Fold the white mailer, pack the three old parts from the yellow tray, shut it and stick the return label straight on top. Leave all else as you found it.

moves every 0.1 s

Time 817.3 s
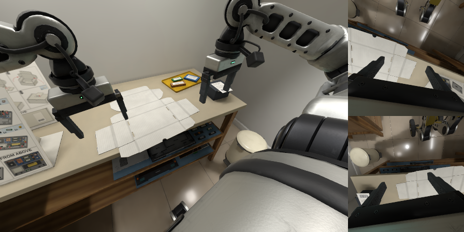C544 R537559333500600500419500442110e602526311 L452566304500600500419500442110e404516250 E465544

hold
B500500498
B500500492
B500500483
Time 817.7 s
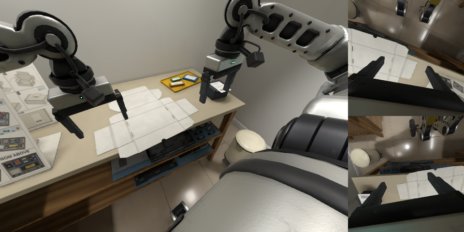C544 R537559333500600500419500442110e601526311 L452566304500600500419500442110e404516249 E465544

B500500474
R501500500 B500500466
L501500500 B500500459
B500500452
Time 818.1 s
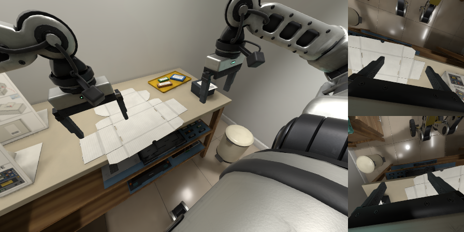C544 R537559333500600500419500442110e600526313 L452566304500600500419500442110e404516248 E465544

B500500446
B500500440
R501500500 L500500501 B500500435
B500500430
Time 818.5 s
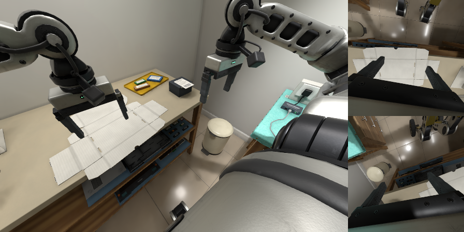C544 R537559333500600500419500442110e600526313 L452566304500600500419500442110e404516247 E465544

L501500500 B500500426
B500500423
B500500421
B500500420
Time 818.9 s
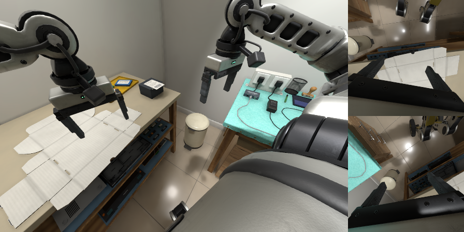C544 R537559333500600500419500442110e599526314 L452566304500600500419500442110e404516247 E465544

B500500420
B500500421
B500500422
B500500424
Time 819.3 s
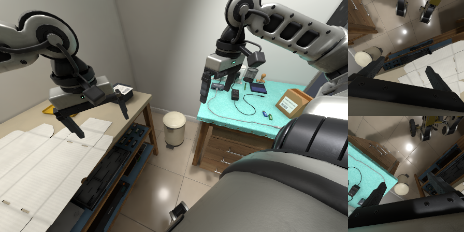C544 R537559333500600500419500442110e599526313 L452566304500600500419500442110e404516247 E465544

B500500427
B500500432
B500500437
B500500442
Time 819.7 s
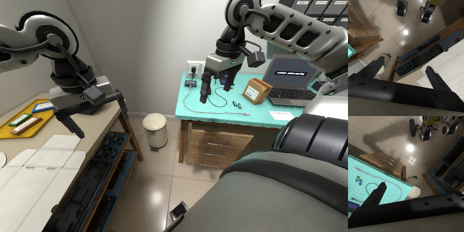C544 R537559333500600500419500442110e600526313 L452566304500600500419500442110e404516248 E465544

B500500448
B500500455
R499500500 L499500500 B500500462
B500500469
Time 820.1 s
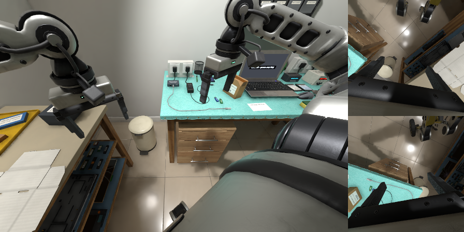C544 R537559333500600500419500442110e601526312 L452566304500600500419500442110e404516249 E465544

B500500478
B500500486
R499500500 L499500499
B506500499
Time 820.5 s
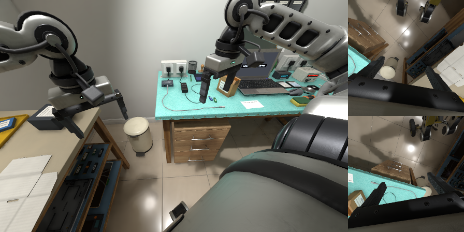C544 R537559333500600500419500442110e602526311 L451566304500600500419500442110e404516250 E465544

B517500501
B530500500
B542500500
B551500500
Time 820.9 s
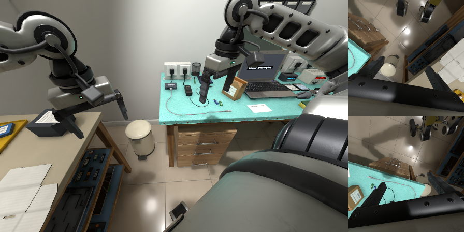C544 R537559333500600500419500442110e604526309 L451566304500600500419500442110e406516248 E465544

B558500500
B561500500
B561500500
B559500500
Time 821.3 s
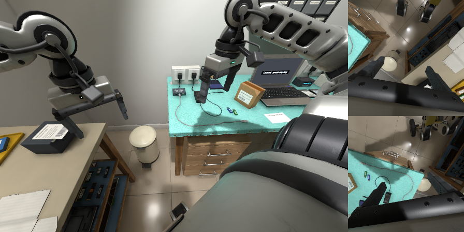C544 R537559333500600500419500442110e604526308 L452566304500600500419500442110e406516247 E465544

B554500500
B546500500
B536500500
B524500500
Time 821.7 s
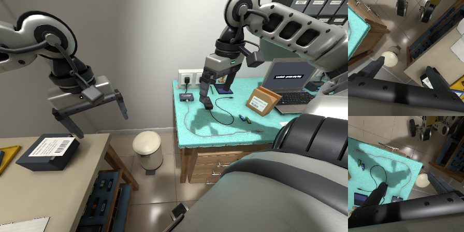C545 R537559333500600500419500442110e603526309 L452566304500600500419500442110e405516249 E465544

B511500500
B502500503
B498500510
B499500520
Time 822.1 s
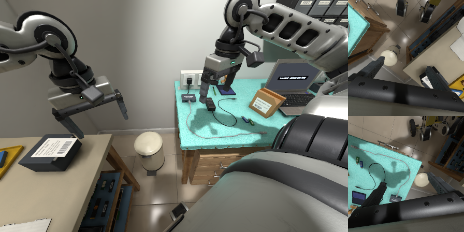C544 R537559333500600500419500442110e602526310 L452566304500600500419500442110e404516251 E465544

B500500529
B501500537
R499500500 L499500499 B501500544
B500500552
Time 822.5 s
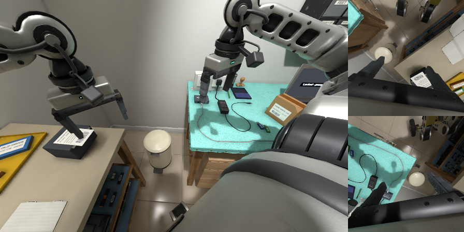C544 R537559333500600500419500442110e604525309 L451566304500600500419500442110e405516252 E465544

R499500500 B500500559
B500500565
B500500569
B500500573
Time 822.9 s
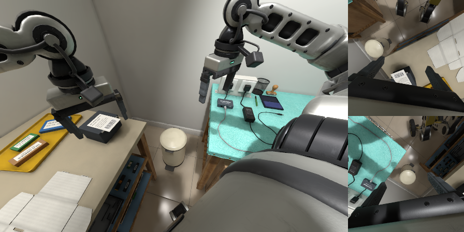C544 R536559333500600500419500442110e604525308 L451566304500600500419500442110e405516253 E465544

B500500576
B500500579
B500500579
B500500579
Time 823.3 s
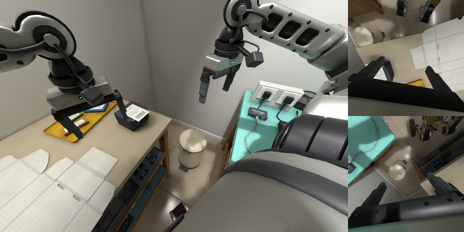C544 R536559333500600500419500442110e605525308 L451566304500600500419500442110e405516253 E465544

B500500578
B500500576
B500500572
B500500568
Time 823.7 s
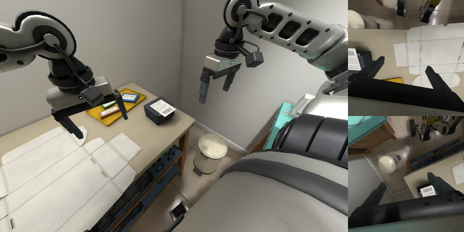C544 R536559333500600500419500442110e604525308 L451566304500600500419500442110e405516252 E465544

L500500500 B500500563
B500500557
B500500550
B500500542
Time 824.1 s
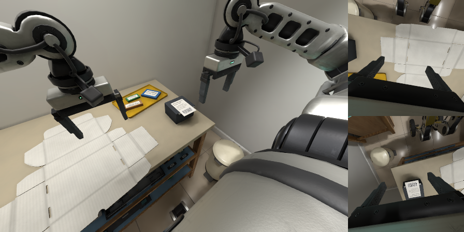C544 R536559333500600500419500442110e603525309 L451566304500600500419500442110e404516251 E465544

B500500534
B500500526
R501500500 L501500501 B500500517
B500500508
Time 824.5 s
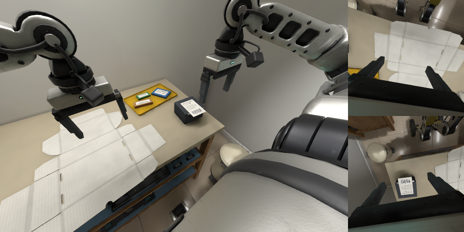C544 R537559333500600500419500442110e602525311 L452566304500600500419500442110e404516250 E465544

R501500500
hold
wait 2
E504499
E522496
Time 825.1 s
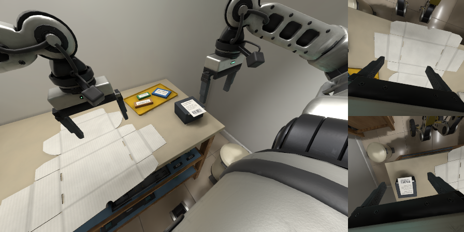C544 R537559333500600500418500442110e602526311 L452566304500600500418500442110e404516250 E465544

E553491
E587486
E614482
E627479
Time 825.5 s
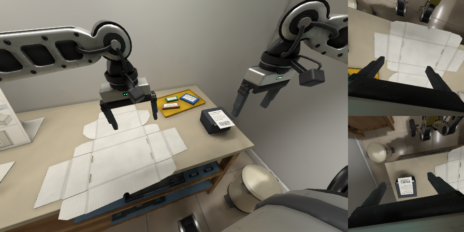C541 R568560316500600500404500470110e623527275 L478567316500600500405500470110e416517279 E483541

E625479
E607482
E576487
hold
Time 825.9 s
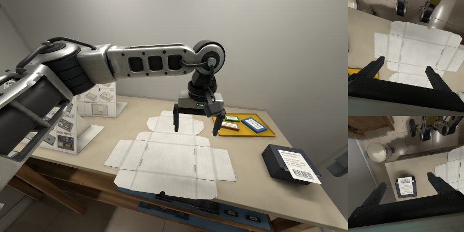C537 R602562274500600500402500519110e631529212 L522569316500600500402500519110e450519313 E511537

hold
hold
hold
hold
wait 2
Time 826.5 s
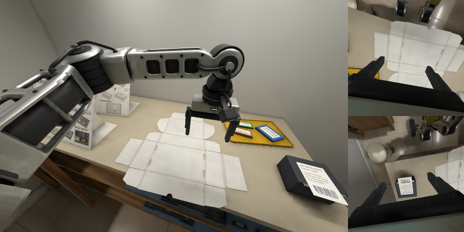C536 R604562268500600500403500525110e630529204 L527569314500600500403500525110e455519316 E515536

hold
R497497503500502501500
R490491509499506501500
R483487514498510502500
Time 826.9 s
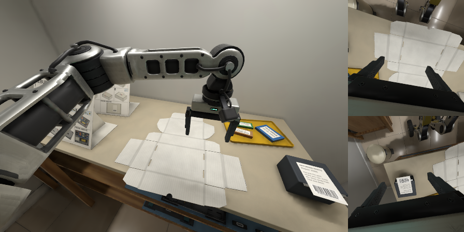C536 R601560270499600499405499531110e629525206 L527569314500600500403500525110e455519316 E515536

R478485517498512503500
R476486517499511504500
R478489515499509503500e495480519
R485494509499505502500
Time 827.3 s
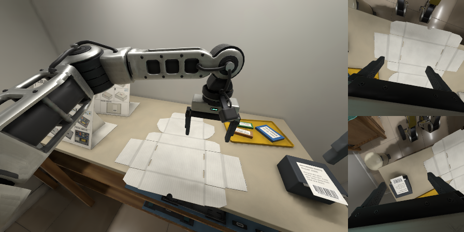C536 R592554277494600497411497545110e627512215 L527569314500600500403500525110e456519316 E515536

R494498504
hold
hold
R500501500500501500500
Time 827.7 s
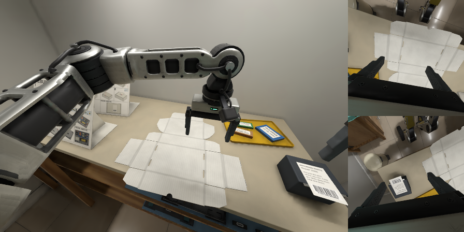C536 R591554278494600497411496545110e627511216 L527569314500600500403500525110e455519316 E515536

R497503502500502500500 L497501500500498500500
R482513513498509502500e498495518 L484508497500487500500
R465524525497517505500 L471516494500475500500
R457529532497520506500 L464519494500470500500
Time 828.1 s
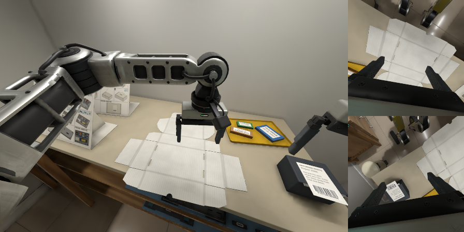C536 R581561285488599495421494561110e625509224 L519574313500600500400500499110e449520316 E515536

R457530533497521506496 L463519493500470500484
R457530532497521506500 L464518492500470500500
R457530532497521506494e480493545 L464518492500469500479
R457529533497521506500e477496545 L464519493499469500500
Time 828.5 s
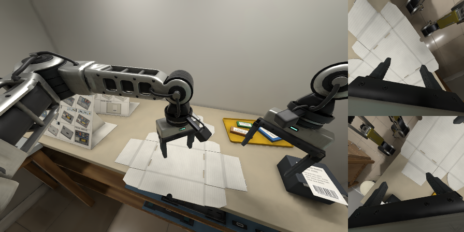C536 R562575299479598495445492583103e618504244 L502582309500600500411500454079e432523315 E515536

R457529534497521506496e476502544 L464519492499469500485
R457530534498521506500e475507542 L464518492500470500500
R457530533498521506496e473511540 L464518493500470500484
R457529533497521506500e471514538 L464519493500469501500
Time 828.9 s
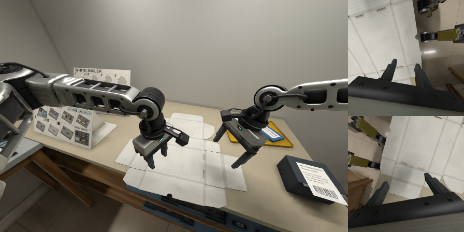C536 R542588314469595498474493596095e606507264 L486591306500600500442500418048e416527310 E515536

R458529534497521506496e469516535 L464519492500469501460
R458529535498521506500e467519533 L464518493500470500460
R458529535498522506489e465520530 L466516493500472500482
R457529534497522506500 L480510495499483500500
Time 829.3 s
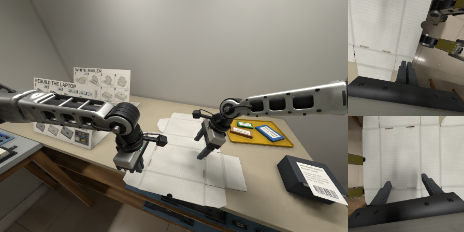C536 R524601329461592505507498600080e591515279 L471598302500600500482500402000e401531301 E515536

R461527532497520505500 L494503499
R477517520499512504500 L500500501500499500500
R493505507 L500500500
R500499502501501500500
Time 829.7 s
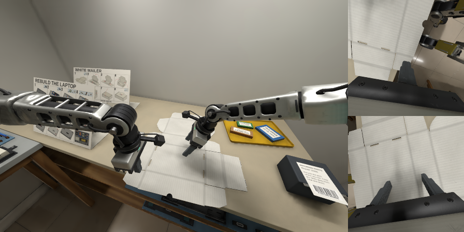C536 R515607335458590508521501598080e581523285 L471598302501600500484500401000e399532299 E515536

hold
hold
hold
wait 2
R501515500
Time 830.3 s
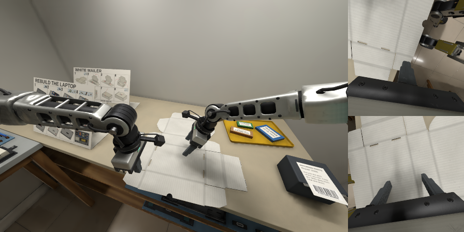C536 R515608336459591509521500598080e581522285 L471598302500600500484500401000e399532299 E515536

R501529500
R500528500
R500519501
R501513505500499500500
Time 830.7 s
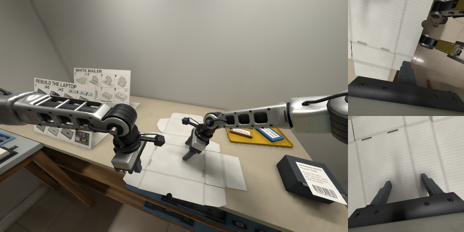C536 R515616336458590509521500598079e580529287 L471598303500600500484500401000e399532300 E515536

R503513511
R505513515500499499500
R506513516500499499500 L504502501500501501500
R507513516500499499500 L525506495500504501500
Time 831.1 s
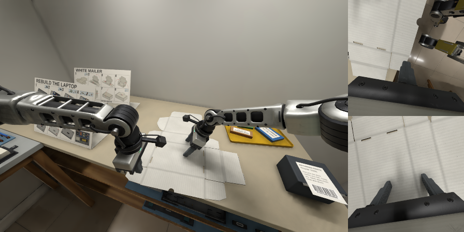C536 R516616342458590508519500598079e580532287 L473599302500600501482501402000e401532301 E515536

R507513516500499499500 L547511490499507500500e549502534
R507513516 L557514487499509500500e564504535
R508513516e489514504 L556514486500509500500e566506528
R508513517500499498500e487513504 L551515488500508499500
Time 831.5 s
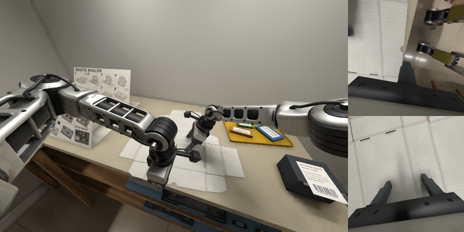C536 R518616348457590508518500598080e577536288 L497604296499600500469500405000e426534315 E515536

R507513516e487513503 L545518492500507499500
R507513516500499499500 L531523498499505500500
R507513515 L518523504499503499500
R505513510 L508515505500501499500
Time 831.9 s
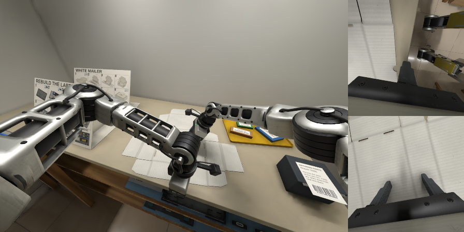C536 R520616353457590507516500599080e573540289 L509614295500600500463500407000e443540318 E515536

hold
R503513502
hold
L500501502
hold
L500501502
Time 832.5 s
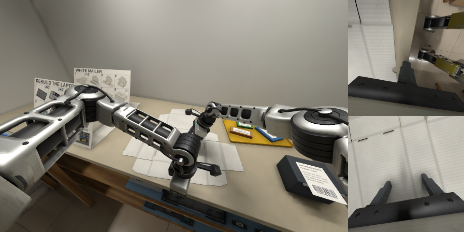C536 R520616353457590507516500599080e572540289 L509614295500600500463500407000e443541318 E515536

L501502503
hold
L500501502
hold
hold
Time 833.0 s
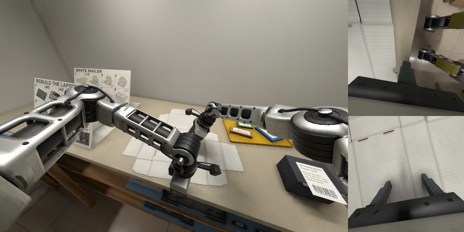C536 R520616353457590507516500599080e572540289 L509614295500600500463500407000e443541318 E515536

L501502506500499500500
L502504509500498500500
L501508507
L501511505
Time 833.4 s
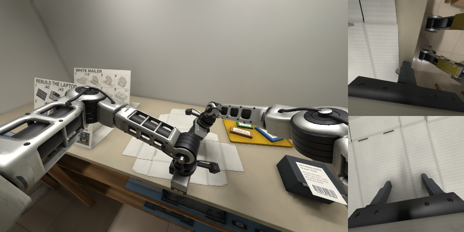C536 R520616353457590507516500599080e572540289 L509617298500600501465501406000e443542318 E515536

L501508507
L502503509
L502502510
L501501509500500502500
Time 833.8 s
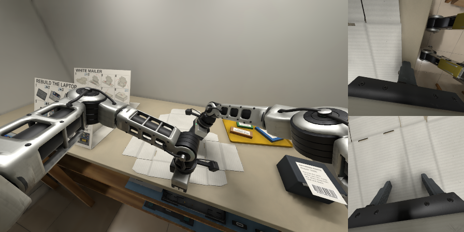C536 R520616353457590507516500599080e572540289 L510618300500600500465500406000e443543318 E515536

L501500508502500509500
L501500507504499518500
L501499507504499522500
L501499507505498520500
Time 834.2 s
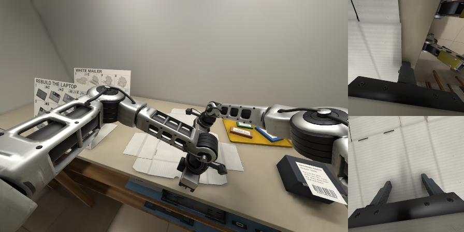C536 R520616354457590507516500599080e572540289 L510617300473596502466493406000e456541318 E515536

L502500507512492511500
L503500507519485501500
L503500507522483495500
L503499508524485494500
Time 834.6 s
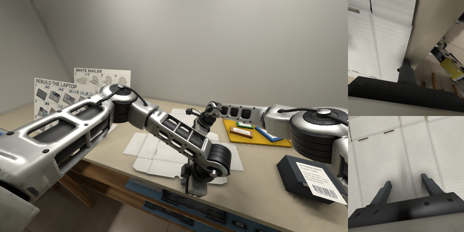C536 R520616354457590507517500599080e572541289 L510616301468593521487517402000e466540317 E515536

L502499508526491496500
L502498508526496498500
L502497509525498498500
L502494510522499498500
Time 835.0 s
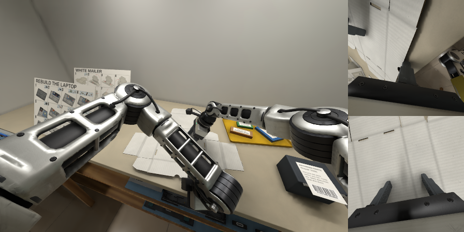C536 R520616354457590508517500599079e572540289 L511615302469581550493551414000e475538314 E515536

L502490512514505496500
L502488515505510494500
L503486521500509494500
L504486527497506495500
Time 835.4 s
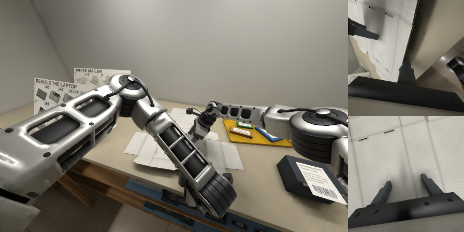C536 R521616355457590508517500598078e572541289 L512610307481580557488556418000e473533314 E515536

L504489532495504495500
L504492532494504494500
L504496532496505492500
L504501533499505491500
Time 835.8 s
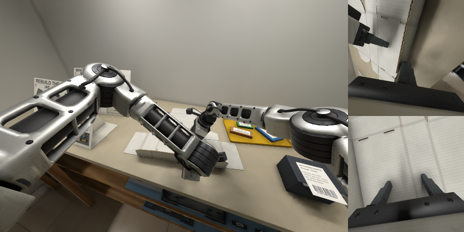C536 R521616354457590508517500598078e572541289 L514607319494585552487551415000e460528317 E515536

L504509531502505491500
L503514527505504492500
L501512516
L500506507501500499500
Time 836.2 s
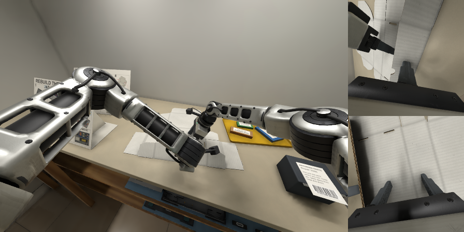C536 R521616354457590508517500599078e572540289 L515610327505583556488556418000e452530318 E515536

L499503503500500500500
hold
L499501500498500500500
L498493492489502497500e482489500
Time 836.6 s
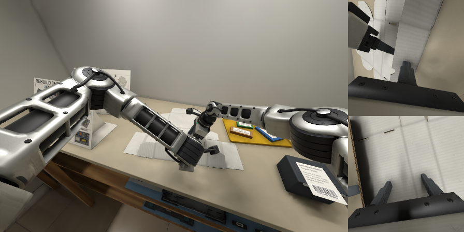C536 R521616354457590508517500598078e572541289 L515610327506584553487554417000e452530318 E515536

L496485482480505494500
L493487474476506492500
L489495470476505492500
L474501476480503493500
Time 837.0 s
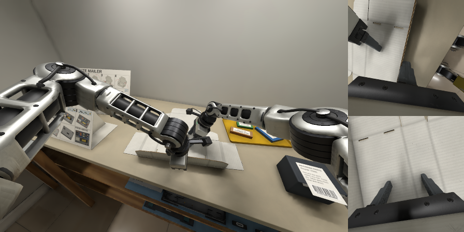C536 R521616354457590508517500598078e572541289 L510606315520596521485524404000e436527317 E515536

L458505484484502494500
L447508491487501494500
L445509498490501494500e434505466
L447509504492501495500
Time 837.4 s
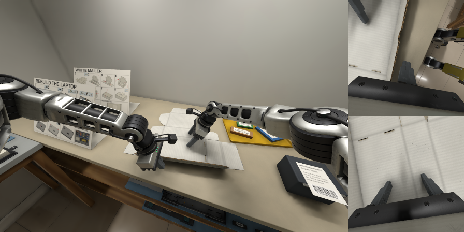C536 R521616354457590508517500598078e572540289 L487609312529596504485508402000e408530306 E515536

L450509510493500496500
L453509515494500497500
L459508520495501498500
L473506530497501499500
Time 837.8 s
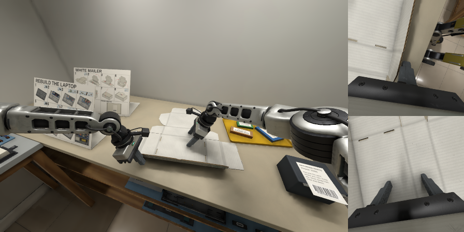C536 R521616354457590508517500598078e572540289 L468612319534594496485501401000e391534291 E515536

L488504538
L504502542499500500500
L516500540e525497526
L529500530e532496529
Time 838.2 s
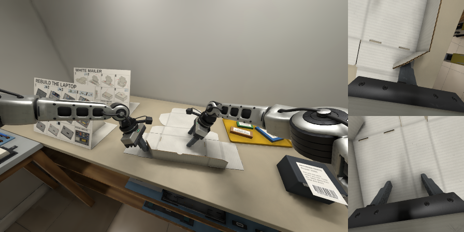C536 R521616354457590508517500598078e572540289 L471612336534594494485499401000e397534298 E515536

L538499517
L540498500
L537498485501500500500
L528498473
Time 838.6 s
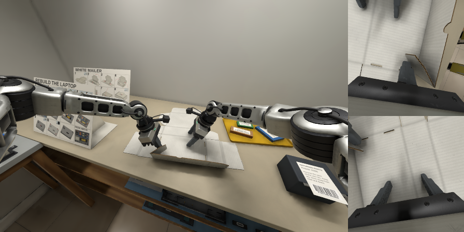C536 R521615354457590508517500598078e572540289 L488611334533594495484500401000e409532307 E515536

L518498470
L509499481
L502500497
L497500518
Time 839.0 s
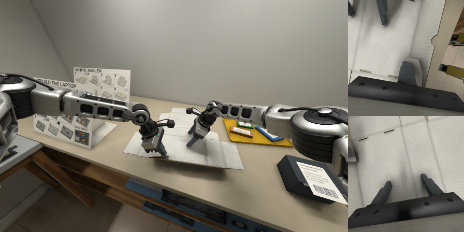C536 R521615354457590508517500598078e572540289 L491610328534594495485500401000e410531307 E515536

L494499536
L489498546500500503500
L484497551501500506500e515498508
L478499552501500508500e518498509
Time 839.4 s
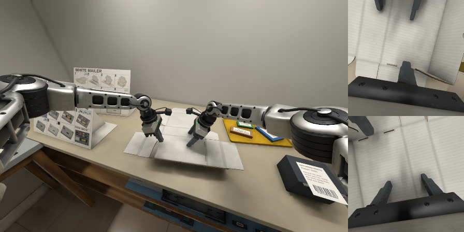C536 R521616354457590508517500598078e572540289 L485609349528596496485500401000e415532310 E515536

L471500551502500511500e519500509
L464503548502500513500e521500509
L461505544503501514500
L465507536503504512500
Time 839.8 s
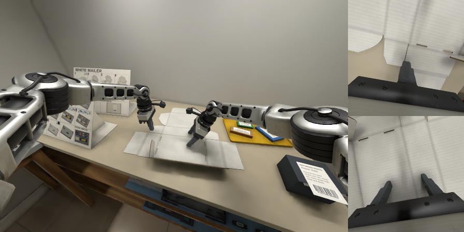C536 R521615354457590508517500598078e572540289 L469610368510600498483500401000e423532314 E515536

L472509526502508510500
L482511515502512507500
L491511507502514504500
L496508503501510502500
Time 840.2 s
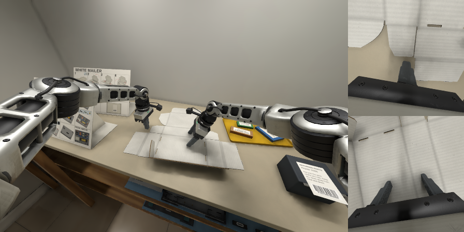C536 R521615354457590508517500598078e572540289 L463614374501600500465500406000e428535315 E515536

hold
L500501501
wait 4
L500501500
hold
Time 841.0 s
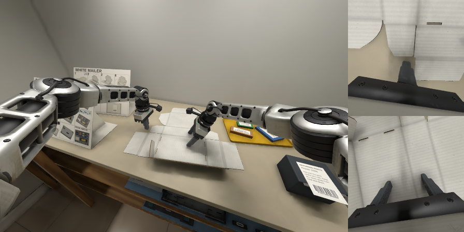C536 R521615354457590508517500598078e572540289 L462615374500600500464500407000e428536315 E515536

hold
hold
L501506500
L503510499
L506508498
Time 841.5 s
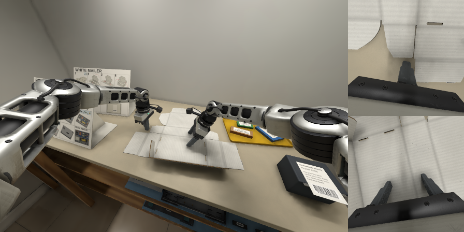C536 R521615354457590508517500598078e572540289 L463617374500600500464500407000e429537315 E515536

L508504499
L507502500
L505501500502500500500
L505500500510500499500
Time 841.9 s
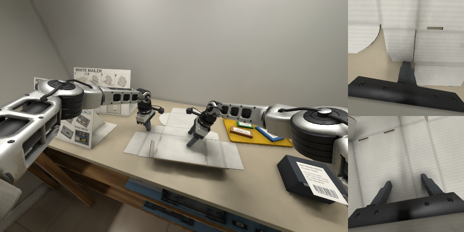C536 R521615354457590508517500598078e572540289 L465617373500600501465501406000e429537316 E515536

L505499501518500497500
L506499501521500496500
L506499500520499494500
L507499499511493488500
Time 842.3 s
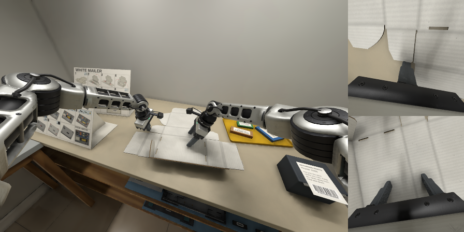C536 R521615354458590508517500598079e572540289 L465616373503595531467530410000e418531312 E515536

L508500497501486481500
L509499497495484477500
L509499497494486476500
L510499498496492474500
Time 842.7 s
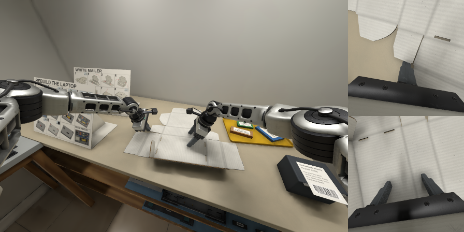C536 R521615354458590508517500599079e572540289 L466616373524592532498533406000e409535307 E515536

L510498498498498473500
L510496498499500475500
L511494498499501479500
L514488498498505488500
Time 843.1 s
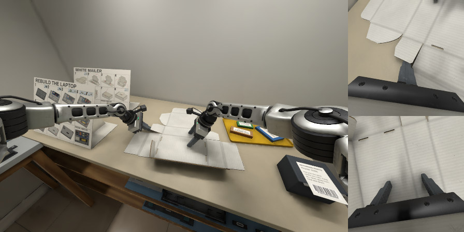C536 R521615354458590508517500599079e572540289 L468614372554578531512530405000e401543300 E515536

L518483498498508497500
L524483498497508503500e513488511
L529487497495506506500
L533493496494505506500
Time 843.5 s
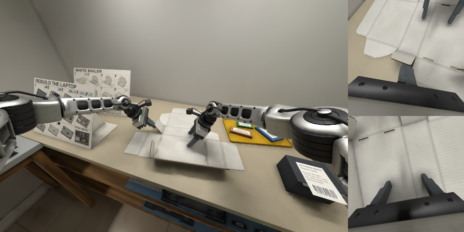C536 R521616354458590508517500599079e572540289 L478607371555581521501525403000e406540305 E515536

L535499495494504504500
L534507496496502500500
L532514497497501497500
L528518499498501495500
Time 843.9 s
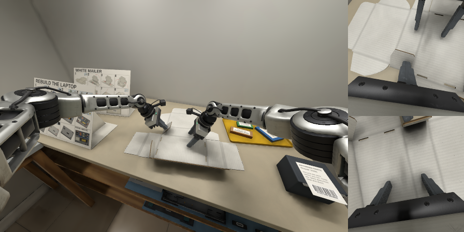C536 R521616354458590508517500599079e572540289 L492609368555583513497518402000e416541311 E515536

L523517501499501495500
L512511502499500497500
L504505502
hold
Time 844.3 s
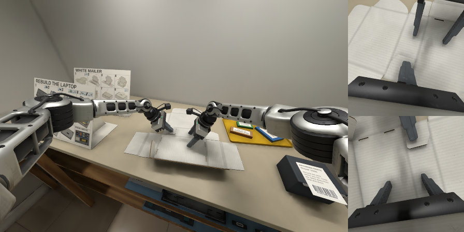C536 R521616354458590508517500599079e572540289 L499614369558580512497517401000e421545312 E515536

L500502501
hold
L499502498
L495499485498500504500
L490497471496498508500
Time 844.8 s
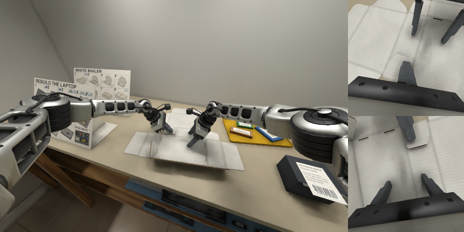C536 R521616354458590507517500599079e572540289 L498613365557582511496516401000e419544312 E515536

L486495473494489509500e487470497
L484497480492479510500e494469498
L483497488491470511500e500470499
L481498493491464510510
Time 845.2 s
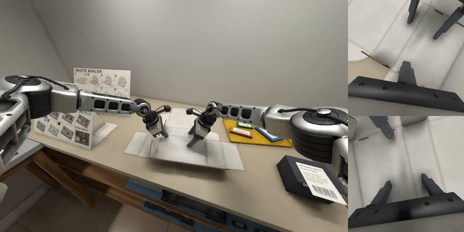C536 R521616354458590508517500599079e572540289 L491611356540590516524507403000e416531311 E515536

L482499495491461509509e503486500
L485500494492459507517
L488502492493457504500
L491504491496457502540e501504501
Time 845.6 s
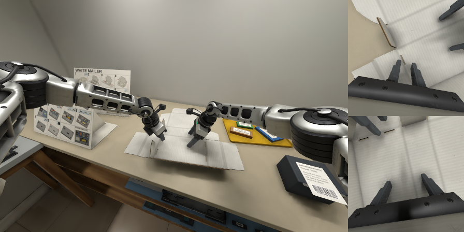C536 R521616354458590508517500599079e572540289 L484611352518596523575502434027e418525311 E515536

L493506489498457500540e502508502
R497512497 L495508488499459498534e506504503
R497503497 L498510493500473498500
R499494496 L499513498
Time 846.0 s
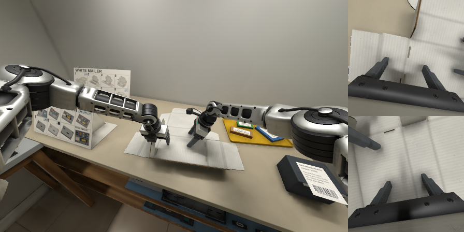C536 R521615353458591507517500599080e572540289 L482614347505596528599500483090e419528311 E515536

R516489486500499499500 L500513500
R537487474500500498500 L500513499
R547490467500500498500 L500514499
R547492466499499498469e545475476
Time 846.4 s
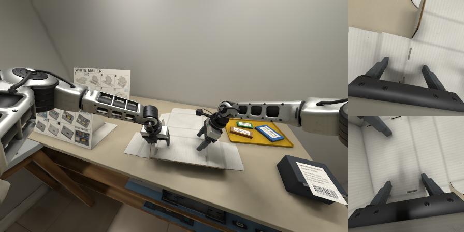C536 R534611343461592507516499599080e588530283 L482616348505596526599500484090e420529312 E515536

R545494464499499497500
R543496462499500497460
R541498459499500498470e542493464
R537500456499500498481e542503460
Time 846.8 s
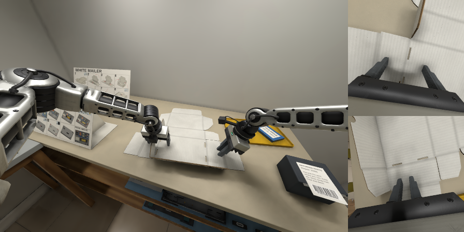C536 R553609326464593506516499599019e607523269 L482616348504597525599500484090e420529312 E515536

R526502454499500498500e537507459
R512503454499500498495e528506464
R494504460e516506478
R478505471e504505495
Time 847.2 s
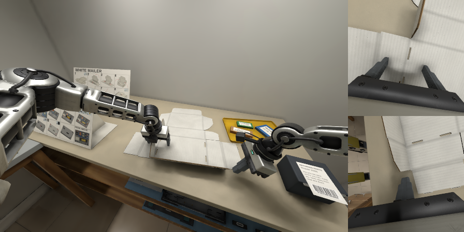C536 R559610307466594506516499599000e619526254 L482616348504597525599500484090e420529312 E515536

R470506491
R469505511
R482503526
R496502535
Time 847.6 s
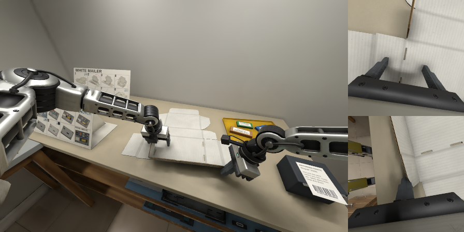C536 R548611309466594506516500599000e614527262 L482616348504597525599500484090e420529313 E515536

R497505541
R492507542
R480509534
R468509526
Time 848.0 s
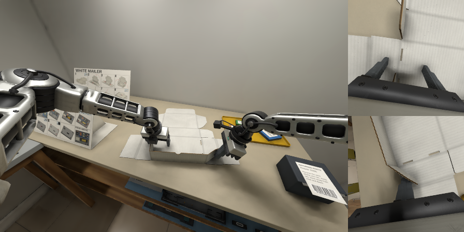C536 R545611325466594506516500599000e606531272 L482616348505596528599500484090e420529312 E515536

R462502514e472498522
R462498500
R466497488
R472498481
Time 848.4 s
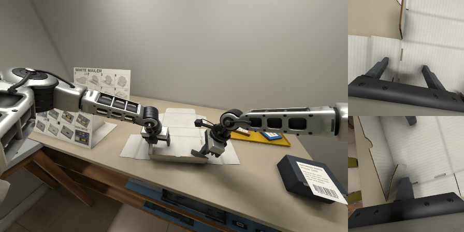C536 R529610326466594506516500599000e596529279 L482616348505596528599500484090e420529312 E515536

R484499485
R495500496
R507500514
R517499531499500499500
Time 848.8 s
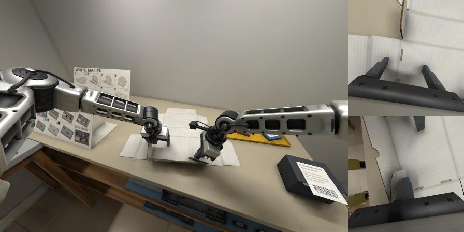C536 R526610324466594506516499599000e595528280 L482616348505596528599500484090e420529312 E515536

R526499540499500497500
R531498543499500495500
R537499542499500492500
R543500539498500489500
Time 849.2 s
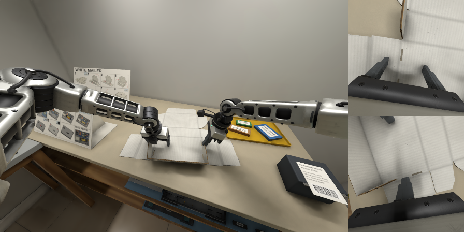C536 R539609342474596504516500599000e590532282 L482616348505596528599500484090e420529312 E515536

R549503534498500487500
R551506529498499486500
R544509523499496487500
R534510516499492490500
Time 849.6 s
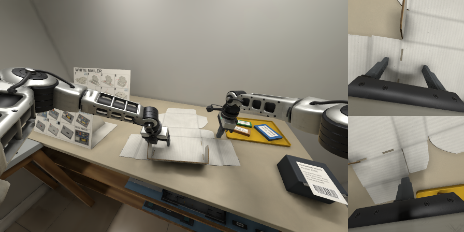C536 R560610355492600501513500599000e581537287 L482616348505596528599500484090e420529312 E515536

R522511510500488493500
R512511505500486495500
R505508502500490497500
hold
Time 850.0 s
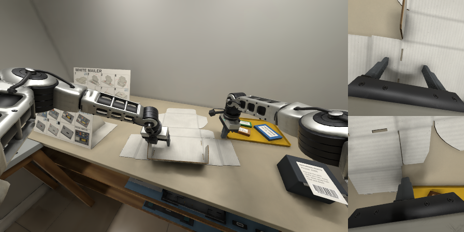C536 R566614357500600500496500600000e576541288 L482616348505596528599500484090e420529312 E515536

hold
hold
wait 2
R500502502
hold
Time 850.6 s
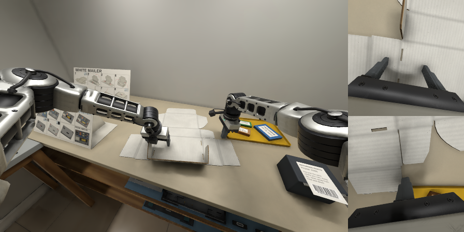C536 R566614357500600500495500600000e575541288 L482616348505596528599500484090e420529312 E515536

R500502502
hold
hold
L498513501
L499514501
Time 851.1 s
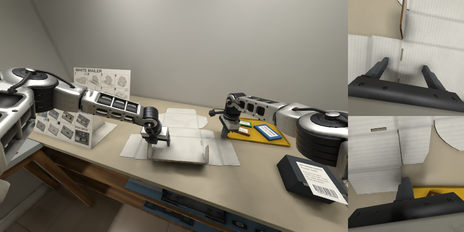C536 R566614357500600500495500600000e575542288 L482616348505596528599500484090e420529312 E515536

L502515500499502500500
L505515498499505500500
L508515496499507500500
L509515495498508500500
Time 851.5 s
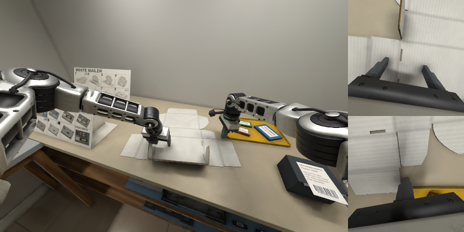C536 R566614357500600500495500600000e575542288 L484616348506596529598500479089e420529312 E515536

L508515495498507500500
hold
hold
hold
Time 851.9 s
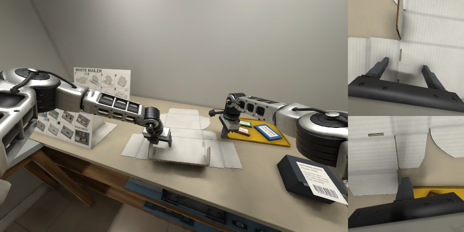C536 R566614357500600500495500600000e575542288 L485616348507596529597500476089e421529313 E515536

L503505496
L501496496498501500500
L489492497499494500500e492492496
L480493498500487500500
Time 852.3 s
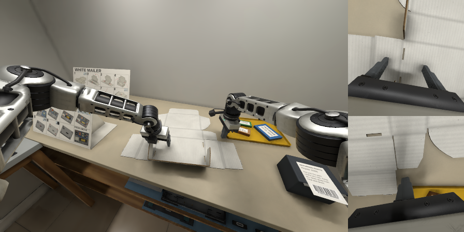C536 R566615357500600500495500600000e575542288 L482614346505596527598500483090e419528311 E514536

L485502498500490500500
L495510500
L499512500
L500513499
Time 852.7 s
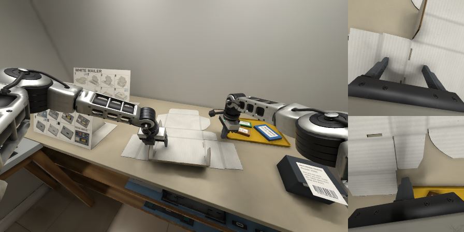C536 R566615357500600500495500600000e575542288 L479616346503596527599500488090e417529311 E515536

hold
L499511498
hold
hold
R494501501500497500500
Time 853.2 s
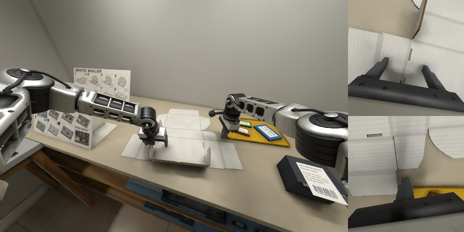C536 R566615357500600500495500600000e575542288 L479616346503597526599500488090e418529311 E515536

R489501502500495500500
R491506501500496500500
R496510501
R495508501
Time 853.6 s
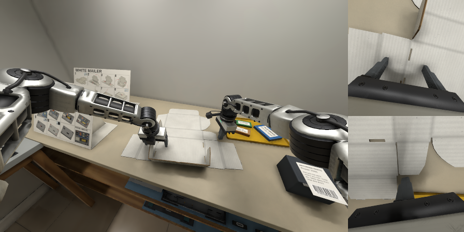C536 R563617357500600500490500600000e572544288 L479616346503597526599500488090e418529311 E515536

R492503502
R491502501
R493502501500500500500
R494502502505500500500
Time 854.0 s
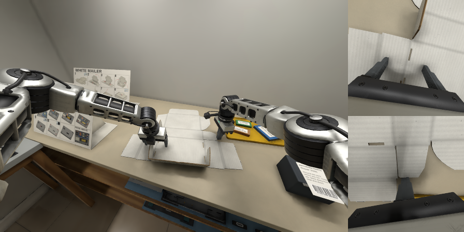C536 R561618358501600500491500600000e570544289 L479616346503597526599500488090e417529311 E515536

R493501502510500500500
R493501501513500500500
R493500501516499499500e527477492 Le500505500
R493500501519499499500e524477491
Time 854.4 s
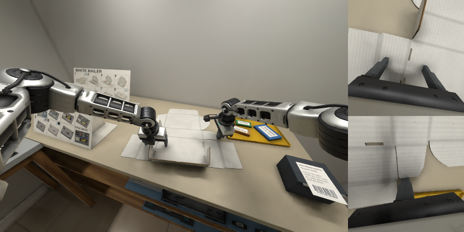C536 R561616358504598520490481598000e583535286 L479616346503597526599500489090e417529311 E515536

R492500500516504505500e525491489
R492501498509512514500
R491501498503516521500
R490500498500515524500
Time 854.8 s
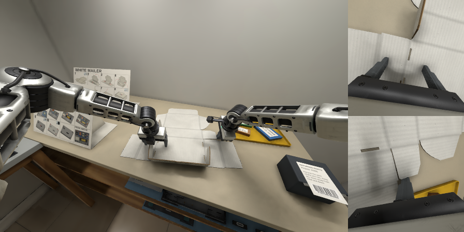C536 R560616358495593536510465593000e593534281 L479616346503597526599500489090e417528311 E515536

R490500498501511526500
R490500498504505527500
R489498499505501525500
R489496500505501523500
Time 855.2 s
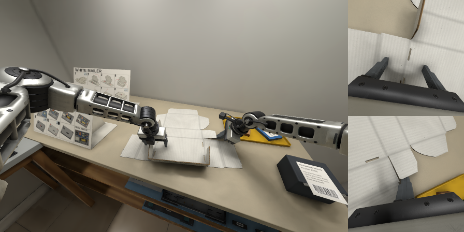C536 R559615358466584542533469589000e603542273 L479616346503597526599500489090e417528311 E515536

R487491501503498517500
R484485501501493508500 L500511499502500500500
R479482502498491501500
R474484504494493497500
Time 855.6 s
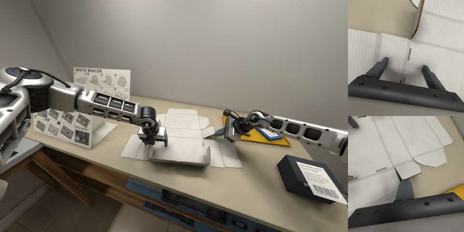C536 R553609358451578540530473591000e605546272 L479616346503597526599500489090e418528311 E515536

R468489505492494495500
R465496505493496496500
R465503505495497499500
R467511504497498503500
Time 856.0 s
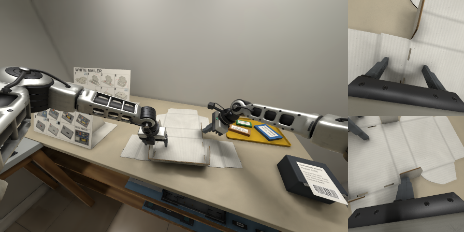C536 R538607360453584528522481595000e593543281 L479616346503597526599500489090e418528311 E515536

R470516505499499505500
R475518507500500505500
R483514507500500504500
R493507504
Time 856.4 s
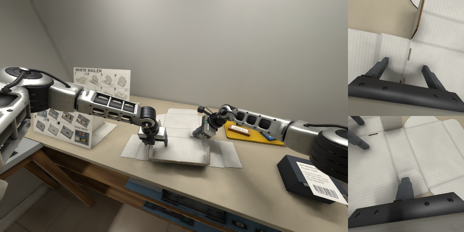C536 R528613362447581527523483596000e584550284 L479616346503597526599500489090e418528311 E515536

hold
hold
hold
R497483501498495491510
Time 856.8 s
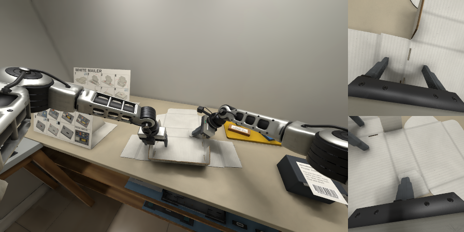C536 R527613362448581526522483596000e584550284 L479616346503597526599500489090e418528311 E515536

R498464501495491481540
R510459501494493477540
R524469500494498477540
R529489500493501477540
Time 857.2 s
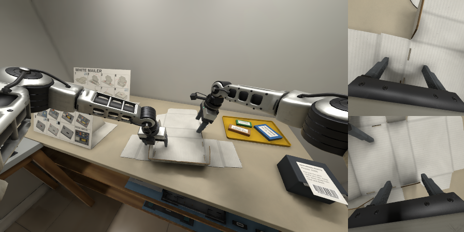C536 R533597362477596515509487599090e575535288 L479616346503597526599500489090e418528311 E515536

R527510499492502477532
R519527499493502482500
R511534498494501489500
R504521495495500495500
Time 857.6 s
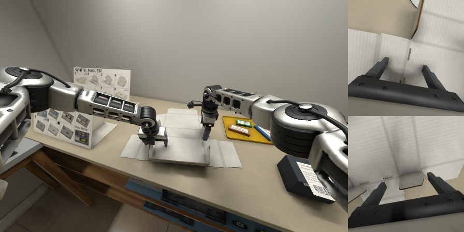C536 R540608361500600505509495600110e562539290 L479616346503597526599500489090e418528311 E515536

R501502492495500498500
R499489488494500500500
R498483485494500501500
R498481483493500501500
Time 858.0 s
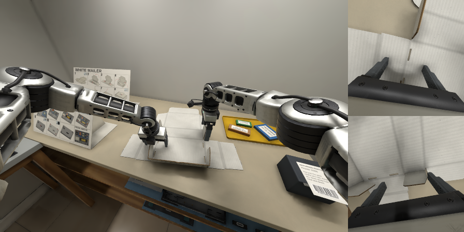C536 R540602355500600497509503600110e563536290 L480616346503597526599500488090e418528311 E515536

R498483480492500501500e509483500
R497487478491500501500e510486498 L498511500
R497490475491500501500
R497495474494500501500
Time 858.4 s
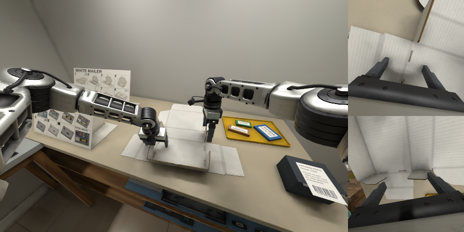C536 R539597345499599486509514599110e569530289 L480616346503597526599500488089e418529311 E515536

R497501474
R497506475500500500500
R497511477503500500500
R498512483
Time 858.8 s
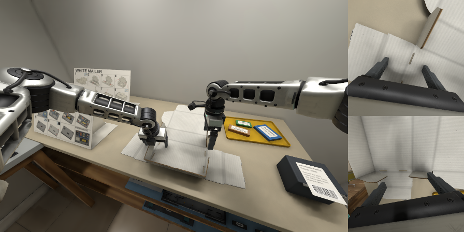C536 R539596337499600493509507599110e580525286 L480616346503596527599500488090e418529312 E515536

hold
R498510494
hold
R499507494
R499494494
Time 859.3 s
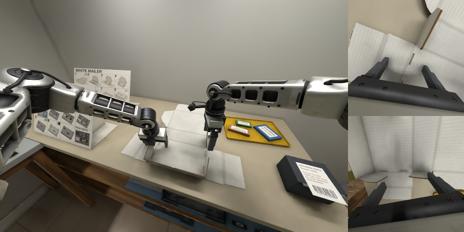C536 R538596337499600494509506599110e582524285 L480616346503596527599500488090e418529311 E515536

R500483496
R502485504496505501500
R506496510497511500500
R507503512497513500500
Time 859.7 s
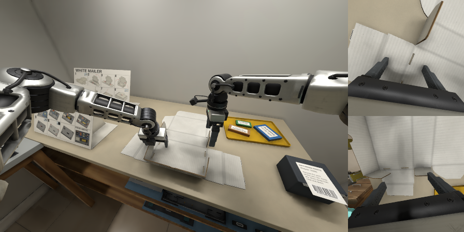C536 R540591337498599489517511598110e581522285 L480616346503596527599500488090e418529311 E515536

R507506512497512501500
R505517508498507501500
R502526504
R499519498
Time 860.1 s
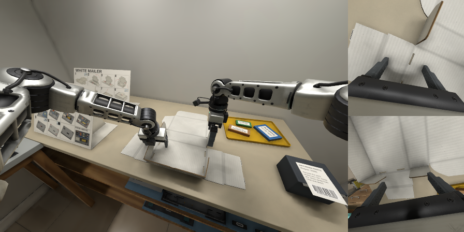C536 R542597340496599486528514595109e579528287 L480616346503596527599500488090e418529311 E515536

R497507491
R496503483498500500500
R493501477496500501500e508491496
R491502474494499501500e506492496
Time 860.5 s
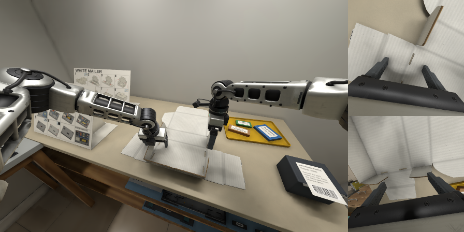C536 R541596337496599490529510595110e583523285 L480616346503596527599500488090e418529311 E515536

R491504472e508497496
R491508472
R492512473
R493516474496499500500
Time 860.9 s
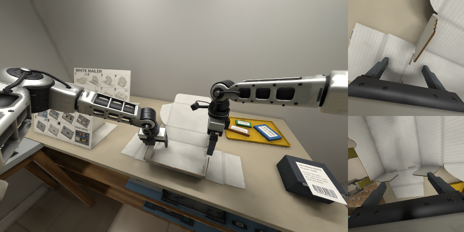C536 R538593328497599491528510595110e587519283 L480616346503596527599500488090e418529312 E515536

R495519477498499500500
R497518484497500500500
R499516492495500501500
hold
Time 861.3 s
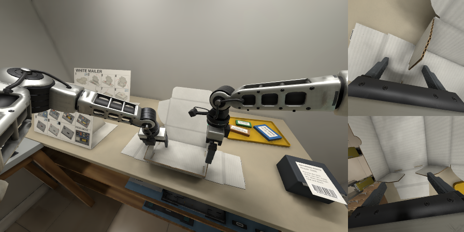C536 R536595322498600495529505596109e589517281 L480616346504596527599500488090e418529312 E515536

hold
L498504498500502500500
L499499495500506500500
L500498493501511500500
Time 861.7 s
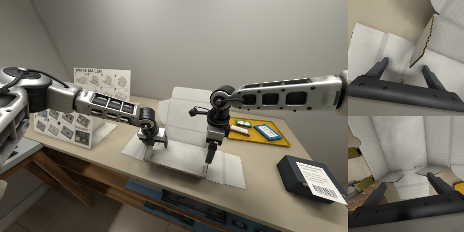C536 R536595322498600495529505596109e589517281 L479616345504596526599500483090e417528311 E515536

L502500492501513500500
L502507495501509500500
R501514496494499501491 L501514500
R500515495495500501500 L499514500
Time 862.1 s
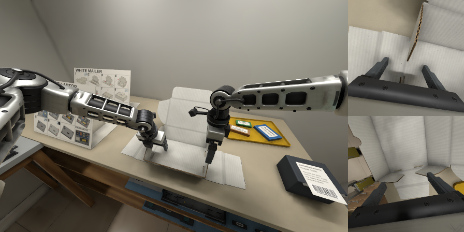C536 R536595322498600495528506596105e589517281 L480616343508596527596500470090e415529311 E515536

R498515493496501500481 L498513500
R498517492498500499500 L498513500500500500500
R498515492500500499500
R499513495
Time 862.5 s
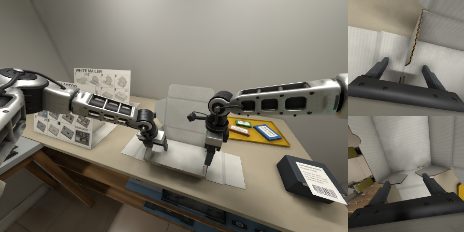C536 R535598320499600497530503595086e589517281 L480616343508596525595500470090e415529311 E515536

hold
hold
R500513497497499501489
R500514496496499501471
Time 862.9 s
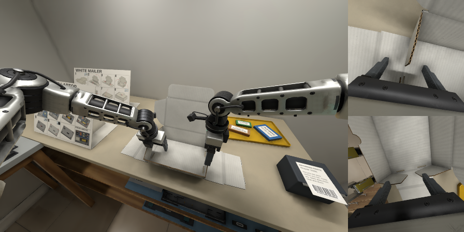C536 R535598319498600495529505596076e589518281 L480616343508596526595500470090e415529310 E515536

R501516499495500501500
R500514499493499502481
R500516500492499502500
R500513501493500502500
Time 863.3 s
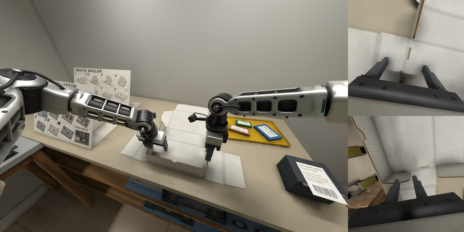C536 R535601320496599487529514595034e588522282 L480616342509596527595500470090e415529310 E515536

R499511498495500501500
hold
hold
R499491496499499500510
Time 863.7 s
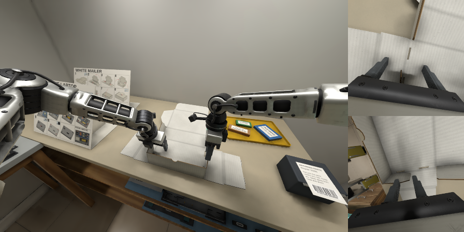C536 R536602320495598483529518594034e588524283 L480616342509596527595500470090e415529310 E515536

R499476499500499500540
R505475519506500499540
R510486535510499497540
R512495543511499497535e490496504
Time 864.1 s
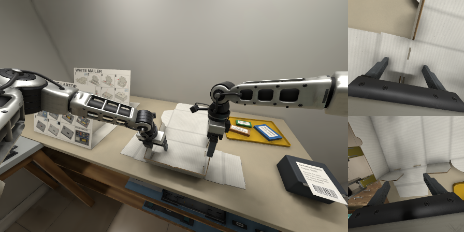C536 R538593327497600490528510595104e587519282 L480616342509596527595500470090e415529310 E515536

R512502542510500497500e488501506
R511510535508500497500e490507506
R508519526506500498500e492512506 L498513499
R504526515 L498514498499499500500
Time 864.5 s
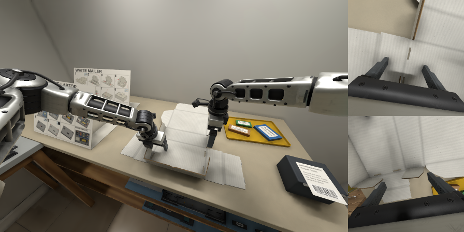C536 R542597342501600503528497596110e583522285 L480616342509596527595500470090e415529310 E515536

R501529505 L498515497499498500500
R500519501
R500507501 L498516497
hold
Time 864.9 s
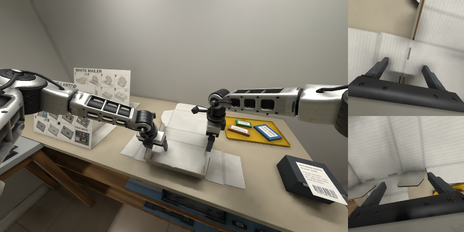C536 R542605343501600504528496596110e582527286 L480616342509596528595500470090e415529310 E515536

hold
R499499497497499501500
R497496493494499502500
R496491488492500502500
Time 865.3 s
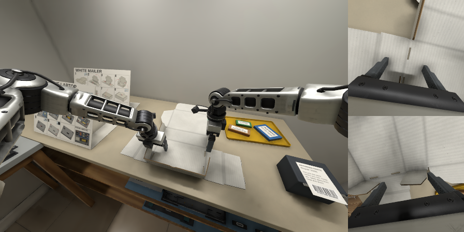C536 R542603340499600498527502596110e582527286 L480616342509596528595500470090e415529310 E515536

R495486483491501503500
R494486480491500503500
R493489478492500502500
R492494476494500501500
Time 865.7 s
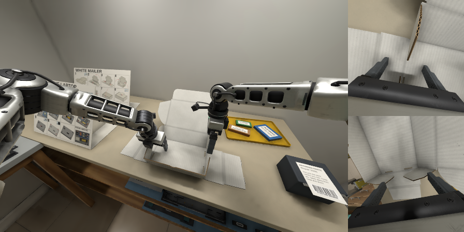C536 R539597331496599487528514595110e584524284 L480616342509596528595500470090e415529310 E515536

R492499476
R493505478501500499500
R494508480504500499500
R496507487
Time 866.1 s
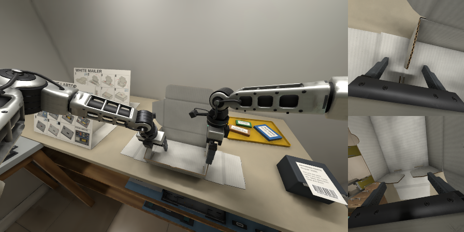C536 R536598322497599490528510596110e588521282 L480616342509596528595500470090e415529310 E515536

R499504496500500500500
hold
R500502501
R500503501499500500500
R499505501501500499500e498497500
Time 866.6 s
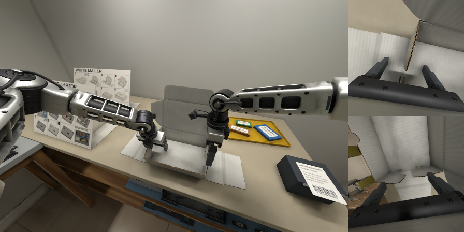C536 R536598321497600491528509596110e589520281 L480616342509596528595500470090e415529310 E515536

R499507501504500499495e498495500
R499509502504500499500
R501509503502500499481
R501512504502500499500
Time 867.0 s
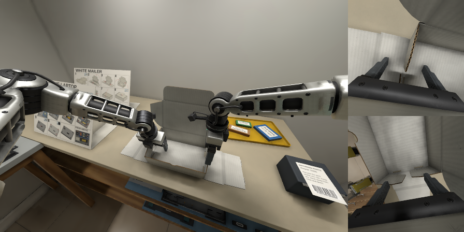C536 R536600322499600497528503596085e589518281 L480616343509596528595500470090e415529310 E515536

R502512506503500499482
R502513506
R502510506
L498516497497498501500
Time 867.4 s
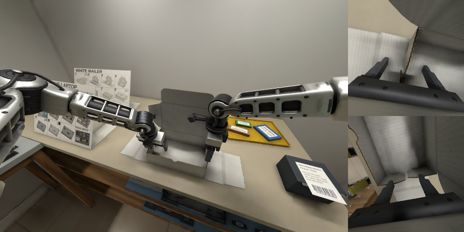C536 R536601323500600501528499596066e589519282 L480616343509595529595500470090e415529310 E515536

hold
hold
R502511503 L498508497497498501476
R501511502 L498501497497498501460
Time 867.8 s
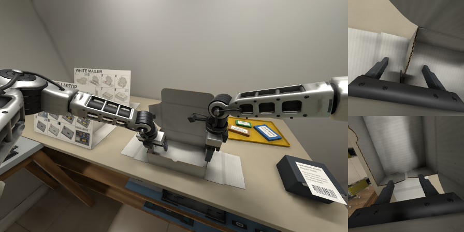C536 R536601323500600501528499596066e589518282 L480616342509596528596500471081e415529310 E515536

L498501498498499501460
L499502501499499500460
L501502501500499500460
L500502501500500500500
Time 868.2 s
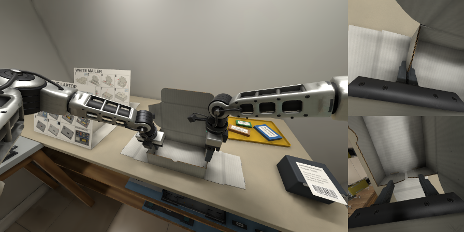C536 R536601323500600501528499596066e589518281 L480616341508596527596500472003e415529310 E515536

hold
R502508501 L500503501
R505498498500503500500 L500506501
R510487495502508500500 L500510501
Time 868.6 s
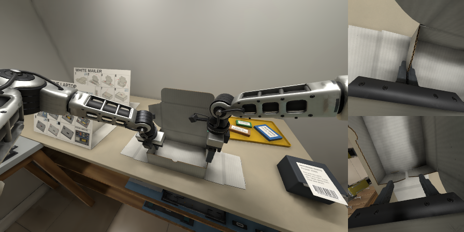C536 R538599322500600502532498595067e589517280 L480616341508596527596500471003e414529309 E515536

R517484495507516501500 L500511501
R525490494510522501466
R531497494510526500500
R532500494510528500462
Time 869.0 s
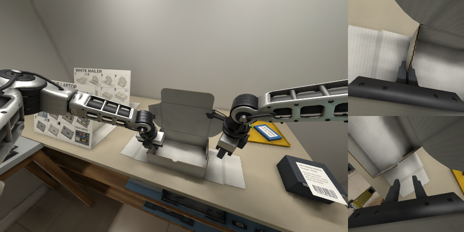C536 R549595319503599517562485577025e599511272 L480616341508596527596500471003e414529310 E515536

R532504495507529501500
R532508496504529503496
R533513496501529504500
R532516496497529504496e521521487
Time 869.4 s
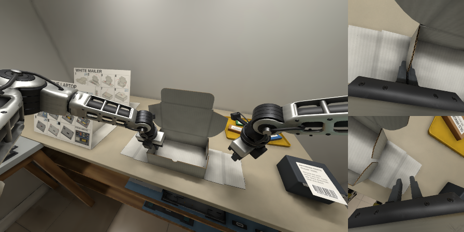C536 R563599316507598520590486542017e608511265 L480616341508596527596500471003e414529310 E515536

R531518497495529505500e520525489 Le505502501
R530520497494528507494e514518490
R526521498494526507500e510514492
R520522499493522505489
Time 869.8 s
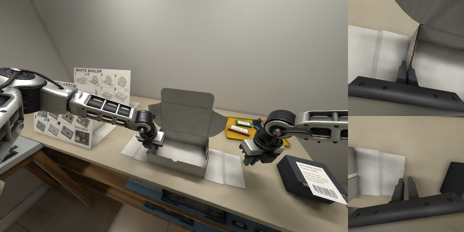C536 R576607314503600508600497502000e615520260 L480616341508596527596500471003e415528310 E515536

R511524501492514504500
R503523502493506503500
R499515502496502501500
hold
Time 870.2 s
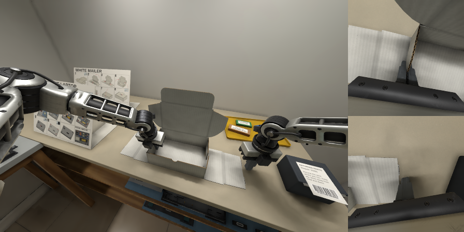C536 R577615314500600500600500492000e614526263 L480616341508596527596500471003e415528310 E515536

hold
hold
R500506502500499500500
R499511502
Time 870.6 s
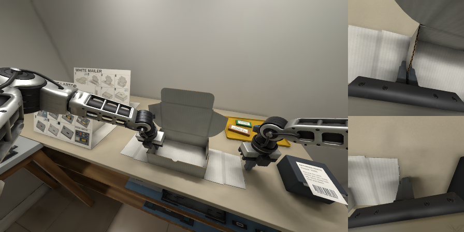C536 R577616315500600500600500493000e613526263 L480616341508596527596500471003e415528310 E515536

R496508503
R493503503
R493502503
R494502503501500500500
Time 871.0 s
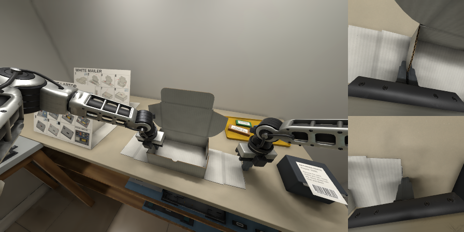C536 R575617315501600500600499493000e612527265 L480616341508596527596500471003e415528310 E515536

R495501503509500498500e505504495
R495500503518500495500e511502487
R495500503522499495500e511504486
R494500503521500497500e513512484
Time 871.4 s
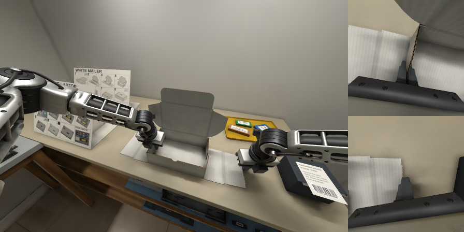C536 R575617316509596526599493492000e616528261 L480616342508596527596500471003e415528310 E515536

R493500503515508507500
R492501502508515517500
R491500502505515522500
R491499501504513524500
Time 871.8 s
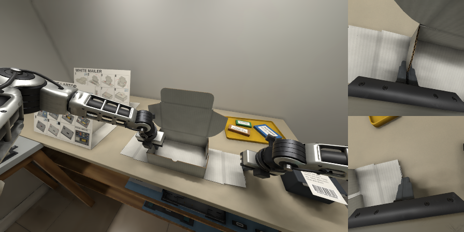C536 R574616316495593537594517471000e622534251 L479616341508596527596500472003e415528310 E515536

R492496501502504521500
R492493501501493516500
R491490501501486515500
R488488500501484517500
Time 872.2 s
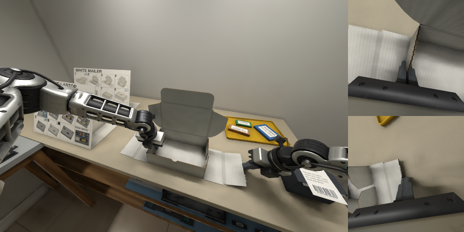C536 R573613315469588536590540481000e626535242 L479616341508596527596500471003e414528310 E515536

R483483502501487520500
R477479505501491522500
R475480508502495517500
R475487508502497509500
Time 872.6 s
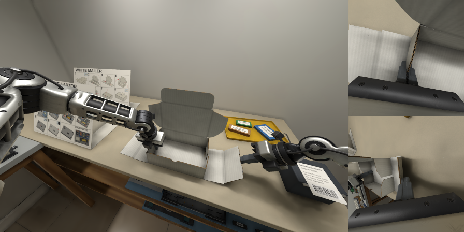C536 R564604317443575533578562492000e627538239 L479616341508596527596500471003e415528310 E515536

R480504507
R486521505499500500500e494504516
R491530503499501498500e493504517
R492528503499501497500e493507515
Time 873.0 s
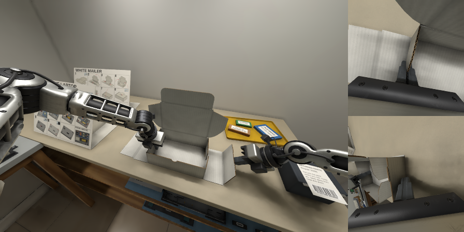C536 R558613319444576533578562491000e625540245 L479616341508596527596500471003e415528310 E515536

R492509503500500501500e497506506
R490489503501498506500e501502498
R485477505502498507500
R480473506502498506524
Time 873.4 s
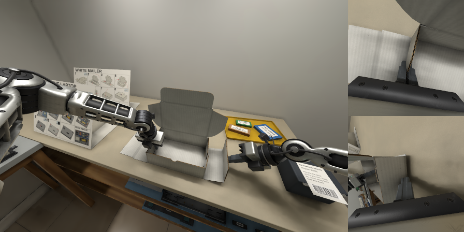C536 R554607320438571534574567494000e624541246 L480616341509596527596499471003e414528310 E515536

R478473508504498504500
R478477508505499501540
R481480509503500499534
R482484510501500500518
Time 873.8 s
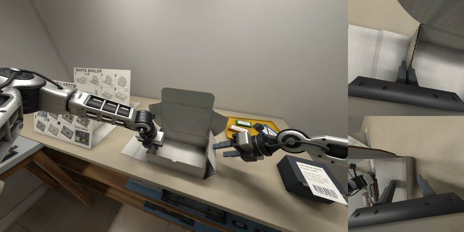C536 R545597323437569537573568498069e623536250 L480616341508596527596500471003e414528310 E515536

R482491509
R480499508500500500500
R477509502
R476516496500500499500
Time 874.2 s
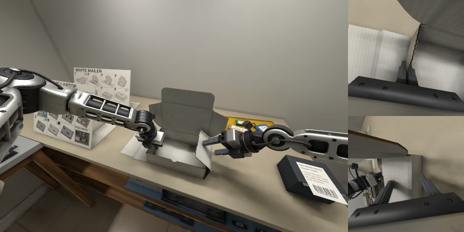C536 R536598325437568537573568498070e619534257 L480616341508596527596500471003e414528310 E515536

R480518497498501496500
R486515502497502491500
R492513503495504485500
R497513503494505481497e470475527
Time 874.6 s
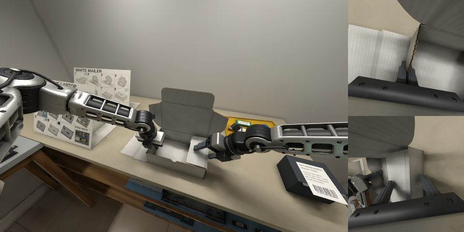C536 R530604325451580536583555492070e610527267 L480616341508596527596500471003e414528310 E515536

R500513504494506479500e469479525
R502513504494507478492e466483524
R502514503494507478500
R502515503493506479481
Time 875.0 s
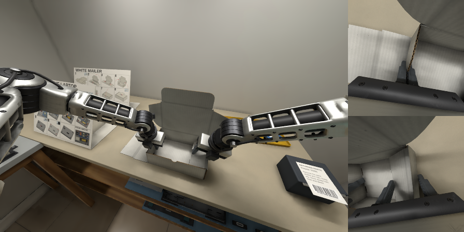C536 R531609325484594531595523480051e595519278 L480616342508596527596500471003e415528310 E515536

R502518502493506479500
R500520502494505481500
R503517500496503489500
R507509498498500497488
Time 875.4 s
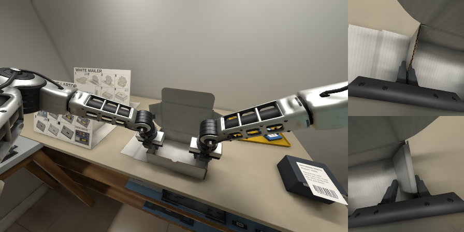C536 R533615325508596525596499472035e581519285 L480616341508596527596500471003e415528310 E515536

R510503497
R508500498499500501490
R507501499499500500467e509502497
hold
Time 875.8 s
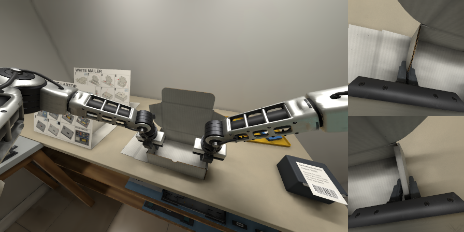C536 R536615324506597525596501472011e584520284 L480616342508596527596500471003e415528310 E515536

hold
hold
hold
R498506501500499500497
R497509501
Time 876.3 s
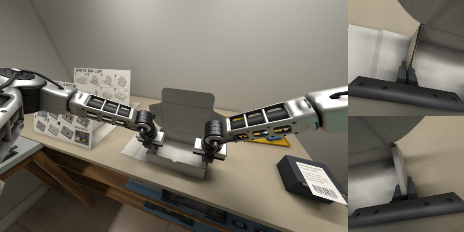C536 R536615325508597524596499472009e584520284 L480616342508596527596500471003e415529310 E515536

R498513501
R498517501500498501504
hold
hold
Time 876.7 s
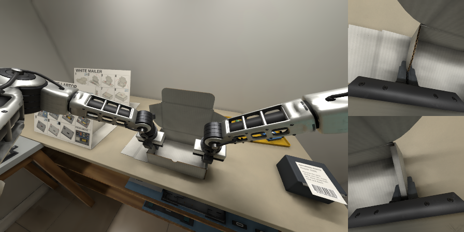C536 R536616325509596526596499471010e583521285 L480616342508596527596500471003e415529310 E515536

hold
L499505501499500501523
L499496501
L499478501
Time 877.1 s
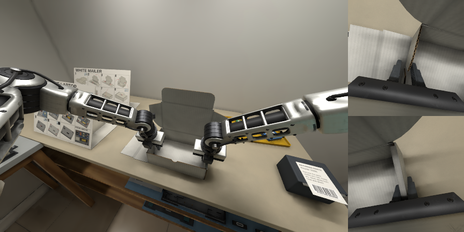C536 R536616325508596526596499472009e584521284 L480615341508596526596500471026e415528310 E515536

L501460502
R498509500499499501500 L500455502e491477491
R500505499 L496458502e491479490
R506504500499497501500 L477476502499498500500e476491483
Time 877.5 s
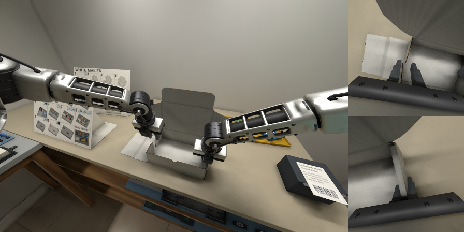C536 R536616324508596526596500472009e584520283 L479597341508596526596500471026e410519305 E515536

R512505502499494501500e515507495 L457495502499497500500e465504476
R510508501499495500500e514512496 L449507505497499501500e467510476
R505511500499498500500e507513499 L451514509495502503496e472514479
Re502511501 L454520513493506504500
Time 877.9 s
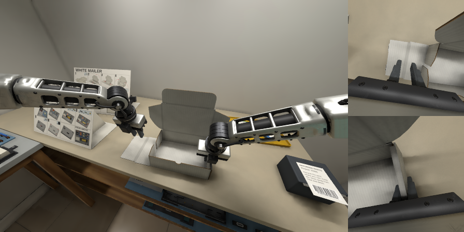C536 R539616325506596526597500477009e589523282 L459598343506597523596501472022e397523296 E515536

L457525516490509504494
L464526516490509504500
L473527512490508504485e505513507
L487526507491506504500e510514512
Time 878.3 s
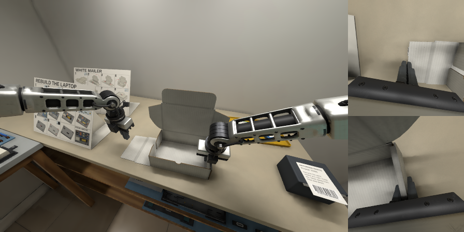C536 R539616325506596526597500477009e589524282 L442609349503600507592500460000e396529296 E515536

L498522503493503503500e513508513
L501513501e508505508
L501504501499500501500e502502502
hold
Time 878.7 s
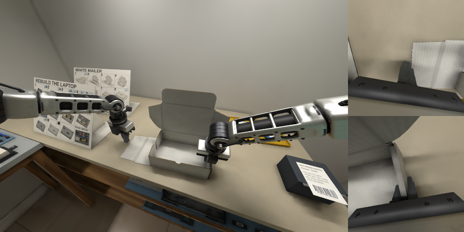C536 R539616325506596526597500477009e589524282 L442615350500600500590500457000e399531299 E515536

hold
L499506501
L498511500
L502508499
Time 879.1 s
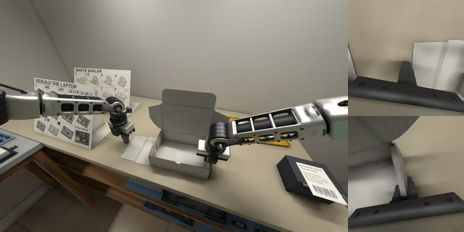C536 R539616325506596526597500477009e589524282 L441617349500600500590500457000e399532299 E515536

L506503499
L508501499
L506501500501499499500
L504500500509499497500
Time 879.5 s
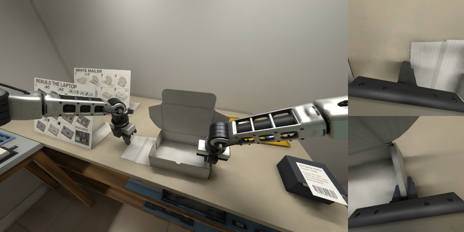C536 R539616325506596526597500477009e589524282 L443618349500600501591501458000e400532300 E515536

L505500500518500495500
L505499500521501495500
L506499500520500493500
L507500499510492487500
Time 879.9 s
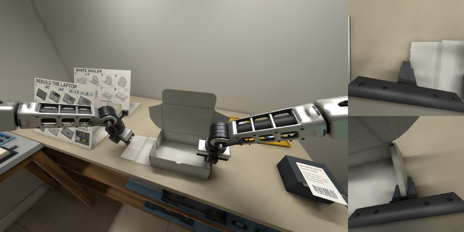C536 R539616325506596526597500478009e589524282 L443617349506595530591507460000e391534290 E515536

L507500498499485481500
L507500498494484478500
L507498498492487478500
L506496498492496482500
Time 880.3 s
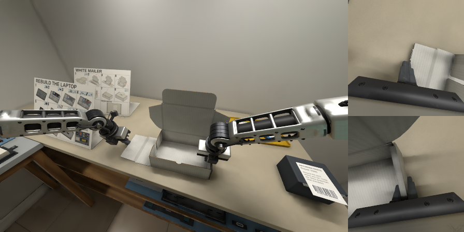C536 R539616325506596526597500478009e589524282 L444616348527592529596478482000e386536284 E515536

L506492499494506487500
L507490498494513487500
L508489495493516485500
L514484494491514482500
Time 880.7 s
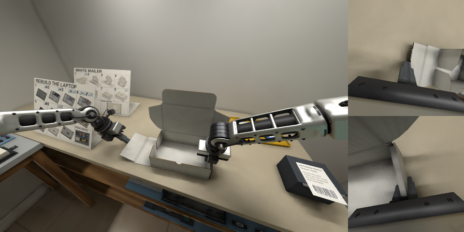C536 R540616325506596526598500478009e589524282 L445612347548586515586457472000e385537282 E515536

L521479494490509481500
L527480494493505485500
L527487495497503491500
L521504496
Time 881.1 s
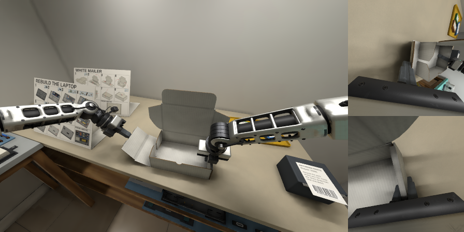C536 R539616325506596526598500478009e589524282 L455604345566575501571437470000e387538285 E515536

L513521498500500500500
L513531498500500503500
L510529499
L507508499500500499500
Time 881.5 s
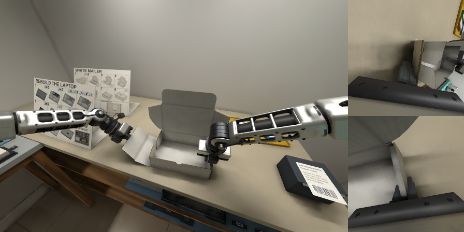C536 R539616325506596526598500478009e589524282 L460614343565576502573439470000e389540289 E515536

L508487499499501494500
L513476498498502493500
L517473498499501494524
L519474498502501495500
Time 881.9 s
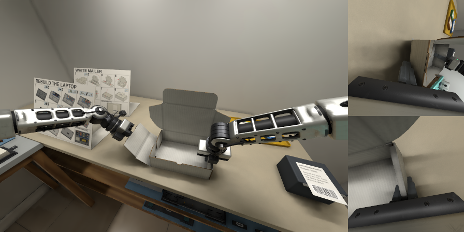C536 R540616325505596526598501478009e590524282 L465606342571570499567432470002e389540288 E515536

L520477499504500497540
L520480500503500499534
L519484500501500500529
L520492499
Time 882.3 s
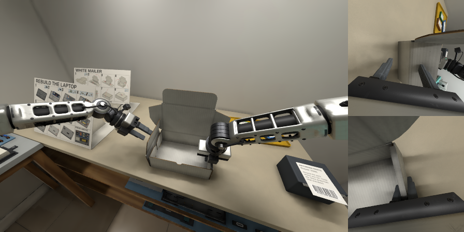C536 R540616325506596526598500478009e589524282 L474596342573569502565432466070e389537288 E515536

L521500496
L521509490e505499507
L519517484e505498507
L516518487501500504500e507497508
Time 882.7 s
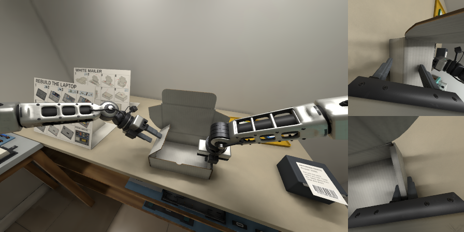C536 R540616325506596526598500478009e589523282 L482599338573568503565432467070e392536292 E515536

L514516493502498510500
L509514498503496515500
L504513501504495520497
L501513503505495522500e522484519
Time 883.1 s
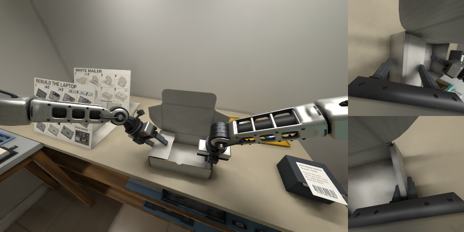C536 R540616325506596526598500478009e589524282 L487604335557582509579449468068e398531298 E515536

L500513504505494522494e524490519
L500515504505493522500
L499516504505493522482
L498519504505494522500
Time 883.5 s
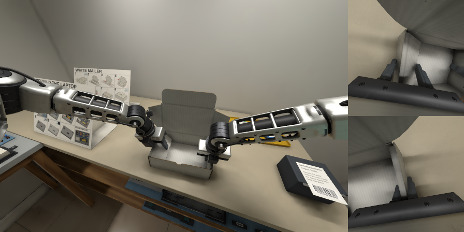C536 R539616325506596526598500478009e589524282 L486610337525595520594481473045e410526307 E515536

L498519503504495520500e536506519
L495514503502496512500e516509509
L491505503501498504488
L489501503
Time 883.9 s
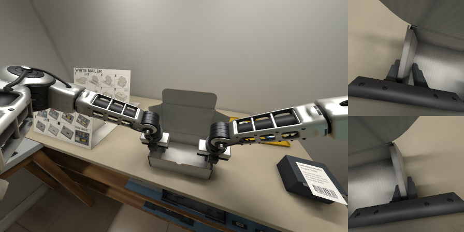C536 R539616325506596526598500478009e589524282 L484615337506597525597500478034e419528312 E515536

L491500503500500500467
L492501503
hold
hold
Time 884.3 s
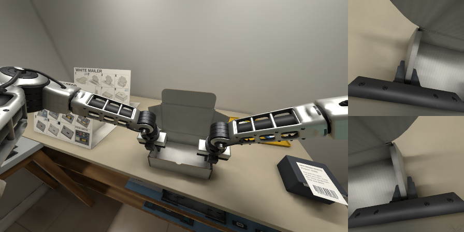C536 R539616325506596526598500478009e589524282 L482615338506597526598500478009e417528311 E515536

hold
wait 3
L501499501
hold
hold
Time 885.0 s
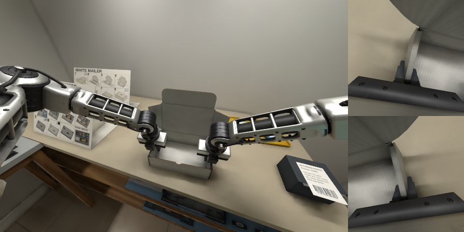C536 R539616325505596526598501478009e589524282 L482615338505597526598501478009e417528311 E515536

hold
L502504501500501499504
L502508500
L501510500
L501514500
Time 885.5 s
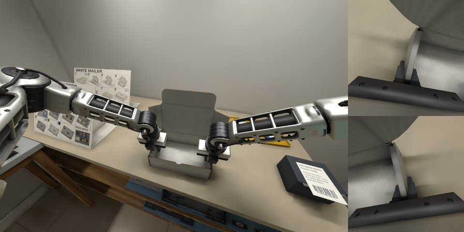C536 R539616325506596526598500478009e589524282 L482615338506596526597500478010e417528311 E515536

L501514500499500500500
L501513499498500500504
hold
hold
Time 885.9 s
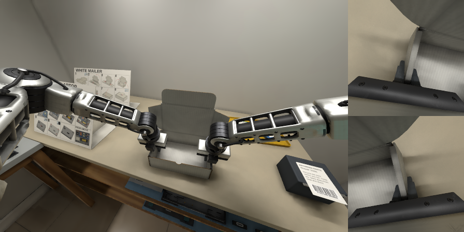C536 R539616326506596526598500478009e589524282 L482616339506596527598500478010e417529311 E515536

R502505499499500500519 L501505499498501500518
R502496499499500500527 L501495499498500500527
R500473499 L502472498
R496448497500499500504 L498448495500499500504e489473490
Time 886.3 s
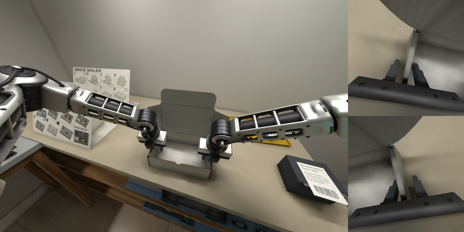C536 R539611324506597525597500478036e590520280 L482610337506597525598500478037e415526309 E514536

R493444485 L495444484e484471486
R493454477499499500500 L494455476e483479485
R496474484 L495475483
R499492494 L498493494
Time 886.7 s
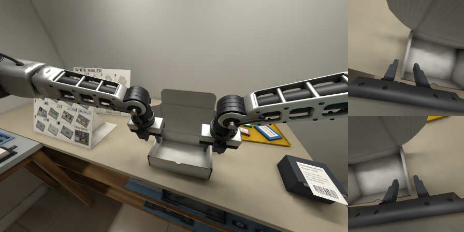C536 R537591318506597525598500479040e593509275 L480591330506596526598500479041e409517304 E515536

hold
hold
hold
hold
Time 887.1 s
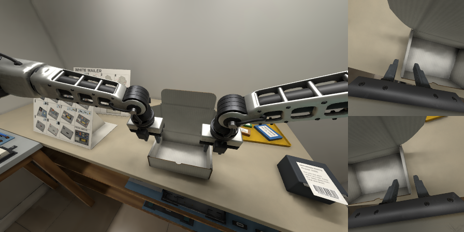C536 R537591317506597525598500479040e593508275 L480591330505597525598500479041e409517304 E515536

R499501500 L499501500
L499501499
hold
hold
hold
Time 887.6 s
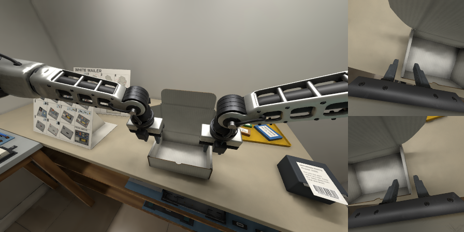C536 R537591317506597525598500479040e593508275 L480591330505597525598500479041e409517304 E515536

R500500499 B500500503
B500500513
B500500527
R499500501 L498500500 B500500540
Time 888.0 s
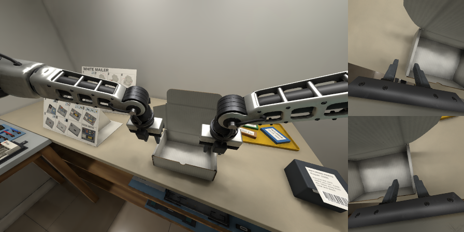C536 R537591317506597525598500479040e594508273 L480591330505597525598500479041e410517305 E514536

B500500552
R499500500 B500500561
B500500567
B500500571
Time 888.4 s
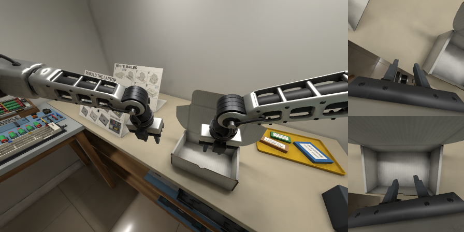C536 R537591317506597525598500479040e594508272 L479591330505597525598500479041e411517306 E515536

L499500500500499500500 B500500572
B500500570
B500500565
L501500500 B500500558
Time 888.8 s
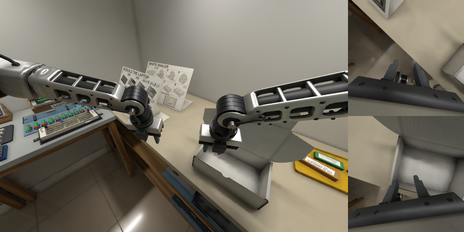C536 R537591317506597525598500479040e594508273 L479591330505597525598500479041e410517305 E515536

B500500548
B500500535
B500500522
L501500500
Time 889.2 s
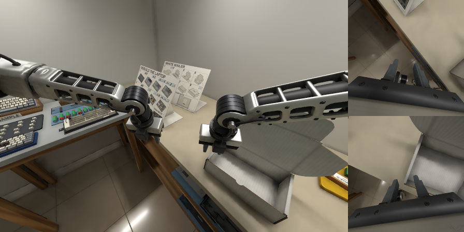C536 R537591317506597525598500479040e593508275 L479591330505597525598500479041e409517304 E515536

R501500500 L502501500500501500500
hold
L500500500
hold
hold
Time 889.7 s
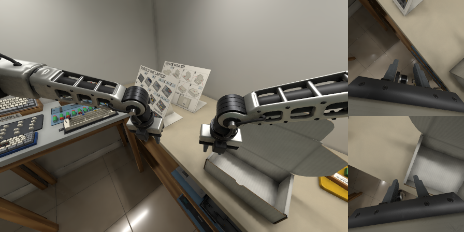C536 R537591317506597525598500479040e593508275 L480591330506597525598500479041e409517304 E515536

hold
E492500
E468500
E437500
E411500
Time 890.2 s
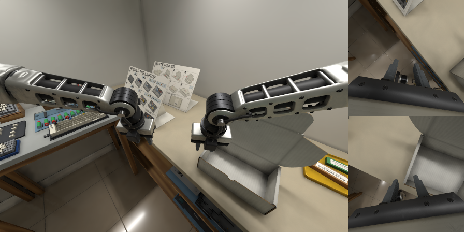C536 R526591321503597525600500491040e587508285 L468591327503597526599500490041e401517292 E508536

E402500
E413500
E443500
hold
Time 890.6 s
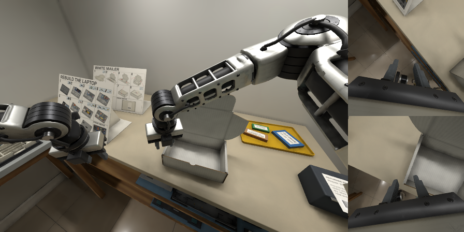C536 R490591323493597525596500528040e559508312 L433591307493597525596500528041e384517250 E486536

hold
hold
hold
hold
hold
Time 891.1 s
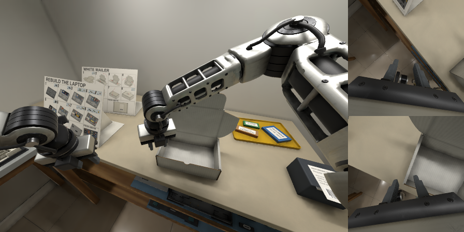C536 R486591323492597524595500532040e556508314 L431591304492597525595500531041e383517246 E484536

R525500498500501500505
R550501496501501500510
R559501495501502501500
R558501494501502500506e558500483
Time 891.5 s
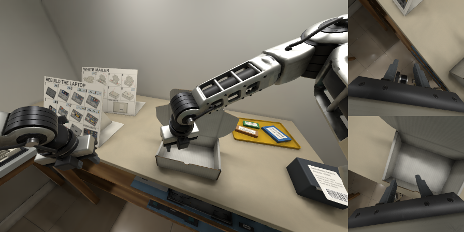C536 R507592321492596526596500530056e573508312 L430591304492597525595500531041e383517246 E484536

R558501495501501500500e562511478
R558501495501501500505e567526473
R559501495501502500500e567537464
R558501495501502500505e562537453
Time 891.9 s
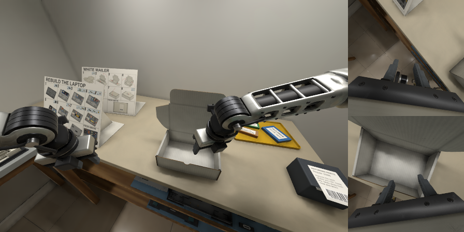C536 R533592318492596528596501528066e603518299 L431592304492597525595500531041e383517246 E484536

R558501497501502499500e556539444
R558501499501502499505
R557502504
R555502508501502500504
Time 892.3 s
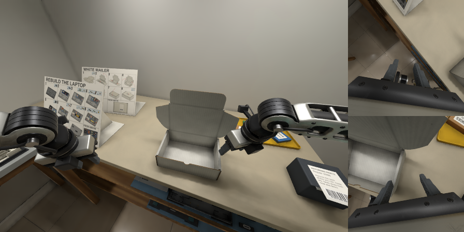C536 R558592319492595529597500526075e624535272 L430591304492597525595500531041e383517246 E484536

R554503512
R553503516501501500504e506521460
R552503522501501499500e503516473
R550503526501502499504e501508486
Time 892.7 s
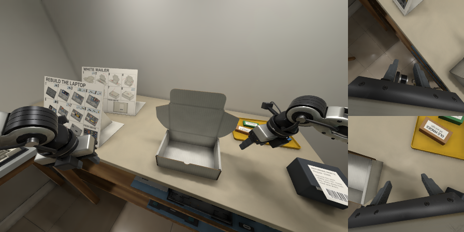C536 R581594327493595530597500523083e628545253 L431591304492597525595500531041e383517246 E484536

R549504529e500503496
R548504531501501500504e500500502
R548504532501501500500e500495508
R548504532501501500503e499494514
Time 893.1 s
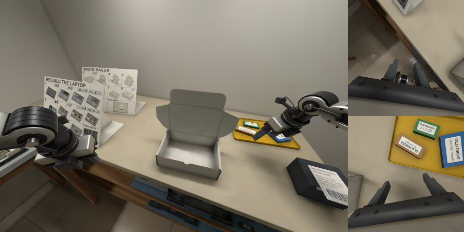C536 R603596341493595531598500522090e628545254 L431591304492597525595500531041e383517246 E484536

R548504533501501500500
R548504533501501500504
R548504532501501499500
R548503532501502499504
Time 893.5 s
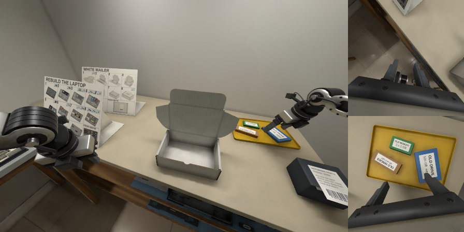C536 R625597355493594532598501520098e626539264 L431591304492597525595500531041e383517246 E484536

R544503530
R540503528501501499500
R529502521
R512501510501500500500
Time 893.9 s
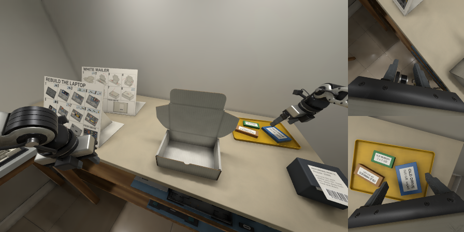C536 R640598365494594533598500519098e621533279 L431591304492597525595500531041e383517246 E484536

R502501503
hold
hold
R500521498500501500500
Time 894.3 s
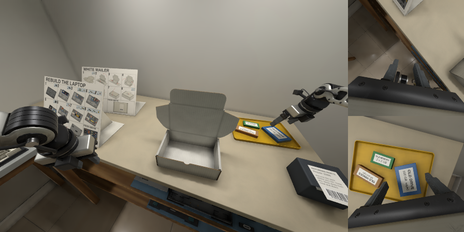C536 R640599366493594534598500519098e620533280 L431591304492597525595500531041e383517246 E484536

R501539496500502500496
R501539497
R500529499500501499500
R500515499
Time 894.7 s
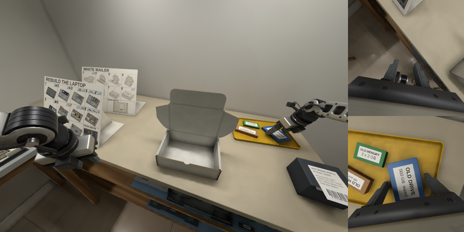C536 R640615364495594534599500517094e619537283 L431591304492597525595500531041e383517246 E484536

hold
R501500500
R500500500500500500494
hold
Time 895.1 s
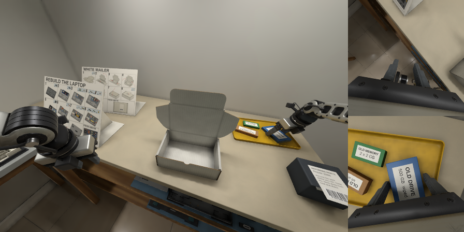C536 R640615364495594534599500517088e618537283 L431591304492597525595500531041e383517246 E484536

R500500500500500500494
hold
R500500500500500500494
hold
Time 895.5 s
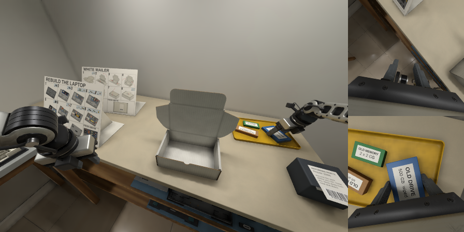C536 R640615364495594534599500517078e618537283 L431591304492597525595500531041e383517246 E484536

R500500500500500500494
hold
R500497500
R500483500
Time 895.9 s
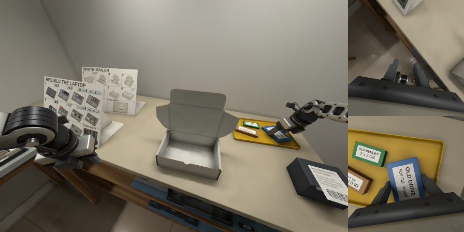C536 R640614364495594533599500517078e618537283 L431591304492597524595500531041e383517246 E484536

R500470500
R500478500
R500492500
hold
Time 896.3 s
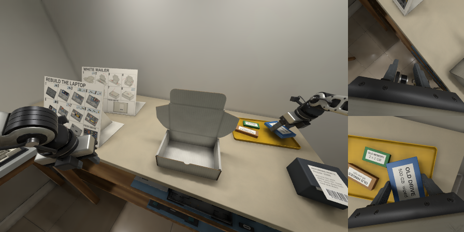C536 R640606364495594534599500516078e620535280 L431591304492597525595500531041e383517246 E484536

hold
R480496487500495501500
R460493475500491501500
R452490470501489500500
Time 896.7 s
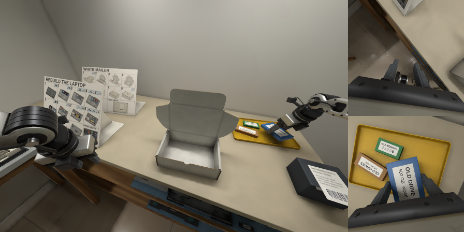C536 R629604357492594533597500525078e624536271 L430591304492597525595500531041e383517246 E484536

R450490469500488500500
R449490468500488500500
R449490467500487501500
R449490467499487501500
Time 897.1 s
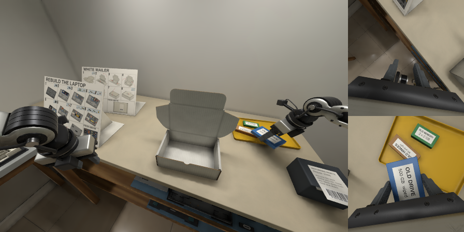C536 R607600343485594532590500543078e628541256 L431591304492597525595500531041e383517246 E484536

R449490467499488500500e502506481
R449491467500488500500e501506484
R449491468500487501500e500506489
R448491471499487501500
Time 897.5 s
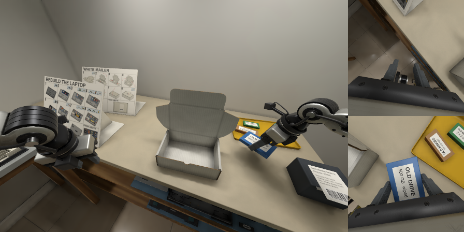C536 R584596329480594529581499559078e628543249 L431591304492597525595500531041e383517246 E484536

R447492474499487501500
R446494480499486500500
R446495485499485500500
R445496492500485501500
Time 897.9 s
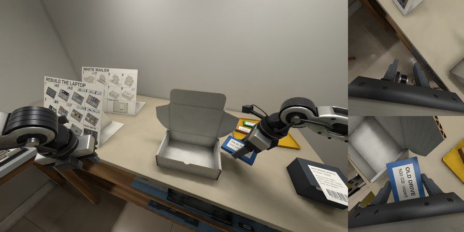C536 R561593321475594523566500575078e628540257 L431591304492597525595500531041e383517246 E484536

R445497497500484501500
R444499503500483500500
R443500509500483500500e471479561
R443500512500483500500
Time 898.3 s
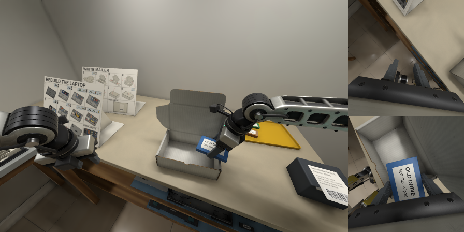C536 R535593323470594515545500589078e619532282 L431591304492597525595500531041e383517246 E484536

R443500514500483501500
R449508513500485501500
R460518511500488501500
R476531507500493501500
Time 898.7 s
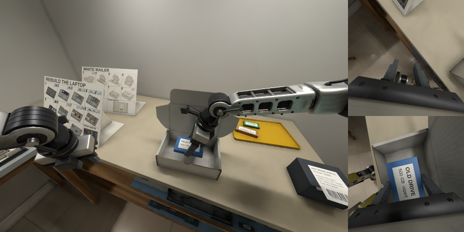C536 R515599328467594508525500597078e602528302 L431591304492597525595500531041e383517246 E484536

R490542503501497500500
R498540502e490513508
R501531501e493510505
R502517500
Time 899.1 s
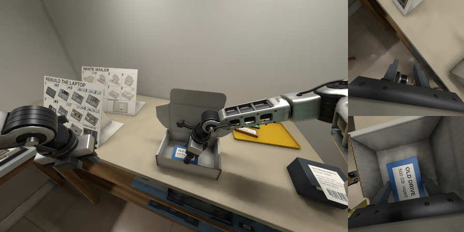C536 R513614328467594508524500597078e596533307 L431591304492597525595500531041e383517246 E484536

R502506500
hold
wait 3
R500499500
R500498500
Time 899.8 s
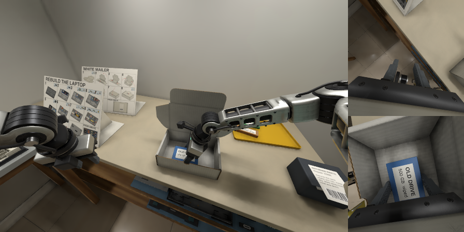C536 R514615328467594508524500597078e596534307 L431591304492597525595500531041e383517246 E484536

hold
hold
hold
R500500501500500500514
hold
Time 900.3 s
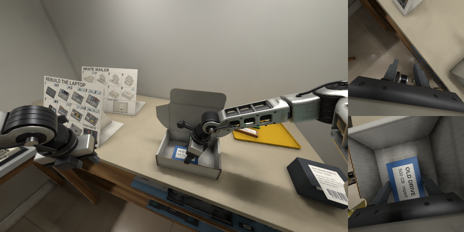C536 R514614329467594508524500597078e596534307 L431591304492597525595500531041e383517246 E484536

R500500500
hold
hold
hold
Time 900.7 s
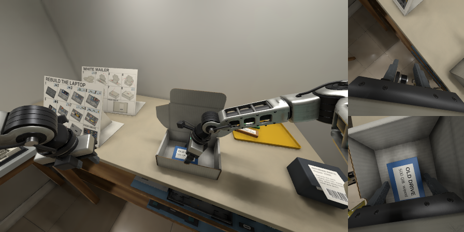C536 R514614328467594508524500597092e596534307 L431591304492597525595500531041e383517246 E484536

R501491500
R502468499
R506452498
R515455495499501499500
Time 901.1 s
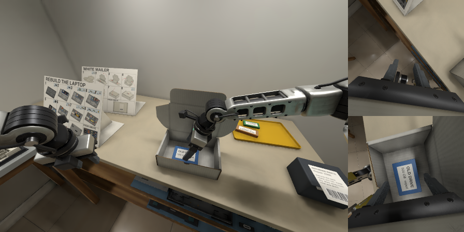C536 R516600328467594509524499597092e600530304 L431591304492597525595500531041e383517246 E484536

R527468491498502497500e523487479
R541482487498504495500
R551492483498505495497
R557498481497505494500
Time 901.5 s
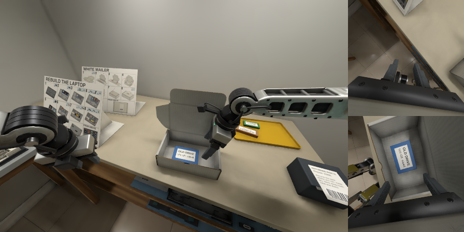C536 R535592322474596508530500595089e613528291 L431591304492597525595500531041e383517246 E484536

R559500483497505494496
R557501486497505494500
R555501491497505494495
R551502499498504494500
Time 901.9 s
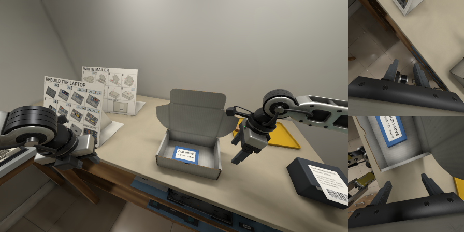C536 R560592316482598506537501593080e625536270 L431591304492597525595500531041e383517246 E484536

R547503509498504494495
R544504518498504494500
R539504527498504495496
R534504536498504495500
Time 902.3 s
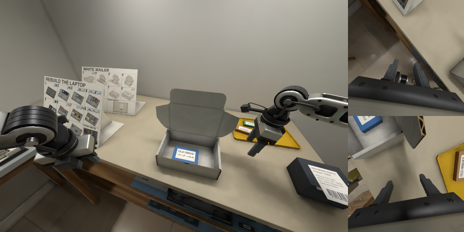C536 R578594326490599503543501590071e626538265 L431591304492597525595500531041e383517246 E484536

R530505544498503496500
R527506551499503496500
R526507554499503496496e482486539
R525507555499502496500e477485542
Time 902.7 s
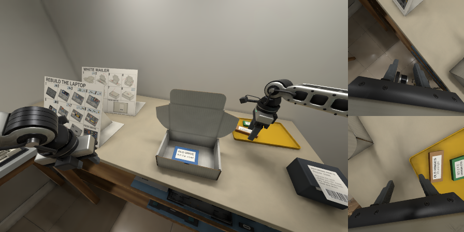C536 R590597348495600501547502588067e621534279 L431592304492597525595500531041e383517246 E484536

R524506555500502497500e473487542
R523505552500503497500e470495540
R521504546500503496500e468501537
R512503528e478501523
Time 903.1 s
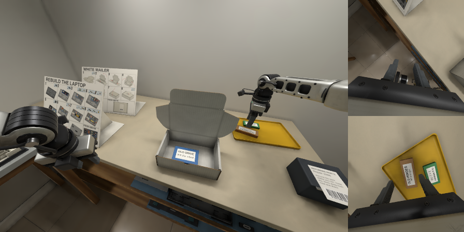C536 R600599369500600499550501587067e608531297 L431591304492597525595500531041e383517246 E484536

R503501510501500499497
hold
hold
hold
hold
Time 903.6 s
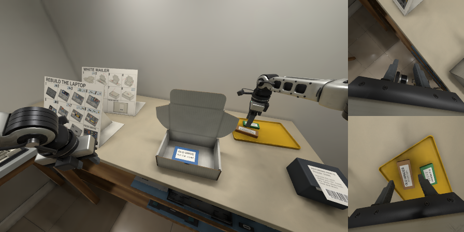C536 R600599370500600500550500587064e606531299 L431592304492597525595500531041e383517246 E484536

hold
R504521498500501500500
R507540496500502500496
R506540497
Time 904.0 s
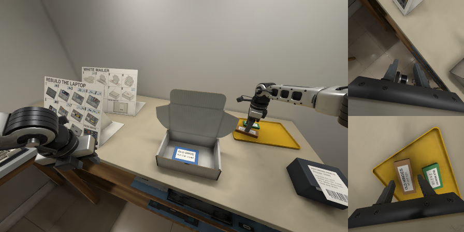C536 R602610368500600500551500586060e606534299 L431592304492597525595500531041e383517246 E484536

R502528499
R500515499
hold
hold
R500499500500501500494
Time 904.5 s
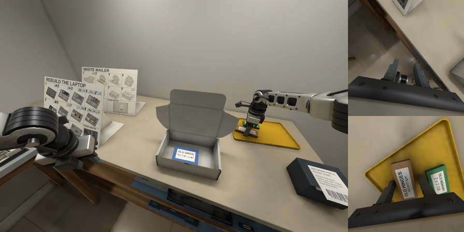C536 R602616368500600500551500586060e605537300 L431592304492597525595500531041e383517246 E484536

hold
R500500500500500500500
R500500500500500500494
hold
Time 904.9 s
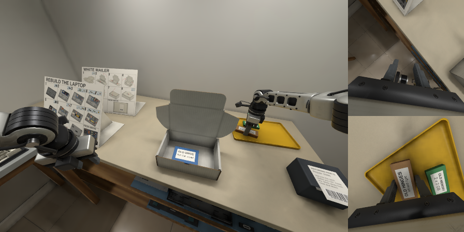C536 R602616368500600500552500585048e605537300 L431592304492597525595500531041e383517246 E484536

R500500500500500500494
hold
R500500500500500500494
hold
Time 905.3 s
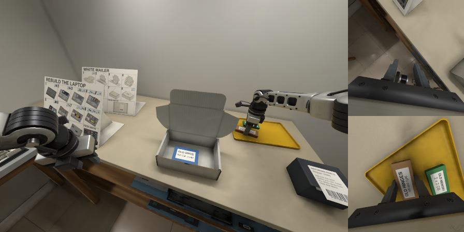C536 R602616368500600500552500585043e605537300 L431592304492597525595500531041e383517246 E484536

hold
R500497500
R500484500
R500471500
R500478500
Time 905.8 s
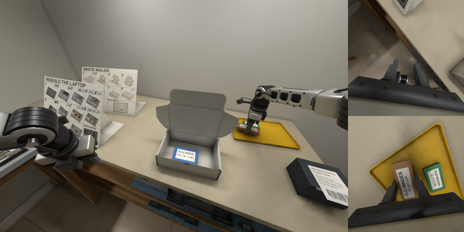C536 R602609368500600500552500585043e606535299 L431592304492597525595500531041e383517246 E484536

R500493500
hold
hold
R495495478500498500500
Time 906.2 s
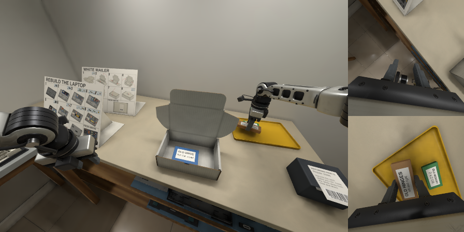C536 R602607368500600500552500585043e606534299 L431592304492597525595500531041e383517246 E484536

R491490456500497500500
R489488446500497500500
R488488443499496500500
R487488442499496501500
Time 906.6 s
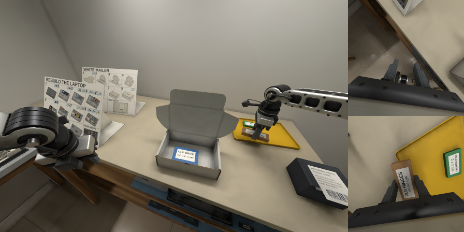C536 R598603347501600501547499588043e621534279 L431592304492597524595500531041e383517246 E484536

R487487441499496501500
R487488443499496500500e513516454
R485488447500496500500e510516458
R480490455499496500500e505514470
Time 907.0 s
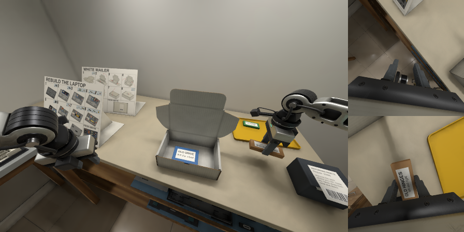C536 R592597322500600501542499591043e628540259 L431591304492597524595500531041e383517246 E484536

R475491463499497500500
R469493473499497500500
R464495482499496500500
R458496494499496501500
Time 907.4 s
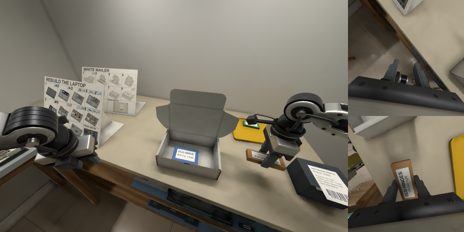C536 R578594310501600501537499593043e628541257 L431591304492597525595500531041e383517246 E484536

R453498503500497501500
R448500510500497500500
R445500517500496500500
R443500520500496501500
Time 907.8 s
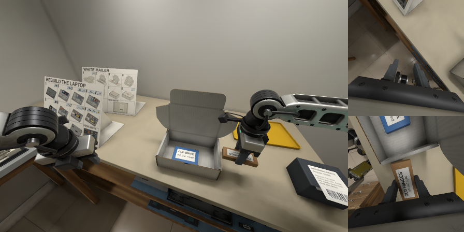C536 R556594313501600500532500595043e620532281 L431591304492597525595500531041e383517246 E484536

R443500521500497501500e456477557
R443501521500497501500e451481551
R443500522500497501500
R445503520500497501500
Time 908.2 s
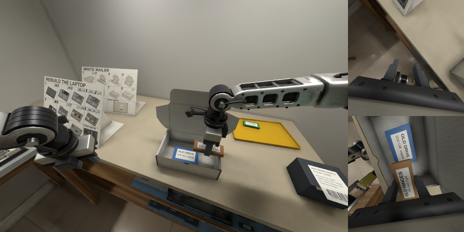C536 R531594322501600499527500596043e599524304 L431591304492597525595500531041e383517246 E484536

R449507519501497501500
R463520514
R481536508501499500500
R494539505
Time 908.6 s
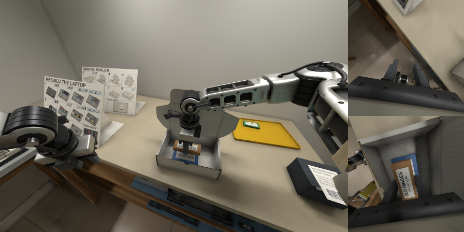C536 R514603328501600500524500597043e582527314 L431591304492597525595500531041e383517246 E484536

R499531503500499501500e495511503
R501518501e498504501
Re501503500
hold
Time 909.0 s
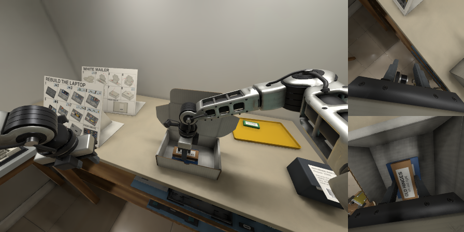C536 R514612328500600500523500597043e580531315 L431591304492597525595500531041e383517246 E484536

hold
R500500500500500500515
hold
hold
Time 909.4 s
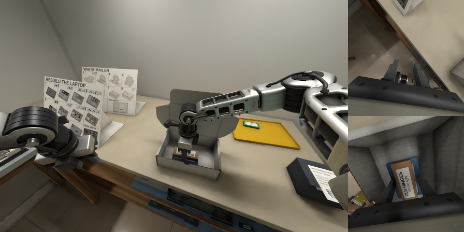C536 R514612328500600500523500597058e580531315 L431591304492597525595500531041e383517246 E484536

R502484499500501500500
R505461498501502500505
R514456496501507500500
R525466492501512501507
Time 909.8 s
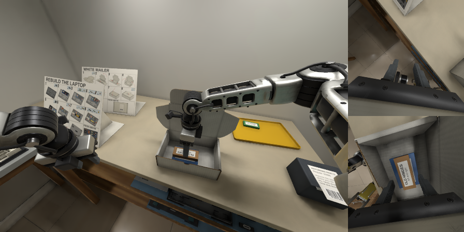C536 R517599327499600501528499596063e586526312 L431591304492597525595500531041e383517246 E484536

R539480487502517501500
R549491484503521501507
R554497482504524502500e551507458
R556498481504525502507e551511449
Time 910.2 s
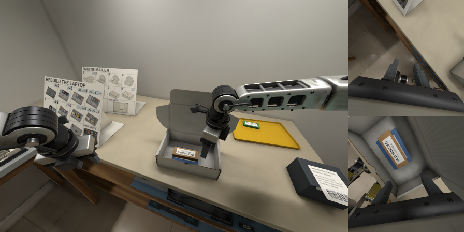C536 R537593321498600506556496582077e607526297 L431591304492597525595500531041e383517246 E484536

R556498481503525502500
R557499482503525501506
R555500487503524501500
R552499492503523501504
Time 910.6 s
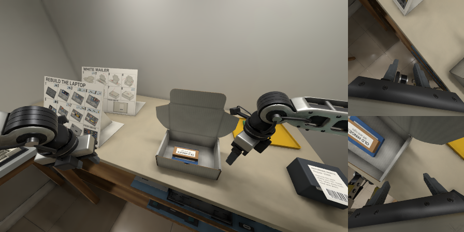C536 R562592313498599513583495555090e625536269 L431591304492597525595500531041e383517246 E484536

R549500501503522501500
R546501510503521501503
R542502519503519501500e501510480
R537503527503517501500e500505494
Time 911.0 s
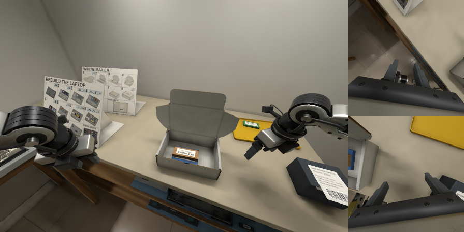C536 R582593317500598518597495526097e628543252 L431591304492597525595500531041e383517246 E484536

R533503537502516500500e499496512
R529504546502515500503e498490524
R526505551502514501500
R525504554502513501500
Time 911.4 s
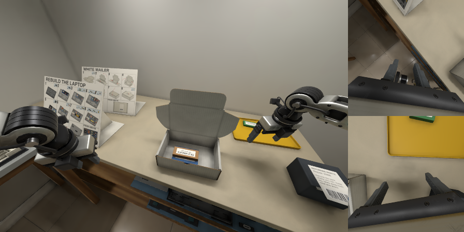C536 R595594336503598520600496502100e627540261 L431591304492597525595500531041e383517246 E484536

R525504555503513501500
R524505555503513500503
R524505555503513500500
R524505556503513501500
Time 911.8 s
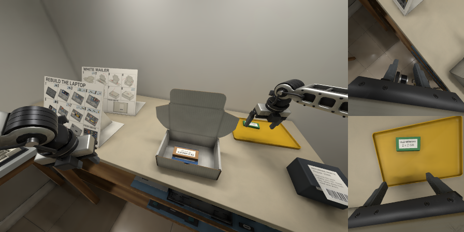C536 R607596360506597522598498482103e621533279 L431591304492597525595500531041e383517246 E484536

R522504552502512501500e472490543
R519503546502510500500e470495540
R516503539502509500500e469501536
R509503524502505500500e479502524
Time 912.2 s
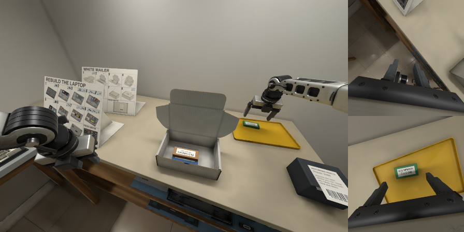C536 R616598380509597523594500465103e608531297 L431591304492597525595500531041e383517246 E484536

R502501509
R499500501501500500500
R499500500
hold
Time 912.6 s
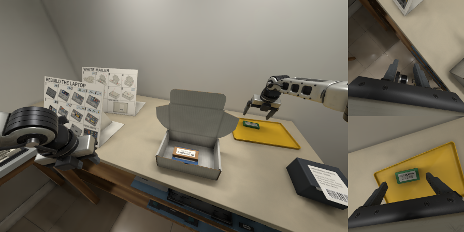C536 R617599383509597524593500464103e606532298 L431592304492597525595500531041e383517246 E484536

hold
R499520501500499500500
R499540502500498500497
R500540502
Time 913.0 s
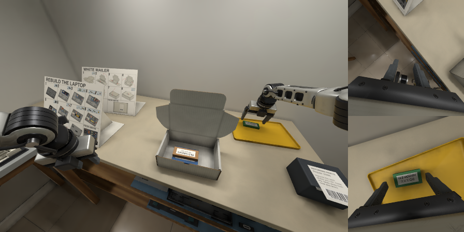C536 R616610383509597524594500466100e604535300 L431592304492597524595500531041e383517246 E484536

R500528501
R499515500
hold
hold
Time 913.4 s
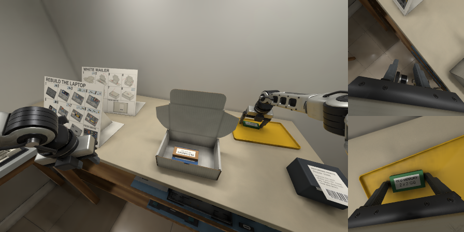C536 R616615383509597525594500466100e602539302 L431592304492597525595500531041e383517246 E484536

R500499500500500500494
hold
R500500500500500500494
hold
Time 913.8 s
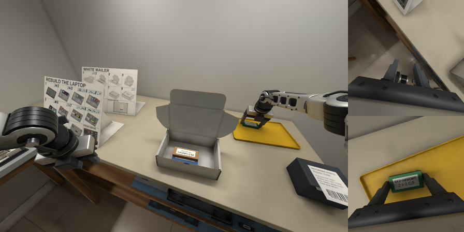C536 R616615383509597525594500466087e602539302 L431592304492597525595500531041e383517246 E484536

R500500500500500500494
hold
R500500500500500500494
hold
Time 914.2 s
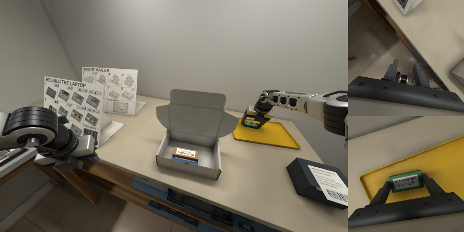C536 R616615383509596525594500466082e602539302 L431592304492597525595500531041e383517246 E484536

R500497500500500500494
R500484500
R500471500
R500478499
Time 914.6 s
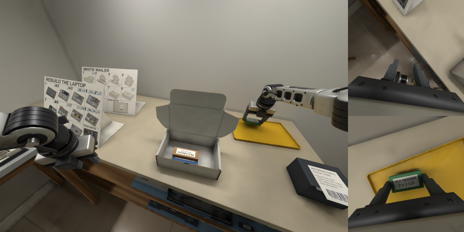C536 R616607384509596525594500466082e604536301 L431592304492597525595500531041e383517246 E484536

R500493500
hold
hold
R491497485
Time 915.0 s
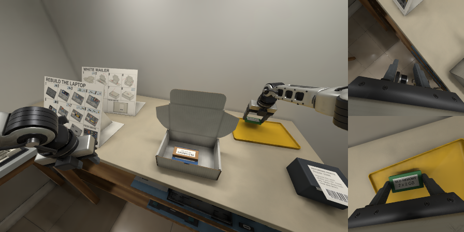C536 R616606383509597525594500466082e604535300 L431592304492597524595500531041e383517246 E484536

R481494470500499500500
R477492462
R474491457
R471491453
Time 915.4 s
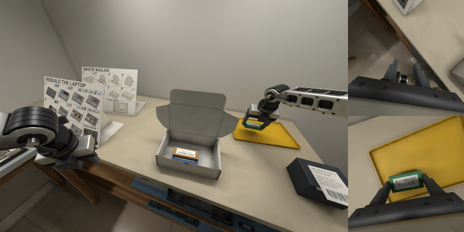C536 R605603365509596525594500467082e617532285 L431592304492597524595500531041e383517246 E484536

R470490451499499500500
R470490451
R470490451
R470490451
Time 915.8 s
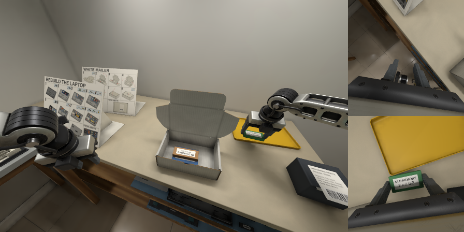C536 R592598343509596525595500468082e625536270 L431592304492597524595500531041e383517246 E484536

R470491452499499501500
R469491454e504510480
R466492459
R463493466500499500500
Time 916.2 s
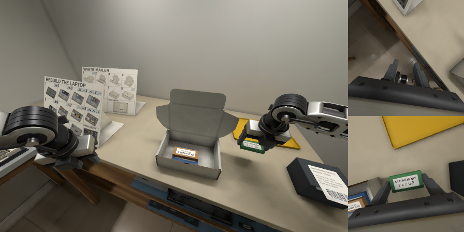C536 R577594324508596525595500469082e627540262 L431591304492597525595500531041e383517246 E484536

R461495475
R457496483499499500500
R453497491499498500500
R451499498e473475554
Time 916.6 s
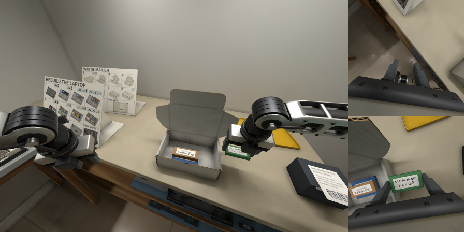C536 R558593318508596525596500471082e622534276 L431591304492597525595500531041e383517246 E484536

R448500506499498501500
R446500512500498501500
R444501514500498500500
R444501515500497500500
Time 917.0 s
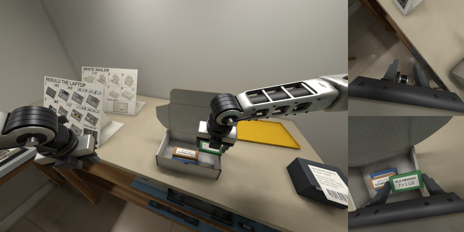C536 R533593323508597525596499473082e602523301 L431591304492597525595500531041e383517246 E484536

R444501516500497501500e446490535
R449506514500498501500
R465521510
R482532505
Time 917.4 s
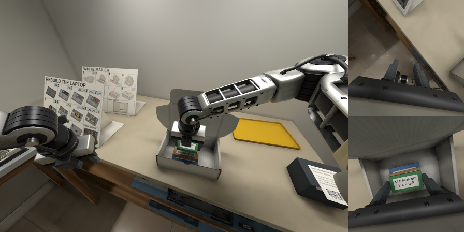C536 R515599328507597525597500475082e581523313 L431591304492597525595500531041e383517246 E484536

R493529502
R499520501
R501510500500499500500
hold
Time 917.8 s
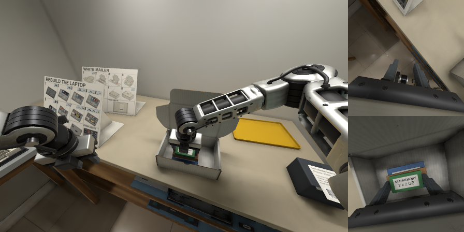C536 R514607328506597525597500476082e578528315 L431591304492597525595500531041e383517246 E484536

R500500500
hold
R500500500500500500516
hold
hold
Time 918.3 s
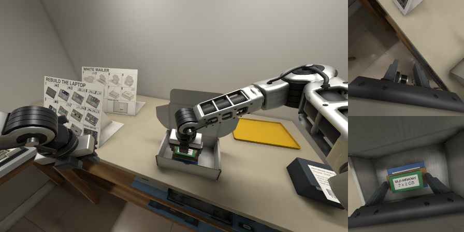C536 R514607328506597525597500476098e578528315 L431591304492597525595500531041e383517246 E484536

hold
R500495500
R500480498
R499466494e503480496
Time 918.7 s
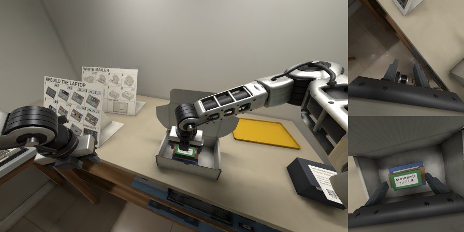C536 R514601328506597525597500476098e579526315 L431591304492597525595500531041e383517246 E484536

R497463489e501478496
R497469487e500482496
R498484491e500491498
hold
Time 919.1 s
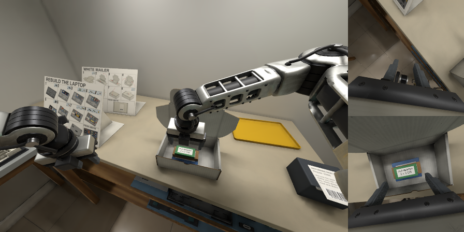C536 R513590323506597525597500476098e579519313 L431591304492597525595500531041e383517246 E484536

hold
hold
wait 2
B499500495
B497500483
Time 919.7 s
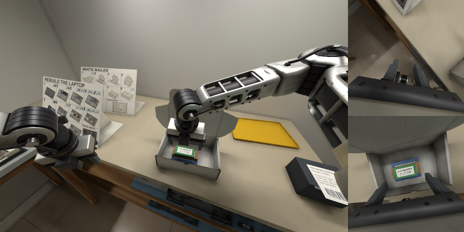C536 R513591323506597525597500476098e579519314 L431591304492597525595500531041e383517245 E484536

B494500469
R501500500 L501500500 B492500456
L501500500 B490501445
R501500500 L501500501 B488501436
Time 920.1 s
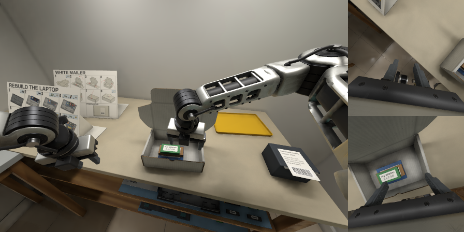C536 R513591323506597525597500476098e577519316 L431592304492597524595500531041e382517243 E484536

B487501431
R501499500 B487501429
B487501431
R500500500 B488500435
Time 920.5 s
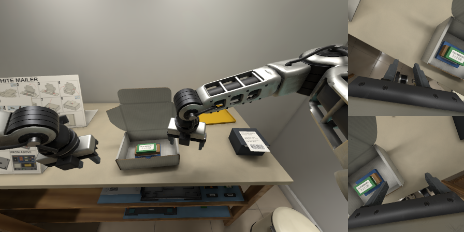C536 R513590323506597525597500476098e577519316 L431592305492597524595500531041e382517244 E484536

B489500443
B491500453
R499500500 B494501466
B497501480
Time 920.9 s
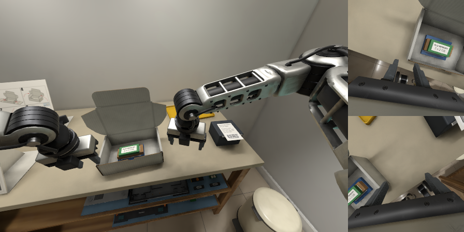C536 R513591324506597525597500476098e579519314 L431591305492597524595500531041e383517246 E484536

L499500500 B499500493
R499500500 L499500499
R499500500
hold
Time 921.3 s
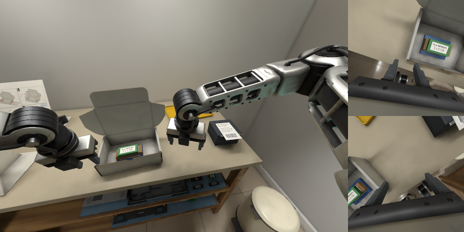C536 R513591324506597525597500476098e579519313 L431591304492597525595500531041e383517246 E484536

hold
R498498503502487499500 L490495509500513501500
R496496507504475497500 L480490519500526502500
R496495508504471497500 L476487522500530502500
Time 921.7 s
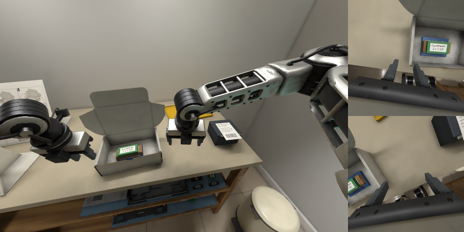C536 R512589325502596529600498501098e580519313 L425589310497597526600502506041e381518243 E484536

R496495508504470497495 L476488521500530502503
R496495507504470497500e508497496 L477488521500531502500
R495495507504471497495e507497496 L477488521500531502500
R495496506504471497500e510497495 L478488521500530502500
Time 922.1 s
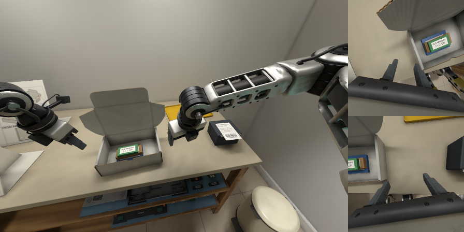C536 R509587329492594534589492545088e584518311 L414583319506597525592504461044e380519241 E484536

R495496506504470497495 L479488521499531502500
R495495507504470497500 L481489522499531501500
R495495507504471497495 L484490523499530500500
R496496506504471497500 L486490524499530499500
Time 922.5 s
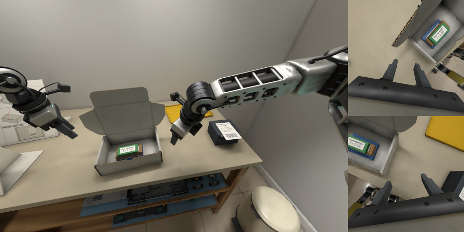C536 R507585331481592533560484578078e588518309 L406578329516597518565503424044e383520247 E484536

R496496505504471497496 L488490524498530498500
R496496505504472497500e507499496 L490491524498529498500
R496496505504473498495e506498496 L492492523498527498500
R496496505504473498500 L495495516498518499500
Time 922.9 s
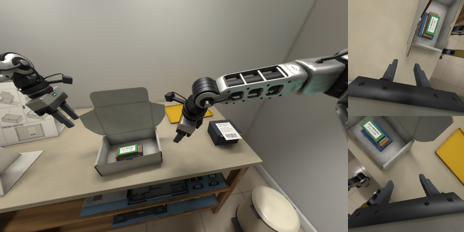C536 R506583334471591528521477595069e591518307 L403574339525597505529498404044e392523262 E484536

R496495505504472497495 L498498506500507500500
R496495505504470496500 L498499501
R496495504504470497495
R496496505504470497500 L499500501500500500500
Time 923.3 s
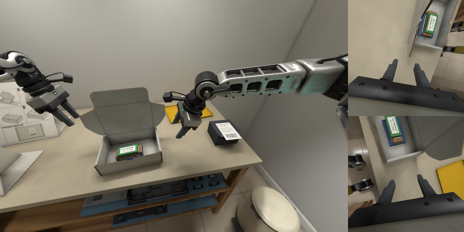C536 R504581336464592519477472593059e592519307 L402574340525597505526498403044e395523265 E484536

R497496505504470497495 L500500500
R497496505504471497500
R497496507505472497496e493500504
R496498519503478498500e488501507
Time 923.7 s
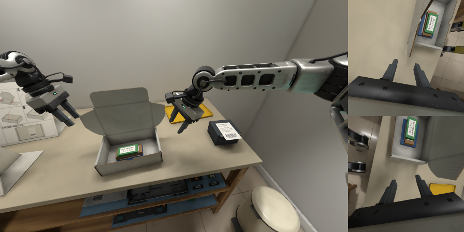C536 R502580339463592509439468573050e591521308 L402574340525597505526498403044e395523265 E484536

R496498535501488499495e482502510
R495499539496500500500e479504511
R495499534490510501500
R494499528485517502500
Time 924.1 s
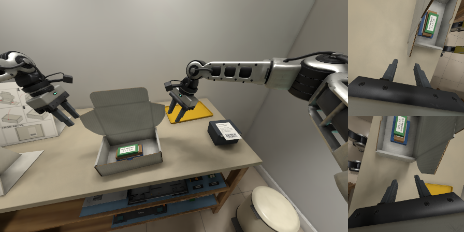C536 R500579355462592500443476579045e582522313 L402574340525597505526498403044e395523265 E484536

R494498524482520503500
R494498522480522503500
R493498521480522503500
R495499515487515502500
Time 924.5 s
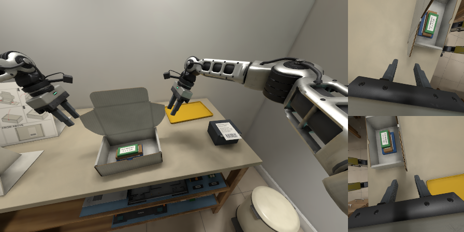C536 R497578364456589486472501596045e570526317 L402574340525597505526498403044e395523265 E484536

R499499506495506501500
hold
hold
R491500498 L510500503
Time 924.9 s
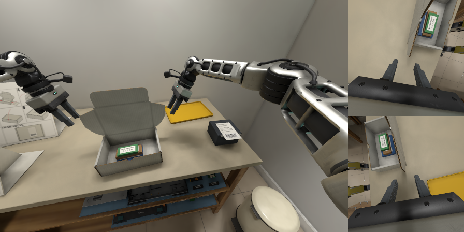C536 R497578365455588486474503597045e569527318 L403574340525597505526498403044e395523265 E484536

R482500496 L520500505
R479500495 L523500506
R481500495500501500460 L521500506500500500460
R488500497500501500460 L513500504500500500460
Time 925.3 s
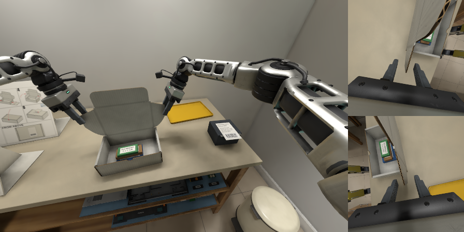C536 R488578362455588486475503597028e564527318 L412574342525597505525498403027e397523267 E484536

R496500499500500500460 L504500501500500500460
R500500500500500500487 L500500500500500500489
R501500499500502500500 L500500499500498500500
R501500494501512500500 L502500496500487500500e491494489
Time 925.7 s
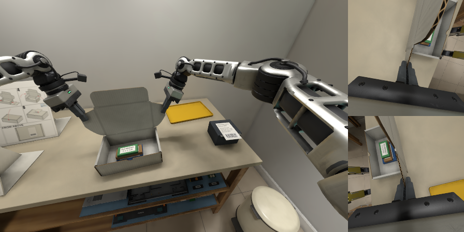C536 R488578362455588488479502598002e564527318 L413574342525597505529498404002e397523267 E484536

R501500490501523500500 L504500492501476500500e484490481
R500500487501528500500e524481492 L506500490501472500500
R499500486501530500500 L507500490501471500500
R497500486501530500500 L508500491501470500500
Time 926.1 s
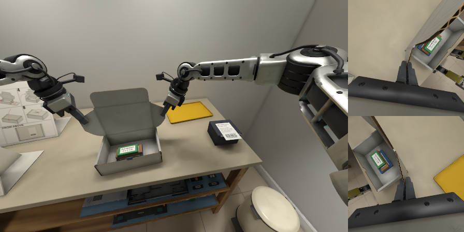C536 R488578356454588510521500598002e574519315 L415574338519597517567500425002e390518259 E484536

R495500486501529500500 L509501491501470500500
R494501487501529501500 L509501492502471500500
R493501487502529501500 L510501492503471500500
R492501488502529501500 L511501493503471500500
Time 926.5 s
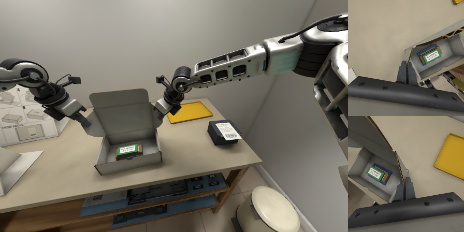C536 R486578350462586533562498579002e573508312 L419575334509596528593502462002e387514253 E484536

R491502488502529501500e475483498 L511502494503471499500
R490502489502529502500e474493501 L512502495504471499500
R489503490503528503500 L512502496505471499500
R489503491503527504500 L511503497506472498500e507488503
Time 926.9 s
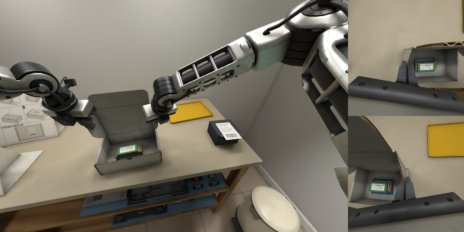C536 R482579346476583551590498544002e561502311 L424575332496593535600502506002e389510252 E484536

R490504492504526504500 L510504497507475498500
R494507491508518504500 L508506494510482500500
R498509491512509504500 L506509491513490502500
R500511491514504504500 L504511489515496503500e491509492
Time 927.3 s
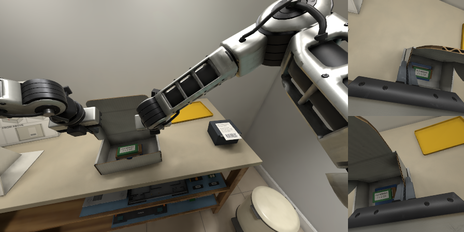C536 R480582342484572568597501523002e550502312 L427578328485586550596500529002e390507252 E484536

R501512491515502504500 L503512488515499504500e487517492
R502513491515501504500 L502513489515500504500
R502514492515500504500 L502514490515500504500
R502514493516500504500e474520502 L502514491516500504500
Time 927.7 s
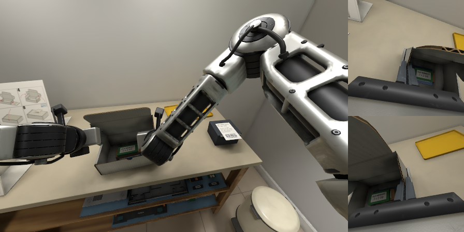C536 R481588338479551584597502523002e541508313 L429584323480569570596499528002e385515249 E484536

R501513494515500504500 L502513492515500503500
R500508496509500502500 L502508495508500502500
hold
L501500500499500500500
hold
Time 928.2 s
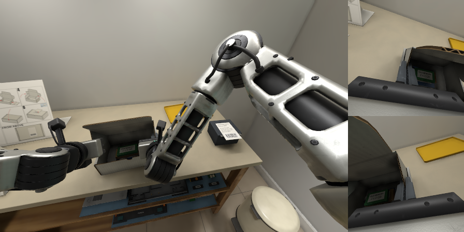C536 R481590336478540589597502523002e534514313 L429586321478560577596498529002e384521250 E484536

L501500501499500500526
hold
hold
hold
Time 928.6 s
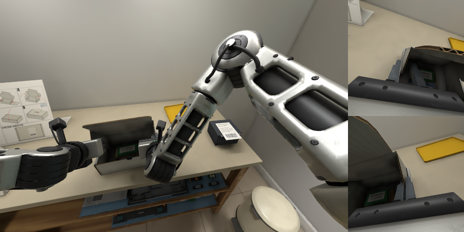C536 R481590336478540589597502523002e534514313 L430586322478560577596498529028e384521250 E484536

L499499499499500499500
L501493490492500498500
L505487481485499496500
L507485477482499495500
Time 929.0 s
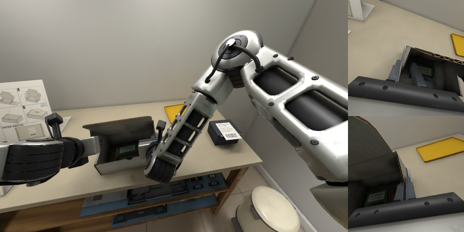C536 R481590336478540589597502523002e534514313 L431583317480569569596498529028e383517247 E484536

L504485478482501496506
L494484486487512500500
L484484494492523504508
L478484497495528506500
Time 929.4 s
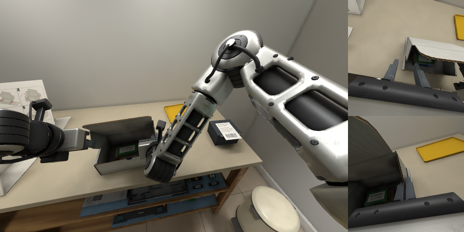C536 R481590336478540589597502523002e534514313 L428576311491582556599503512040e380513235 E484536

L478483498496529506506
L479483498495529506500
L481483500494529507507
L485483504493529507500
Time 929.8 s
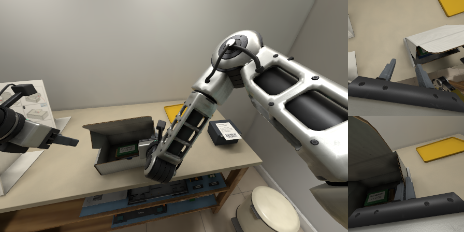C536 R481590336478541589597502523002e534514313 L419568310507586551594511469053e376516222 E484536

L489483507491528508507e505488511
L494484512490527509500e510481524
L498483516489526510507
L503483520487525510500
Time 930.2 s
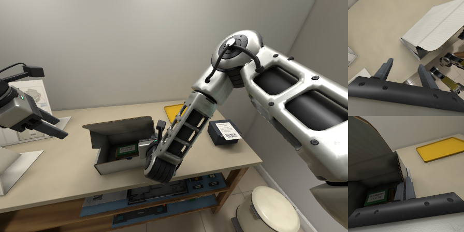C536 R481590336478540589597502523002e534514313 L416560315513594532572514432067e380509231 E484536

L508484523487524510504
L516487523489520509500
L525491521491516508500
L538497519493512506500
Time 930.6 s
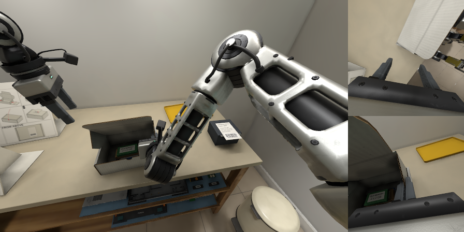C536 R481590336478541589597502523002e534514313 L423554325507599512545507411071e392502252 E484536

L547502518495509504500e535491536
L552504518497507503500
L555505517497506502500
L556506516497505502500
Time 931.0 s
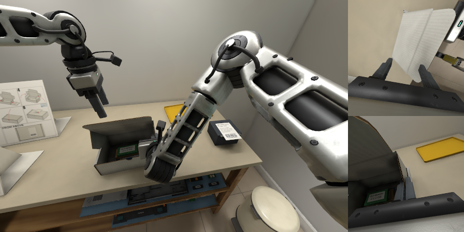C536 R481590336478541589597502523002e534514313 L446556333503600504534503406071e409501268 E484536

L554506515497505502500
L545508510498504502500
L534511502499503501500
L520514493500502500500
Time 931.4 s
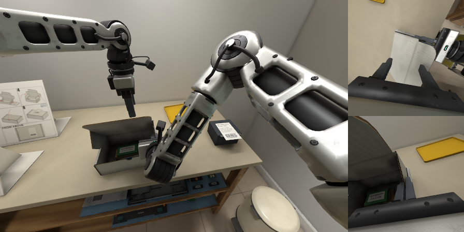C536 R481590336478541589597502523002e534514313 L466560337500600500528500404071e425503277 E484536

L509519487e497499498
L504523488
L502527492
L500529498500500500500
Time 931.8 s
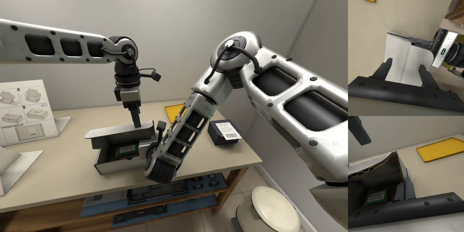C536 R481590336478540589597502523002e534514314 L469568332500600500527500404071e423503277 E484536

L499527503
L499518504
hold
hold
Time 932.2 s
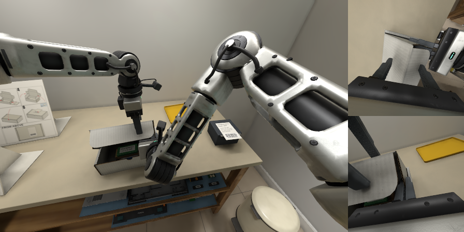C536 R481590336478540589597502523002e534514313 L468574333500600499527499404071e423507278 E484536

hold
R500500500499500500518 L500498499
R501499498498500500500 L500495497
R504495486492500498500 L500496498
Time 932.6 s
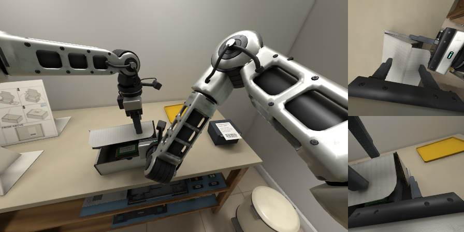C536 R481590336478541589597502523020e534514313 L469573332500600499527499404071e423506278 E484536

R507491473486499496500
R508489467484499495500e516477496 L499500501
R510489470483498496500e520478495
R522494486484495498500e546482499
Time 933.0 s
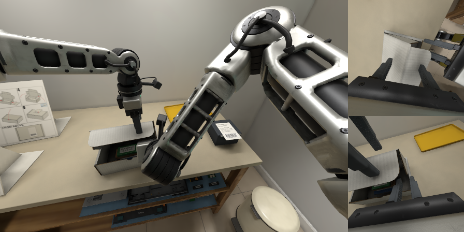C536 R485585323480561577597502524020e542505312 L469573332500600500527500404071e423506278 E484536

R533500504484491501500e573490498
R533507517483489505500e586500494
R525512524482488508500e585516490
R513518532482487510500e570533491
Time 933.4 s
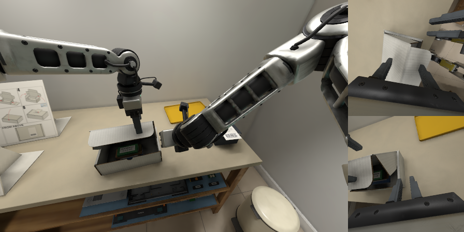C536 R498587329465576554591516537020e576506310 L469573332500600500527500404071e423506278 E484536

R505523538482487512494e546537494
R499519536485490512500e519522498
R494513530489493510500e500509503
R491510526491495507500e494513507
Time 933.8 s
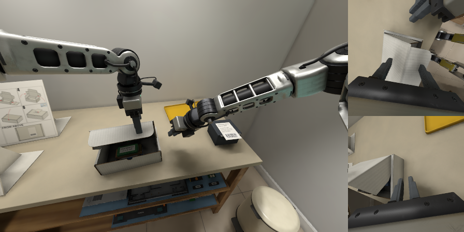C536 R498595344445578529581540544014e587516309 L469573332500600499527499404071e423506278 E484536

R491510526492496507492e498527508
R490512529491495508500e498543509
R488514533489495509500
R485514535487494510495
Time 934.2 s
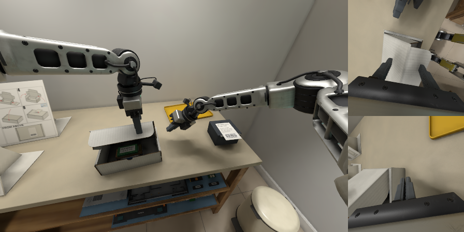C536 R493601357435575514572555541002e585533313 L469573332500600500527500404071e423506278 E484536

R483513531488495510500
R480513525489496509500
R476513519489496507500
R467514506488497505500
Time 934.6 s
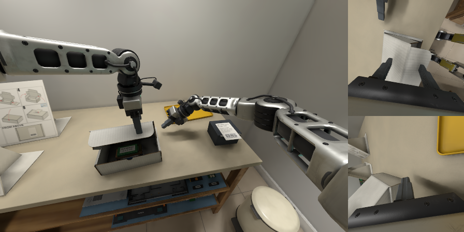C536 R484607368425566495561572534000e568550317 L469573332500600499527499404071e423506278 E484536

R461514493488499503500
R463511487489500501500
R470508485490501500500
R478504483492501499500
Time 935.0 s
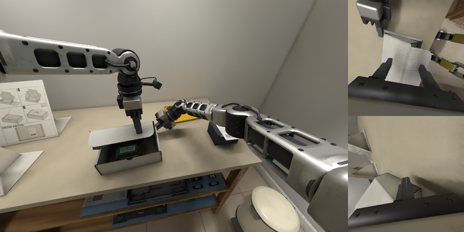C536 R468611363423561482558579521000e550556317 L469573332500600499527499404071e423506278 E484536

R486502484494500498500
R493500491
R498500497499500500500
hold
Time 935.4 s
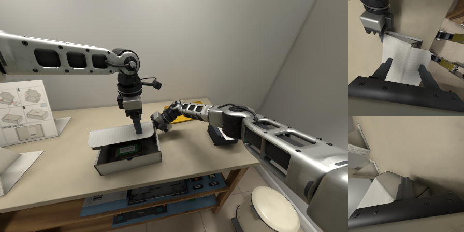C536 R465612359424561479559579517000e549556316 L469573331500600499527499404072e423506278 E484536

hold
L499510502
R499501499 L498519503
L498523503
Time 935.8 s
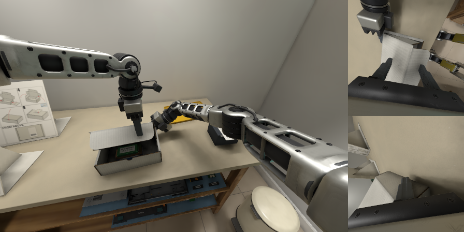C536 R465612359424561479559579517000e549556316 L469577332500600499527499404072e423507279 E484536

L498523503
L498523504
L498524504
L499523502
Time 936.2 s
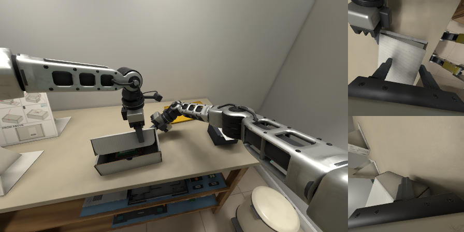C536 R465612359424561479559579517000e549556316 L469586332500600499527499404072e423512281 E484536

L500521499
L500516495
L501514491500500500504
L501513491
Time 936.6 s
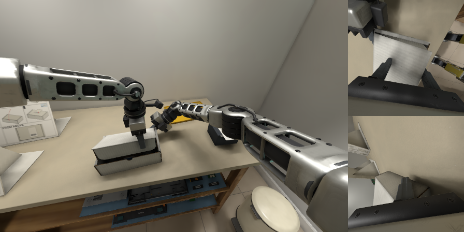C536 R464612359424561479559579517000e549556316 L469592330500600501527501404077e422514281 E484536

L500512494
L500510495
hold
hold
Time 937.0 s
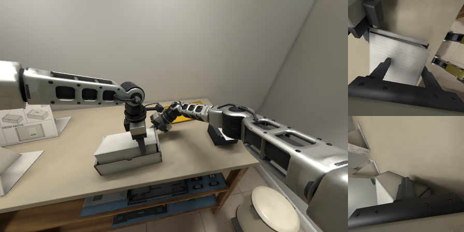C536 R464612359424561479559579517000e549556317 L470594329499600502527502404078e422514281 E484536

hold
hold
hold
L500509495497500500506
L501514493497500499516
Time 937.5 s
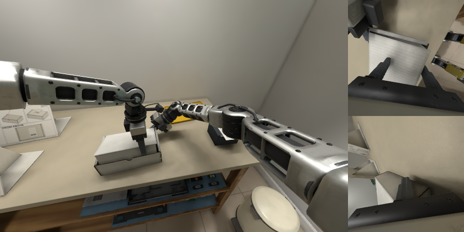C536 R464612359424561479559579517000e549556317 L470595328499600502527502404085e422514281 E484536

L501514494498499499500
L500511496499499500510e502501501
L500508496
L499505498
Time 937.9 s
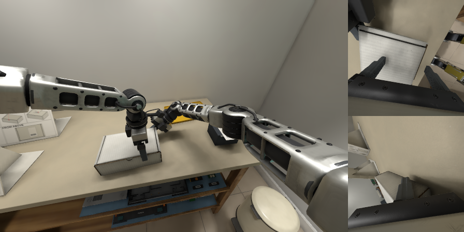C536 R464612359424561479559579517000e549556316 L470599327500600501527501404105e422515281 E484536

L499505498
hold
hold
hold
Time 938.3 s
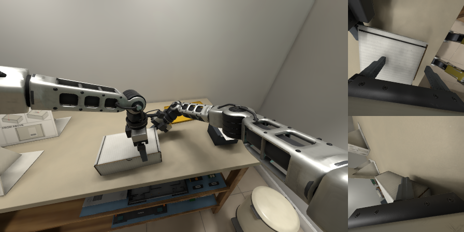C536 R464612359424561479559579517000e549556316 L470599327500600502527502404105e422515281 E484536

R517497514506501499500 L494489499498498499500
R534492526512502499500 L488477500499494498500
R545484525515502496500 L480479502501485496500
R547479516516501492500 L472490502502478495495
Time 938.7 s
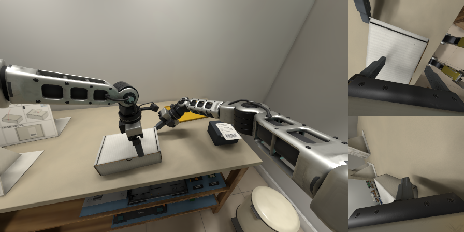C536 R477608367426566490562574527000e560551317 L465592327503600502538501408104e417512278 E484536

R542478506516495490500 L468496502502474495500
R534478497515489490500 L467497502502473495485
R524479490515483489500e517471499 L467498502502473495500
R516480485514479488500 L467498502502473494486
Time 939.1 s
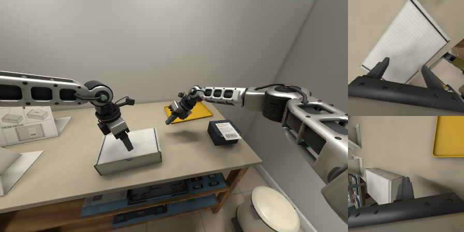C536 R492599366437578498565554553000e575539316 L451591328509599508572499431086e405511270 E484536

R511482483513479488500 L467498503502473494500
R510484483512483488500 L467498503502473495485
R506486485509490489500 L467497502503473495500
R501489486506498490500 L467497502503473495486e478509479
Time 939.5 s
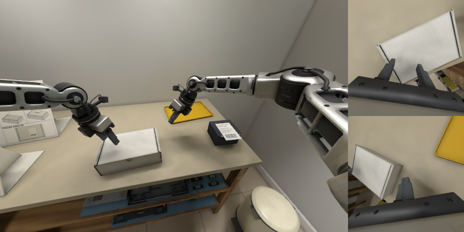C536 R497591359453588499557531576000e578529315 L436590329513598516594493466057e396511261 E484536

R496492486503508492500 L466498503502473495500e480510480
R492495487501516493500 L466498503502473495460e484506482
R489497487499523493500 L467496503503473495460e483510481
R487499488498528494500 L468498502502475495486
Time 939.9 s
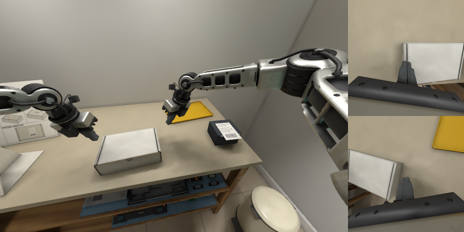C536 R494588353465593510575521562000e575519315 L421588330512596525599486507000e387515253 E484536

R486500488498530495500 L480500501501485497500
R487500488498528495500e473479499 L494499501
R493500493498518497500e481486499
R497500498 L500500500500500500500
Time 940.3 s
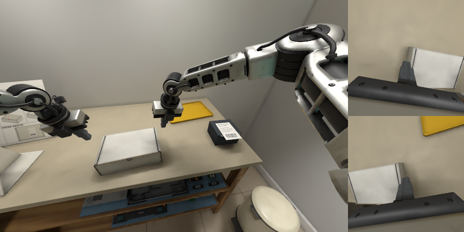C536 R489588349477596519594516529000e565511315 L416588330511595528596483520000e386516250 E484536

hold
hold
hold
hold
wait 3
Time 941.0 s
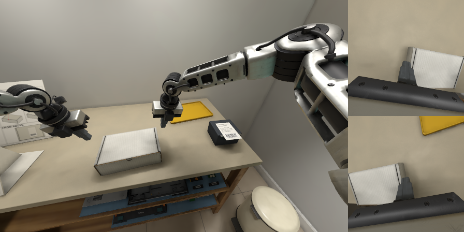C536 R489588349477596519594517528000e565511315 L416588330511595528596483520000e385516250 E484536

B496500498
B483500490
B468501481
R501498497 B457501475
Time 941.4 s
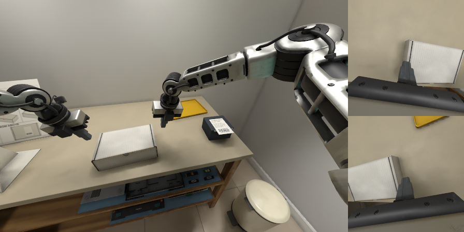C536 R489588349477596518594517528000e563511317 L416588330511596527596483520000e384516251 E484536

L501499499 B456501475
B465500479
L499501500 B482500488
hold
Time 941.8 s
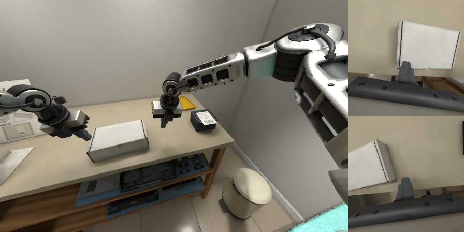C536 R489588349477595519594517529000e564511315 L416588330511595528596483520000e385516251 E484536

hold
L500501501
hold
hold
hold
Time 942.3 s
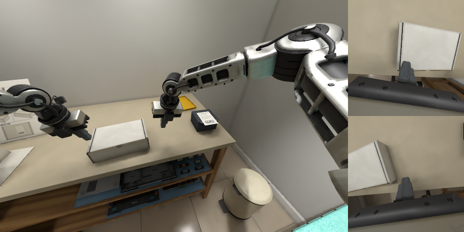C536 R489588349477596519594517528000e565511315 L416588330511595528596483520000e385516250 E484536

R516502501506492494510
R532503502513483488509
R538503503515480487500e524498494
R537504504515480487500e528506495
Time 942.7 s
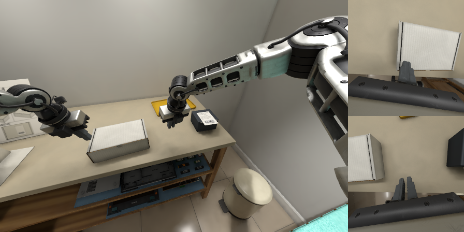C536 R500589350485594530587498549008e571509313 L416588330511595528596483520000e386516250 E484536

R537504504514480486503e528509495
R536503503514481486507e529511494
R536503503515481487500e531516492
R535503503515480487504e534518489
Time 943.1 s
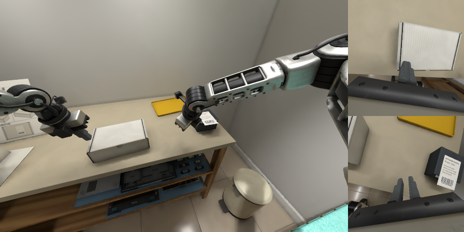C536 R516591351493588547566469568015e585514310 L416588330511595528596483520000e386516250 E484536

R535502504515480486500e536521486
R535502504515481486504e536524483
R535502503515481487500e539525477
R534503503515481487503e539526472
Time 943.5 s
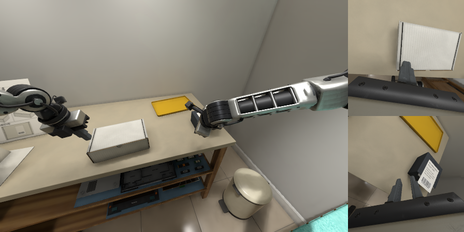C536 R532592352493576564534441574023e602525301 L416588330511595528596483520000e385516250 E484536

R534502503515481486500e538524467
R531501503514482487500e533521465
R519501502508488492500e522519475
Re509515488 Le500501500
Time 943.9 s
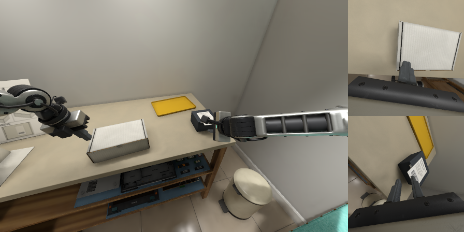C536 R544593354487565575505425566026e615534288 L416588330511596527596483520000e385516250 E484536

Re502511495
R500500500e502511496
Re501510497
Re501510497
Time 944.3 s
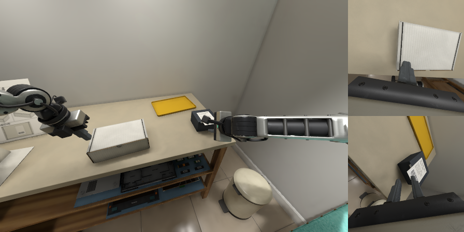C536 R544593353487565575504425566026e616539286 L416588330511596527596483520000e385516250 E484536

R500500500501500500500e500511497
Re501512496
Re501512496
hold
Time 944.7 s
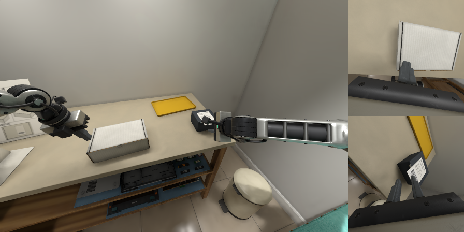C536 R544593353487565575504425565026e617544285 L416588330511596527596483520000e385516250 E484536

Re499509498
Re500513496
Re499514496
Re499514496
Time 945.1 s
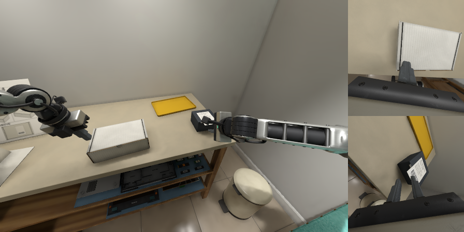C536 R544593353487565575505425566026e617549283 L416588330511595528596483520000e385516250 E484536

Re499513496
Re499513496
Re497515496
Re497517495
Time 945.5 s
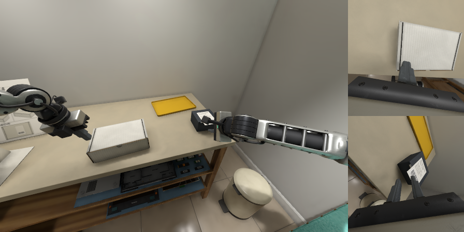C536 R544593353487565575505425566026e617555281 L416588330511596527596483520000e385516250 E484536

Re496517495
Re495520494
Re493523493
Re492525492
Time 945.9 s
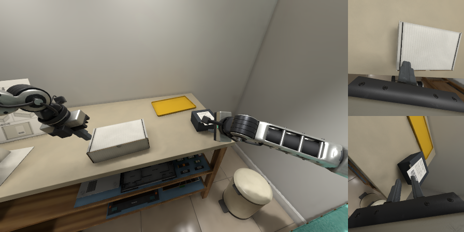C536 R544593353487565575505425566026e615564278 L416588330511595528596483520000e385516250 E484536

Re490527491
Re487529491
Re483531490
Re480532490
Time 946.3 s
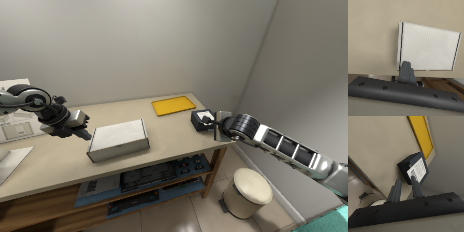C536 R544593353487565575505425566026e609577274 L416588330511596527596483520000e385516250 E484536

R501500500500500500504e480530489
R512501501505494495500e502509480
R525501502511486490500e528481469
R520500501510488492500e527477476
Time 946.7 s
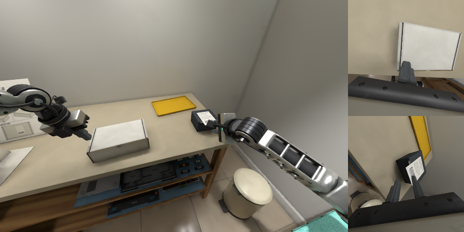C536 R550593354484560579492420559030e611580264 L416588330511595527596483520000e385516250 E484536

R507500500504495497500e511490491
hold
hold
R498508512500500500500
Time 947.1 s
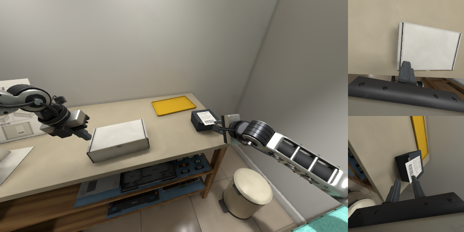C536 R552593354482557580488418556030e614577262 L416588330511596527596483520000e385516250 E484536

R496515523500499500500
R496513524
R496507520
R496504516
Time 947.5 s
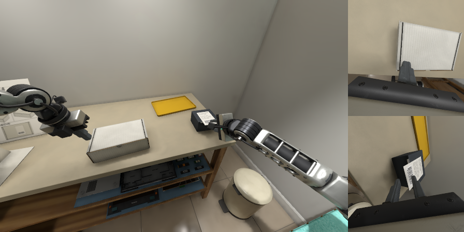C536 R550598364481557580487418556030e609581268 L416588330511595528596483520000e385516250 E484536

R497502514
R498500508
hold
hold
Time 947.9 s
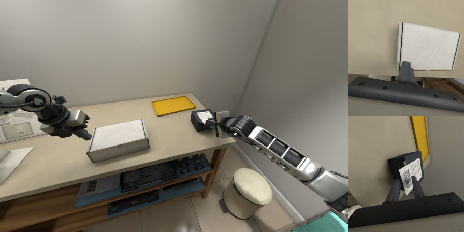C536 R549598367481557580487418556030e607582271 L416588330511595528596483520000e385516250 E484536

R500500500500500500494
hold
hold
hold
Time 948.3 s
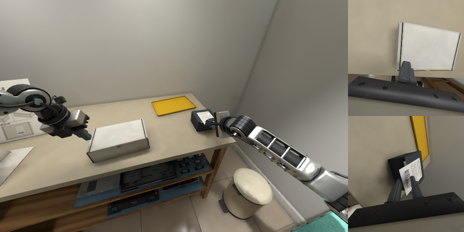C536 R549598368481557580487418556024e607582271 L416588330511595527596483520000e385516250 E484536

R500500500500500500476
hold
hold
hold
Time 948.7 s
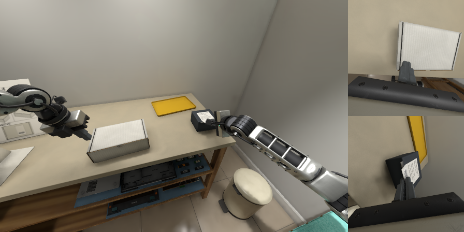C536 R549597368481555581487417554003e607582271 L416588330511595528596483520000e386516250 E484536

R501507499
R501499499
R500489500
R500480499
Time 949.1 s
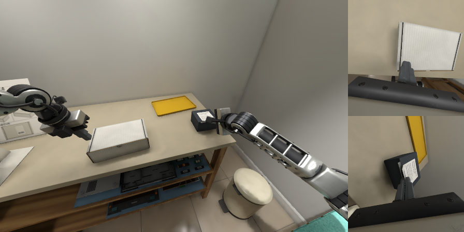C536 R549593368481557580487418555000e607581272 L416588330511596527596483520000e385516250 E484536

R500467501
R499460503
R499458504
R500473502
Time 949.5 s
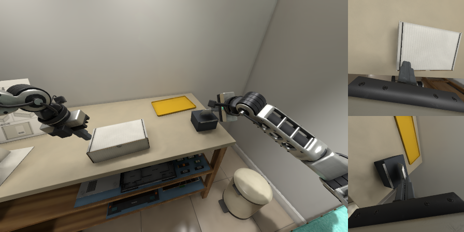C536 R549576369481557580487418556000e607575280 L416588330511595528596483520000e385516250 E484536

R500491501
hold
hold
hold
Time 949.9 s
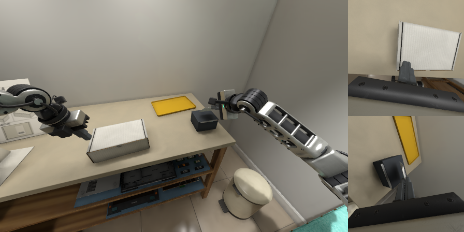C536 R549575369481557580487418556000e607574281 L416588330511595528596483520000e385516250 E484536

hold
R479500496500499500500 L483500512500498500500
R457500491e471517519 L467500524500495500500
R449500490500499500500e463519522 L461501528500494500500
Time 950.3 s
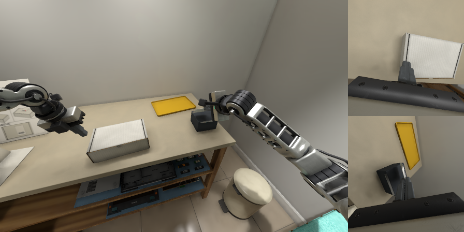C536 R536576367480557579486418556000e601578285 L407588337510596528595483525000e386518252 E484536

R450500490500499500500e462515521 L464501525500495500500
R450500490500498500500e461512520 L479500515500497500500
R450500490e462508519 L493500505
R450500490500499500500e471494524
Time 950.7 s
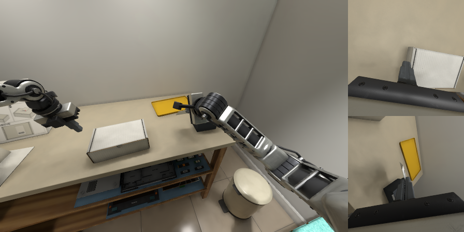C536 R514576362478558579485418556000e584583294 L399589342509596528594483528000e388520257 E484536

R450500490500498500500e480478529
R451500490e480472530
R451500489e474475527
R450501489500498500500e468478523
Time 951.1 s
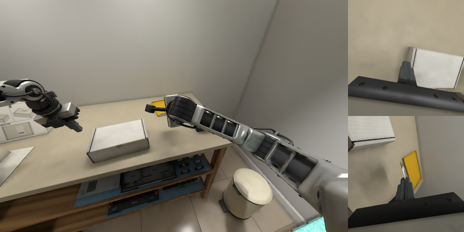C536 R492575358477557579484418555000e573573307 L399589342509596528594483528000e388520257 E484536

R450501490e464480519
R451500490499498500500e460483514
R451500489e458486510
R450500489500498501500e459482508
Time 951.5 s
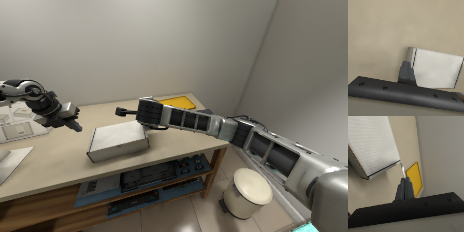C536 R470575353476558578483418555000e555565314 L399588342509596528594483528000e388520257 E484536

R450500489500498501500e459474507
R450500489500498500500e458470504
R450500489500498500500e457469500
R450500490e456469495
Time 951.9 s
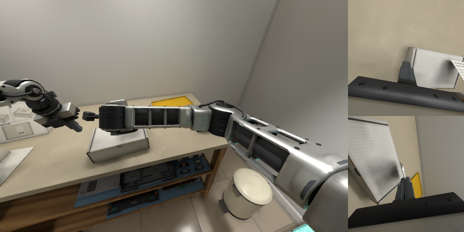C536 R447576348474557578482418554000e536552315 L399589342509596528594483528000e388520257 E484536

R454500491499498500500e460469492 L500500500
R472499494e477480494
hold
R500501499
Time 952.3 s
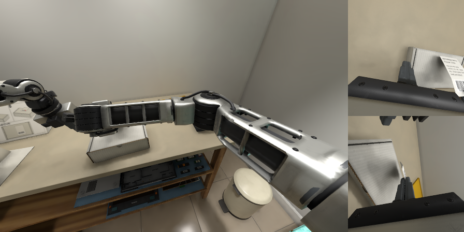C536 R437575346473558577481418554000e524543313 L399588342509596528594483528000e388520256 E484536

hold
R500500500
hold
hold
R500500501 L500499501
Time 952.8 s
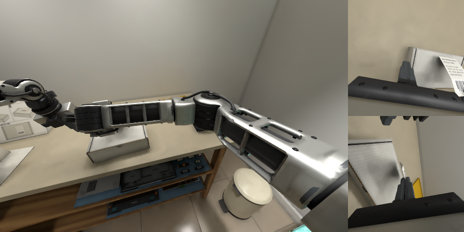C536 R437575346473558577481418554000e524543313 L399588342509596528594483528000e388520256 E484536

hold
L500500500
hold
hold
R500507500e500498500
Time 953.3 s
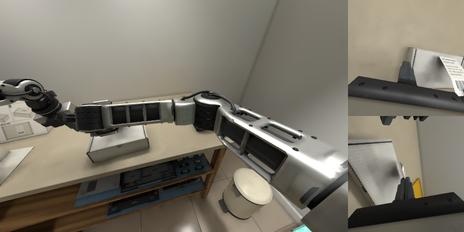C536 R437576347473558577481418554000e524544313 L399588342509596528594483528000e388520257 E484536

R500514499e499496500
R501516497e498495500
R502515495e498495500 L504500502499500500500
R503514493e499499500 L524500513496500498500
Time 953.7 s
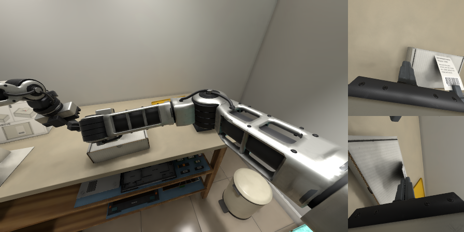C536 R438583345473558577481418554000e524542313 L401588343509596527594483529000e389520257 E484536

R503514492e500502500 L545501524492500496500
R503515492e500499500 L555503529491500495500
R503515492e497498499 L554505528492500494500
R502515493e498501499 L548512525495500495500
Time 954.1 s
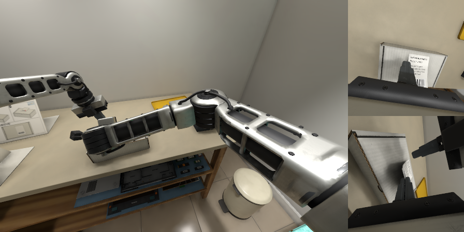C536 R439590341473558577481418554000e524542313 L424590356517597515593479531000e406525275 E484536

R502515494 L539519522499501496500
R502515496 L522522514500500497500
R501512497 L507518505
R500507498 L501511501501500500500
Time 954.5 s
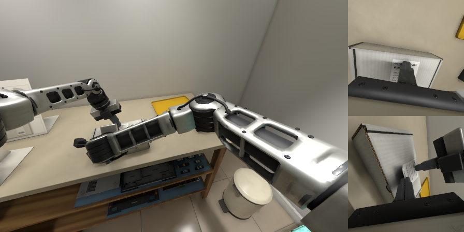C536 R440595340473557577481418554000e523544312 L433598360521597514592476531000e417532282 E484536

hold
R500501499500500500500
hold
hold
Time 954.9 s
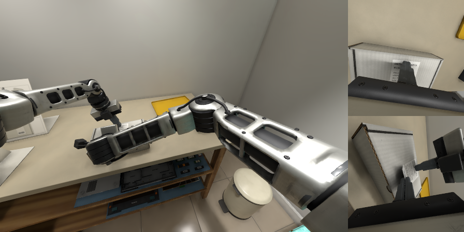C536 R440595340473557578481418554000e523545312 L432598361520597514592476531000e417532282 E484536

R500501499499500500510
R500500499
hold
hold
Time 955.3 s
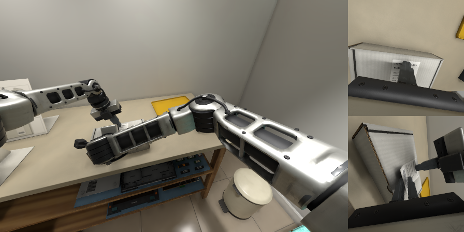C536 R440595340473557577481418554010e523545312 L432598360520597514592476531000e417532282 E484536

R500499499
R501498494
R504498490
R505498489
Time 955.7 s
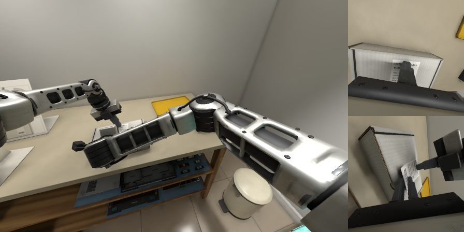C536 R441595337472558577481418554010e524544312 L432598361520597514592476531000e417532282 E484536

R506499491e500491501
R514500499e508485505
R522501507e517490508
R526501512e523495509
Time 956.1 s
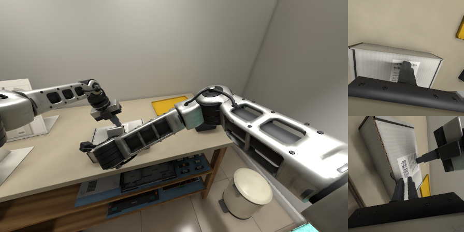C536 R448595337472557577481418554010e528540314 L432598361520597514592476531000e417533282 E484536

R525501512
R515507507
R505511503 L500502499
R500508500 L503503490498500503500
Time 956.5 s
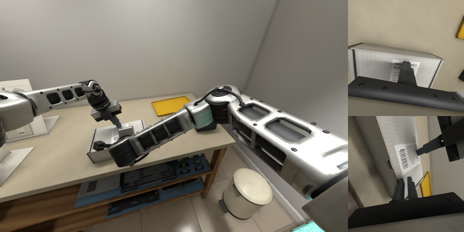C536 R454597339472557577481418554009e534541317 L433599360520597514592477531000e416533282 E484536

R500504500 L507503480496500505500
L509504475495500506500
L508504475495500507500
L508503475494500507500
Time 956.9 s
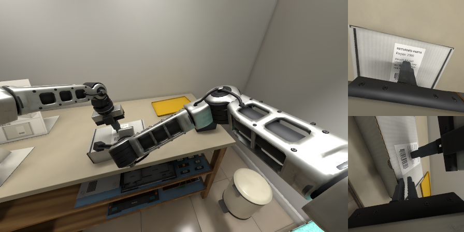C536 R454597339472557577481418554009e534541317 L436599350510599507594488532000e412526279 E484536

L508503475494499507500
L508503475495499506500
L507503477496500506500
L504502486497500504500
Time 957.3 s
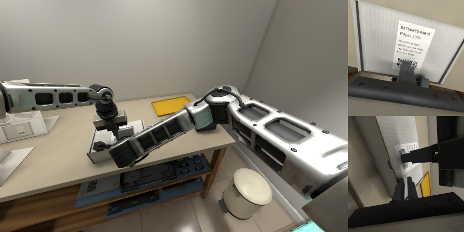C536 R454597339472557577481418554009e534541317 L439600340500600501594500533000e411521278 E484536

L502502495
hold
hold
R506492502493501498505 L491486500500502499510
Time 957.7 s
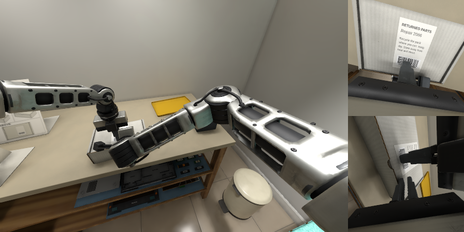C536 R454597339473558576481419555009e534541317 L439600339500600500594500533000e412520278 E484536

R513480505485502496520 L479471498502503499522
R518471512483504498500 L464468493505505499500
R520469520483506499520 L453476487506507498516e465486467
R521469530482508500500 L447481485506508498500e465490464
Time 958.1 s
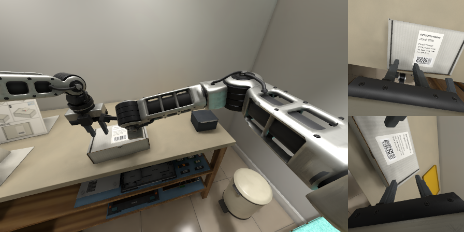C536 R462584346480577560483437575049e544532319 L422587335502600508597496524038e400513267 E484536

R522469535481509500520 L447481484506508499516
R523469536482509501500 L448480483506508499500
R521472532483508501500 L448481483506508499516
R512483519490505501500 L448481484506508499500
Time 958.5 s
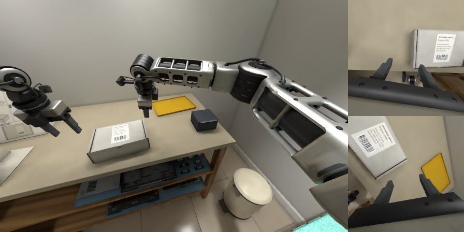C536 R472571361485590540495459591069e549527319 L399578327505598517599493511070e386513250 E484536

R503494506497502500500 L451482485506507499500
L470489490503505499500
L491497497501502500500
hold
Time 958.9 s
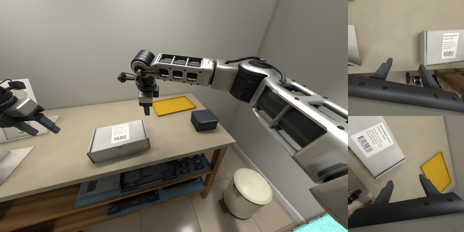C536 R472571362486591540496459591069e549526319 L388574324508597521599491505070e381515240 E484536

hold
hold
hold
R500501500
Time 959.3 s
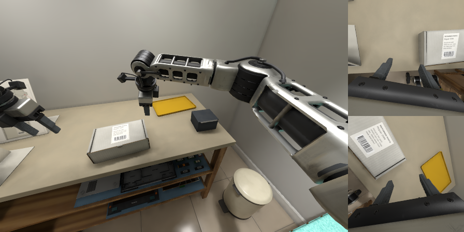C536 R472571362486591540495459591069e549526319 L388574324507597521599491505070e381515240 E484536

hold
R500501500
hold
hold
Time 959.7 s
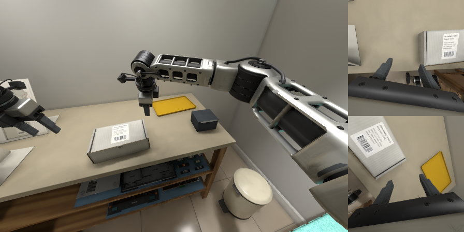C536 R472571362486591540495459591069e549526319 L388574324507598521599491505070e381515241 E484536

hold
hold
hold
hold
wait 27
done
